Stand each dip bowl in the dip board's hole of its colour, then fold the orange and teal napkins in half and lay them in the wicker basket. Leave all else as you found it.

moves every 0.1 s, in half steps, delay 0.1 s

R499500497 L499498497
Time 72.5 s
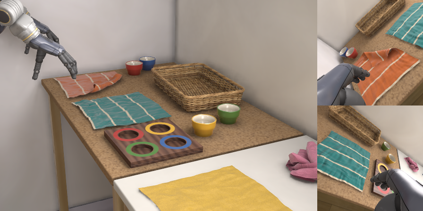C521 R414602584500600500597500524096t515488623i521606624m504606625r487607622l472604602e337597605 L378609686500600500403500476096t515512623i521394624m504394625r487393622l472396602e318625676

R499498497e510516487
Re522542467
Re532554451
Re532552447
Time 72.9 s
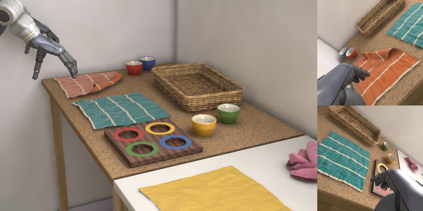C521 R414602584500600499597500524096t515488623i521606624m504606625r487607622l472604602e340601602 L378609686500600500403500476096t515512623i521394624m504394625r487393622l472396602e318625676

Re533546445
Re531542444
Re532536442
Re530530443
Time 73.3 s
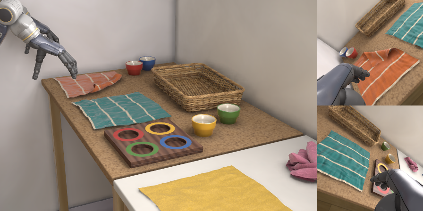C521 R414602584500600499597500524096t515488623i521606624m504606625r487607622l472604602e347611590 L378609686500600500403500476096t515512623i521394624m504394625r487393622l472396602e318625676

Re530526443
Re523518453
R497500498
hold
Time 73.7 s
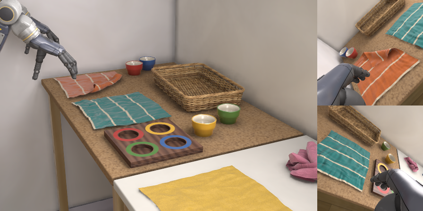C521 R414602584500600499597500524096t515488623i521606624m504606625r487607622l472604602e353617578 L379609686500600500403500476096t515512623i521394624m504394625r487393622l472396602e318625676

hold
hold
hold
R499494497 L498494499
R499482497e502484497 L497482498e500484500
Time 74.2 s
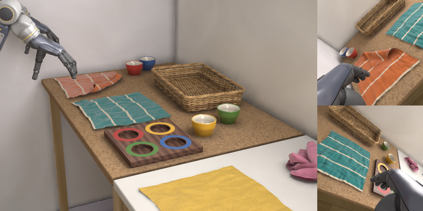C521 R414602584500600500597500524096t515488623i521606624m504606625r487607622l472604602e353617578 L378609686500600500403500476096t515512623i521394624m504394625r487393622l472396602e318625676

R498466499e500468496 L497466498e498466499
R498452499e503456499 L498452499e502454501
R498446496e507450504 L498444499e509450505
R499450497e505452503 L499448497e507452504
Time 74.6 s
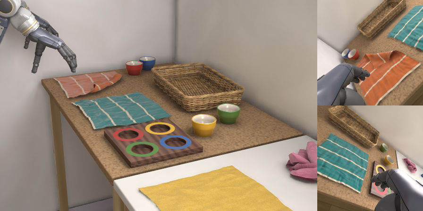C521 R414595584500600500597500524096t515488623i521606624m504606625r487607622l472604602e354611578 L378602686500600500403500476096t515512623i521394624m504394625r487393622l472396602e319619677

R498456499e502456501 L499456497e502456501
R498460499e498460499 L498460499e498460499
R498458496e500460500 L498458499e500460500
R498462496e498462499 L497462498e499462497
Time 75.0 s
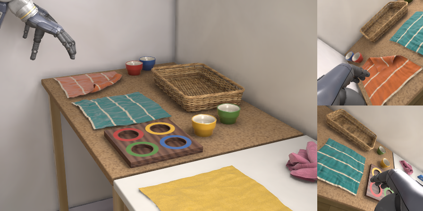C521 R414585584500600500597500524096t515488623i521606624m504606625r487607622l472604602e354601578 L378592686500600500403500476096t515512623i521394624m504394625r487393622l472396602e320609677

R498474499e491472495 L498474496e491470492
R498490499 L499488497
hold
L498500499
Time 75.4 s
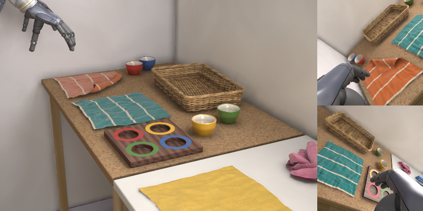C521 R414580584500600500597500524096t515488623i521606624m504606625r487607622l472604602e353595577 L378586686500600500403500476096t515512623i521394624m504394625r487393622l472396602e318602676

hold
hold
B501500500
B505499498
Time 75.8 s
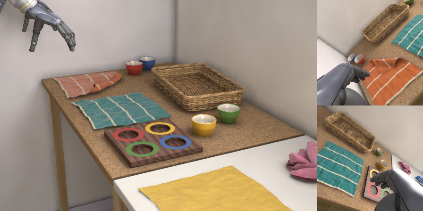C521 R414580584500600500597500524096t515488623i521606624m504606625r487607622l472604602e353595577 L378586686500600500403500476096t515512623i521394624m504394625r487393622l472396602e318603676

B511498495
B519497491
B526496488
B533494485
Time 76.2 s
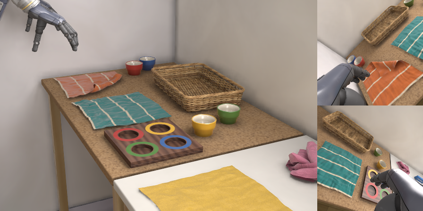C521 R418579582500600500597500522096t515488623i521606624m504606625r487607622l472604602e358595577 L384586685500600500403500477096t515512623i521394624m504394625r487393622l472396602e324603676

B538493483
B543493480
B548492478
B552491476
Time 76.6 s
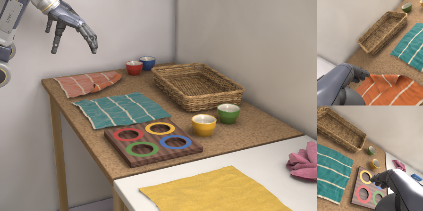C521 R435580576500600500598500517096t515488623i521606624m504606625r487607622l472604602e373595574 L406586681500600500402500483096t515512623i521394624m504394625r487393622l472396602e345603675

B554490475
B556490474
B557490474
B557490474
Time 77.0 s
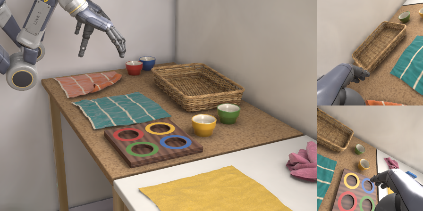C521 R458580566500600500600500510096t515488623i521606624m504606625r487607622l472604602e396595568 L437586672500600500400500490096t515512623i521394624m504394625r487393622l472396602e376603671

B556490474
B555490474
B553490476
B549491478
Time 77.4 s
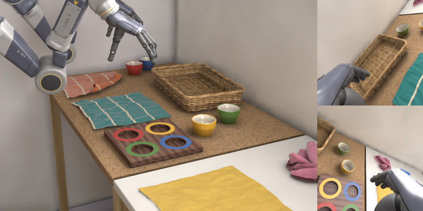C521 R480580553500600500600500502096t515488623i521606624m504606625r487607622l472604602e419595560 L468586661500600500400500498096t515512623i521394624m504394625r487393622l472396602e407603664

B544492480
B539494482
B534495484
B527495487
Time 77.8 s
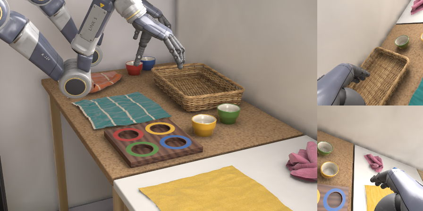C521 R498580541500600500600500496096t515488623i521606624m504606625r487607622l472604602e437595553 L492586650500600500400500504096t515512623i521394624m504394625r487393622l472396602e432603657

B521496490
B514498494
B507499497
hold
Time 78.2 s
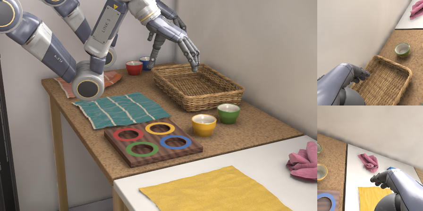C521 R506580535500600500600500492096t515488623i521606624m504606625r487607622l472604602e446595548 L504586644500600500400500508096t515512623i521394624m504394625r487393622l472396602e444603653

hold
hold
hold
hold
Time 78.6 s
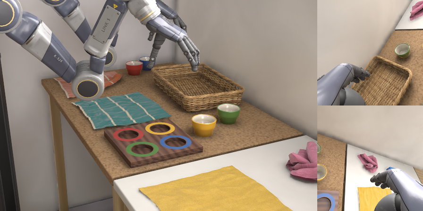C521 R506579535500600500600500492096t515488623i521606624m504606625r487607622l472604602e446595548 L504586644500600500400500508096t515512623i521394624m504394625r487393622l472396602e444603653

hold
hold
hold
R478510478500506500500 L509514470500504500500
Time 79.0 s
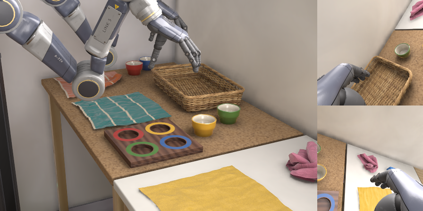C521 R507580535500600500600500492096t515488623i521606624m504606625r487607622l472604602e446595548 L504586643500600500400500508096t515512623i521394624m504394625r487393622l472396602e444603653

R459524452500514500500 L522532441500508500500
R447534433500518500500 L528542419500510500500
R441536427500520500500 L530544411501512498500
R437538427500522500500 L533548410501512498500
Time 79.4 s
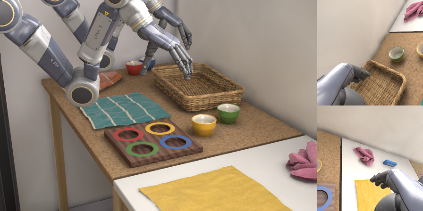C521 R500584527500600500599500484096t515488623i521606624m504606625r487607622l472604602e442600545 L509592633499600500401499513096t515512623i521394624m504394625r487393622l472396602e443605649

R437538427500522500500 L533550410500512500500
R437538427500522500500 L533550410498512499500
R438538428500522500500 L533548410499512497500
R438538428500520500500 L533548410499512497500
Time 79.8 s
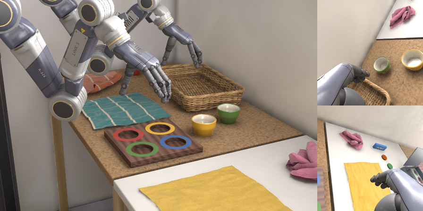C521 R488592513500600500595500470096t515488623i521606624m504606625r487607622l472604602e431608539 L515602616499600500402499521096t515512623i521394624m504394625r487393622l472396602e442607642

R438538428500520500500 L533548410498512499500
R437538427499522502500 L535548411498512499500
R438538428499522502500 L535548411501512498500
R438538428500522500500 L535548411501512498500
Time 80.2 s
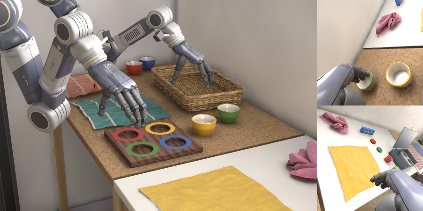C521 R473601495500600500588500453096t515488623i521606624m504606625r487607622l472604602e419614534 L524614594499600500405499531096t515512623i521394624m504394625r487393622l472396602e445606637

R439536431500520500500 L532548416498512499500
R446532439500518500500 L523542439498508499500
R456526453500514500500 L513536466499504497500
R475512476500508500500 L507520488
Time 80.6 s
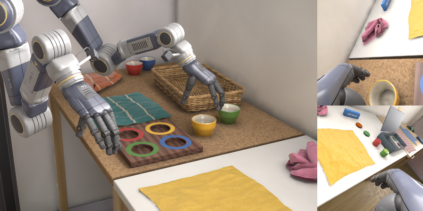C521 R461609479500600501580500440096t515488623i521606624m504606625r487607622l472604602e407616531 L531625576499600501408499539096t515512623i521394624m504394625r487393622l472396602e450603631

R491502495
L498498503498500499500
L498498503
hold
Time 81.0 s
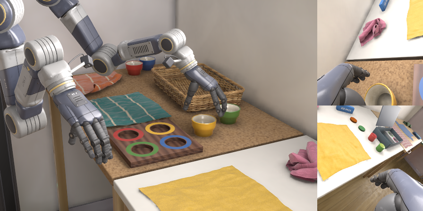C521 R458611476500600501578500437096t515488623i521606624m504606625r487607622l472604602e405617531 L532628574500600500408500539096t515512623i521394624m504394625r487393622l472396602e450603630

hold
hold
R496498502 L499496502
hold
hold
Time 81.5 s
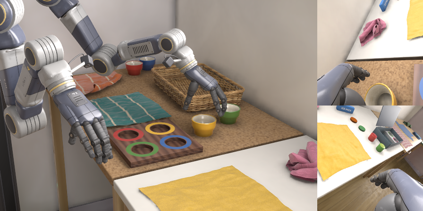C521 R458611476500600501578500437096t515488623i521606624m504606625r487607622l472604602e405617531 L532628575500600500408500539096t515512623i521394624m504394625r487393622l472396602e450603630

hold
L497514501t500499500i500501500r500505500l500503502
L496528502t500494502i500503501m500502500
L496536502t500497501m500503500r500503500l500502501
L499538502t500498501i500503501m500504500e494504506
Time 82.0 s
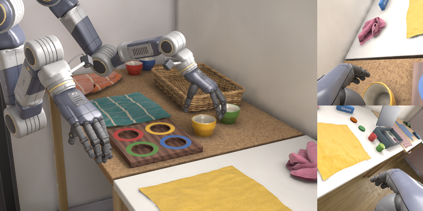C521 R457611476500600501578500437096t515488623i521606624m504606625r487607622l472604602e405617531 L532631575500600500408500539096t515510624i521396625m504394625r488397622l472398604e449604631

L499536502
L499530502
L497518501l500498499
hold
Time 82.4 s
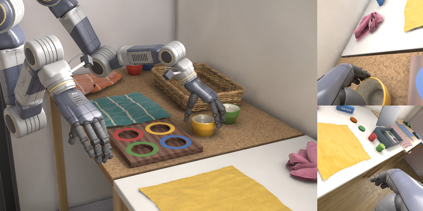C521 R458611476500600501578500437096t515488623i521606624m504606625r487607622l472604602e404617531 L532639575500600500408500539095t515508624i521399626m504398625r488397622l472400605e447605631

hold
Lt500496500i500504500m500504500r500504500l500504502
Lt500488500i500512500m500512500r500512500l500509504
Lt500488500m500512500r500512500l500510504
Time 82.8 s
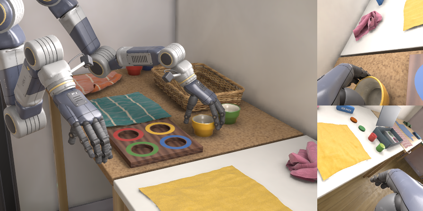C521 R457611476500600501578500437096t515488623i521606624m504606625r487607622l472604602e404617531 L532639575500600500408500539093t515507624i521400626m504399625r488398622l472399604e447605631

Lt500490500i500510500m500511500r500511500l500508503
Lt500499500i500498500m500499500r500503500l500502501
Lt500493501i500500501m500499500
Lt500486501i500503501m500501500
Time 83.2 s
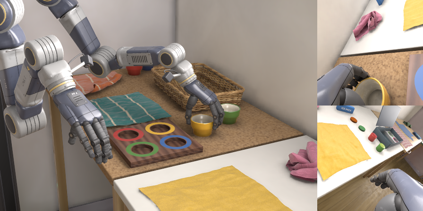C521 R458611476500600501578500437096t515488623i521606624m504606625r487607622l472604602e404617531 L532639575500600500408500539074t516498624i521409626m504408625r488412622l472409609e446605631

Li500506501m500504500
Lt500488500i500509500m500507500r500502500l500502501
hold
hold
Li499507500
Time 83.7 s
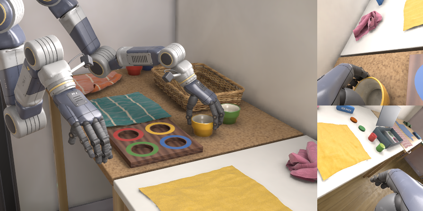C521 R458611476500600501578500437096t515488623i521606624m504606625r487607622l472604602e404617531 L532639575500600500408500539071t515495625i521410626m504408626r488412622l472411609e447605631

Lt500487500i499506500
L499494502
L495472501
L486448501
L456438499500504500500
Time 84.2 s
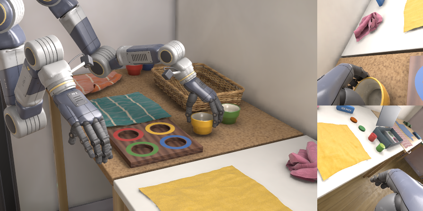C521 R458611476500600501578500437096t515488623i521606624m504606625r487607622l472604602e404617531 L531636575500600500408500539071t515495625i521410626m504408626r488412622l472411609e447605631

L427442498500510500500
L403464498500512500500
L393486499500512500500
L392500498501514503500
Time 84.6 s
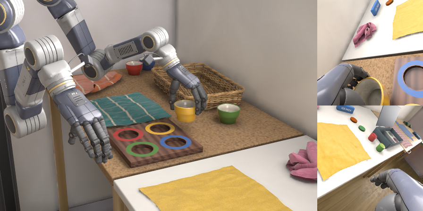C521 R457611476500600501578500437096t515488623i521606624m504606625r487607622l472604602e404617531 L515626574501600500411501545071t515495625i521410626m504408626r488412622l472411609e441608633

L402506497501512503500
L431520498500508500500
L461532500
L484524500
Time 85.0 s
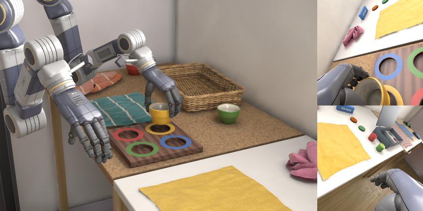C521 R457611476500600501578500437096t515488623i521606624m504606625r487607622l472604602e405617531 L497629574501600500414501552071t515495625i521410626m504408626r488412622l472411609e426614634

hold
hold
hold
L501506503
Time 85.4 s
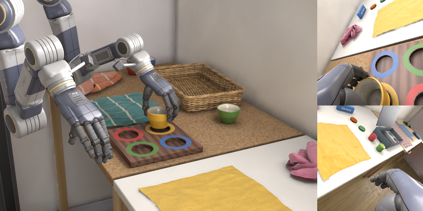C521 R458611476500600501578500437096t515488623i521606624m504606625r487607622l472604602e405617531 L496632573500600500414500552071t515495625i521410626m504408626r488412622l472411609e422615634

L504512505
L503516507
L501516503
L499516502
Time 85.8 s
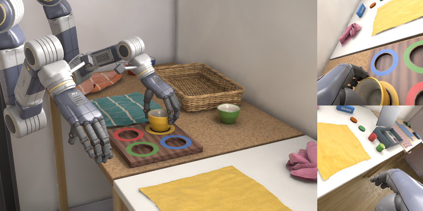C521 R458611476500600501578500437096t515488623i521606624m504606625r487607622l472604602e405617531 L497635574500600500414500552071t515495625i521410626m504408626r488412622l472411609e421615634

L499516502t500491500i500505501m500504500
Lt500497500i500502500m500501500
Lt500501500i500499500m500499500r500499500l500499500
L497500501t500502500i500498500m500498500r500497500l500498499
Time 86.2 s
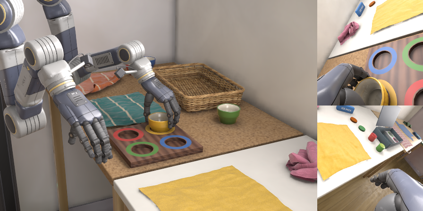C521 R457611476500600501578500437096t515488623i521606624m504606625r487607622l472604602e405617531 L497637574500600500414500552072t515496625i521410626m504408626r488413622l472411609e420616634

Lt500503500i500496500m500497500r500496500l500497499
Lt500504500i500496500m500496500r500495500l500495498
Lt500512499i500489499m500488500r500486500l500490496
Lt500512499i500489499m500489500l500487494
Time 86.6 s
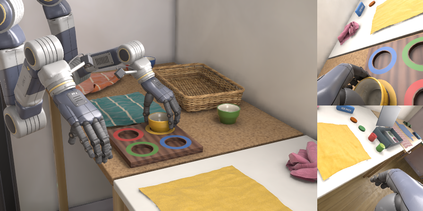C521 R457611476500600501578500437096t515488623i521606624m504606625r487607622l472604602e405617531 L497638574500600500414500552081t515500625i521405626m504404626r487407622l472408608e420616634

Lt500509498
Lt500504499i500498499r500495500
hold
Lt500501500i500497499
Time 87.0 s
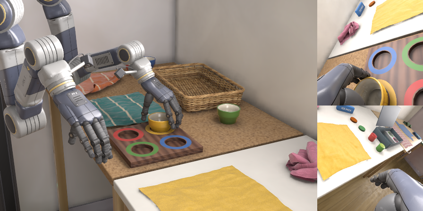C521 R457611476500600501578500437096t515488623i521606624m504606625r487607622l472604602e405617531 L497638574500600500414500552096t515512623i521398625m504394626r487394622l472396603e420616634

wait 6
L499498502
hold
hold
L499472502
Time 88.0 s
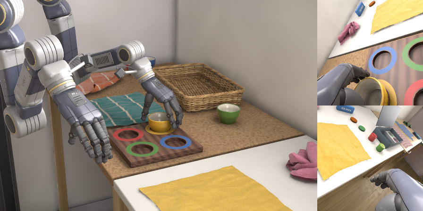C521 R457611476500600501578500437096t515488623i521606624m504606625r487607622l472604602e405617531 L497638574500600500414500552096t515512623i521394624m504394626r487393622l472396602e420616634

L498444508
L492432528500498500500
L490436548500492500500
L490458552500480500500
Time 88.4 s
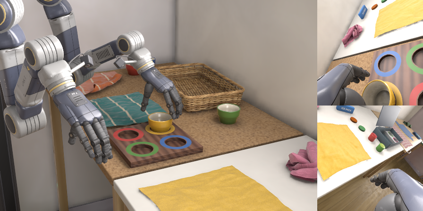C521 R458611476500600501578500437096t515488623i521606624m504606625r487607622l472604602e405617531 L497628577500600500414500551096t515512623i521394624m504394626r487393622l472396602e423615635

L490484548502470501500
L488496558501464503500
L487498576500462500500
L483500586500462500500
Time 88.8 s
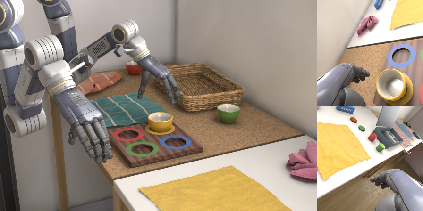C521 R457611476500600501578500437096t515488623i521606624m504606625r487607622l472604602e405617531 L495623586500600500407500536096t515512623i521394624m504394626r487393622l472396602e419616635

L484500588500464500500
L484500588500464500500
L485500587500464500500
L483500586502462501500
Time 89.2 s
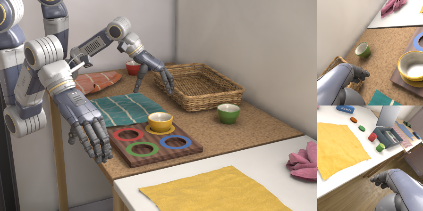C521 R457611476500600501578500437096t515488623i521606624m504606625r487607622l472604602e405617531 L492623607500600499400500505096t515512623i521394624m504394626r487393622l472396602e407617634

L483498586502462501500
L485498587502464501500
L485500587500464500500
L483500586500462500500
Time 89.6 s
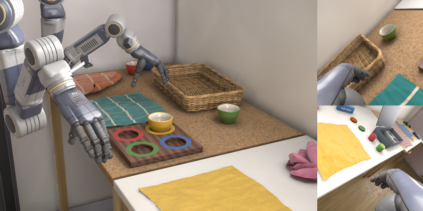C521 R457611476500600501578500437096t515488623i521606624m504606625r487607622l472604602e405617531 L488622626500600500403500477096t515512623i521394624m504394626r487393622l472396602e401617632

L482500587503462499500
L485500587503464499500
L485500587500464500500
L485498587500462500500
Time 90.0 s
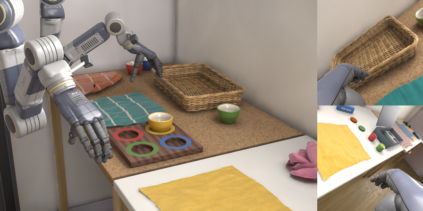C521 R457611476500600501578500437096t515488623i521606624m504606625r487607622l472604602e405617531 L485623645500600500413500451096t515512623i521394624m504394626r487393622l472396602e398617630

L485498587500462500500
L485498587500464500500
L483500586502464501500
L483500586502464501500
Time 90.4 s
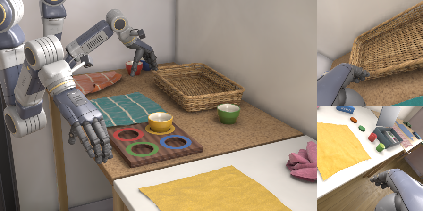C521 R458611476500600501578500437096t515488623i521606624m504606625r487607622l472604602e405617531 L482622664500600499430500428096t515512623i521394624m504394626r487393622l472396602e402617631

L483498586500462500500
L485498587501462498500
L485500587503464499500
L483500586500464500500e533496531
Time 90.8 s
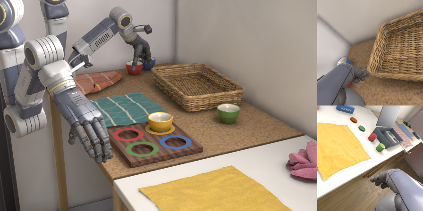C521 R458611476500600501578500437096t515488623i521606624m504606625r487607622l472604602e405617531 L479622683500600500454500411096t515512623i521394624m504394626r487393622l472396602e409617634

L483498586500462500500
L482498587502462501500
L483498586502464501500
L484498584500464500500
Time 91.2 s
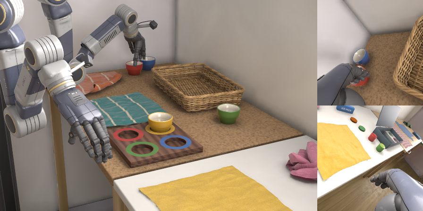C521 R457611476500600501578500437096t515488623i521606624m504606625r487607622l472604602e405617531 L475623702500600500480500402096t515512623i521394624m504394626r487393622l472396602e416616641

L484498584501464498500
L483498586501462498500
L484498584502462501500
L486500573502464501500
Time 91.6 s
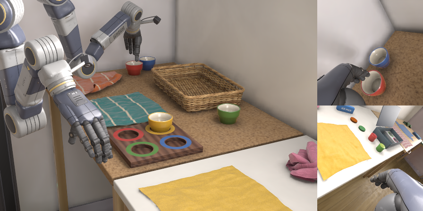C521 R458611476500600501578500437096t515488623i521606624m504606625r487607622l472604602e405617531 L472623721500600499508499400096t515512623i521394624m504394626r487393622l472396602e425612649

L488504558503468499500
L491518541501480498500
L493530526
L496522511
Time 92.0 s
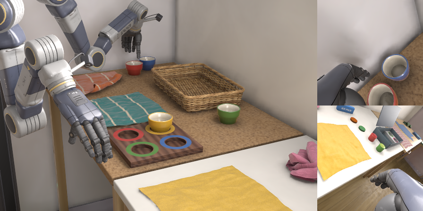C521 R458611476500600501578500437096t515488623i521606624m504606625r487607622l472604602e405617531 L470625735500600500530500405096t515512623i521394624m504394626r487393622l472396602e431608656

hold
L498500499
L498498499
hold
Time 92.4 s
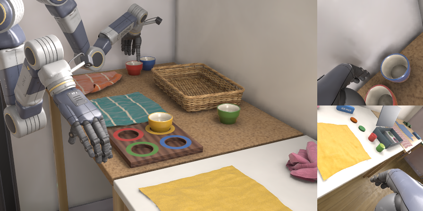C521 R458611476500600501578500437096t515488623i521606624m504606625r487607622l472604602e405617531 L469628736500600500530500405096t515512623i521394624m504394626r487393622l472396602e431608656

hold
hold
L498498496
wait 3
L499512497t500498500i500501500r500504500l500503501
L498528496t500494502i500503501m500501500
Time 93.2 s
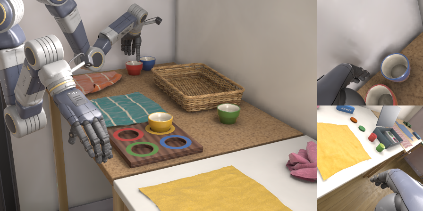C521 R458611476500600501578500437096t515488623i521606624m504606625r487607622l472604602e405617531 L469628736500600500530500405096t515512623i521394624m504394626r487393622l472396602e431608656

L498536496t500496501i500503501m500503500r500502500l500501501
L499538497t500495502m500501500r500501500
L498534499t500490502i500503501m500502500
L498530499t500499500i500498499m501500500
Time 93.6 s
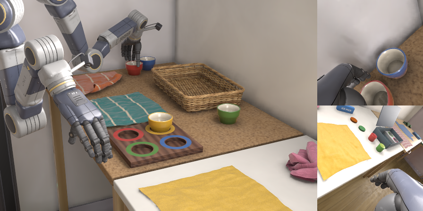C521 R458611476500600501578500437096t515488623i521606624m504606625r487607622l472604602e405617531 L469635736500600500530500405095t515507625i521399626m504396626r487397622l472398603e429610654

L498516499t500496501i500501500m500502500
L498504499t500492501i500503501m500504500r500504500l500503502
Lt500505499i500494499m500502500r500500499l500501500
Lm500506500r500506500l500504502
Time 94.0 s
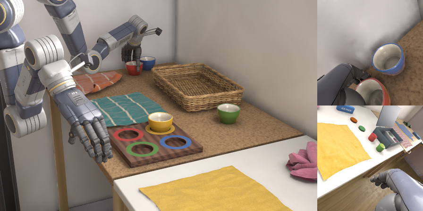C521 R458611476500600501578500437096t515488623i521606624m504606625r487607622l472604602e405617531 L469639736500600500530500405087t515502626i521402627m504398626r487398622l472399604e428610653

Lm500511500r500511500l500509504
Lm500511499r500512500l500505502
Lt500501500i500499500m500501500r500501500l500499500
Lt500492501i500504501m500498500l500497499
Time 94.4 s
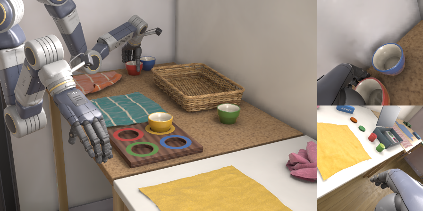C521 R458611476500600501578500437096t515488623i521606624m504606625r487607622l472604602e405617531 L469639736500600500530500405090t515508624i521397625m504408625r488409622l472408608e428610653

Lt500485502i500508502m500499500r500496500
Lt500482502i500509502m500502500
Lm500503500
Li500506501m500505500r500501500
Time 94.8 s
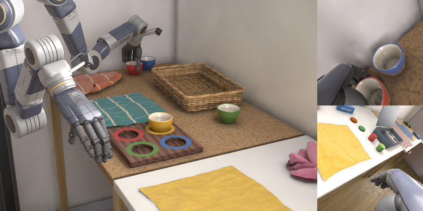C521 R458611476500600501578500437096t515488623i521606624m504606625r487607622l472604602e405617531 L469639736500600500530500405077t515497626i521402626m504406625r487406622l472405607e428610653

Li500506501m500507500r500502500l500501500
Lt500494500i500506501l500502501
Lt500492500r500502500
Li500504500
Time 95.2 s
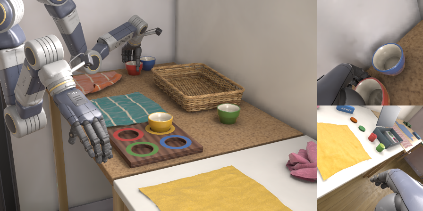C521 R458611476500600501578500437096t515488623i521606624m504606625r487607622l472604602e405617531 L469639736500600500530500405074t515496626i521406627m504409626r488408622l472407608e428610653

L498484496t500491500
L498458492t500491500m500506499r500501500l500501500
L499442478500502500500
L499440455500506500500t500490500i500503500m500507499r500502500l500501500
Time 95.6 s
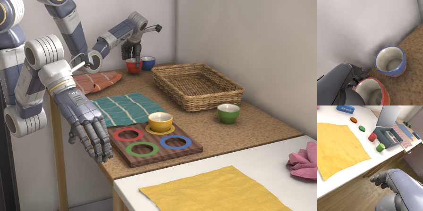C521 R458611477500600500578500437096t515488623i521606624m504606625r487607622l472604602e405617531 L469634735501600500530500405072t515495626i521407627m504409625r488409622l473408608e428610653

L497454442500516500500
L498474450500528500500
L499492448500536500500
L499498432500538500500t499490500i500503500m501508500r500501500l500501501
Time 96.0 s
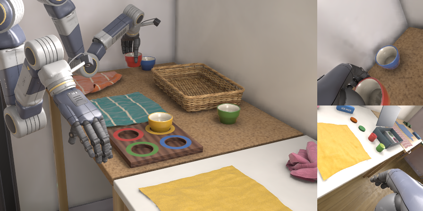C521 R458611476500600501578500437096t515488623i521606624m504606625r487607622l472604602e405617531 L470626724500600500515500401071t516495626i521408626m504409625r488410622l472409608e426612649

L498498417500536500500
L498498410500536500500
L498498410500538500500
L499498413499538502500t499489499i500503500m500509499r500501500l500501500
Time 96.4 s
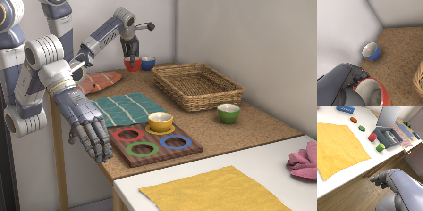C521 R458611476500600500578500437096t515488623i521606624m504606625r487607622l472604602e405617531 L470626706500600501487501401071t515495625i521409626m504409626r488411622l472410609e415616639

L498498415499536502500
L499498413498536499500
L499498413498536499500t500487500i500504500m500510499r500503500l500502500
L499498413500538500500
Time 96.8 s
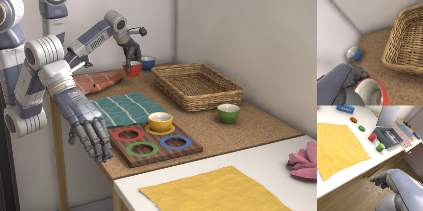C521 R458611476500600501578500437096t515488623i521606624m504606625r487607622l472604602e405617531 L470626687500600500460500408071t515495625i521409626m504409625r488412622l472411609e403617630

L500498411500538500500
L499498413498536499500t500485499i500504500m500511499
L498498415498536499500
L499500413499536502500e456488480
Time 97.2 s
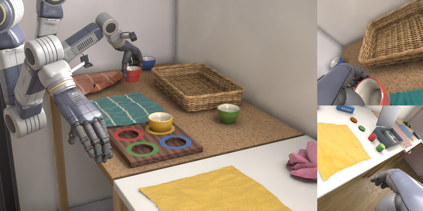C521 R457611476500600501578500437096t515488623i521606624m504606625r487607622l472604602e405617531 L470626667500600500436501423070t515495625i521410626m504410625r488414622l473413609e391615624

L499500413500538500500e460488485
L499498413498538499500e459488494
L499498413498536499500
L499498413500536500500
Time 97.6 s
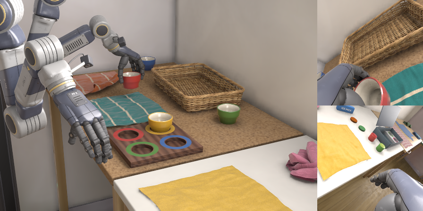C521 R458611476500600501578500437096t515488623i521606624m504606625r487607622l472604602e405617531 L470626648500600500417500445070t515495624i521410626m504410625r488414622l473413609e382613621

L498498415500538500500
L498498415500538500500
L499500413499536502500
L499500413497536501500
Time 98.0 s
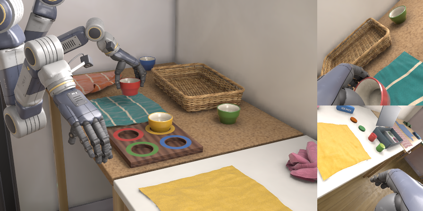C521 R458611476500600501578500437096t515488623i521606624m504606625r487607622l472604602e405617531 L470626629500600501405500470070t515495624i521410626m504410625r488414622l473413609e376611624

L500498416498536499500t499486500
L498498415500538500500
L499498413500538500500
L499498413498536499500
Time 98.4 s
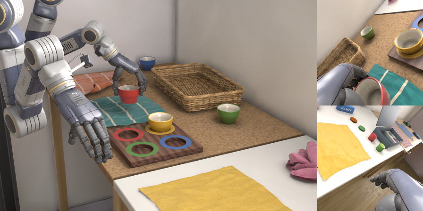C521 R458611476500600501578500437096t515488623i521606624m504606625r487607622l472604602e405617531 L471626610500600501400500498070t515495625i521410626m504410625r488414622l473413609e378612629

L499498413498536499500
L498498415500538500500
L498498415500538500500
L499498413497536501500
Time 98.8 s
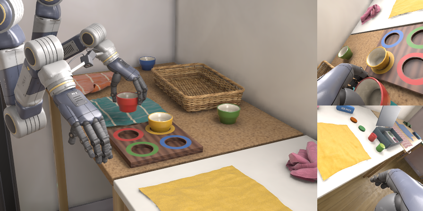C521 R458611476500600501578500437096t515488623i521606624m504606625r487607622l472604602e405617531 L471626590500600501403500526070t515495625i521410626m504410625r488414622l473413609e388615633

L498498415497536501500
L500496416500536500500
L500498423500536500500
L498500438498534499500t498485499m501510499
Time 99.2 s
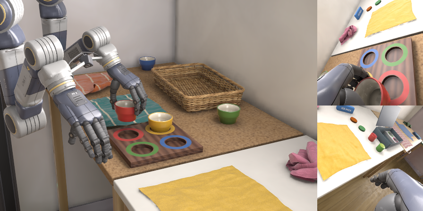C521 R458611476500600501578500437096t515488623i521606624m504606625r487607622l472604602e405617531 L471626574500600501412500548070t515495625i521410626m504410625r488414622l473413609e405617635

L498510457498524499500
L497526470
L499528483
L499514495
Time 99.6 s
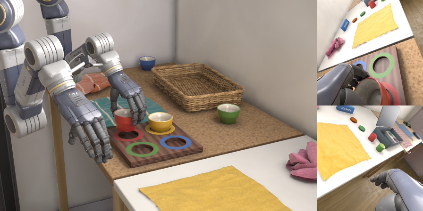C521 R458611476500600501578500437096t515488623i521606624m504606625r487607622l472604602e405617531 L471631562500600501422499563070t514495624i521410626m504410625r488414622l473413609e412617635

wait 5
L499498502
Lt500485500r500502500
hold
hold
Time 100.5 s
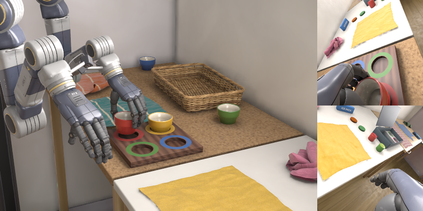C521 R458611476500600501578500437096t515488623i521606624m504606625r487607622l472604602e405617531 L471632562500600500422500563070t515495624i521410626m504410625r488414622l472413609e411617635

L499498502502502497500
L501500503505502496500
L502500501506500494500
L502498501506500494500
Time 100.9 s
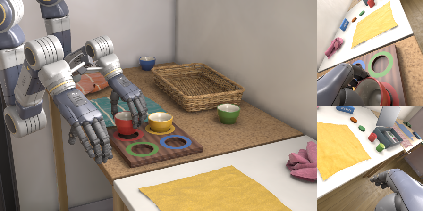C521 R457611476500600501578500437096t515488623i521606624m504606625r487607622l472604602e405617531 L472632562502600503423500563070t515495624i521410626m504410625r488414622l472413609e411617635

hold
hold
L499506502
L502514501
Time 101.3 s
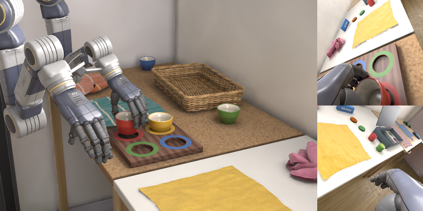C521 R458611476500600501578500437096t515488623i521606624m504606625r487607622l472604602e405617531 L472632562504600505423500563070t515495624i521410626m504410625r488414622l472413609e412617635

L502518501
L499516502
L499516502
L499514502t500489500i499503500m500508499
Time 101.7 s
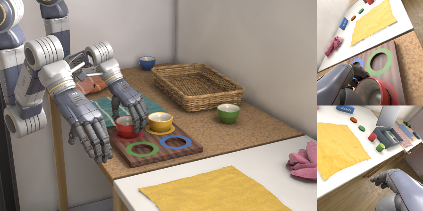C521 R458611476500600501578500437096t515488623i521606624m504606625r487607622l472604602e405617531 L473636562504600505423500563070t515495624i521410626m504410625r488414622l472413609e410617635

L497508501t500496500i500501500m500503500r500501500
Lt500501500i500499500m500499500r500499500l500499500
Lt500502500i500498500m500498500r500497500l500497500
L499500502t500503500i500496500m500496500r500496500l500497500
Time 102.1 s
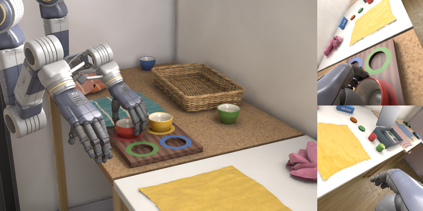C521 R457611476500600501578500437096t515488623i521606624m504606625r487607622l472604602e405617531 L473638562504600505423500563073t515497624i521409626m504409625r487414622l472412609e408617635

Lt500504500i500495500m500496500r500495500l500497499
Lt500511500i500490500m500489500r500488500l500488494
Lt500513499i500491500m500488500r500485500
Li500494499
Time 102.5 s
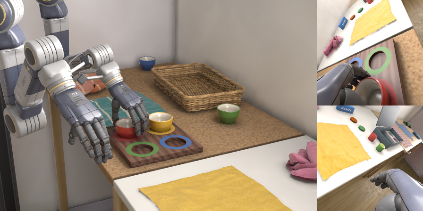C521 R458611476500600501578500437096t515488623i521606624m504606625r487607622l472604602e405617531 L473638562504600505423500563090t515505624i521400626m504400626r487404622l473406607e408617635

Li500496499r500493499
Lr500496500l499494497
hold
Lr500499500
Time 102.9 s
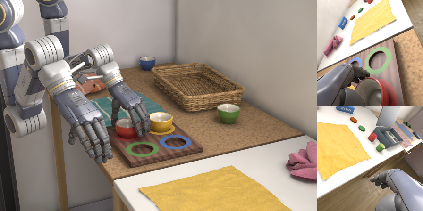C521 R457611476500600501578500437096t515488623i521606624m504606625r487607622l472604602e405617531 L473638562504600505423500563096t515512623i521395624m504394625r487393622l473399604e408617635

hold
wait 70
L499470502
L499442506
L499430529500498500500
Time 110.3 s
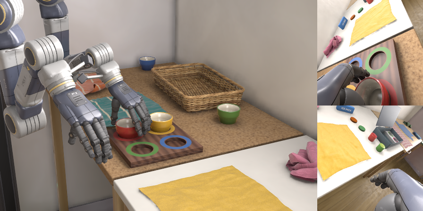C521 R457611476500600501578500437096t515488623i521606624m504606625r487607622l472604602e405617531 L473635562504600505423500563096t515512623i521394624m504394625r487393622l472396602e410617635

L502434559500494500500
L503456584498486499500
L504484598498478499500
L503496607500476500500
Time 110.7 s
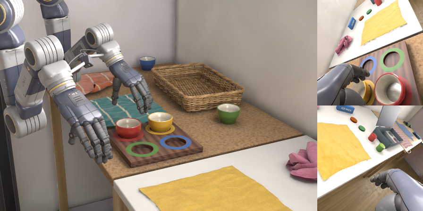C521 R458611476500600501578500437096t515488623i521606624m504606625r487607622l472604602e405617531 L473623573504600504419501559096t515512623i521394624m504394625r487393622l472396602e409617635

L506500611500480500500
L506500611499480502500
L506500611500480500500
L506500611500480500500e466492468
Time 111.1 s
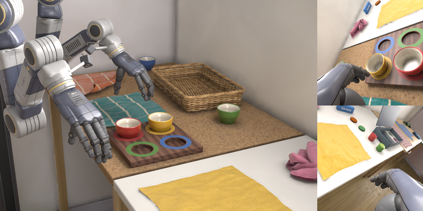C521 R457611476500600501578500437096t515488623i521606624m504606625r487607622l472604602e405617531 L474622597503600503411501545096t515512623i521394624m504394625r487393622l472396602e392616632

L505500613500480500500e485496467
L505500613500480500500e501498475
L506498611500480500500e517502484
L506498611500480500500e528504491
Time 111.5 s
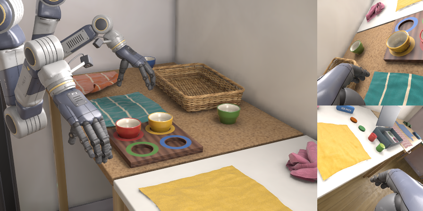C521 R457611476500600501578500437096t515488623i521606624m504606625r487607622l472604602e405617531 L476622622503600503405502531096t515512623i521394624m504394625r487393622l472396602e388615625

L506500611500480500500
L505500613500482500500
L505500613500482500500
L506498611500480500500
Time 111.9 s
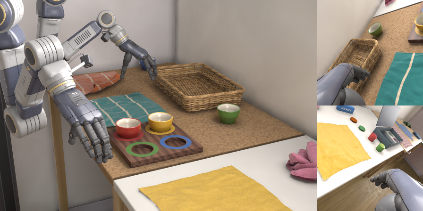C521 R458611476500600501578500437096t515488623i521606624m504606625r487607622l472604602e405617531 L477622646502600503401502517096t515512623i521394624m504394625r487393622l472396602e395616625

L506498611499480502500
L506500611499480502500
L505500613500480500500
L503498611500480500500
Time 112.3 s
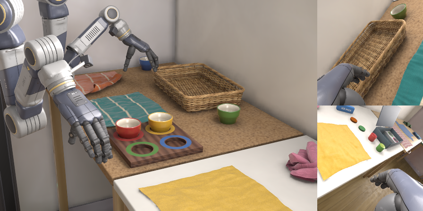C521 R458611476500600501578500437096t515488623i521606624m504606625r487607622l472604602e405617531 L479622670501600502400501502096t515512623i521394624m504394625r487393622l472396602e407617633

L504498610500480500500
L506498611500480500500
L506500611501480498500
L504500610501480498500
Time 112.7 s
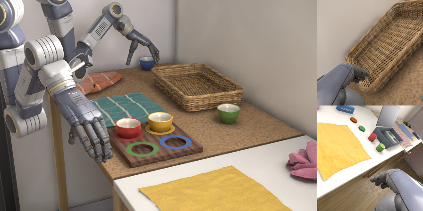C521 R457611476500600501578500437096t515488623i521606624m504606625r487607622l472604602e405617531 L480622692501600501401501489096t515512623i521394624m504394625r487393622l472396602e417615644

L504498610502480501500e529476560
L507498609502480501500e527472563
L504498610500480500500
L504498610500480500500
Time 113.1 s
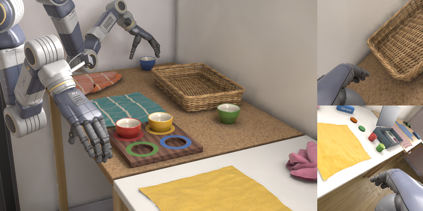C521 R457611476500600501578500437096t515488623i521606624m504606625r487607622l472604602e405617531 L481622719500600501404500472096t515512623i521394624m504394625r487393622l472396602e425610657

L505498608500478500500
L505500604500478500500
L504502594501480498500
L502518567503486499500
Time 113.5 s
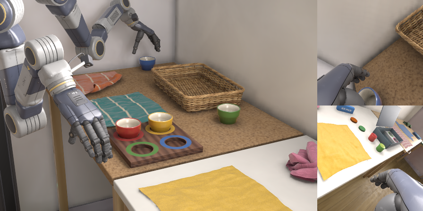C521 R458611477500600501578500437096t515488623i521606624m504606625r487607622l472604602e405617531 L482623743500600499409499458096t515512623i521394624m504394625r487393622l472396602e430601671

L502532536
L499524513
L499506502
hold
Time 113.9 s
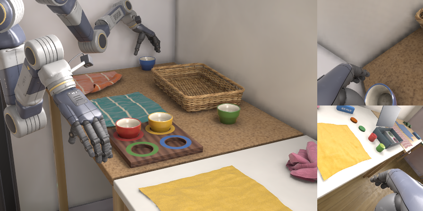C521 R458611477500600500578500437096t515488623i521606624m504606625r487607622l472604602e405617531 L483627754500600500412500452096t515512623i521394624m504394625r487393622l472396602e431597675

hold
hold
hold
L498498496
L499498495
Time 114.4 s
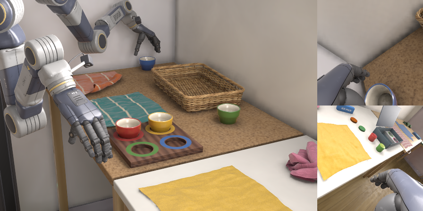C521 R458611477500600500578500437096t515488623i521606624m504606625r487607622l472604602e405617531 L483628754500600500412500452096t515512623i521394624m504394625r487393622l472396602e431597675

hold
hold
hold
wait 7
L498512499t500495501i500504501r500505500l500503502
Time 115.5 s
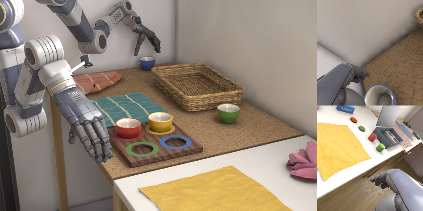C521 R458611477500600500578500437096t515488623i521606624m504606625r487607622l472604602e405617531 L483628753500600500412500452096t515512623i521394624m504394625r487393622l472396602e431597675

L497526501t500490502i500507502m500501500
L497536501t500497501i500503501m500504500
L498536499
L498536496
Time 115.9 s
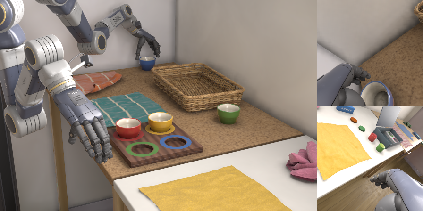C521 R458611477500600500578500437096t515488623i521606624m504606625r487607622l472604602e405617531 L483634753500600500412500452094t515506625i521399626m504396625r487398622l472399604e431598674

L497530498
L498516499
hold
hold
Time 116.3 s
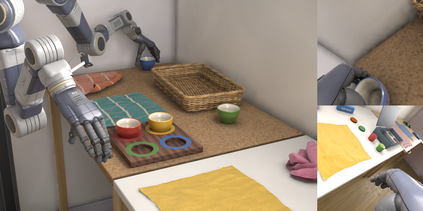C521 R458611477500600500578500437096t515488623i521606624m504606625r487607622l472604602e405617531 L483639753500600500412500452095t515508624i521398625m504398625r487398622l472399604e430599673

Lt500496500i500504500m500504500r500504500l500503502
Lt500488500i500512500m500512500r500512500l501509504
Li500511500m500512500r500512500l501509504
Lt500490500i500510500m500511500r500510500l500508503
Lt500498500i500501500m500502500r500504500
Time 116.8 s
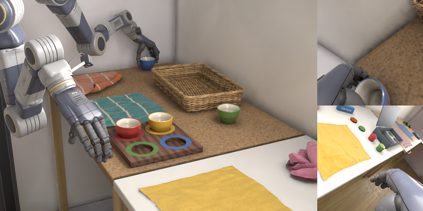C521 R458611477500600500578500437096t515488623i521606624m504606625r487607622l472604602e405617531 L483639753500600500412500452075t515498625i521409626m504408625r487408622l473406607e430599673

Lt500492500i500503500m500502500r500503500l500504501
Lt500485500i500505500m500503500r500502500
Lt500484500i500507500m500504500
Lt500484499i500509500m500507499r500503500l500502500
Ll500502500
hold
Lt500484500
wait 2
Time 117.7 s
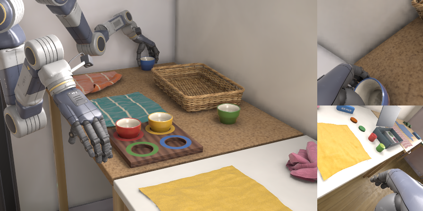C521 R458611477500600500578500437096t515488623i521606624m504606625r487607622l472604602e405617531 L483639753500600500412500452069t515495625i521412625m504410625r487414622l473414609e430599673

hold
L498470499
L498438496
L499410486
L501402468500502500500
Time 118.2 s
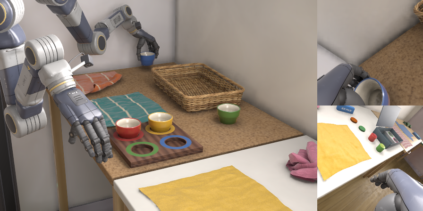C521 R458611477500600500578500437096t515488623i521606624m504606625r487607622l472604602e405617531 L483631753500600500412500452069t515495625i521412625m504410625r487414622l473414609e431599674

L505418442500508500500
L509444419500512500500
L511472401498516499500
L511488392498518499500
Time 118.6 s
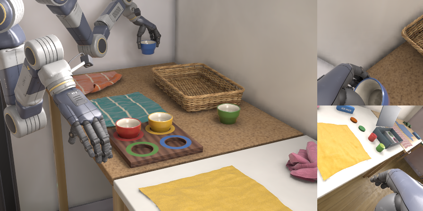C521 R458611476500600500578500437096t515488623i521606624m504606625r487607622l472604602e405617531 L485616739500600501409501458069t515495625i521412625m504410625r487414622l473414609e432600671

L511498390499518502500
L512498388499518502500
L512498388498518499500
L512498388498516499500
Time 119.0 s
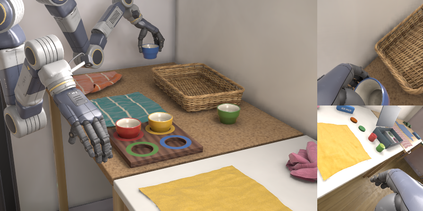C521 R458611476500600500578500437096t515488623i521606624m504606625r487607622l472604602e405617531 L488615715500600501404500470069t515495625i521412625m504410625r487414622l473414609e429608659

L511498390500516500500
L511498390500516500500
L511498390497516501500
L511498390497516501500
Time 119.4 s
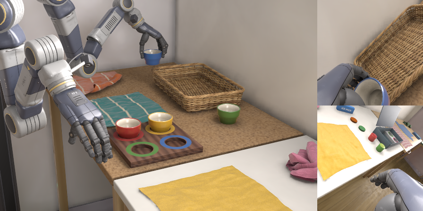C521 R458611476500600500578500437096t515488623i521606624m504606625r487607622l472604602e405617531 L490615691500600501402500482069t515495625i521412625m504410625r487414622l473414609e424613648

L511498390500516500500
L511498390500518500500
L512498391498518499500
L511498392498516499500
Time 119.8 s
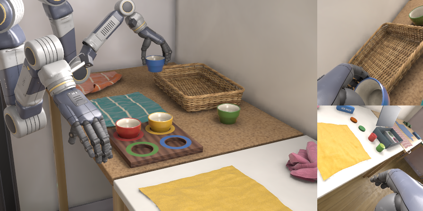C521 R458611476500600501578500437096t515488623i521606624m504606625r487607622l472604602e405617531 L493615667500600500400500495069t515495625i521412625m504410625r487414622l473414609e419615641

L511498392500516500500
L511498390500516500500
L511498390498516499500
L511498392498516499500
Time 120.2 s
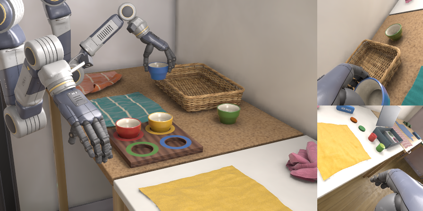C521 R458611476500600501578500437096t515488623i521606624m504606625r487607622l472604602e405617531 L496615643500600501400500507069t515495625i521412625m504410625r487414622l473414609e416616637

L511498392500516500500
L511498392500516500500
L511498392500516500500
L511498392498516499500
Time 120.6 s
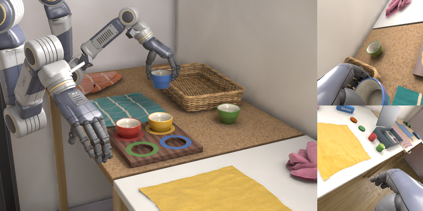C521 R458611476500600501578500437096t515488623i521606624m504606625r487607622l472604602e405617531 L499616619500600501402500519069t515495625i521412625m504410625r487414622l473414609e417616635

L511498392498516499500e539492500
L510498391500516500500
L511498392500516500500
L511496392498518499500
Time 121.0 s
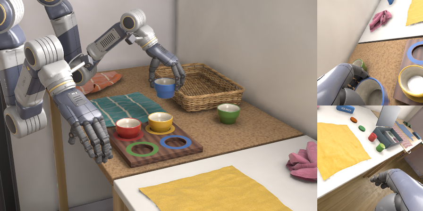C521 R458611476500600501578500437096t515488623i521606624m504606625r487607622l472604602e405617531 L502616595500600501405500531069t515495625i521412625m504410625r487414622l473414609e426614635

L511496392498516499500
L510498391498516499500
L510498391498518499500
L511500397498518499500
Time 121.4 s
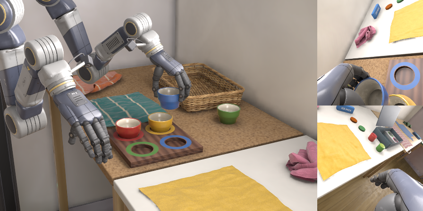C521 R458611476500600501578500437096t515488623i521606624m504606625r487607622l472604602e405617531 L505616571500600500410500543069t515495625i521412625m504410625r487414622l473414609e437610630

L509508412498516499500
L507522430500514500500
L505540449
L504554463498502499500
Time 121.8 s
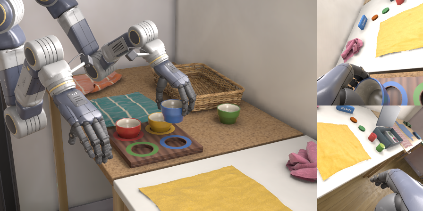C521 R458611476500600501578500437096t515488623i521606624m504606625r487607622l472604602e405617531 L508619552500600501415499553069t515495625i521412625m504410625r487414622l473414609e445605623

L501558479
L500552493
L497530501
hold
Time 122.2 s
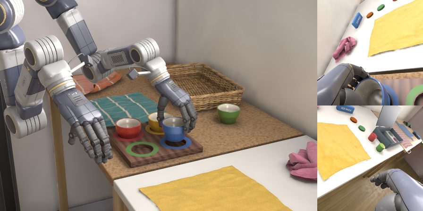C521 R457611476500600501578500437096t515488623i521606624m504606625r487607622l472604602e405617531 L508631548500600500415500553069t515495625i521412625m504410625r487414622l473414609e443606621

hold
hold
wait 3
L500496504
hold
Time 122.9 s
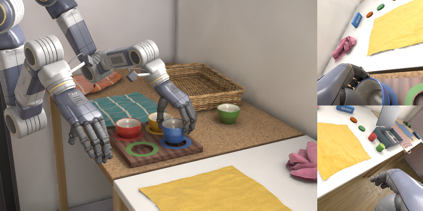C521 R458611476500600501578500437096t515488623i521606624m504606625r487607622l472604602e405617531 L508632548500600500415500553069t515495625i521412625m504410625r487414622l473414609e442607622

Lt499484499i498509500m501506500r501502500
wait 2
L501506503
L502514504
L502518504
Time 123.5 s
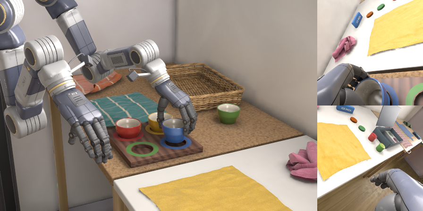C521 R458611476500600501578500437096t515488623i521606624m504606625r487607622l472604602e405617531 L508632549500600500415500553069t515495624i520412625m504410625r488414622l473414609e442607622

L501516503
L498514503
L496514502t500488500i500506500m500505500
L497510501t500496500i500502500m500502500r500501500
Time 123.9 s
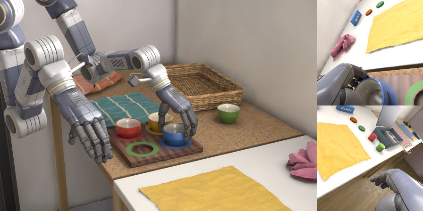C521 R458611476500600501578500437096t515488623i521606624m504606625r487607622l472604602e405617531 L509636549500600500415500553069t515495624i520412625m504410625r488414622l473414609e441608623

Lt500501500i500499500m500499500r500499500l500499500
L499500502t500502500i500498500m500498500r500497500
Lt500503500i500496500m500496500r500496500l501499500
Lt500504500i500496500m500495500r500495500l500496499
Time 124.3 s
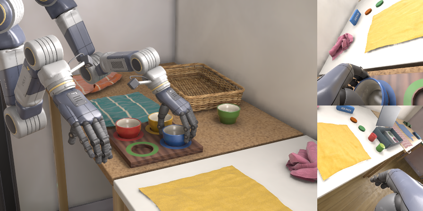C521 R457611476500600501578500437096t515488623i521606624m504606625r487607622l472604602e405617531 L509638549500600500415500553073t515497624i520410625m504408625r488412622l472413609e440608623

Lt500511500i500489500m500489500r500486500l500486495
Lt500513499i500487499m500488500r500483500l499485494
Ll499488494
Li500496499
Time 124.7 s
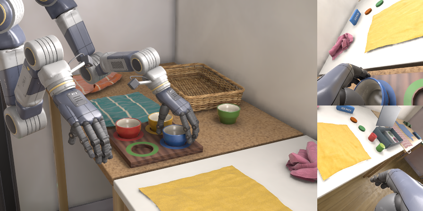C521 R457611476500600501578500437096t515488623i521606624m504606625r487607622l472604602e405617531 L509638549500600500415500553096t515510624i521396625m504396626r487396622l472399604e440608623

hold
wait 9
L500472504
L505448508
L521440524500494500500
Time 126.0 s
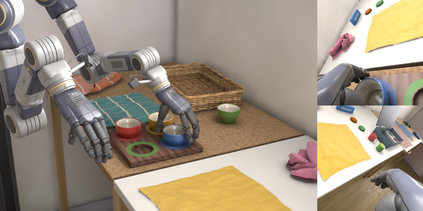C521 R458611476500600501578500437096t515488623i521606624m504606625r487607622l472604602e405617531 L509635549500600500415500553096t515512623i521395624m504394625r487393622l472399604e441608623

L537446543500488500500
L554464561500482500500e526484516
L564486572500478500500
L570498577500478500500
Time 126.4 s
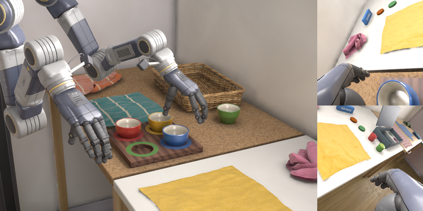C521 R457611476500600501578500437096t515488623i521606624m504606625r487607622l472604602e405617531 L517625557500600500411500546096t515512623i521395624m504394625r487393622l472399604e446605624

L572498578500478500500
L570498577500476500500
L571498576500476500500
L571498576501478498500
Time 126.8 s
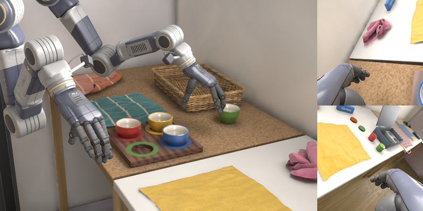C521 R458611476500600501578500437096t515488623i521606624m504606625r487607622l472604602e404617531 L533624574500600500404500530096t515512623i521395624m504394625r487393622l472399604e450602627

L571498576501478498500
L570498577500478500500
L566500573498480499500
L546510551499484497500
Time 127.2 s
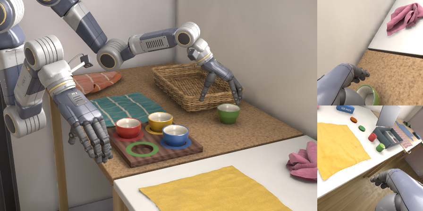C521 R458611476500600501578500437096t515488623i521606624m504606625r487607622l472604602e404617531 L549624591499600500401499513096t515512623i521395624m504394625r487393622l472399604e457597629

L523518528501490498500
L507512511
L501502505
hold
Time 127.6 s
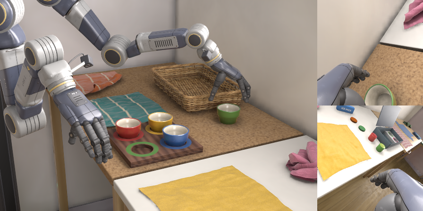C521 R458611476500600501578500437096t515488623i521606624m504606625r487607622l472604602e404617531 L556627598500600500400500505096t515512623i521395624m504394625r487393622l472399604e459594630

L497500501
hold
hold
L497498498
hold
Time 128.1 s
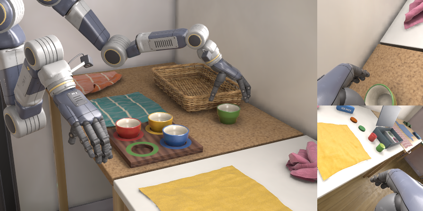C521 R458611476500600501578500437096t515488623i521606624m504606625r487607622l472604602e404617531 L556627598500600500400500505096t515512623i521395624m504394625r487393622l472399604e459594630

hold
hold
L497514501t500495502i500501500r500505500l500499500
L496528502t501490503i500503501m500501500
L496538502t500497501m500503500r500502500
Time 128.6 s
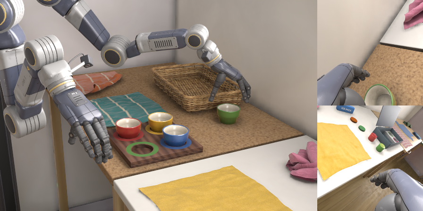C521 R457611476500600501578500437096t515488623i521606624m504606625r487607622l472604602e404617531 L556628598500600500400500505096t515511623i521395624m504394625r487394622l472399604e459595630

L497538501t500498501i500504502m500502500r500501500
L498534499t500494501i500507502m500503500
L497530501t500501500i500501500m501500500
L497518501t500497501i500501500m500501500
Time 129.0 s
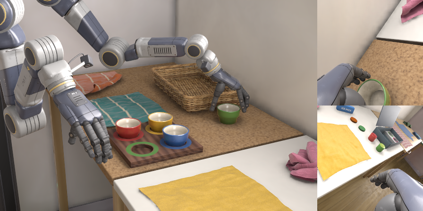C521 R458611476500600501578500437096t515488623i521606624m504606625r487607622l472604602e404617531 L555637598500600500400500505091t515504625i520401626m504397625r488398622l472398604e457596630

Lt500505499i501495499m500501500
Lt500504499
Lt500499500r500503500l500503502
Lt500492502i500499500m500502500
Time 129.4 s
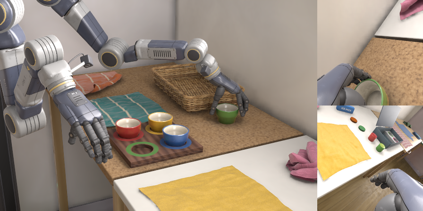C521 R457611476500600501578500437096t515488623i521606624m504606625r487607622l472604602e404617531 L555639598500600500400500505092t515506625i521401626m504398625r488398622l472398604e457597630

Lt500485502i499504501m500503500r500503500
Lt500497499i500503499m500507500r500506500l500503502
Lt500509498i500507499m500512500r500511500l500509504
Li500494498m500512500r500511500
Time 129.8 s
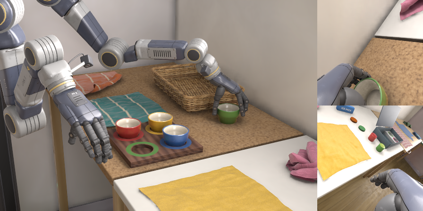C521 R458611476500600501578500437096t515488623i521606624m504606625r487607622l472604602e404617531 L555639598500600500400500505079t515496626i521403627m504401625r488403622l472402606e457597630

Lt500499500i500498500m500499500r500501500l500501501
Lt500486501i500502501m500497500r500497500l500498499
Lt500480501i500510502m500498500
Lt500485500m500502500
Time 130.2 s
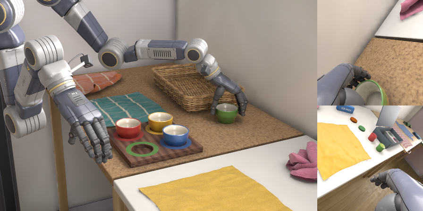C521 R458611476500600501578500437096t515488623i521606624m504606625r487607622l472604602e404617531 L555639598500600500400500505080t515500626i521403626m504407625r488409622l472408608e457597630

Lt500490500i500505500m500504500r500501500l500498499
Li500504500m500506500r500502500
Li500504500l499498499
Lt500491499m500507500r500502500
hold
Lt500490499l499497499
Lt500489499i500505499m500507499r500502500l500498500
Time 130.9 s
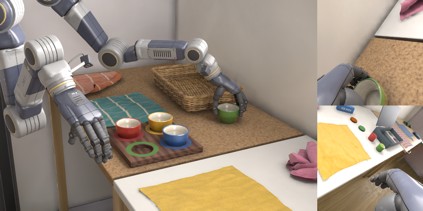C521 R458611476500600501578500437096t515488623i521606624m504606625r487607622l472604602e404617531 L555639598500600500400500505069t515492625i521409627m504407626r488410622l473412609e457597630

Lt500488499m500508499r500503500l500499500
Lt500487499r500502500l500501500
L499496502t500485499i500506500m500509500l500503500
Lt499485499m500510500
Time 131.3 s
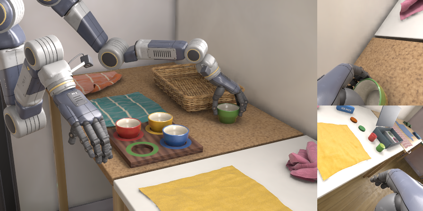C521 R458611476500600501578500437096t515488623i521606624m504606625r487607622l472604602e404617531 L555639598500600500400500505068t516492625i521411626m504408625r487411622l473411609e457597630

hold
hold
L497468501
L495438497
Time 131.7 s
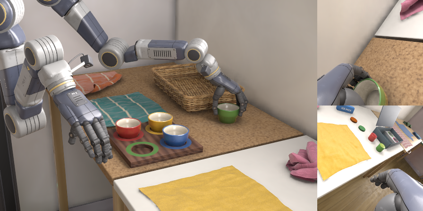C521 R458611476500600501578500437096t515488623i521606624m504606625r487607622l472604602e404617531 L555639598500600500400500505067t516492625i521412626m503409625r487411622l473414609e457597630

L480416486
L461412472500502500500
L442432453500512500500
L426462441500522500500e481518500
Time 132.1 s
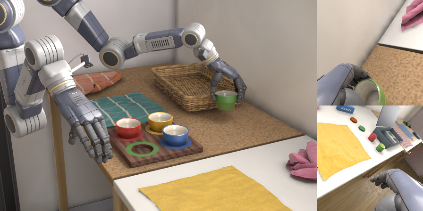C521 R458611476500600501578500437096t515488623i521606624m504606625r487607622l472604602e404617531 L553626596500600500400500505067t516492625i521412626m503409626r487411622l473414609e457596629

L416484433502526501500
L413494431502524501500
L412500428499522502500
L412500428499520502500
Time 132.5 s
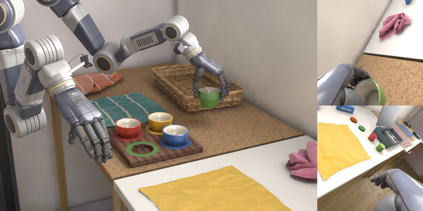C521 R458611476500600501578500437096t515488623i521606624m504606625r487607622l472604602e404617531 L535619581501600500403501522067t516492625i521412626m503409626r487411622l473414609e452601628

L412498428500520500500
L411498430500520500500t498485499i499505500m502509499
L411498430500520500500
L413498431499520502500
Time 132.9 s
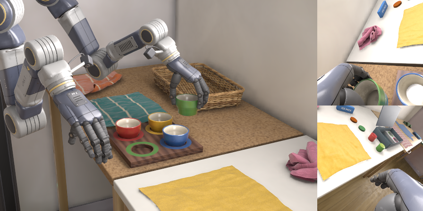C521 R457611476500600501578500437096t515488623i521606624m504606625r487607622l472604602e404617531 L516619565501600500407501537067t516492625i521412626m504409626r487411622l473414609e445606626

L414498429499522502500
L414498429500522500500
L418500434500524500500
L426508441500524500500
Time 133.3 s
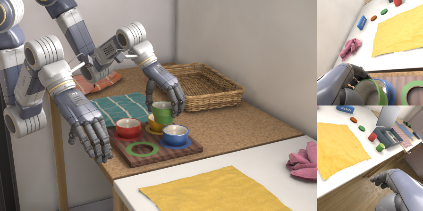C521 R458611476500600501578500437096t515488623i521606624m504606625r487607622l472604602e404617531 L497619549501600500414500551067t515492625i521412626m505409625r487411622l473414609e441607622

L439524454500516500500
L455542466
L474550482
L488548493
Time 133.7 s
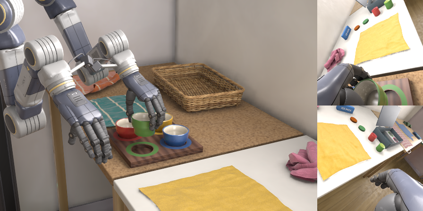C521 R457611476500600501578500437096t515488623i521606624m504606625r487607622l472604602e404617531 L484624538500600500421500561067t515492625i521412626m505409625r487411622l473414609e438609620

L494530499
hold
hold
hold
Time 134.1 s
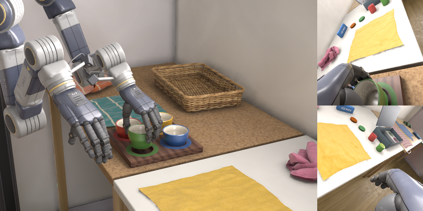C521 R458611476500600501578500437096t515488623i521606624m504606625r487607622l472604602e405617531 L482632537500600500421500561067t515492625i521412626m505409625r487411622l473414609e435610621

L498496499501500498500
L498496496505500496500
L497498493508500495500
L498498496505500496500t500485499m500509499r501502500
L497498498502500497500
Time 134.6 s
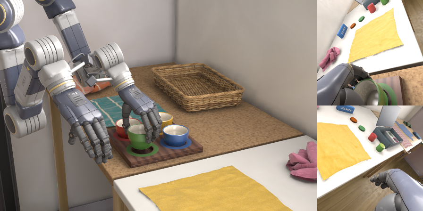C521 R458611476500600501578500437096t515488623i521606624m504606625r487607622l472604602e404617531 L482632536502600503421500561067t515492625i521412626m505409625r487411622l473414609e436610619

hold
hold
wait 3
L498498503
hold
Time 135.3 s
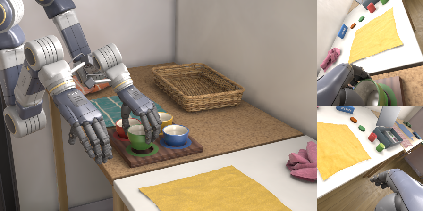C521 R458611476500600501578500437096t515488623i521606624m504606625r487607622l472604602e404617531 L482632536504600504421500561067t515493625i521412626m504409625r488411622l473414609e436610619

hold
hold
L502506504
L504514505
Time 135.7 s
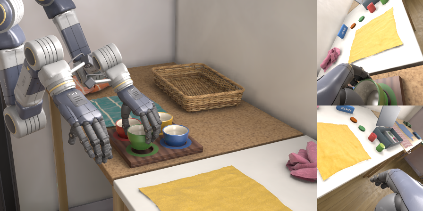C521 R458611476500600501578500437096t515488623i521606624m504606625r487607622l472604602e404617531 L482632536504600504421501561067t515493625i521412626m504409625r488411622l473414609e436610619

L501516505
L501514503t501484499
L499514502
L497516501t500488499i499504500m500507499r500501500
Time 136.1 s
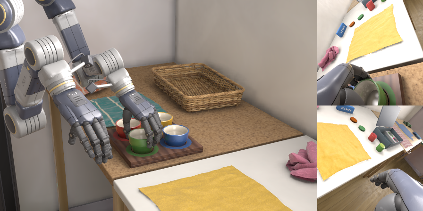C521 R458611476500600501578500437096t515488623i521606624m504606625r487607622l472604602e404617531 L483636536504600504421500561067t516492625i521412626m504409625r488411622l473414609e434610620

Lt499496500i500501500m500502500
Lt499501500i500499500m500499500r500499500l500499500
Lt499502500i500498500m500498500r500497500
Lt499503500i500496500m500497500r500496500l501499500
Lt500504500i500495500m500496500r500495500l500496499
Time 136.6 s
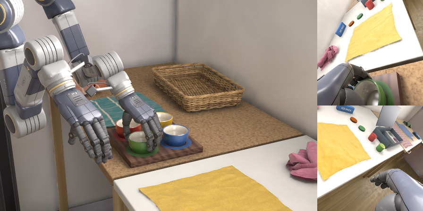C521 R457611476500600501578500437096t515488623i521606624m504606625r487607622l472604602e404617531 L483638536504600504421500561071t515495625i521411625m504407625r488410622l473413609e434611620

Lt500513500i500489500m500489500r500489500l499486495
Lt500515499i500487499m500488500r500486500l499485494
Lt500512498l499488494
Li500496499l500495497
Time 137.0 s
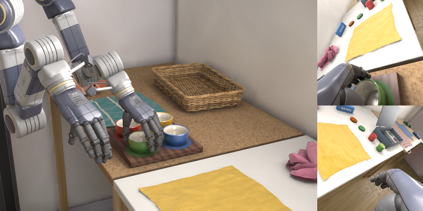C521 R457611476500600501578500437096t515488623i521606624m504606625r487607622l472604602e404617531 L483638536504600504421500561094t515507625i521398625m504397626r488398622l472401605e434611620

hold
hold
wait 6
R516502528498492499500t500508501i500492501m500492500r500492500l500494503 L500476504
R536506557498484499500t500512501i500488501m500488500r500488500l500491505 L501452510e521490496
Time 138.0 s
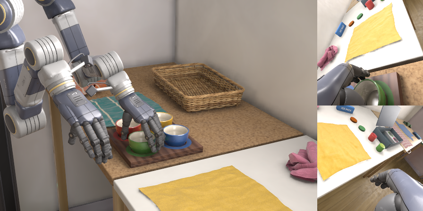C521 R458611477500600501578500438096t515488623i521605624m504606625r487606622l472604602e404617531 L483637536504600504421500561096t515512623i521394624m504394625r488393622l472398604e434611620

R549510574500480500500t500512501i500487501m500488500r500488500 L509434528
R554510581500476500500t500512500i500489500m500488500r500488500l501494503 L516432547500498500500t500496501i500504501m500504500r500504500l500504502
R555512587500474500500t500512500i500489500m500488500r500488500l501491503 L523450563499488502500t500489501i500512501m500512500r500512500l500511505
R557512588500474500500t500512500i500489500m500488500r500488500l501490502 L527474572499476502500t500487501i500513501m500512500l500511505
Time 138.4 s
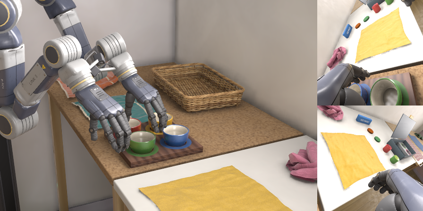C521 R469614493500600500588500452070t515504624i521589626m504590625r488590622l472594607e399617530 L486624543504600504420501560096t515510624i521397625m504396625r488396622l473401605e437609621

R556512585500474500500t500512500i500489500m500488500r500488500l500490501 L529490583499474502500t500487500i500511500m500512500r500511500l500512503
R556510585501474498500t500510500i500490500m500489500r500490500l500488500 L532496590497476501500t500488500i500511500m500512500r500511500l500512501
R556510585501476498500i500497499m500498499r500495500l500493500 L533498592497478501500t500487500i500511500m500512500r500511500l500510500
R556512585500476500500t500499500i500497500m500498500r500497500l500498500 L535500593499478502500t500487500i500511500m500512500r500511500l500507499
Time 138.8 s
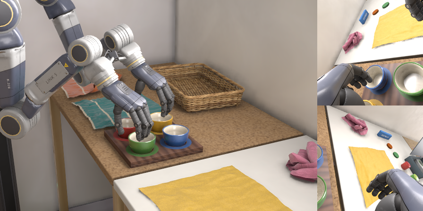C521 R480616509500600500595500467045t515517624i521577626m504577625r488577622l473581609e400617531 L492622559502600503411501546069t515495624i521412626m504410625r488409622l473417610e433612627

R556512585500474500500t500501500i500498500m500499500l500498500e532496521 L536500592499478502500t500489500i500511500m500512500r500512500l500503500
R556512585501474498500t501512498i500491499m500495500e534494525 L534500591497478501500t500497500i500501500m500501500r500507500l500499500
R556512585501474498500t500503500i500499500m500498500 L534498591497480501500i500503500m500502500r500502500l500501500
R555510582501476498500t500507499i500497500m500497500 L531498589499480502500t500500499i500503500m500501500r500503500
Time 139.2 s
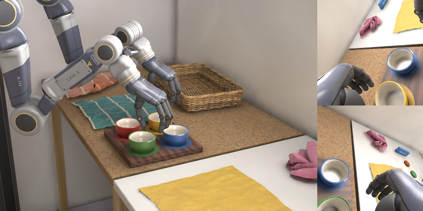C521 R494620530500600500599500488032t516524624i521570625m504573625r488574622l473576609e407616535 L500622582501600500404500528045t515482624i521423626m504422626r488423622l473422609e427614631

R548508571501478498500t499495501i500504501m500501501 L527498575500482500500t500493499i500507499m500505499
R536508557500482500500i500502500m500501500 L520500556500486500500t500499500i500502500m500501500
R518504532m500501500 L510498530500492500500t500493499i500504499m500502499
R504500509501498498500 L502498508t500502500i500499500m500499500
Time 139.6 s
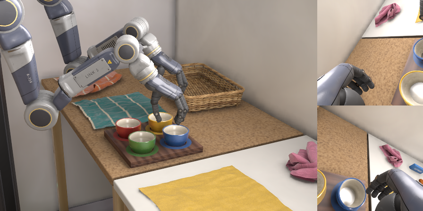C521 R504622545499600500600501504036t515521625i521573625m504573625r488574622l473576609e414614539 L506622597500600500401500517038t515480624i521428625m504425625r488426622l473424609e425614634

Lt500496500i500502500m500501500
Lt500502501i500498501
Li500498500
R498498499
L498500499
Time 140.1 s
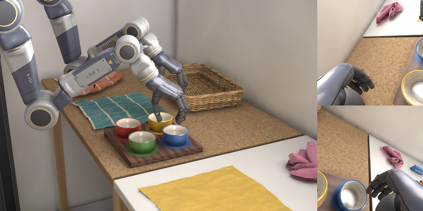C521 R504622545500600500600500504037t515520625i521573625m504573625r488574622l473576609e415614539 L506622597500600500401500516037t515479624i521427625m504426625r488426622l473424609e425614634

R498498496
hold
hold
L498498499
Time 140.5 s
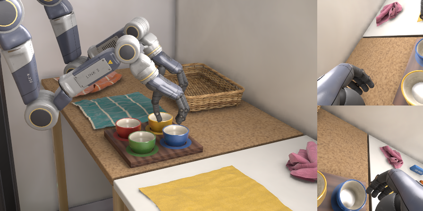C521 R504622544500600500600500503038t515520625i521573625m504573625r488574622l473576609e415614539 L506622597500600500401500516038t515479624i521427625m504426625r488426622l473424609e425614634

hold
B500500503
B498501514
B497502528
B495503542
B494503554
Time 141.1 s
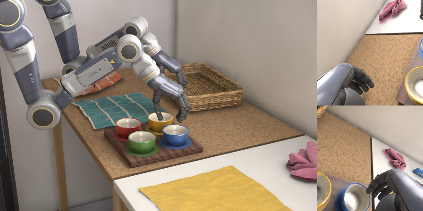C521 R505622550500600501600500508038t515520625i521573625m504573625r488574622l473576609e416614541 L505622602500600500401500512038t515479624i521427625m504426625r488426622l473424609e422614636

R498498503 B493504563
B493504569
L498500499 B492504572
B492504572
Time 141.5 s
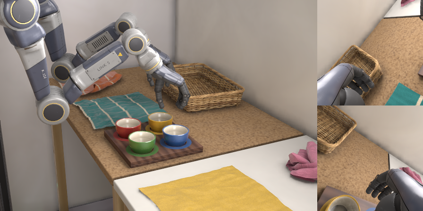C521 R506622575500600500597500526038t515520625i521573625m504573625r488574622l473576609e420614550 L496622626500600500400500494038t515479624i521427625m504426625r488426622l473424609e409614644

B492504568
B493503561
B495503551
B496503540
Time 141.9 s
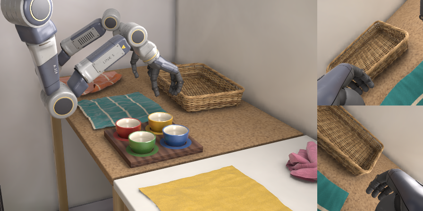C521 R501621603500600500589500545038t515520625i521573625m504573625r488574622l473576609e422614560 L481622651500600500404500473038t515479624i521427625m504426625r488426622l473424609e392614650

B497502526
B499500511
hold
hold
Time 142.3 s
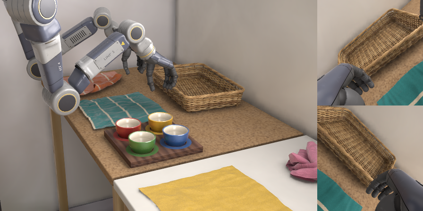C521 R497621614500600500585500553038t515520625i521573625m504573625r488574622l473576609e422614565 L473622660500600500406500465038t515479624i521427625m504426625r488426622l473424609e384614652

hold
hold
hold
R500522500 L500522500
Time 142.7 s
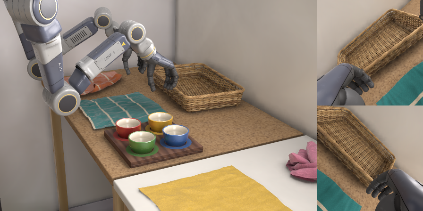C521 R498622613500600500585500553038t515520625i521573625m504573625r488574622l473576609e422614564 L474622659500600500406500465038t515479624i521427625m504426625r488426622l473424609e385614651

R504550500 L503550502
R506572501 L507570504
R506578501 L508576507
R504566500 L506566506
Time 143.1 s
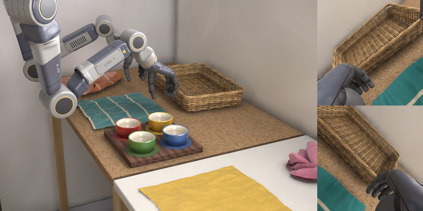C521 R499631614500600500585500553038t515520625i521573625m504573625r488574622l473576609e420615561 L475631660500600500406500465038t515479624i521427625m504426625r488426622l473424609e381616649

R503546499 L503548502
R503530499 L502530501
R502520501 L502522501
R502518501 L502518501
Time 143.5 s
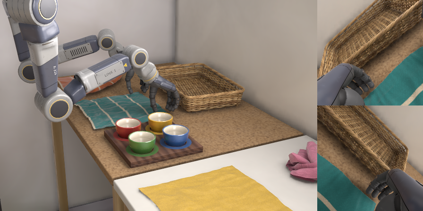C521 R500643614500600500585500553038t515520625i521573625m504573625r488574622l473576609e418616557 L476643661500600500406500465038t515479624i521427625m504426625r488426622l473424609e377616647

R502516501 L502516501
R500510500
hold
hold
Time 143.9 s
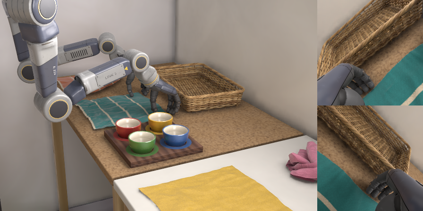C521 R500645614500600500585500553038t514520625i521573625m504573625r488574622l473576609e418616557 L476645661500600500406500465039t515480624i521427625m504426625r488426622l473424609e377616647

Rt501505500i500496500m500496500r500496500l500496500 Lt500496500i500503500m500504500r500505500l500504500
Rt501506500m500495500r500495500l500495500 Lt500495500i500504500r500506500l500505500
Ri500495500m500495500r500495500l500495500 Li500504500m500504500r500506500
Rt501507500i500495500m500495500r500495500l500495500 Lt500494500i500504500m500504500r500506500l500505500
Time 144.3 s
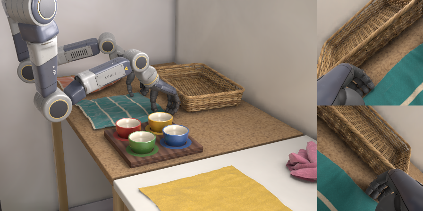C521 R500645614500600500585500553034t514521625i521570625m504570625r488571622l473573609e418616557 L476645661500600500406500465035t515479625i521429625m504429625r488430622l473427609e377616647

Ri500495500m500495500r500495500l500495500 L501504498i500504500m500504500r500506500l500505500
Rt501502499i500495500m500495500r500495500l500495500 Lt500493499i500504500m500504500r500506500l500505500
Ri500495500m500495500r500495500l500495500 L500504500t500497499i500504500m500504500r500506500l500505500
Ri500495500m500495500r500495500l500495500 Li500504500m500504500r500506500l500505500
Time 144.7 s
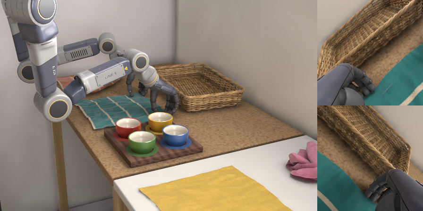C521 R500645614499600500585500553027t514522625i521564625m504564625r488565622l473567609e418616557 L476645661500600500406500465030t514479625i521434625m504434625r488437622l473433609e377616647

Ri500495500m500495500r500495500l500495500 Li500504500m500505500r500506500l500505500
Ri500495500m500495500r500495500l500495500 Li500505500m500505500r500506499l500505500
Rt500501500i500494500m500494500r500495500l500495500 Lt500498500i500505500m500505500r500506499l500505500
Ri500494500m500494500r500494500l500495500 Li500505500m500505500r500506500l500505500
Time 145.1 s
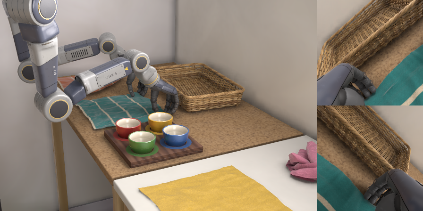C521 R501645615500600501585499552021t515523624i521559626m504558626r488558622l472560609e418616557 L477645661500600500406500465023t515477624i521438626m504440625r488446622l472440609e377616647

Rm500494499r500494500l500495500 L495504497500502500500i500506500m500505500l500505500
R493506496497500501500i500498498m500494499r500494500l500495500 Li500507499m500505500r500505500l500505500
Ri500498498m500495499r500494500l500495500 Li500508499m500505500l500505500
Ri500499499m500495500l500495500 Li500508499m500505500l500505500
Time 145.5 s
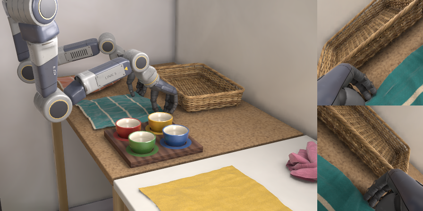C521 R501645615501600501585499552016t515523624i521557626m504551625r488551622l472553609e418616556 L477645661501600500406501466018t515477625i522442626m504446625r488452622l472446609e377616647

R497504498t500507499i500496499m500500499l501497500 Li500507500m500505500
Rt501516497i499492498m500498499 Li500506499m500500499
Rt502525493i499487495m500496497l500499500 Lt501493499i499502499m500501499
Rt502525493i499488496m500494498 Lt501484498i499506498m500504499
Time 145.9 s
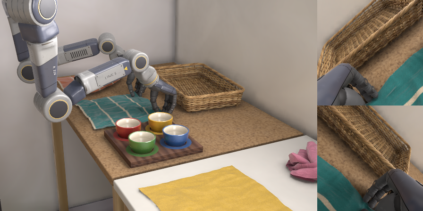C521 R500646614500600500585500552002t515532623i521551624m504548624r488547622l473550609e418616557 L477645661501600500406501466012t515476624i521451625m504448625r488453622l472451609e377616647

Ri499491497 Lt502476494i499508496m500507498
Ri499491497m501495499 Lt503472491i499510495m500508497
Rt502514495i499489496m501494498 Lt502478492i499509495m501507497
Lt503481493i498510496
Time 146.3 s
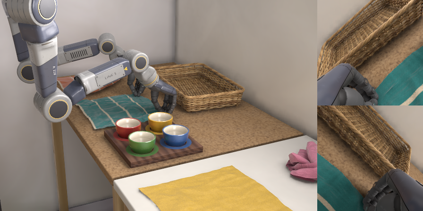C521 R500646615500600500585500552000t515540621i520548624m504544624r488547622l472549609e418616556 L477646661500600500406500466000t515463622i522455624m504453624r488453622l472451609e377616647

R498500496t503516494i500488495 L498498499
R498490496 L498490499i500511495m500507497
R498476496i501487495 L497476498
R495460497 L493460496t502481493i500512495
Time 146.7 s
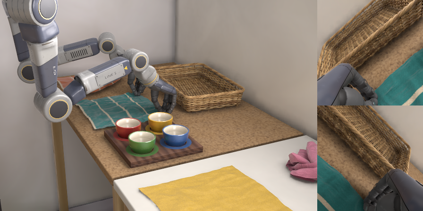C521 R500644614500600500585500552000t514540622i518549625m504543623r488547622l472549609e418616557 L477645661500600500406500466000t515463623i519454624m505452625r488453622l472451609e377616647

R490450497t503516493i502486494 L491450495
R490452497t503517493i502486494 L490454497t503480492m500508496
R492466498 L493468496
R497486498 L497486498
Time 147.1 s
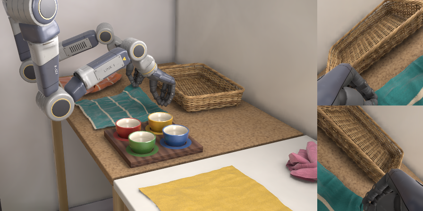C521 R499635614500600500585500552000t515541622i522548625m504543623r488547622l472549609e419616558 L475635661501600500406501466000t514463623i519455624m504453625r488453622l472451609e379616648

Ri497490495m501501498r500503500l501504500
Ri497490495 Lm502506497
Rt502512496i498492496m500502499l500503500 L498498499
Rt501502499i501496498m499502501
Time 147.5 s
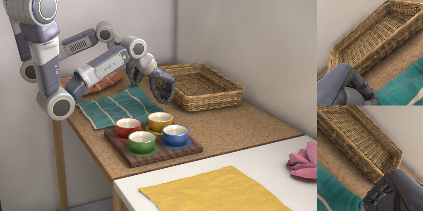C521 R499634613500600500585500552000t515542621i520550625m505546623r488550622l473552609e419616559 L475634660500600500406500466000t514463623i519455624m504453625r488453622l472451609e379616648

R498498499t500495502i501499500m499503502 Lt503479492
R498496499t500495501 L498496499m500507496
R499494497 L499494497
R499494497t500503498i500496498m500500499
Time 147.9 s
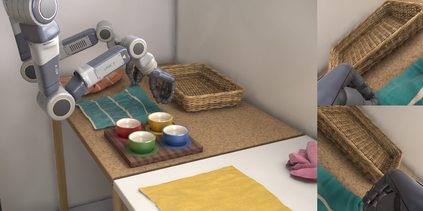C521 R499634613500600500585500552000t515538623i521550626m504549625r488550622l472553609e419616559 L475634660500600500406500466000t514463623i519455624m504453625r488453622l472451609e379616648

Rt501513495i499492496m501497498
Rt502519492i499489495m501495497
Rt502509497i499494498m500498499
Rt501499501i499499500m500501501
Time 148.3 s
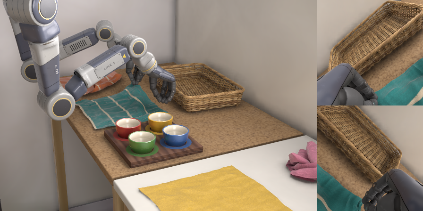C521 R499633613500600500585500552000t514542621i522548625m504548624r488550622l472553609e420615559 L475633660500600500406500466000t514463623i519455624m503453625r488453622l472451609e380616649

Rt500496503i499503501m500502502
R497500501m500502501
Rt500500501
Rt500503500
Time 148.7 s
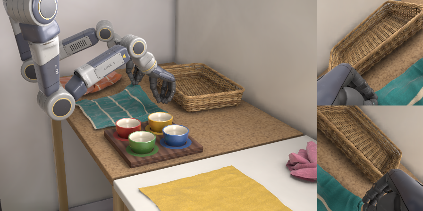C521 R499633613500600500585500552000t514538624i521551626m504550625r488550622l472553609e420615559 L475634660500600500406500466000t514463623i519455624m503453625r488453622l472451609e380616649

hold
Rt500503500
Rt501500500i500498499
R498498499t501497501i500501500m500503501r500504500l500503500 L502504501
R498496499t501488501i500511501m500512501r500511500l499509501 L505516503
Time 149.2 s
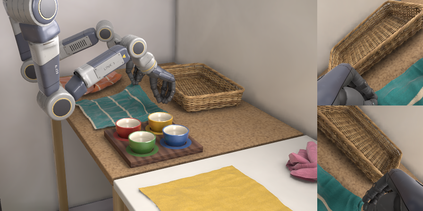C521 R499633613500600500585500552000t514540624i521552626m504550625r488550622l472553609e419616559 L475634660500600500406500466000t514463623i519455624m503453625r488453622l472451609e380616649

R498494499t500481500i500520500m500523500r500521500l500520501 L509524505
R498492499t500481500i499520500m500519500r500523500l500521500 L513526506
R498492499i500514499m500512499r500515500l501512499 L513526506
R498494499i500508500m500506500l501508499 L510524503
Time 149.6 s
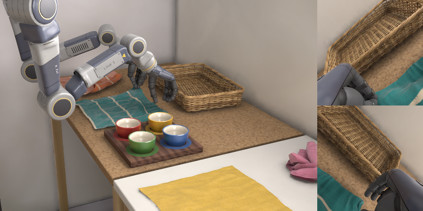C521 R499632613500600500585500552031t515523625i521568626m504570626r487570622l472571611e420615559 L477638661500600500406500466000t514463623i519455624m503453625r488453622l472451609e380616649

R498496499m500504500 L505516503
Ri500502500r500501500 L502506501
hold
hold
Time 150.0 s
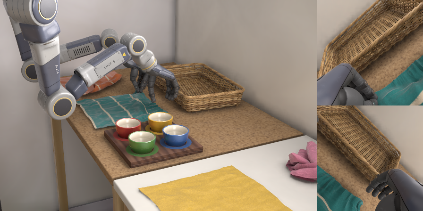C521 R499632613500600500585500552043t515518625i521576626m504576626r487576622l473578610e420615560 L479642662500600500406500466000t514463623i519455624m503453625r488453622l472451609e380616649

R498504499
R499522502
R498540503500502500500
R498546503
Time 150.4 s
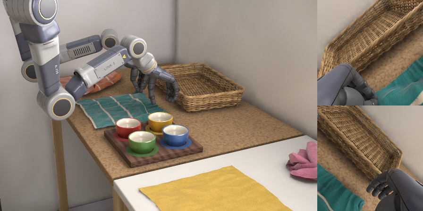C521 R499635614500600500585500552044t515517625i521577626m504576626r487577622l473578610e419616559 L479642662500600500406500466000t514463623i519455624m503453625r488453622l472451609e380616649

R499542502
R499530502
R501522503
R502518501
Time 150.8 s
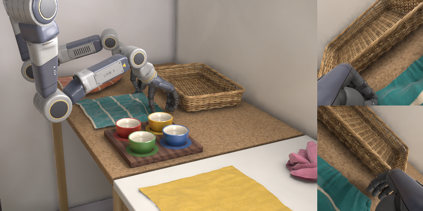C521 R499643615500600500586500552044t515517625i521577626m504576626r487577622l473578610e418616556 L479642662500600500406500466000t514463623i519455624m503453625r488453622l472451609e380616649

R503516499
hold
R498506499
hold
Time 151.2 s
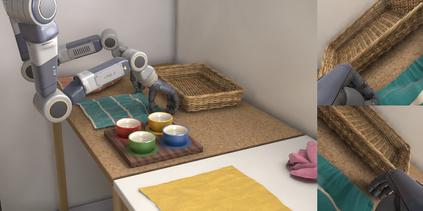C521 R499645615500600500586500552045t515517625i521576626m504576626r487577622l473578610e418616556 L479642662500600500406500466000t514463623i519455624m503453625r488453622l472451609e380616649

hold
R499506497501500498500
Rt500506500i500495500m500495500r500495500l500497500
R497506498i500494500r500494500
Ri500494500m500494500r500494500l500497500
Rt501507500i500494500m500494500r500494500l500497500
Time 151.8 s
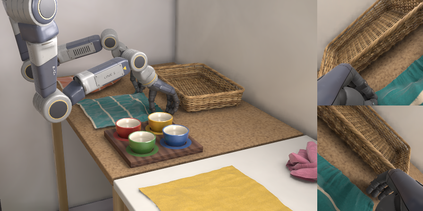C521 R499645615500600500586500552040t514517625i521572626m504573626r487573622l473576610e418616556 L479642662500600500406500466000t514463623i519455624m503453625r488453622l472451609e380616649

Rt501502500i500494500m500494500r500494500l500497500
Ri500493500m500494500r500494500l500496500
Ri500493500m500494500r500494500l500496500
R499506497i500493500m500494500r500494500l500496500
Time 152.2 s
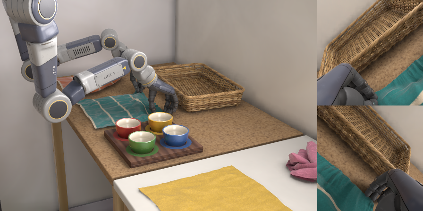C521 R499645615500600500586500552033t514517625i521565626m504566626r487566622l473573610e418616556 L479642662500600500406500466000t514463623i519455624m503453625r488453622l472451609e380616649

Ri500493500m500494500r500494500l500495500
Ri500493499m500494499r500494499l500495500
Ri500493499m500494499r500494499l500494500
Ri500493500m500495500r500494500l500494500
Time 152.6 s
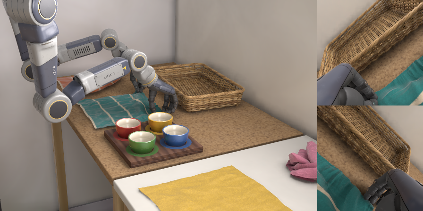C521 R499645615500600500586500552025t515517625i521557626m504558625r487558622l472567610e418616556 L479642662500600500406500466000t514463623i519455624m503453625r488453622l472451609e380616649

Ri500495500m500496500r500495500l500494500
Ri500494499m500495500r500495500l500494500
Rt500502499i500494498m500495500r500495500l500494500
Rm500495500r500495500l500494500
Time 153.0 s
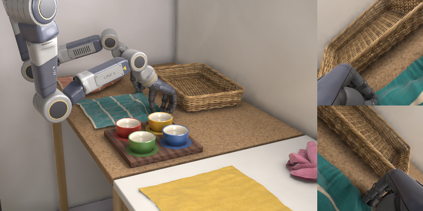C521 R499645615501600500586499552019t515517625i521551626m504552625r487551622l472559610e418616556 L479642662500600500406500466000t514463623i519455624m503453625r488453622l472451609e380616649

Rt501512499m500500499l500492499
Rt501521497i499495498m500499498
Rt502530493i498491496m501497497
Rt503530492i498489495m501494498
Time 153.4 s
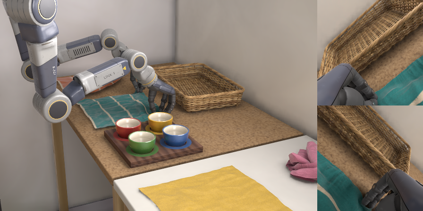C521 R499645615500600500586500552010t515522624i521545624m504549624r487547622l472550609e417616556 L479642662500600500406500466000t514463623i519455624m503453625r488453622l472451609e380616649

hold
Rm500493498
R495504497t503521493m500492497 L498496499
R495494497t503522493 L497490498
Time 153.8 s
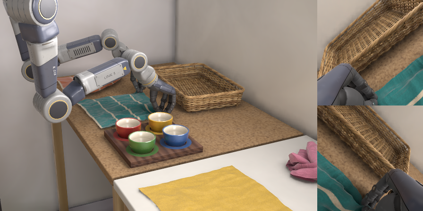C521 R500645615501600501586499552000t514533623i522545624m505548625r487547622l472549609e417616556 L479642662500600500406500466000t514463623i519455624m503453625r488453622l472451609e380616649

R495482497t503522492 L497482498
R493464496 L495472497
R490450497t503522492 L490466497
R490452497 L490470497
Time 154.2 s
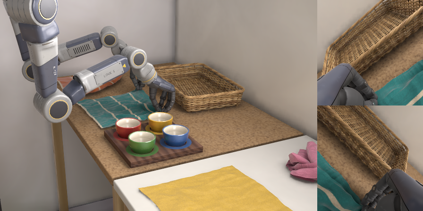C521 R499641614501600500586499552000t515534623i522545624m504546625r487547622l472549609e418616556 L479639662500600500406500466000t514463623i519455624m503453625r488453622l472451609e381616649

R491462495 L493476496
R495478497 L495486497
hold
hold
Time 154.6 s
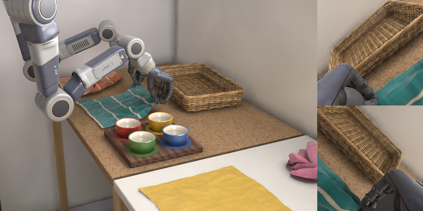C521 R497633614501600500586499552000t515534623i522545624m504546625r487547622l472549609e419616558 L477633661501600500406501466000t514463623i519455624m503453625r488453622l472451609e381615649

hold
R498498499
hold
R497498498 L497498498
R484488492 L484486492
R468474483 L467474485
R447466472 L443468475
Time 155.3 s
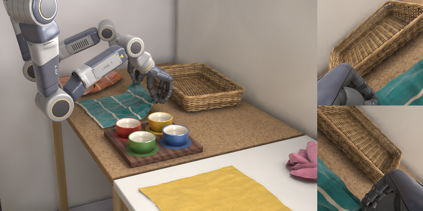C521 R496633613501600500586499552000t515534623i522545624m504546625r487547622l472549609e418616557 L476633661500600500406500466000t514463623i519455624m503453625r488453622l472451609e381616649

R428468464 L425470466
R418484458 L414482460
R416502457 L413500459
R423518461501500503500 L419518463
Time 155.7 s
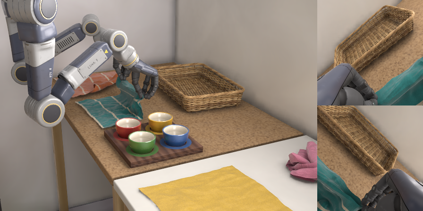C521 R482627606501600500586499552000t515534624i522545624m504546625r487547622l472549609e412617546 L461627654501600500406501466000t514463623i519455624m503453625r488453622l472451609e370617643

R434530467 L430530469
R442542472 L441542474
R450548474 L448548478
R459544480e484474430 L458546481
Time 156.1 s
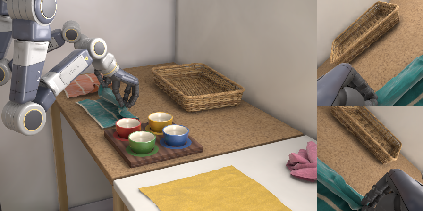C521 R467633598500600501586499551000t515534624i522545624m504546625r487547622l472549609e404614526 L446633647501600500406501466000t514463623i519455624m503453625r488453622l472451609e350614632

R467536485 L464538486
R480522490 L479522492
R493508496
L500500500
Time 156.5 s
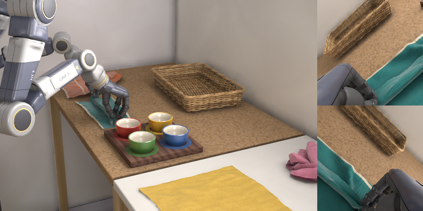C521 R460641595500600501586499552000t515534624i522545624m504546625r487547622l472549609e401609514 L438641644500600500406500466000t514463623i519455624m503453625r488453622l472451609e338609626

hold
hold
hold
R494502499 L487502494
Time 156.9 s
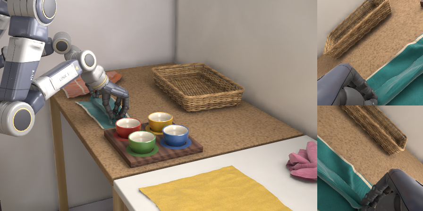C521 R460641595500600501586500552000t515534624i522545624m504546625r487547622l472549609e401609514 L438641644500600500406500466000t514463623i519455624m503453625r488453622l472451609e338609626

R491504499 L475504492
R489504498 L468504488
R488506497 L468506488
R489506498 L470506489
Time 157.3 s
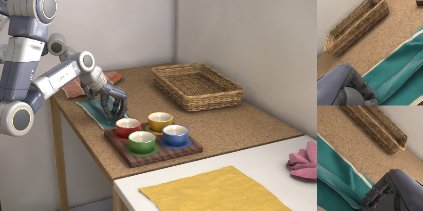C521 R459642595500600501586500552000t515534624i522545624m504546625r487547622l472549609e401609513 L433642642500600500406500466000t514463623i519455624m503453625r488453622l472451609e333606624

R491504499r500501500 L473504491t503480492r500499500
R494502499t502513496i499498499m500503500r499507501l499506502 L483502494t502489496i501503499m501498499r499493501l499494501
Rt501497500i500514502m500516501r499519501l498516502 Lt501507501i501485503m500487501r499480502l498484501
Rt500485501i499528502m500526501r498526500l499522501 Lt501519502i502472502m500476502r499471502l499477500
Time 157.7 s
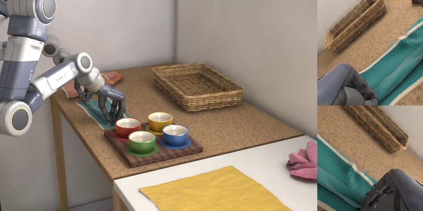C521 R457643594500600501586500552000t515535623i523547625m504548625r487551622l471553610e400608512 L429643640500600500406500466000t514462623i520454624m504451625r487449622l471447610e327602622

Rt500481502i499525501m500521501r500520500l501521499 Lt501521502i501474501m500475501r500479500l501480499
Rt499486501i498514499m500512499r502511499 Lt500514500i501483499m501484499r501491498
Rt500495500i499506499m500507499r502505499l502507499 Li500492499r501497498l502493499
hold
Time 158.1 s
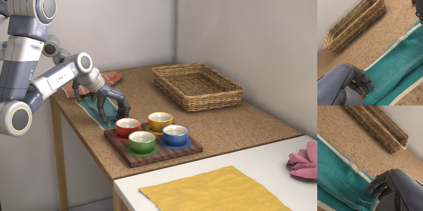C521 R457643594500600501586500552038t515519625i521572625m504572625r487574622l472576610e400608511 L429643640500600500406500466040t515482625i521427626m504426625r487426622l472425609e327602622

Lm500499500r500499500
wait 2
Lt500499500
R500498500 L500498500
hold
R499494502 L500494500
R497480501 L498480499
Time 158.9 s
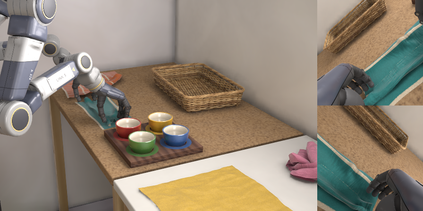C521 R457643594500600501586500552042t515518624i521575625m504576625r488576621l473578609e400608512 L429643640500600500406500466042t515481624i521425626m504425625r487424622l473422609e327602622

R500464500 L500464500
R512456507500498500500 L513458506500498500500
R524456514 L528458512
R531470519 L549472520
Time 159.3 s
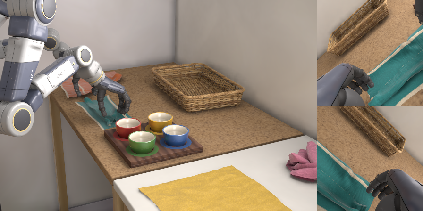C521 R458636595500600501585499552042t515518624i521575625m504576625r488576621l473578609e401610515 L430636640501600500406501466042t515481624i521425626m504425625r487424622l473422609e330604623

R528486519 L562486526
R522496513 L557494522
R514498508 L540496515
L519496507
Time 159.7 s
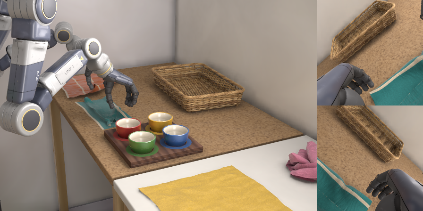C521 R465632599500600501585500552042t515518624i521575625m504576625r488576621l473578609e404614525 L442632645500600500406500465042t515481624i521425626m504425625r487424622l473422609e346613630

R498498499
hold
L498500499
R500502500 L500504500
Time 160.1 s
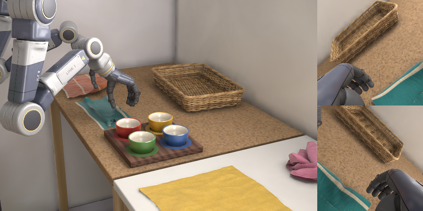C521 R465632599500600501585500552042t515518624i521575625m504576625r488576621l473578609e404614526 L444632646500600500406500465042t515481624i521425626m504425625r487424622l473422609e350614631

R506520501 L503522499
R512540503498500499500 L503540499
R514546504 L503546499
R514542504 L504542500
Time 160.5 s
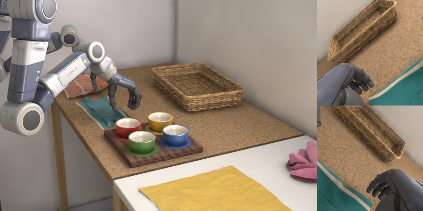C521 R467636600500600500585500552042t515518624i521575625m504576625r488576621l473578609e404614525 L445636646500600500406500465042t515481624i521425626m504425625r487424622l473422609e348614631

R511532502 L504532500
R504522500 L503524499
R502518501 L502518501
R502516501 L500516500
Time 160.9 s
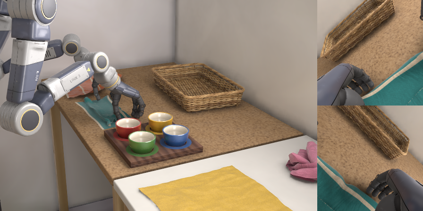C521 R469644600500600500585500552042t515518624i521575625m504576625r488576621l473578609e403614525 L446644646500600500406500465042t515481624i521425626m504425625r487424622l473422609e346613629

R500510500 L500510500
hold
hold
hold
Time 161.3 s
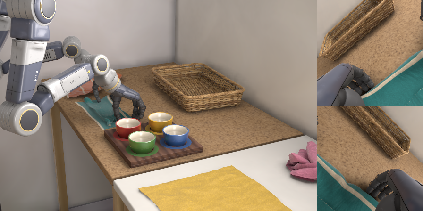C521 R470645600500600500585500552042t515518624i521575625m504576625r488576621l473578609e403613525 L447645646501600500406500465042t515482624i521425626m504425625r487424622l473422609e346613629

Lt501500501i500500499
Rt500505500i500496500m500496500r500496500l500497500 Lt501497500i500505499m500504500r500504500l500505500
Ri500495500m500495500l500496500 Lt500496500i500505500m500505500r500505500l500506500
Rt500505500i500495500r500496500l500496500 Lt500495500m500505500r500505500
Rt500505500i500495500m500495500r500496500l500496500 Li500504500m500505500r500505500l500505500
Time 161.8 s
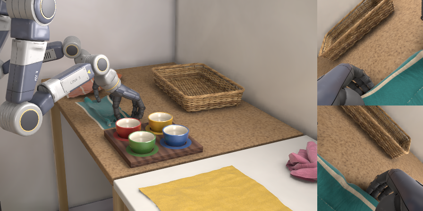C521 R469645600500600500585500552037t515519624i521571625m504572625r488573621l472575609e403614525 L446645646500600500406500465037t515481624i521429625m504429625r487428622l473427609e347613629

Rt500505500i500495500m500495500r500496500l500495500 Li500505500m500505500r500505500l500505500
Rt500506500i500495500m500495500r500496500l500495500 Lt500495500i500505500m500505500r500505500l500505500
Rt500501500i500495500m500495500r500496500l500495500 Li500504500m500505500r500505500l500505500
Ri500495500m500495500r500496500l500495500 Lt501494500i500505500m500505500r500505500l500505500
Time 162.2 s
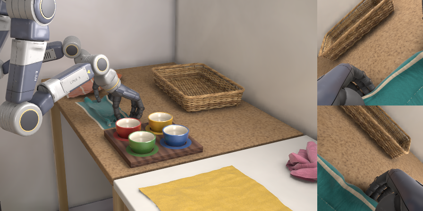C521 R469645600500600500585500552031t515520625i521565625m504566625r488568621l472569609e403614525 L446645646500600500406500465031t514480624i521434625m504434625r487434622l473433609e347613629

Ri500495500m500495500r500496500l500495500 Lt501499500i500505500m500505500r500505500l500505500
Ri500495500m500495500r500496500l500494500 Li500505500m500505500r500506500l500505500
Ri500495500m500495500r500496500l500494500 Li500506500m500505500r500506500l500505500
Ri500494500m500495500r500496500l500494500 Li500506500m500505500r500506500l500505500
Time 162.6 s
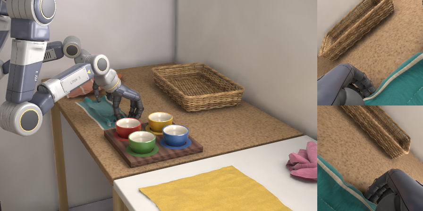C521 R469645600500600500585500552025t515519625i521559626m504560625r488563621l472562609e403614525 L446645646500600500406500465025t515481625i521440626m504441625r487441622l472439609e347613629

Ri500494500m500495500r500496500l500494500 Li500506500m500505500r500506500l500505500
Ri500494500m500495500r500496500l500494500 Li500507500m500505500r500506500l500505500
Ri500494499m500495500r500496500l500494500 Li500508499m500505500r500506500l500505500
Ri500493498m500495500r500496500l501494500 Li500509498m500505500r500506500l500505500
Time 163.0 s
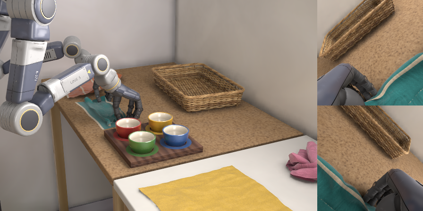C521 R470645601500600500585500552019t515519625i521552626m504554625r488558621l472555610e403614525 L447645647501600500406501465020t515481625i521445627m504447626r487448622l472445609e347613629

Rm500495500r500496500l501495500 Lm500506500l500505500
Rt501507499i500501500m500499499r500494500 Lt500491499m500501499
Rt501516498i500497499m500498499r500492500 Lt501480496i499507497m500503497
Rt502525495i499492497m501496498 Lt502471493i499511495m500506496
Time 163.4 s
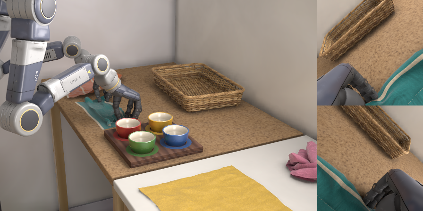C521 R470645600500600500585500552013t515520624i521548624m504549625r488552621l473549610e403614525 L447645646500600500406500465012t515479624i521453625m504450625r487453622l472451609e347613629

Rt502528492i499488495m501494497 Lt503472492i498512494m500507497
Rt503523492i499489495m501494497 Lm501506498
R500502500t503520493i497489495m500494498 L500502500t503480494i496509496m501507498
R498492499 L497492501t503480493m501508497
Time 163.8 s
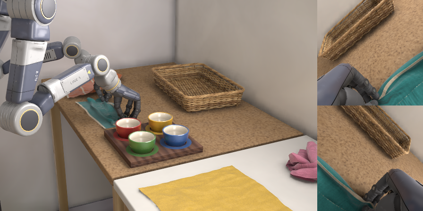C521 R470646600500600500585500552000t514534622i521545624m505546624r488547621l473549610e403614525 L447646647500600500406500465000t514466623i523455624m504452624r487453622l472451609e346613629

R498478499t503520493 L497480498i497511495
R494462499t503521493 L493464496t505480493i501513494
R490452497 L490452497i500513494
R490452497 L490452497t504479493
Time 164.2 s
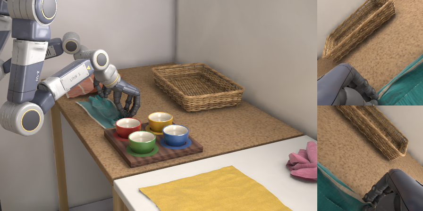C521 R469640600500600500585500552000t515535623i523545624m504545625r488547621l473549610e404614526 L446640646500600500406500465000t513465623i520454624m503454625r487453622l472451609e347613630

R493462496 L491462495
R495478497t503521492 L495478497
Lt504480492
hold
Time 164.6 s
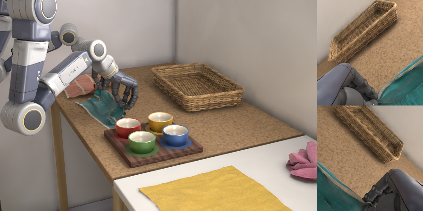C521 R468633600500600500585500552000t515535623i523546624m504546625r488547621l473549610e404614528 L445633646500600500406500465000t513465623i520454624m503453625r487453622l472451609e349614631

hold
hold
hold
hold
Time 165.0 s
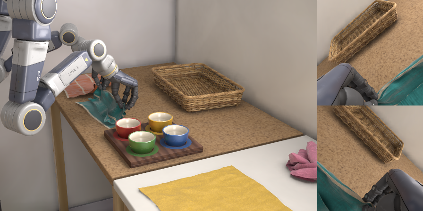C521 R468633600500600500585500552000t515535623i523546624m504546625r488547621l473549610e404614528 L445634646500600500406500465000t513465623i520454624m503454625r487453622l472451609e349614631

hold
R492474498 L493474496
R489446496 L488446493
R485422493 L485422493
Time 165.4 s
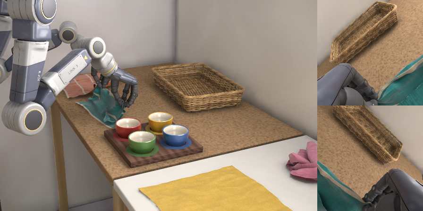C521 R467630599500600500585500552000t515535623i523546624m504546625r488547621l473549610e405615528 L444630645500600500406500465000t513465623i520454624m503454625r487453622l472451609e349614632

R486408496 L489406496
R503404507 L504404505
R524410519 L524410519
R549430534499502502500 L549430534502502501500
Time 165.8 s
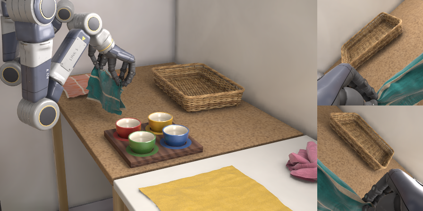C521 R467610600501600500585499552000t515535623i523546624m504546625r488547621l473549610e411617543 L444610645501600500406501465000t513465623i520454624m503454625r487454622l472451609e364617640

R568450546499504502500e557476623 L568450546502504501500
R576466548 L579468550499504502500
R575476550500502500500 L581476551e572470551
R576480548499504497500 L581480551500504500500
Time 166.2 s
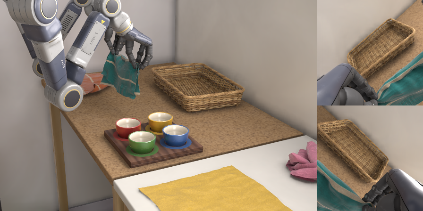C521 R482600610499600500586501551000t515535623i523546624m504546625r488547621l473549610e424612569 L459601656500600500405500467000t513465623i520454624m503454625r487454622l472451609e389613654

R576480548 L583480552501504498500
R576482548501504498500 L585480553
R576482548 L585482553501502498500
R576482548501504498500 L584482551501504498500
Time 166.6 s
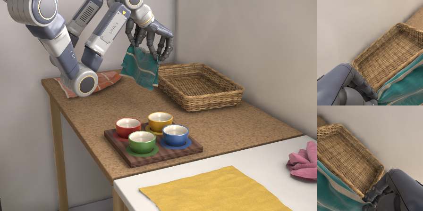C521 R499596621499600499587501548000t515535623i523546624m504546625r488547621l473549610e434605581 L478596668499600500405499469000t513465623i520454624m503454625r487454622l472451609e402605663

R576482548 L584482551
R576482548501504498500 L583482552501502498500
R573482549 L581482551501504498500
R564484541 L570484542
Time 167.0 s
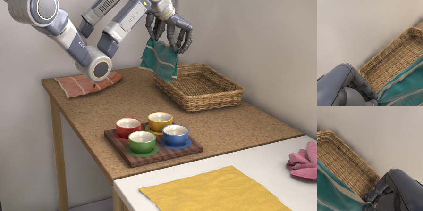C521 R516592632499600499589501546000t515535623i523546624m504546625r488547621l473549610e444594589 L496592680499600500404499472000t513465623i520454624m503454625r487454622l472451609e414595669

R549488532502502497500 L554488530
R525492517 L530494516
L507498504
hold
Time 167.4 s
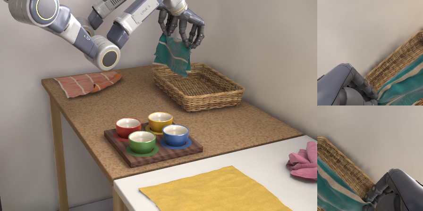C521 R525590638500600499589500546000t515535623i523546624m504546625r488547621l473549610e450587593 L507591686499600500404499473000t513465623i520454624m503454625r487454622l472451609e421586672

hold
hold
hold
R499500497
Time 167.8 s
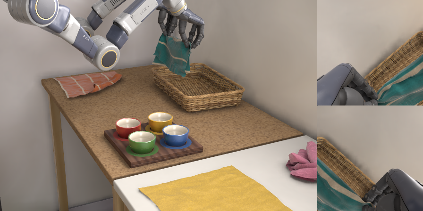C521 R525590638501600499589500546000t515535623i523546624m504546625r488547621l473549610e450587593 L506591686500600501404500473000t513465623i520454624m503454625r487454622l472451609e420587672

hold
hold
hold
hold
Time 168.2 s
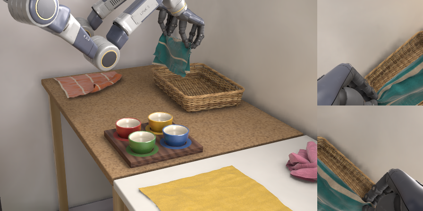C521 R525590638501600499589500546000t515535623i523546624m504546625r488547621l473549610e450587593 L506591686500600501404500473000t513465623i520454624m503454625r487454622l472451609e420587672

hold
hold
hold
hold
R503528499 L503526499
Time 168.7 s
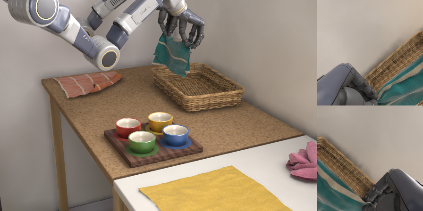C521 R525590638501600499589500546000t515535623i523546624m504546625r488547621l473549610e450587593 L506591686500600501404500473000t513465623i520454624m503454625r487454622l472451609e420587672

R506560501 L506560501
R509588501 L508586502
R514598504 L514598504499500497500
R525592508504500493500 L525594508501500491500
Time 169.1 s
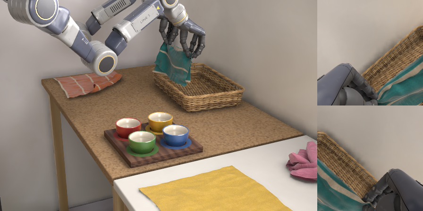C521 R526602638500600499589500546000t515535623i523546624m504546625r488547621l473549610e448592590 L508602686499600501404500473000t513465623i520454624m503454625r487454622l472451609e417591670

R537580513508500486500 L537580513505500484500
R546570516511500481500 L545568518507500481500
R551564517511500478500 L551564519506500478500
R552562518511500478500 L553562520506500475500
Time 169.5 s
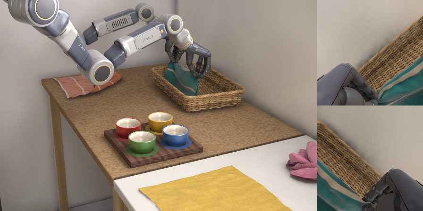C521 R534621641508600504589491545000t515535623i523546624m504546625r488547621l473549610e446597585 L516621689508600503404509473000t513465623i520454624m503454625r487454622l472451609e413596667

R551562519511500478500 L551560519507500476500
R546552516510500480500 L546552516505500480500
R538542514508500484500 L538542514506500483500
R532530512 L532530512
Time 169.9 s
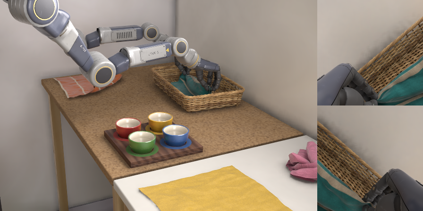C521 R546634646522597511586475544000t515535623i523545624m504546625r488547621l473549610e448597583 L528635694524597507407524474000t513465623i520454624m503454625r487454622l472451609e415595666

R526522511 L527522509500500496500
R516510505 L516508505
R503502499501500498500
L498494496501500498500
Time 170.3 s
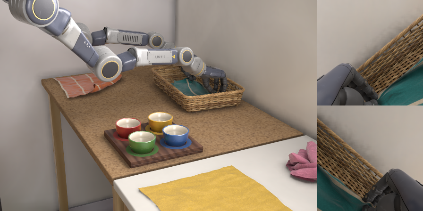C521 R552640648526596512585471544000t515535623i523545624m504546625r488547621l473549610e453593584 L534640697528596508408529474000t513465623i520454624m503454625r487454622l472451609e420590666

R497494498 L497496498
hold
hold
hold
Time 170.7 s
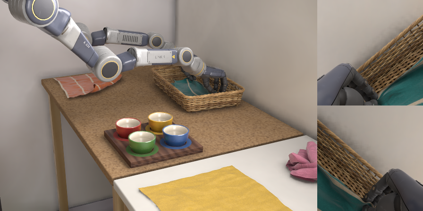C521 R552640648527596513585470544000t515535623i523545624m504546625r488547621l473549610e453593584 L534640696528596508408530474000t513465623i520454624m503454625r487454622l472451609e420591666

hold
L497494498
L495494497
hold
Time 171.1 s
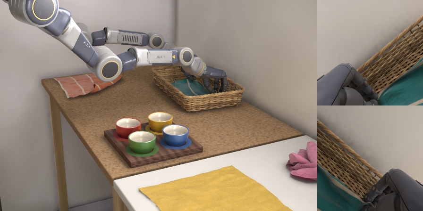C521 R552640648527596513585471544000t515535623i523545624m504546625r488547621l473549610e453593584 L534640696528596508408530475000t513465623i520454624m503454625r487454622l472451609e420591666

R498498496
hold
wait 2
Rt502518494i497492496m501497498r500502501l499502500 Lt504482493i499510495m501504497r500498500l500498500
Rt501508498i498502500m500507500r499508501l498510501 Lt503492497i501497500m501494499r500493500l499492501
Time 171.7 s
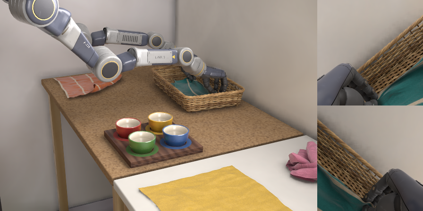C521 R552640648527596513585471544000t515535623i523545624m504546625r488547621l473549610e453593583 L534640696528596508408530474000t513465623i520454624m503454625r487453622l472451609e419591666

Rt500495501i499514502m500516501r499521502l499516501 Lt502505500i502485501m500485500r500484500l499482501
Rt500490501i499517501m500519500r500515500l500518500 Lt503510502i502481501m500482500r500482500l501486500
Rt501487502i499519500r501507499l501509499 Lt502512502i501483500m500485500l501489499
Rt500493501i499511500m500508500r501505499l501505499 Lt500507501i500491500r500493500l501494499
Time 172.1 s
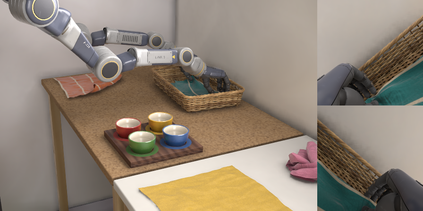C521 R552640648527596513585471544016t515530624i522560626m504563625r487564623l472566610e453593583 L534640696528596508408530474018t515470624i521438625m504437625r487437622l472435610e419591666

Rl501503499 Lt500502500m500497500
Ri499500500m500501500
Ri500499500
Lm500501500
hold
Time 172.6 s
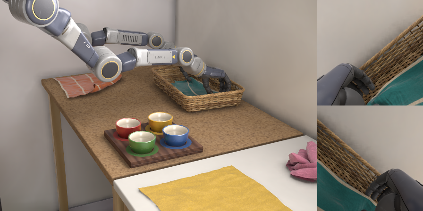C521 R552640648527596513585471544027t515526625i521568626m504568625r488568622l473570609e453593583 L534640696528596508408530474027t515474624i521432625m504432625r487433622l472431609e419591666

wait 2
R497496498
R497488498499500502500 L497488498499500502500
R497472498499500506500 L497472498499500506500
R495458497498500508500 L495458497499500509500
R489454496495500509500e501486517 L488452493498500511500
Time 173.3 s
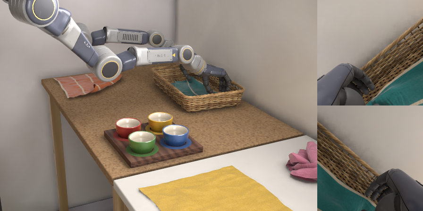C521 R552637648525596512586473544026t515526625i521567626m504567625r488568622l473570609e453592584 L533637696526596507407527474026t515474624i521432625m504433625r487433622l472431609e420590666

R476448490493500512500 L474446489496500514500
R460434485491500518500 L461436483494500517500e498494515
R452426483490500520500 L453428481494500522500
R451424480490500520500 L450424479494500522500
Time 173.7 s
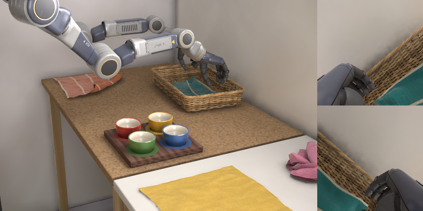C521 R547626646515599508588483545026t515526625i521567626m504567625r488568622l473570609e452591587 L528626694516599505405517474026t515474624i521432625m504433625r487433622l472431609e419590668

R455432482490500520500 L455430482495500520500
R464444486491500515500 L465444484495500516500
R476464490494500510500 L478464489496500511500
L490484494
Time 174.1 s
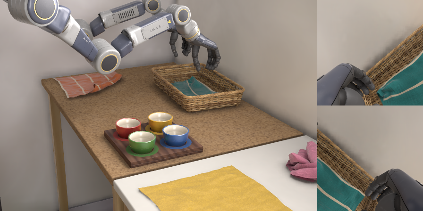C521 R538612643503600502589496545026t515526625i521567626m504567625r488568622l473570609e452588590 L519613691504600502404504473026t515474624i521432625m504433625r487433622l472431609e420588670

hold
hold
hold
hold
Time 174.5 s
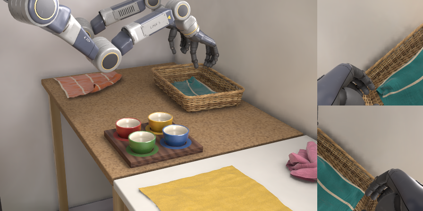C521 R536610642500600500589500545026t515526625i521567626m504567625r488568622l473570609e452587591 L517610690500600500404500473026t515474624i521432625m504433625r487433622l472431609e421587671

L504524505503504495500
L512552514507510488500
L518576520509512482500
L522586522509514477500
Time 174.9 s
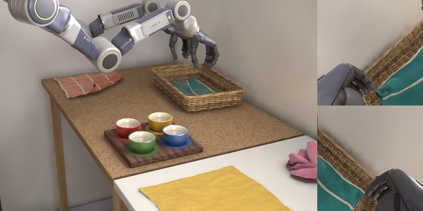C521 R536610642500600500589500545026t515526625i521567626m504567625r488568622l473570609e452587591 L520617692506600503403506478026t515474624i521432625m504433625r487433622l472431609e419589670

L516590519509512482500
L509582512506508487500
L502566504
L496548500
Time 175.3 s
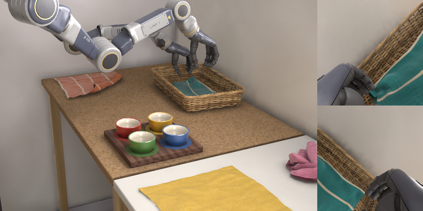C521 R536610642500600500589500545026t515526625i521567626m504567625r488568622l473570609e452587591 L524636696517598507403518486026t515474624i521432625m504433625r487433622l472431609e415594669

L495532497501500498500
L495522497
L497510498
hold
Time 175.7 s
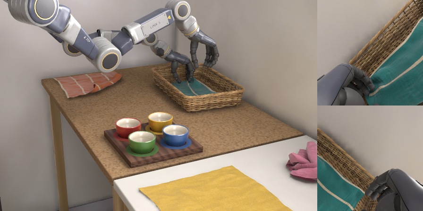C521 R536609642500600500589500545026t515526625i521567626m504567625r488568622l473570609e452587591 L523642696518598507403519486026t515473624i521432625m504433625r487433622l472431609e414595668

hold
hold
L490500494
L478500489
L474500489
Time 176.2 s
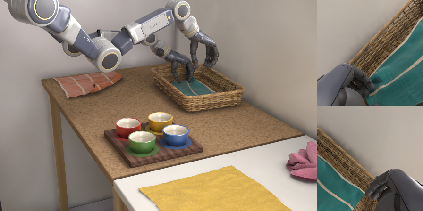C521 R536610642500600500589500545026t515526625i521567626m504567625r488568622l473570609e452587591 L523642695518598507403519486025t515473624i521432625m504433625r487433622l472431609e413596667

L474500489t500502501
L475500487
L477500488t500503501
L485500493
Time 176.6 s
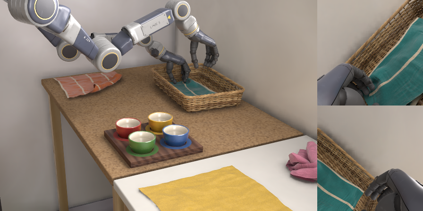C521 R536609642500600500589500545026t515526625i521567626m504567625r488568622l473570609e452587591 L518642693518598507403519486024t515472624i521432625m504433625r487433622l472431609e408600666

hold
Lt500504500
hold
Lt500504501
L498490499t500504501
L501480498
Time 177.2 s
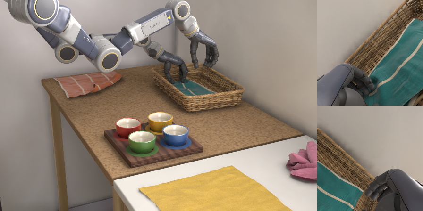C521 R536610642500600500589500545026t515526625i521567626m504567625r488568622l473570609e452587591 L516642693518598507403519486025t515473624i521432625m504433625r487433622l472431609e406602665

L503474499
L503476499t500503499i500496500m500495500r500495500l500495500
L503484502499498502500t500511499i500488500m500487500r500487500l500487500
L506492501498496503500t500515499i500483500m500485500r500487500l500483500
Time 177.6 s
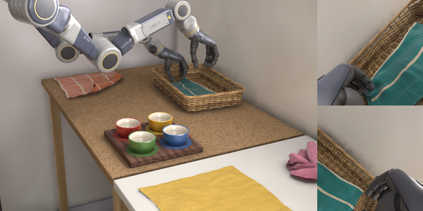C521 R536610642500600500589500545026t515526625i521567626m504567625r488568622l473570609e452587591 L516639693518598507403519486030t515477625i521431625m504432625r487432622l472430609e407601666

L506498501499494506500t500512500i500487500m500487500r500488500
L507498504498494508500r500492500
L511496504495492509500
L513496506494490510500
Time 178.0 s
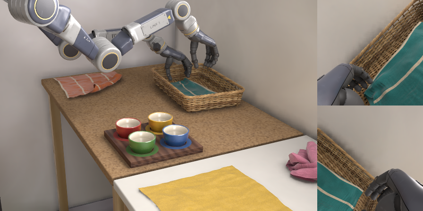C521 R536610642500600500589500545026t515526625i521567626m504567625r488568622l473570609e452587591 L518638694513599506403514482061t515491624i521415625m504416625r487416622l472413609e410598667

L511498504496490511500
L511498504496492511500
L510496503497494510500
L507496504498494508500
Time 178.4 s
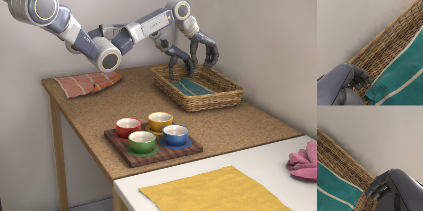C521 R536610642500600500589500545026t515526625i521567626m504567625r488568622l473570609e452587591 L521638695505600502403505475062t515492624i521415625m504415625r487414622l472412609e417592668

L503498502497494505500
L503500499498496503500
L498510499
L492522498
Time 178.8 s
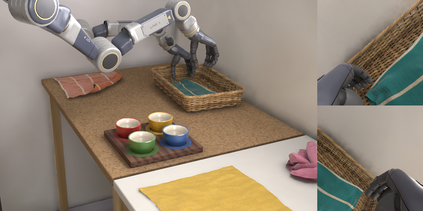C521 R536610642500600500589500545026t515526625i521567626m504567625r488568622l473570609e452587591 L522638696500600500404500471062t515492624i521415625m504415625r487414622l472412609e421587668

L490524497
L490518497
L490512497
L490510497
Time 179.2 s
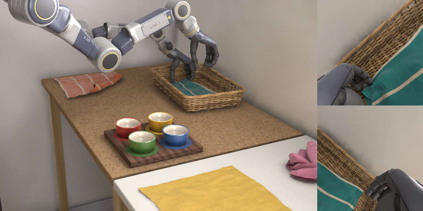C521 R536610642500600500589500545026t515526625i521567626m504567625r488568622l473570609e452587591 L521643695500600500404500471062t515492624i521415625m504415625r487414622l472412609e420589668

L495506497
hold
hold
L493506496t501503500i500498500m501498500r500498500l501500500
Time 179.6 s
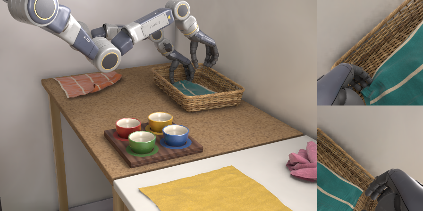C521 R536609642500600500589500545026t515526625i521567626m504567625r488568622l473570609e452587591 L520643695500600500404500471062t515491624i521415625m504415625r487414622l472413609e420590667

L490506497t501504500i500497500m501496500r500497500l500497500
L489506496t501506500i500496500m501495500r500496500l500496499
L489506496t501506500m500496501l500499500
L490506497t501509500i500496500m500494501r500496500l500497499
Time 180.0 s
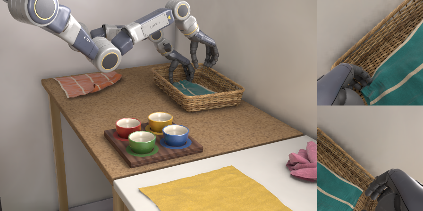C521 R536610642500600500589500545026t515526625i521567626m504567625r488568622l473570609e452587591 L520643695500600500404500471066t515493624i521412625m504412625r487411622l472409609e419591667

L490506497m500494501
L490506497t501509499i500495500m500492500r500496499l500493497
R498498499 L490506497t500507499i500496500m500491500r500496499
L490506497t500507499i500496500m499491500r500496500l500496498
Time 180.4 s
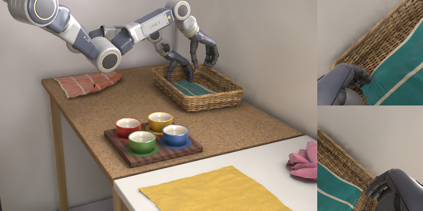C521 R536609642500600500589500545026t515526625i521567626m504567625r488568622l473570609e452587591 L518643695501600500404501471080t516502624i521408625m505407625r487407622l472406608e417592667

L490506497t500506500i500496500m499491500r500496500l499495498
L490506497t500506500i500496500m499492500r500496500l499494497
L490506497t500505499i500496500m500491500r500495500l499494497
L490506497i500497500l500495498
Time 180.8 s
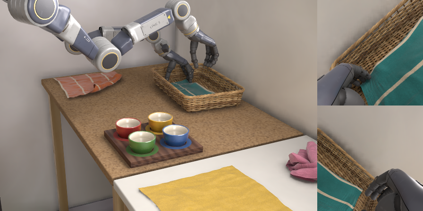C521 R536609642500600500589500545026t515526625i521567626m504567625r488568622l473570609e452587591 L517644694501600500404501471094t515509624i521402625m504399625r487402622l472403606e416593667

L490506497i500498500
hold
Lt499500500m500499500
Lt499499500m500500499
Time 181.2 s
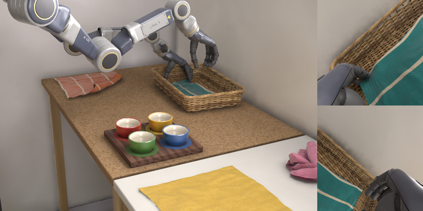C521 R536609642500600500589500545026t515526625i521567626m504567625r488568622l473570609e452587591 L516644694501600500404501471096t515512623i521398625m504393625r487398622l472399604e415594667

Lt499498500m500501500
L496500500m500502500
L497474501t500497501m500503501
L500442500t500496501m500503501
L502410501t500498501m500503500
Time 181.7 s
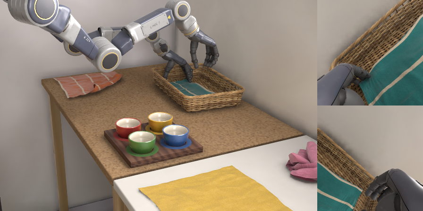C521 R536610642500600500589500545026t515526625i521567626m504567625r488568622l473570609e452587591 L516642694500600500404500471096t515510623i521398625m504395625r487398622l472399604e415594667

L493398500t500492501i500505500m500504500r501504500
L457420505499502502500t500486501i500513500m500512500r501512500l500506503e486504520
L419452510499506502500m500512500r500512500
L397480512499508502500t500490500i500511500m500512500r500512500l500507503
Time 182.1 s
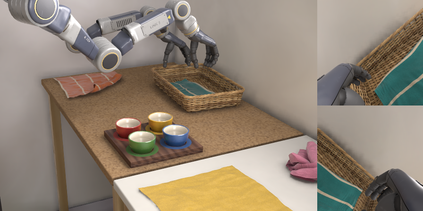C521 R536609642500600500589500545026t515526625i521567626m504567625r488568622l473570609e452588591 L513623695500600500404500471083t515501625i521405626m504401625r488403622l472400604e415593670

L390492513498508503500t500490500i500512500m500512500r500512500l500508503
L386500511500508504500t500488500i500512500m500512500r500512500l500508502
L387500509500508504500t500490500i500511500m500512500r500511500l500514501
L388500512500508504500t500492500i500505500m500505500r500505500l500514500
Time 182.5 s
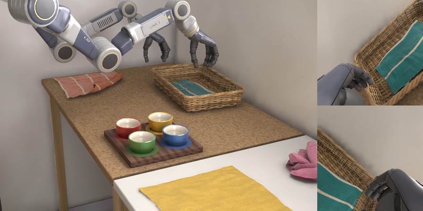C521 R536609642500600500589500545026t515526625i521567626m504567625r488568622l473570609e452588591 L490620698499600500403499477053t515487625i521420625m504418625r488419622l472410609e400604669

L388500512498508503500t500498500i500503500m500505500r500504500l500505500
L388502512498508503500t500498500l500504500
L388500512498508503500t500496499i500504500
L388500512500508504500t500500499i500501500
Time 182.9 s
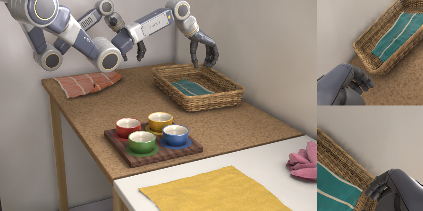C521 R536609642500600500589500545026t515526625i521567626m504567625r488568622l473570609e452588591 L466620700497600499402497482040t515481625i521426625m504425625r488426622l472422609e387611665

L388500512501508503500t500500499
L386500511498508503500t500501500
L386500511498508503500
L388502512500510504500
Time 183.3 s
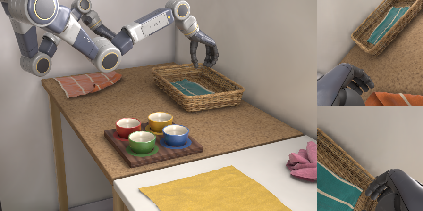C521 R536609642500600500589500545026t515526625i521567626m504567625r488568622l473570609e452587591 L442620703496600499401496488038t515480624i521427625m504426625r488426622l472424609e377614658

L391508511500510504500
L403532509498508503500
L420558508499504502500
L451566503
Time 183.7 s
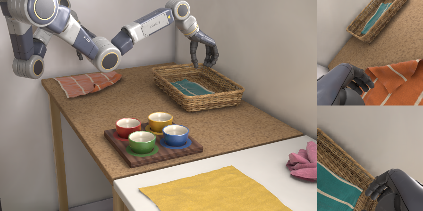C521 R536609642500600500589500545026t515526625i521567626m504567625r488568622l473570609e452587591 L419623706494600499400494494038t515480624i521427625m504426625r488426622l472424609e372616652

L479556499
L494534499
hold
hold
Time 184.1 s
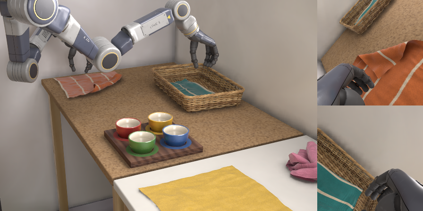C521 R536609642500600500589500545026t515526625i521567626m504567625r488568622l473570609e452587591 L412635706493600499400493495038t515480624i521427625m504426625r488426622l472424609e370617645

hold
L507518492
L513538487
L519542484501502498500
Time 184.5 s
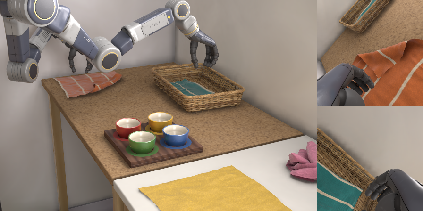C521 R536609642500600500589500545026t515526625i521567626m504567625r488568622l473570609e452587591 L413637706493600499400493495038t515480624i521427625m504426625r488426622l472424609e370617644

L524536484
L530522481
L534508478
L538498479
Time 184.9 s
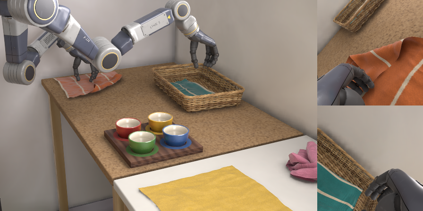C521 R536609642500600500589500545026t515526625i521567626m504567625r488568622l473570609e452587591 L417644703494600499400494495038t515480624i521427625m504426625r488426622l472424609e368617639

L538496479
L537498481
L532500482
L519498488
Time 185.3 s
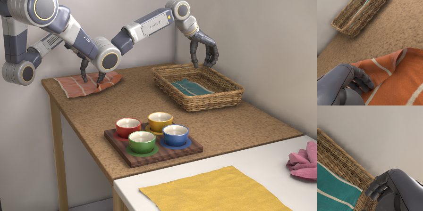C521 R536609642500600500589500545026t515526625i521567626m504567625r488568622l473570609e452587591 L427644699494600499400494496038t515480624i521427625m504426625r488426622l472424609e368617639

hold
hold
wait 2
L498500499
L500500500
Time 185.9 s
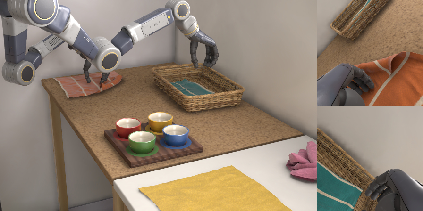C521 R536609642500600500589500545026t515526625i521567626m504567625r488568622l473570609e452587591 L429644697494600500400494495038t515480624i521427625m504426625r488426622l472424609e368617639

L500500500
hold
hold
L518498490
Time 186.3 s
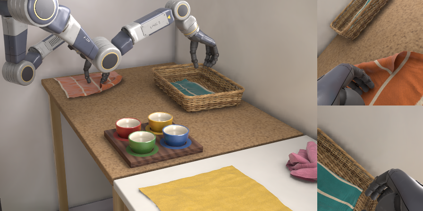C521 R536609642500600500589500545026t515526625i521567626m504567625r488568622l473570609e452587591 L429645698494600499400494495038t515480624i521427625m504426625r488426622l472424609e368617639

L537498481
L546500474
L549500473
L548498475
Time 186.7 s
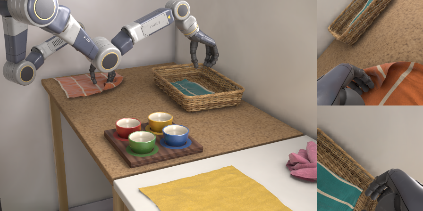C521 R536609642500600500589500545026t515526625i521567626m504567625r488568622l473570609e452587591 L437645694494600499400494495038t515480624i521427625m504426625r488426622l472424609e368617640

L546498474
L545498476
L538498479
L523500486
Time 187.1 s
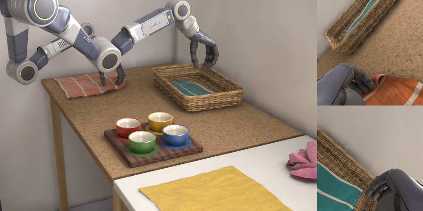C521 R536609642500600500589500545026t515526625i521567626m504567625r488568622l473570609e452587591 L448645689494600500400494496038t515480624i521427625m504426625r488426622l472424609e369617643

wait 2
L498498499
Li500499500
L501498498
L511494493
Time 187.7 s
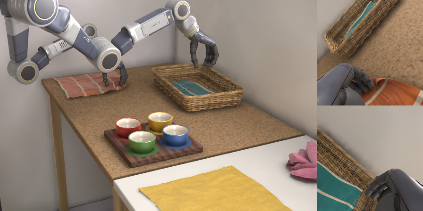C521 R536609642500600500589500545026t515526625i521567626m504567625r488568622l473570609e452587591 L450645688494600500400494495038t515480624i521427625m504426625r488426622l472424609e370617644

L524492487
L535494481
L542496476
L545498476
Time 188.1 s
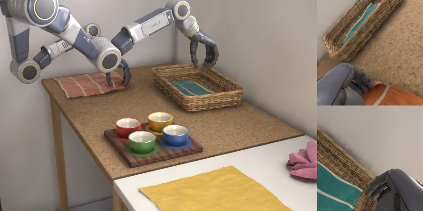C521 R536609642500600500589500545026t515526625i521567626m504567625r488568622l473570609e452587591 L455644686494600500400494495038t515480624i521426625m504426625r488426622l472424609e372617647

L544492477
L529470483e519494530
L515446490
L505436496
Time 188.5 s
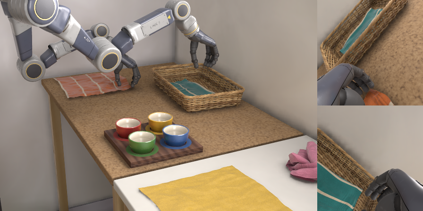C521 R536609642500600500589500545026t515526625i521567626m504567625r488568622l473570609e452588591 L464641681494600500400494496038t515480624i521426625m504426625r488426622l472424609e376616652

L500442496
L498464499
hold
hold
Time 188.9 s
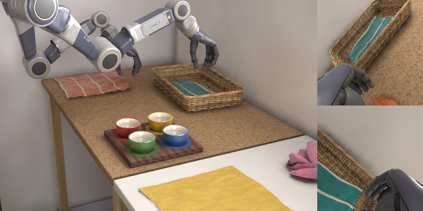C521 R536609642500600500589500545026t515526625i521567626m504567625r488568622l473570609e452588591 L464630681494600500400494495038t515480624i521426625m504426625r488426622l472424609e379615656

hold
R470504515500498500500t500495500i500506500m500506500r500506500l500506500 L497482501
R438508533500496500500 L495466504
R418512544500494500500 L489462519501494498500
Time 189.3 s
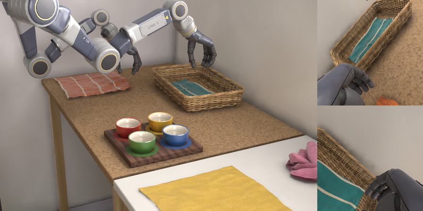C521 R532610644500600500589500546032t515523625i521570626m504570625r488571622l473573609e451588591 L464627681494600500400494495038t515480624i521426625m504426625r488426622l472424609e380614657

R410512548500492500500 L480468537501488498500
R405514550500492500500 L472480553501484498500
R405516553500492500500 L468492565501480498500
R406516551500492500500 L466498573501476498500
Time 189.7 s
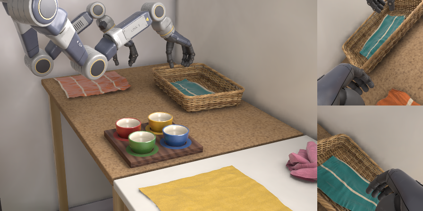C521 R512613655501600500586500551037t515521625i521573626m504573625r488574622l473576609e440594592 L460622691495600500401495486038t515480624i521426625m504426625r488426622l472424609e381613660

R406514551500492500500 L464498574501476498500
R406514551499492502500 L464498574501476498500
R406514551499492502500 L464498572501478498500
R406514551502492501500 L464498572502478497500
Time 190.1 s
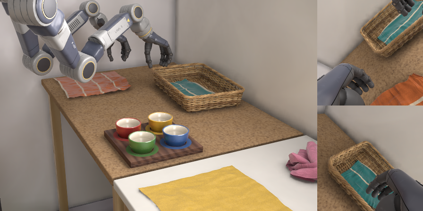C521 R491617667500600499583500556037t515521625i521573626m504573625r488574622l473576609e432598592 L452622707497600499405497468038t515480624i521426625m504426625r488426622l472424609e380613661

R406514551502494501500 L464498572502476497500
R406514551500494500500 L465498570503476499500
R410512548500492500500 L466498568503478499500
R420510543500492500500e470490515 L472498558501482498500
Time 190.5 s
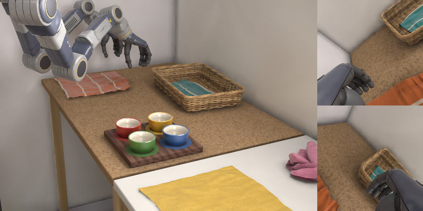C521 R473620677500600499580500560037t515521624i521573626m504573625r488574622l473576609e424598594 L445622722498600500411498454038t515480624i521426625m504426625r488426622l472424609e379612664

R435510533502494501500e473490514 L480498541501488498500
R464506518e486494508 L489498519501494498500
R489500503
R499498497500500500500
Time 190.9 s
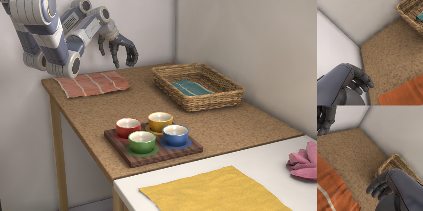C521 R460622685500600500578500563037t515521625i521573626m504573625r488574622l473576609e419596596 L441622732500600500416500445038t515480624i521426625m504426625r488426622l472424609e379611667

hold
R499498497 L499498497
R499502497 L498502499
R502520497500502500500 L502522501500504500500
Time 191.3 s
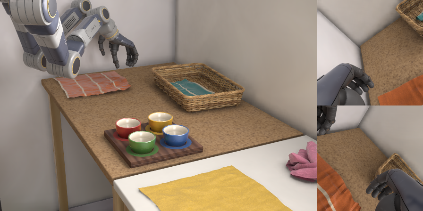C521 R460622685500600499578500563037t515521625i521573626m504573625r488574622l473576609e419596596 L441622731500600500416500446038t515480624i521426625m504426625r488426622l472424609e379611666

R507546497500506500500 L506546501500508500500
R511566497502508501500 L510566503500512500500
R513576498503510499500 L509576505503514499500
R510564499501508498500 L507566504503512499500
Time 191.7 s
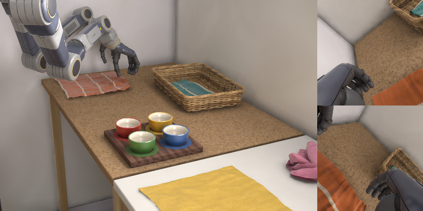C521 R462633685500600500580500560037t515521625i521573626m504573625r488574622l473576609e420598595 L442634733500600500413500451038t515480624i521426625m504426625r488426622l472424609e378612665

R505546499500506500500 L504546500500508500500
R504528498 L503528499
R504520498 L503520499
R502518497 L503516499
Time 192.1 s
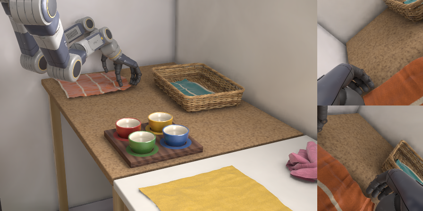C521 R463643685500600500583500556037t515521625i521573626m504573625r488574622l473576609e420598594 L443643733500600500410500456038t515480624i521426625m504426625r488426622l472424609e378613663

R501516498 L503514499
R501508498 L501508498
hold
L499504497500502500500
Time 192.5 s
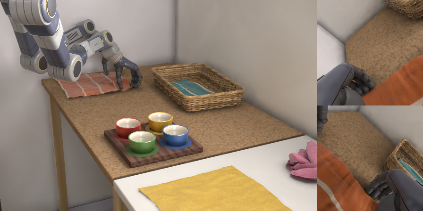C521 R464645685500600500582500557038t515520624i521573626m504573625r488574622l473576609e421598594 L444646734500600500410500456039t515480624i521426625m504426625r488426622l472424609e378613663

hold
Rt501500500
Li500501500
R499504497501500498500
Rt501505500i500495500m500496500r500495500l500495500 L499504497501500498500t500496500i500504500m500504500r500504500l500505500
Rt500506500i500494500r500494500 Lt500495500i500505500m500505500r500505500l500506500
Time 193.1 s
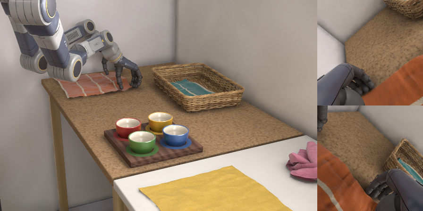C521 R464645685500600500582499557038t515520624i521573626m504573625r488574622l473576609e421598594 L444646734500600500410500456039t515480624i521427625m504426625r488426622l472424609e378613663

Ri500494500m500495500r500494500l500495500 Li500505500m500505500r500505500
Rt500506500i500494500m500495500r500494500l500495500 Lt500495500i500505500m500505500r500505500l500505500
Rt501507500i500494500m500495500r500494500l500495500 Lt500495500i500505500m500505500r500505500l500505500
Rt501502499i500494499m500495500r500494500l500495500 Lt500499500i500505500m500505500r500505500l500505500
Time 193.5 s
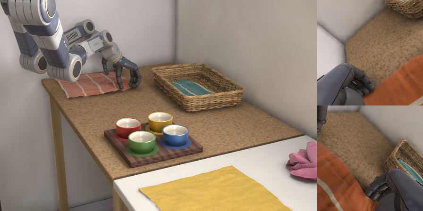C521 R464645685500600500582499557031t514521625i521566626m504568625r488567622l472570609e421598594 L444645733500600501410501456032t515479625i521433625m504432625r488432622l472431609e378613663

Rt501502499i500494500m500495500r500494500l500495500 Li500505500m500505500r500505500l500505500
Ri500495500m500495500r500494500l500495500 Li500505500m500505500r500505500l500505500
Ri500495500m500495500r500494499l500495500 Li500505500m500505500r500505500l501505500
Ri500493500m500495500r500494499l500495500 Li500505500m500505500r500506500l501505500
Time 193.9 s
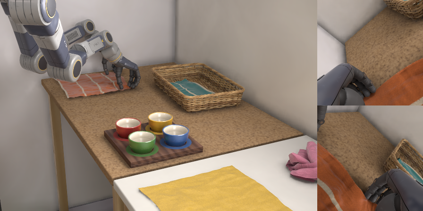C521 R464645685500600500582499557025t515520624i521559626m504562625r488559622l472563609e421598594 L444645734500600501410501456027t515480625i521439626m504438625r488439622l472438609e378613663

Rm500495500r500494500l500495500 Li500506500m500505500r500506500l500505500
Ri500492499m500495500l500495500 Li500506500m500505500r500506500l500505500
Ri500491498m500495500r500495500l500495500 Li500506500m500506500r500506500l500505500
Ri500491498m500495500r500495500l500495500 Li500507499m500506500r500506500l500505500
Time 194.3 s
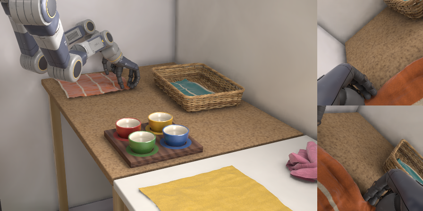C521 R464645686501600501583499556018t515523624i521555627m504556625r488552622l472557609e421598594 L444645734500600501410501456021t515481625i521445626m504444626r488446622l472444609e378613663

Rm500495500l500495500 Li500507499m500506500r500506500l500505500
Rm500495500l501495500 Lt500492499m500502499l500504500
Rt500506500i499499500m500499500 Lt501482497i499507498m500504498
Rt501516497i499494498m500497498 Lt502474493i499510496m500505497
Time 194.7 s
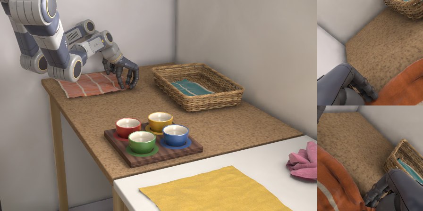C521 R464645686501600501582499557010t515524624i522547625m504550626r488548622l472551609e421599594 L445645734501600501410501457011t515477624i521453624m504449626r488453622l472450609e378613662

Rt502526493i498489495m500493496 Lt502472492i498512495m501507497
Rt503527492i498489495m500493497 Li498509496m501506498
Rm501493497 Lt502483494m500506498
Lt503484494
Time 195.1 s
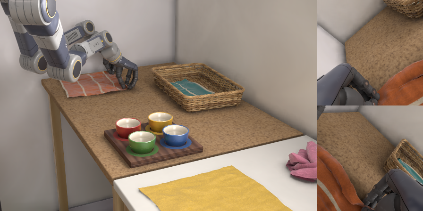C521 R464645685501600500582499557000t515531624i520545624m504548625r488547622l473549609e421599594 L444646733501600501410501456000t515462622i524457623m505455623r488454622l472451609e377613662

R499500497t502524491i496490495m501492496 L500498500t503483494m500504499
R499492497 L498488499
R498478496 L497476498i495508496
R493460496 L494460494t503484494m501504498
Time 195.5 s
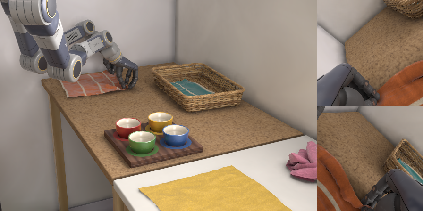C521 R464645685501600500582499557000t515531624i523544623m504549626r488547622l473549609e421599594 L444645734500600501410501456000t514460622i524457623m504456624r488454622l472451609e377613662

R490450494 L491448492
R492458493 L491458495t503484493
R496480495 L497480498i496504497m500501497r500496500l500496500
hold
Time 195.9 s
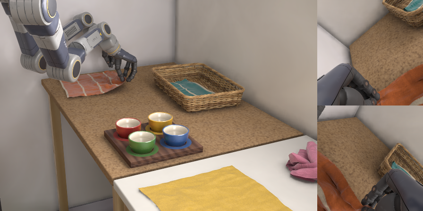C521 R462636685501600501582499557000t515531624i522544623m503548626r488547622l473549609e420599594 L443637733501600501410501456000t514459622i524457623m504455624r488454622l472451609e378613664

Lm500501498
R499498497 L499498497t503490497i498504498m501501500
Lt502500500i499500500m500498501
R498492496 L498490496t502505501i500496501m500497501
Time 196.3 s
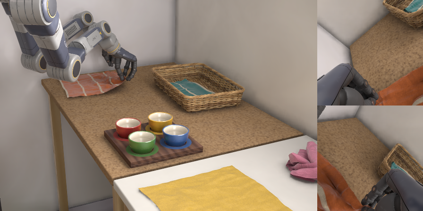C521 R462636685501600500582499557000t515531624i522544623m503548626r488547622l473549609e420598594 L443636733501600501410501456000t513459622i521454624m504453624r488450622l472447609e378612664

R498484496 L496482495
R498482496 L496482495i501497501
Lt502501500
hold
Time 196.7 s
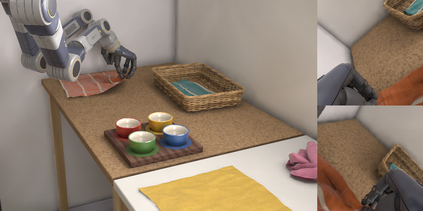C521 R462634685501600500582499557000t515531624i522544623m503548626r488547622l473549609e420598594 L442634733501600501410501456000t513463623i521454624m504450625r488450622l472447609e378612664

Lt502496499i500499500m500502500
Lt502487495i500505497m501504498
Lt503480492i499508496m501506497
Lt502490497i500502499m500502499
R501500498 L500498496t502501501i500497501m500499501
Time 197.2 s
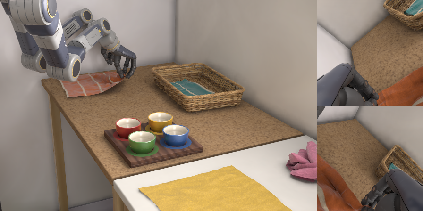C521 R462633684501600500582499557000t515531624i522544623m503548626r488547622l473549609e420598594 L442634733501600501410501456000t513461621i522456623m504452624r488450622l472447609e378612664

Lt501504501i500495501m500498500
Lm500499500
hold
Lt502492497i499505498m500502499
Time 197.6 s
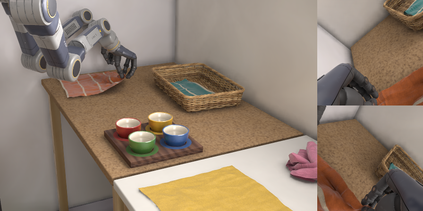C521 R462634685501600500582499557000t515531624i522544623m503548626r488547622l473549609e420598594 L442634732501600501410501456000t514463622i522451625m504451624r488450622l472447609e378612664

Lt502489497i499506498m500503499r500499500
L499502497t501498499i500497500m500494500r499492500l499493501
L499508497t500514502i500481502m500483502r499480501l499483501
L500516496t500523503i501476502m499474501r500478500l499479500
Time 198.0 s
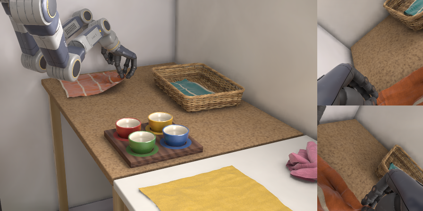C521 R462634685501600500582499557000t515531624i522544623m503548626r488547622l473549609e420598594 L442634732501600501410501456000t514460621i522451625m504451624r487448622l472445609e378612664

L500520496i500478501m500480501r501486499l501486500
L501520494t501511501i499487499m500488500r501491499l501491499
L502518497500500500500t501504500l501494499
L502518497l501496499
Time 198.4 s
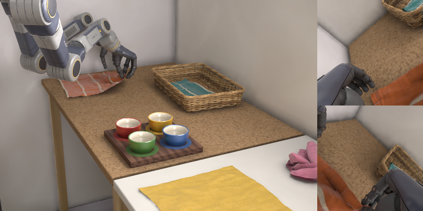C521 R462634685501600500582499557000t515531624i522544623m503548626r488547622l473549609e420598594 L443638732501600500410501456041t514481624i522426626m504426625r488427622l472425610e378613662

L500514496
L500510496500500500500
L499508497
L499506497
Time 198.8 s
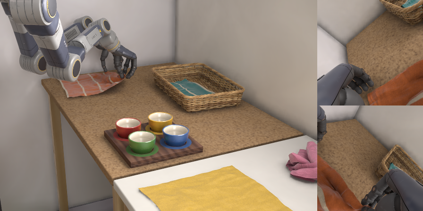C521 R462634685501600500582499557000t515531624i522544623m503548626r488547622l473549609e420598594 L443642732500600500410500456044t515483624i521423625m504424626r488424622l473421609e377613662

L499504497
L501504498
L501506498
L501506498
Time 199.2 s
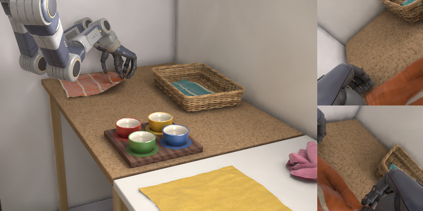C521 R462634685501600500582499557000t515531624i522544623m503548626r488547622l473549609e420598594 L443643732500600500410500456044t515483624i521423625m504424626r488424622l473421609e377613661

L499506497
L499504497
L501504498
L501504498
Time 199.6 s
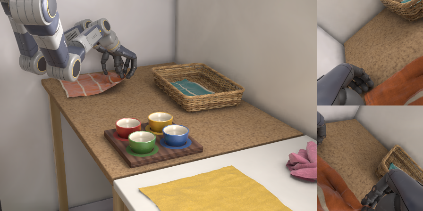C521 R462634685501600500582499557000t515531624i522544623m503548626r488547622l473549609e420598594 L444645732500600500410500456044t515483624i521423625m504424626r488424622l473421609e377613661

L500504500
hold
hold
L499504497m500499500
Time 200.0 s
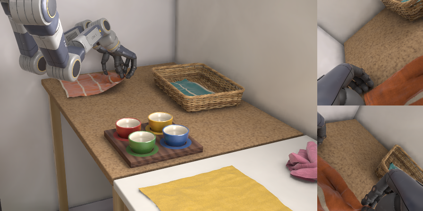C521 R462634684501600500582499557000t515531624i522544623m503548626r488547622l473549609e420598594 L444646732500600500410500456045t516483624i521423625m504424625r488424622l473421609e377613661

Lt499495500i500504500m500504500r500504500l500505500
Li500505500m500505500r500505500l500506500
Lm500505500r500505500l500506500
Lt500495500i500504500m500505500r500505500l500505500
Lt500495500i500504500m500505500r500505500l500505500
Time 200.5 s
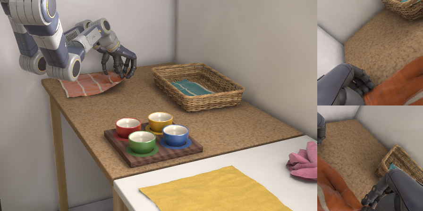C521 R462634684501600500582499557000t515531624i522544623m503548626r488547622l473549609e420598594 L444646732500600500410500456039t515483624i521428625m504429625r488429622l472428609e377613661

Lt500494500i500504500m500505500r500505500l500505500
Lt500499500i500504500m500505500r500505500l500505500
Li500504500m500505500r500505500l500505500
Li500504500m500505500r500505500l500505500
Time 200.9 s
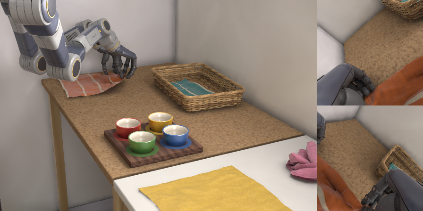C521 R462634684501600500582499557000t515531624i522544623m503548626r488547622l473549609e420598594 L444645732500600500410500456033t515483625i521433625m504435625r488435622l472434609e377613661

Li500504500m500505500r500505500l500505500
Li500504500m500505500r500505500l500505500
Li500505500m500506500r500505500l500505500
Li500505500m500506500r500505500l500505500
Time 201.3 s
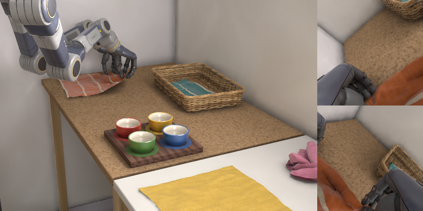C521 R462634685501600500582499557000t515531624i522544623m503548626r488547622l473549609e420598594 L444646732500600500410500456029t515483625i521438625m504441626r488441622l472440609e377613661

Li500505500m500506500r500505500l500505500
Li500505500m500506500r500505500l500505500
Li500505500m500506500r500505500l501505500
Li500505500m500507499r500506500l501505500
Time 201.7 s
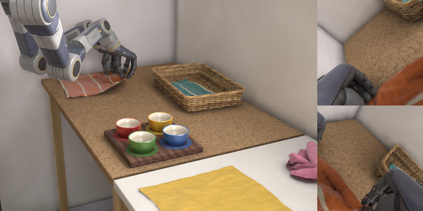C521 R462634685501600500582499557000t515532624i522544623m503548626r488547622l473549609e420598594 L444645732501600500410501456022t515483625i521444626m504447626r488448622l472447609e377613661

Li500505500
Li500506499
Lt500496500m500501500
Lt500484498i499507498m501503499
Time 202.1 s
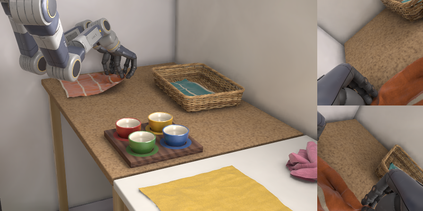C521 R462634685501600500582499557000t515532624i522544623m503548626r488547622l473549609e420598594 L444645732501600501410501456015t515481625i522450626m504453625r488453622l473451609e377613661

Lt501475495i499508497m501505498
Lt502468491i498512494m501507496
Li498511495
Lt502478492
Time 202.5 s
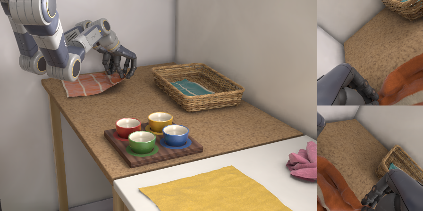C521 R462634685501600500582499557000t515532624i522544623m503548626r488547622l473549609e420598594 L444646732500600500410500456000t515468623i523457623m504456624r488453622l473451609e377613661

L497492498i496507497
L495478497
L493460496
L491448495t502479493
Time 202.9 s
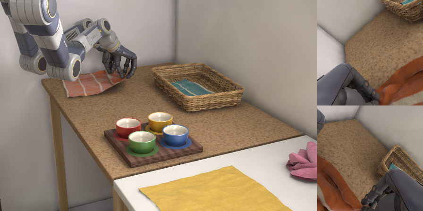C521 R462634685501600500582499557000t515532624i522544623m503548626r488547622l473549609e420598594 L444643732500600500410500456000t515467623i524457623m504455624r488453622l473451609e377613661

L491450495
L493460496
L495476497
hold
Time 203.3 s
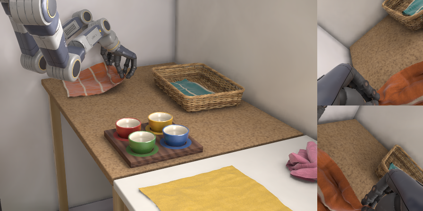C521 R462634685501600500582499557000t515532624i522544623m503548626r488547622l473549609e420598594 L442634731500600500410501456000t515466623i524457623m504455625r488453622l473451609e378613663

Lt502479492
hold
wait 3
R481484489 L483486490
R460472478 L462472482
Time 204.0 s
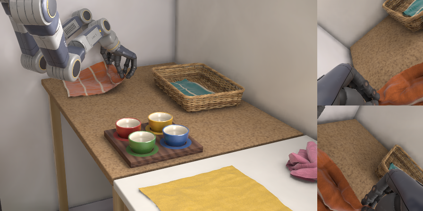C521 R462633684501600500583499556000t515532624i522544623m503548626r488547622l473549609e420598594 L442633731500600500410500456000t515466623i524457623m504454625r488453622l473451609e378613663

R436466466 L439464473
R422468460 L425468466
R412484456499500502500 L418484462
R412502456 L418502462
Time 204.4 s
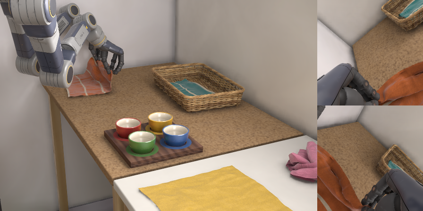C521 R448627677501600501582499557000t515532624i522544623m503548626r488547622l473549609e415602589 L428627725501600501410501456000t515465623i524457623m504454625r488453622l473451609e375614658

R420518459 L425518466
R428530464 L434530470
R438542467 L443540475
R447548472 L449546476
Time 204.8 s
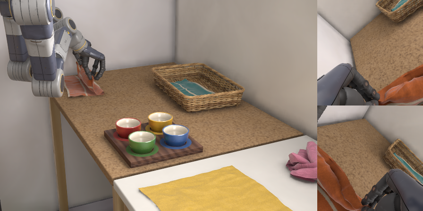C521 R431632669500600500582500557000t515532624i522544623m503548626r488547622l473549609e410608581 L412632718501600500410501456000t515465623i524457623m504454625r488453622l473451609e370617646

R455544478 L457544479
R465536481 L465536484
R481522489 L480520490499500502500
L495506497
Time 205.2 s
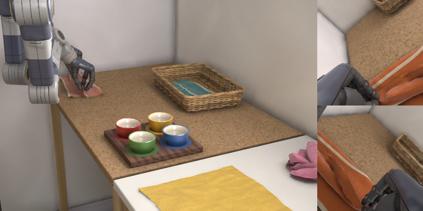C521 R422641665500600500583500556000t515532624i522544623m503548626r488547622l473549609e408611574 L404641714500600500410500456000t515465623i524457623m504454625r488453622l473451609e368617636

hold
R499498497
L499498497
hold
hold
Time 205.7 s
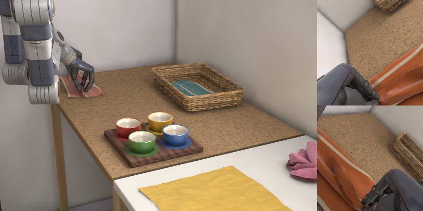C521 R422641664500600500583500556000t515532624i522544623m503548626r488547622l473549609e408611573 L404641714500600500410500456000t515465623i524457623m504454625r488453622l473451609e368617636

hold
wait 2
R490500497504500505500 L500500500
R481502496507500511500 L499502502501498498500
R478504494508500514500 L501504503501496498500
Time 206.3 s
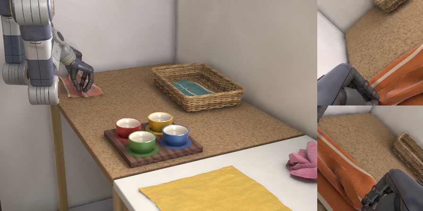C521 R421641664498600501582501557000t515532624i522544623m503548626r488547622l473549609e408611573 L404641715500600499410500456000t515465623i524457623m504454625r488453622l473451609e368617636

R475504494510500515500 L501504503500496500500
R476504493510500515500 L500504500
R483502494507500511500 L499504502500498500500
R490502497503500507500
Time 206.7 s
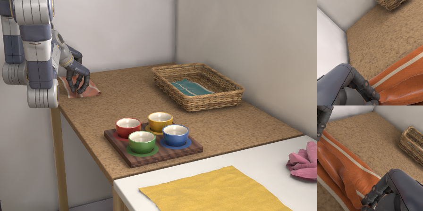C521 R415642664486599508582507557000t515532624i522544623m503548626r488547622l473549609e408613569 L404642716500600500411500454000t515465623i524457623m504454625r488453622l473451609e368617636

hold
hold
R499498497
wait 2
Rt502522492i497492496m501493496r500501500l499501500 Lt502481493i496506497m500504497r500499500l499499500
Rt501511496i499503500m500504499r499510501l499507501 Lt501493497i497496500m499493500r499490501l497491502
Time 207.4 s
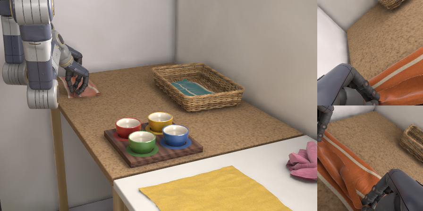C521 R414642664485598509582508557000t515532624i522544623m503548626r488547622l473549609e408613568 L404643716500600500411500454000t515465623i524457623m504454625r488453622l473451609e368617636

Rt500495500i500520503m500520502r499520501l498522501 Lt500509500i498479503m500481501r499480501l498479501
Rt500486501i499530502m501523501r500522500l500524500 Lt501517502i500472502m500472501r500478500l500477500
Rt500483502i500526501m501517500r501514499 Lt501519502i500474500r501486499
Ri498515500m501511499r501508499l501509499 Lt500511501i499485500r501492499l501492499
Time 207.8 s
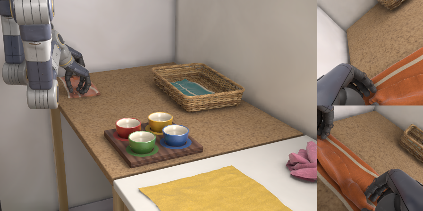C521 R414642664485598509582508557028t515525624i523567626m504568627r487568622l471570610e408613568 L404643716500600499411500454028t515476624i522434626m504432626r487432622l471429610e368617636

Rt500497500r500506499l501505500 Lt500503500r500493499l501495499
Ri499501500 Li499499500r500495500
Rr500503500
hold
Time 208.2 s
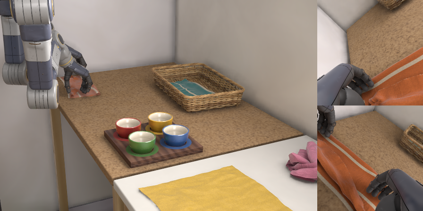C521 R414642664485598509582508557042t515518624i521575626m504576626r488575621l473577610e408613568 L404643716500600499411500454042t515482624i521425625m504425626r488424622l472423609e368617636

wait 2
L499496497
R498496499
R498488499 L499488497
R499472497 L501472498
R504460500501500498500 L504458500
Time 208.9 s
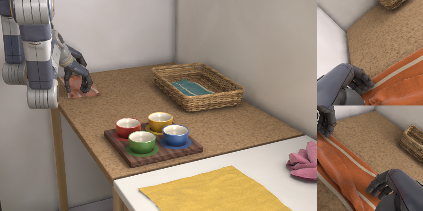C521 R414641664485598509582508557042t515518624i521575626m504576626r488576622l473578610e408613569 L404642716500600499411500454042t515482624i521425625m504425626r488424622l472423609e368617636

R516458505498500496500 L516454505500502500500
R532464512494500491500 L524460507
R551476524490500485500 L524474507
R560488529491498480500 L517488503
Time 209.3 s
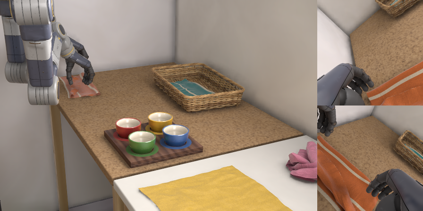C521 R418633665488599507582506557042t515518624i521575626m504576626r488576622l473577610e408611574 L407633717500600500411500454042t515482624i521425625m504425626r488424622l472423609e369617642

R551494524491498483500 L509496501
R534496513495500490500e498488522
R516498505
R503498499499500497500
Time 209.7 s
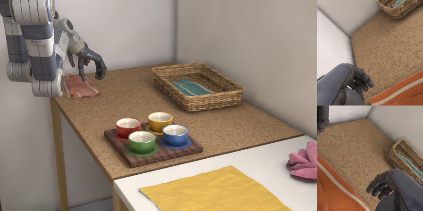C521 R430632671499600500582501557042t515519624i521575626m504576626r488576622l473577610e409608581 L410632718500600499411500455042t515482624i521425625m504425626r488424622l472423609e370617644

R499498497
hold
hold
R505520499 L510520503
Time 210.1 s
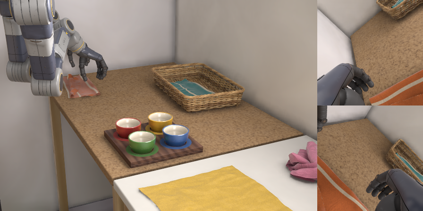C521 R430632671500600500582500557042t515519624i521575626m504576626r488576622l473577610e409607581 L410632718500600499411500455042t515482624i521425625m504425626r488424622l472423609e370617644

R512540500 L520540510502500501500
R515548502502500501500 L524548510
R515544502 L523544509
R507534500 L513532506
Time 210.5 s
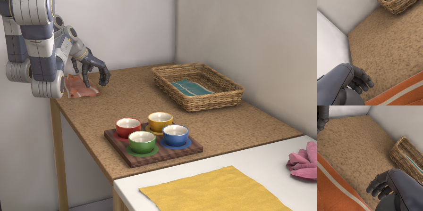C521 R433640672500600500582500557042t515519624i521575626m504576626r488576622l473577610e410608580 L414640720500600500411499455042t515482624i521425625m504425626r488424622l472423609e369617643

R501522498 L504522500
R497518498 L499518497
R496516495 L496516495
R498510496
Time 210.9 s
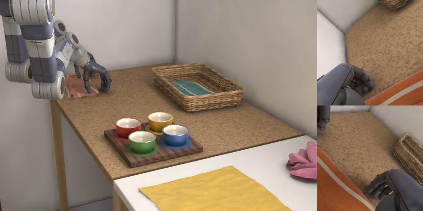C521 R433645672500600500582500557041t515519624i521575626m504576626r488576622l473577610e410609578 L415646721500600500411500455042t515482624i521425625m504425625r488424622l472423609e369617642

hold
Rt500499500m499499499 L498506499
Lt500501500
Rt500499500
Lt500501500
R498508496501500498500t500503501i500495500m500497501r500496500l500498500 L497506498501500498500t500497500i500504500m500504500r500504500l500505500
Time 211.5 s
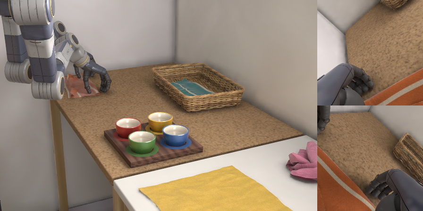C521 R433645672500600501582500557041t515519624i521575626m504575625r488576622l473577610e410609578 L415646721500600500411500455041t515481624i521425625m504425625r488424622l472423609e369617642

Rt500504501i500494500m500496501r500495500l500497500 Lt500496500m500505500r500505500l500506500
Ri500494499m500495500r500495500 Li500505500m500505500r500505500l500506500
Rt501505500i500493500m500494500r500495500l500497500 Lt500496500i500504500m500505500r500505500l500506500
Rt501506500m500494500r500495500l500496500 Li500504500m500505500r500505500l500505500
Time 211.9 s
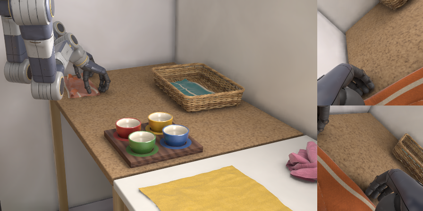C521 R433645672500600501582499557033t514521625i521569625m504570625r488571622l472575610e410609578 L414646721500600501411501454035t515479624i521430625m504430625r488429622l472429609e369617641

Rt501506500i500495500m500495500r500495500 Li500504500m500505500r500505500l501505500
Rt501502500i500494500m500494500r500495500l500496500 Lt500496500i500504500m500505500r500505500l501505500
Ri500494500m500494500r500495500l500495500 Lt500495500i500504500m500505500r500505500l500505500
Ri500494500m500494500r500495500l500495500 Li500505500m500505500r500505500l500505500
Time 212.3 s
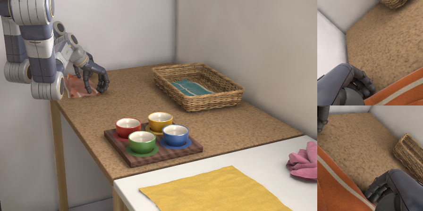C521 R432645672500600501582500557026t514522625i521562626m504563626r488564622l472570610e410609578 L414646721500600501411500454028t515479624i521435625m504436625r488436622l473435609e369617641

Ri500493499m500494499r500495500l500494499 Lt499500500i500505500m500505500r500505500l500505500
Ri500493500m500494500r500495500l500494499 Li500505500m500505500r500505500l500505500
Ri500494500m500495500r500495500l500494500 Li500505500m500505500r500505500l500505500
Ri500494499m500495500r500495500l500495500 Li500505500m500505500r500506500l500505500
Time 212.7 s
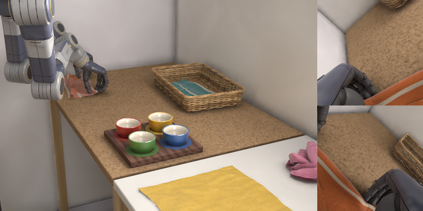C521 R433645672500600501582500557019t514521625i521554626m504556625r488558622l472562609e410609578 L414646721500600501411500454023t515479624i521440625m504442626r488442622l472442609e369617641

Ri500493498m500494499r500495500l500495500 Lt500499500i500505500m500506500r500506500l500505500
Rm500494500r500495500l500495500 Li500506500m500506500r500506500l500505500
Rm500495500r500495500l500495500 L499508497i500507500m500506500r500506500l500505500
Rt501516497i499498499m501499499r500494500l501492500 Li500508499m500505500
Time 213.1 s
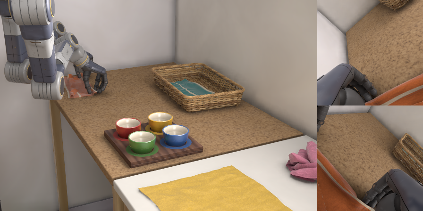C521 R433645672500600501582500557012t514521625i521547624m503549625r488552622l472556609e410609578 L415645721501600501411501454018t515480624i521444627m504449626r488449622l472448609e369617641

Rt502525494i499493497m501497497 Li500509498
Rt503532491i499489496m501495497 Lt500486498i499509497m500503498
Lt501476495i499509496m501505497
Lt502470492i499511495m501508496
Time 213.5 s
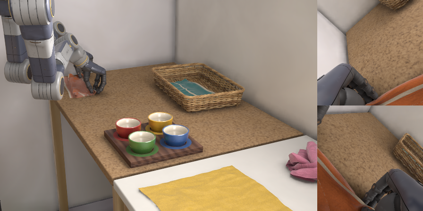C521 R432645672500600501582500557000t515532624i524545624m504547624r488547622l473549609e410609578 L415646721501600501411501455008t515477624i521454624m504453625r488452622l472451609e369617641

Rt503524492i495491496m500493497 Li499510495
R504506498m500492497 L500504500t502479493
R502496497t502525492m501492497 L501494498t502477492
R499482497t502525491 L499480497i497510495
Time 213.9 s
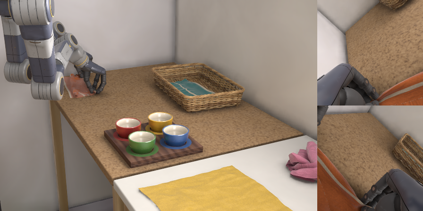C521 R432645672500600501582499557000t515532624i525545624m503547625r488547622l473549609e410609578 L414646721500600501411501454000t516468623i523456623m504456624r488452622l472451609e369617641

R496462495 L495460497
R492448493t502525490 L491448495
R490450494 L490450494
R491462495 L491460495i500513494
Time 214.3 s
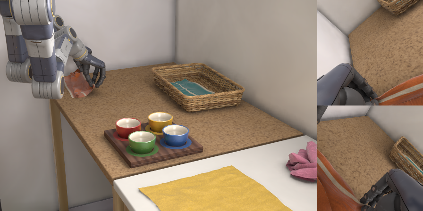C521 R432637671500600501582499557000t516533624i525545624m504548626r488547622l473549609e410609579 L414637720500600501411501455000t515466623i519453624m504456624r488452622l472451609e370617643

R495478497 L495478497
hold
hold
L499498497
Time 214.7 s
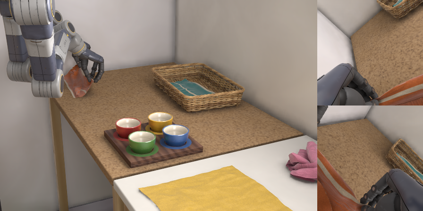C521 R431633671500600501582499557000t516534624i525545624m504548626r488547622l473549609e410608580 L413634720501600501411501454000t515466623i520454624m504456624r488452622l472451609e370617645

hold
hold
hold
R496474495 L495474497
R491446492 L490444494
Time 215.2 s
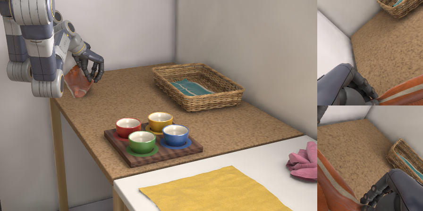C521 R431633671500600501582499557000t516534624i525545624m504548626r488547622l473549609e410608580 L413633720500600501411501455000t515466623i520454624m504456624r488452622l472451609e370617645

R485420491 L485420491
R487408487 L488408486
R505404480 L507404481e508488563
R530412474 L529410475
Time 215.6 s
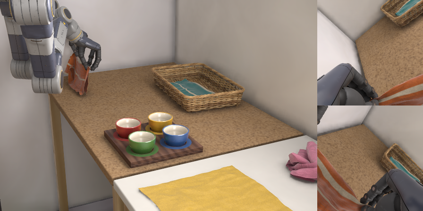C521 R429618669500600501582499557000t516534624i525545624m504548626r488547622l473549609e409605585 L410618718501600501411501454000t515466623i520454624m504456624r488452622l472451609e372616652

R559432468498504499500 L556432469499504502500
R580456464498506499500 L580454464500508500500
R592474464 L592472464500508500500
R596482465500504500500 L594480464498508499500
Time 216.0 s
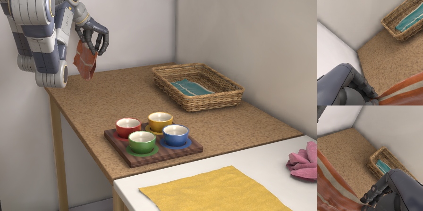C521 R438604664501600501583499556000t516534624i525545624m504548626r488547622l473549609e412603589 L419604713500600501410501456000t515466623i520454624m504456624r488452622l472451609e376613664

R596486465500504500500e526496504 L594484464500506500500
R593484465500504500500 L593486465500506500500
R593484465500504500500 L593486465501506498500
R594484464500504500500 L594484464501506498500
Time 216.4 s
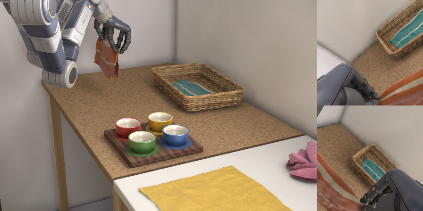C521 R461599656500600500585500553000t516534624i525545624m504548626r488547622l473549609e418602589 L443599705499600500408500462000t515466623i520454624m504456624r488452622l472451609e384610669

R594486464500504500500 L594484464500506500500
R594486464500504500500 L594484464500506500500
R596486465501504498500 L593484465501506498500
R594486464501504498500 L593484465499506497500
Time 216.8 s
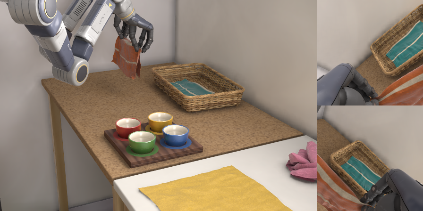C521 R480597650500600500586500551000t516534624i525545624m504548626r488547622l473549609e427600591 L461597699499600500406499465000t515466623i520454624m504456624r488452622l472451609e395604673

R594484464500504500500 L593484465501506498500
R593484465500504500500 L593484465501506498500
R594484464501506498500 L593484465
R592486464 L591486466500504500500
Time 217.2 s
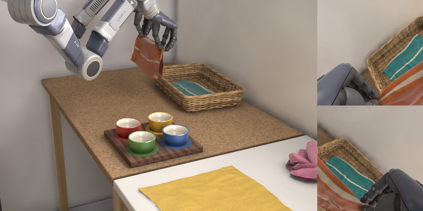C521 R501594643499600500588500548000t516534624i525545624m504548626r488547622l473549609e438595593 L483594692500600501405500470000t515466623i520454624m504456624r488452622l472451609e407597674

R580486469501504498500 L579488470500506500500
R562488474 L561488476
R534492486 L532492486
R508496495500500500500 L508496495
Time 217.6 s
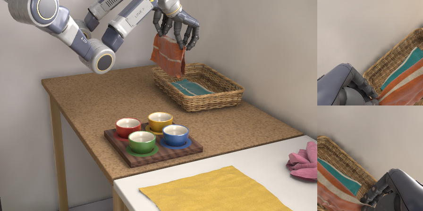C521 R520591636500600500589500545000t516534624i525545624m504548626r488547622l473549609e447589593 L501591685499600500404499473000t515466623i520454624m504456624r488452622l472451609e418588673

hold
L496498500501502498500
R498500499
hold
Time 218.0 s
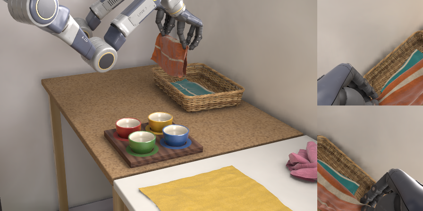C521 R523590635500600500589500545000t516534624i525545624m505548626r488547622l473549609e448588593 L504590684500600500404500474000t515466623i520454624m504456624r488452622l472451609e419587673

hold
hold
L497500501
hold
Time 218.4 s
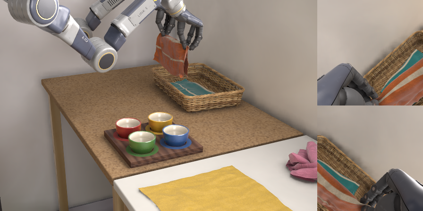C521 R523591635500600500589500545000t516534624i525545624m504548626r488547622l473549609e448588593 L504590684500600501403500474000t515466623i520454624m504456624r488452622l472451609e419587673

hold
hold
hold
L497498498
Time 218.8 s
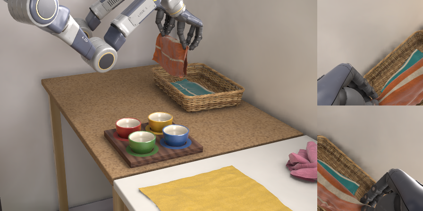C521 R523591635500600500589500545000t516534624i525545624m505548626r488547622l473549609e448588593 L504591684500600501403500474000t515466623i520454624m504456624r488452622l472451609e418588673

hold
hold
hold
hold
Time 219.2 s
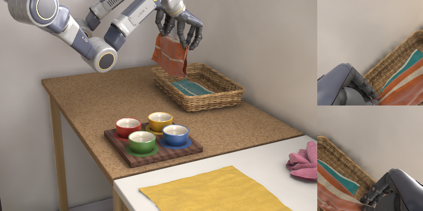C521 R523591635500600500589500545000t516534624i525545624m505548626r488547622l473549609e448588593 L504591684500600501403500474000t515466623i520454624m504456624r488452622l472451609e418588673

hold
hold
hold
hold
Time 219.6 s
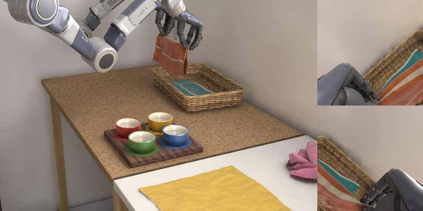C521 R523591635500600500589500545000t516534624i525545624m505548626r488547622l473549609e448588593 L504591684500600501403500474000t515466623i520454624m504456624r488452622l472451609e418588673

hold
R504528500 L506526501
R512558503 L514558504
R520584505 L519584507
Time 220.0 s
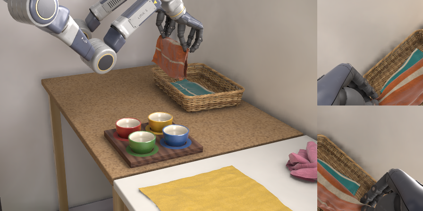C521 R524595636500600500589500545000t516534624i525545624m505548626r488547622l473549609e448589592 L505595685500600500403500474000t515466623i520454624m504456624r488452622l472451609e418588673

R527594509501500498500 L524594510501500498500e481522493
R535590512504500493500 L532590512502500492500
R543578514508500486500 L542576516503500483500
R546568516510500480500 L548568517506500478500
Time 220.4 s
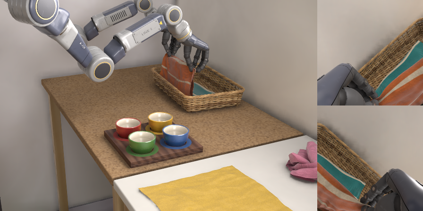C521 R531614638503600502589497545000t516534624i525545624m505548626r488547622l473549609e446594588 L512614688503600501404503474000t515466623i520454624m504456624r488452622l472451609e414593671

R550564518511500478500 L551564519507500476500
R554562519512500477500 L551562519507500476500
R552562518511502478500 L551560519506500478500
R545554515510500480500 L546552516505500480500
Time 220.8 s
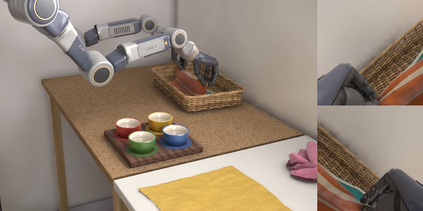C521 R543629643518598509587480544000t516534624i525545624m505547626r488547622l473549609e446597584 L524629692519598506405520475000t515466623i520454624m504456624r488452622l472451609e413595668

R538542514509500485500 L538540514504500481500
R530530511505500491500 L530530511
R525520508 L527520509
R516510505 L516510505
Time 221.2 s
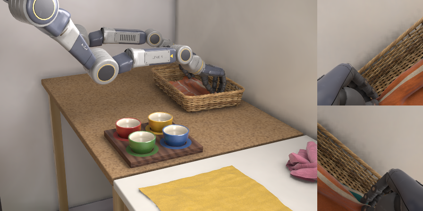C521 R551638646526596513585471543000t516534624i525545624m505547626r488547622l473549609e450595583 L532638695528596508408529475000t515466623i520454624m504456624r488452622l472451609e417592667

hold
hold
R497496498501500498500
hold
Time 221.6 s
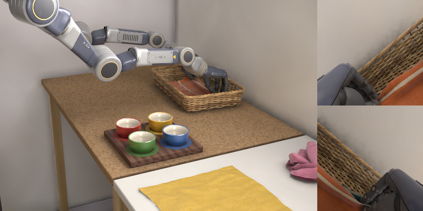C521 R553639647526596514585471543000t516534624i525545624m505547626r488547622l473549609e453593584 L534639696528596508408529475000t515466623i520454624m504456624r488452622l472451609e420590667

hold
Rt502524491r500501500 L498498499t502480493i499512495m501503498
Rt501517494i495496498m500499498r499505500l498505501 Lt501486496i500504498m500497500r499495500l499496501
Rt500503498i497509501m499511500r499512500l498510501 Lt500498499i501490501m500489501r500491500l499489501
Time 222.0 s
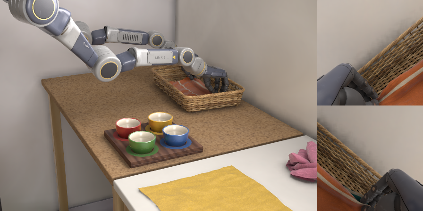C521 R553639647526595514585470543000t516534624i525545624m505547626r488547622l473549609e453593584 L534639696528596508408529475000t515466623i520454624m504456624r488452622l472451609e420590667

Rt499493500i498521502m500515500r500514500l499516500 Lt500507500i501480501m500479501r499479502l500483500
Rt500490501i500519501m500517500r500516500 Lt500510501i500482501r500485500l500486500
Ri499515500 Li500486500m501487500l501493499
Ri499505500r500506500l501506500 Li500495500r501497498l501495499
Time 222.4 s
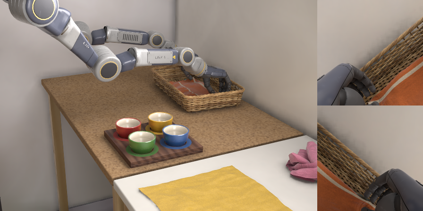C521 R553639647526595514585470543017t515530624i522563626m504562626r487562622l471564610e453593584 L534639696528596508408529475017t515470623i521437625m504438625r487435623l471435610e420590667

Lm500498500
Ri500499500 Lr500499500
hold
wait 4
R497494498 L497494498
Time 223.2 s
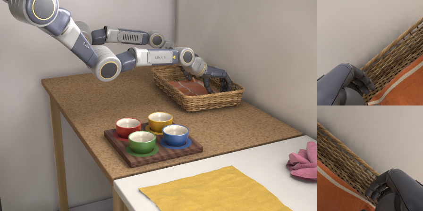C521 R553639647526595514585470543026t515526624i521567626m504567626r487567622l472569610e453593584 L534639696528596508408529475027t515474624i521432625m504433625r487432622l472430609e420590667

R497476498498500503500 L497476498500498504500
R495458497495500509500 L495458497498498508500
R486444492494500513500e503484518 L485444493497500512500
R472440488493500515500 L471440490495500516500
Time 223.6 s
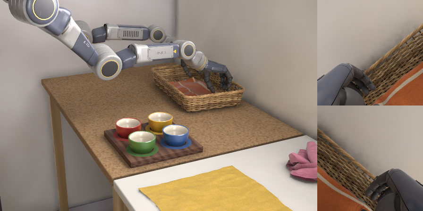C521 R552633647522597512586475544026t515526624i521567626m504568626r487567622l472569610e453592585 L533633696524597507407525474027t515474624i521432625m504433625r487432622l472430609e420589668

R458428484491500518500 L458426481495500520500
R447418480488500523500t500497500i500504500m500504500r500504500l500505500 L446416477493500524500t500504500i500495500m500495500r500495500l500495500
R438414474488500523500t500488500i500513500m500512500r500511500l500512500 L438414474494502525500t500513500i500487500m500487500r500487500l500488500
R432418473489500522500t500480500i500520500m500515500r500518500l500520499 L432418473494502525500t500520500i500480500m500485501r500479500l500482501
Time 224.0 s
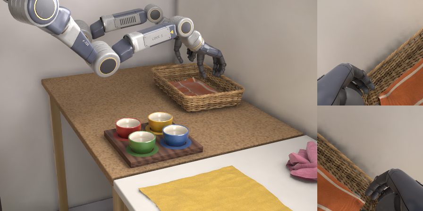C521 R542617643508600505589491545030t515524624i521569626m504570626r487570622l472572610e451590588 L523617692509600503404509473031t515476624i521430625m504430625r487430622l472428609e419589670

R424430471492500514500t500477500i500522500m500519500r500523500l500521497 L424428471495500516500t500522500i500479500m500482501r500482501l501482499e486504515
R419440468m500516500r500516500 L419440468m500484500r500485500l501489498
R426456472r500509500 L427458470l500493497
R443468478 L443470478i500498500r500496499
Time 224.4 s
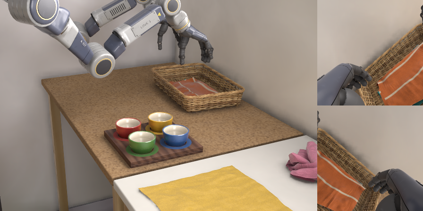C521 R526603636501600501589499545076t515501625i521593626m504591626r487593622l472595607e446592590 L507603686501600500404501473077t515499624i521407625m504409626r487407622l473407608e416591672

R471484487 L471484487
L491496495
hold
hold
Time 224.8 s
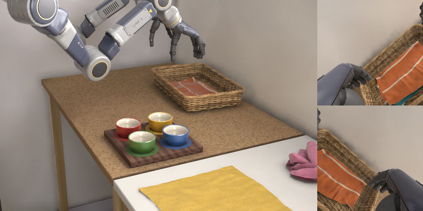C521 R520600634500600500589500545079t515499624i521594626m504594626r487595622l472596607e443594590 L501600683500600500404500473080t515501624i521406626m504406625r487405622l473407608e413594672

R498498496
hold
hold
hold
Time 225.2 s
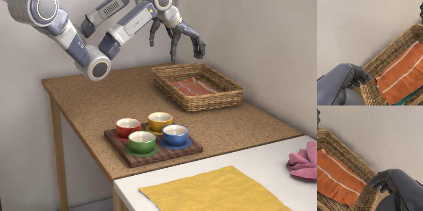C521 R520600634500600500589500545079t515499624i521594626m504594626r487595622l472596607e443594590 L501600683500600500404500473080t515501624i521406626m504406625r487405622l473407608e413594672

hold
hold
hold
hold
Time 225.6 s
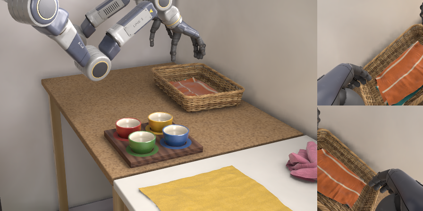C521 R520600634500600500589500545079t515499624i521594626m504594626r487595622l472596607e443594590 L501600683500600500404500473080t515501624i521406626m504406625r487405622l473407608e413594672

hold
hold
hold
hold
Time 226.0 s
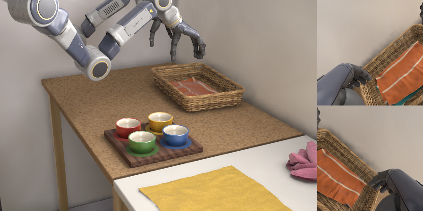C521 R520600634500600500589500545079t515499624i521594626m504594626r487595622l472596607e443594590 L501600683500600500404500473080t515501624i521406626m504406625r487405622l473407608e413594672

done
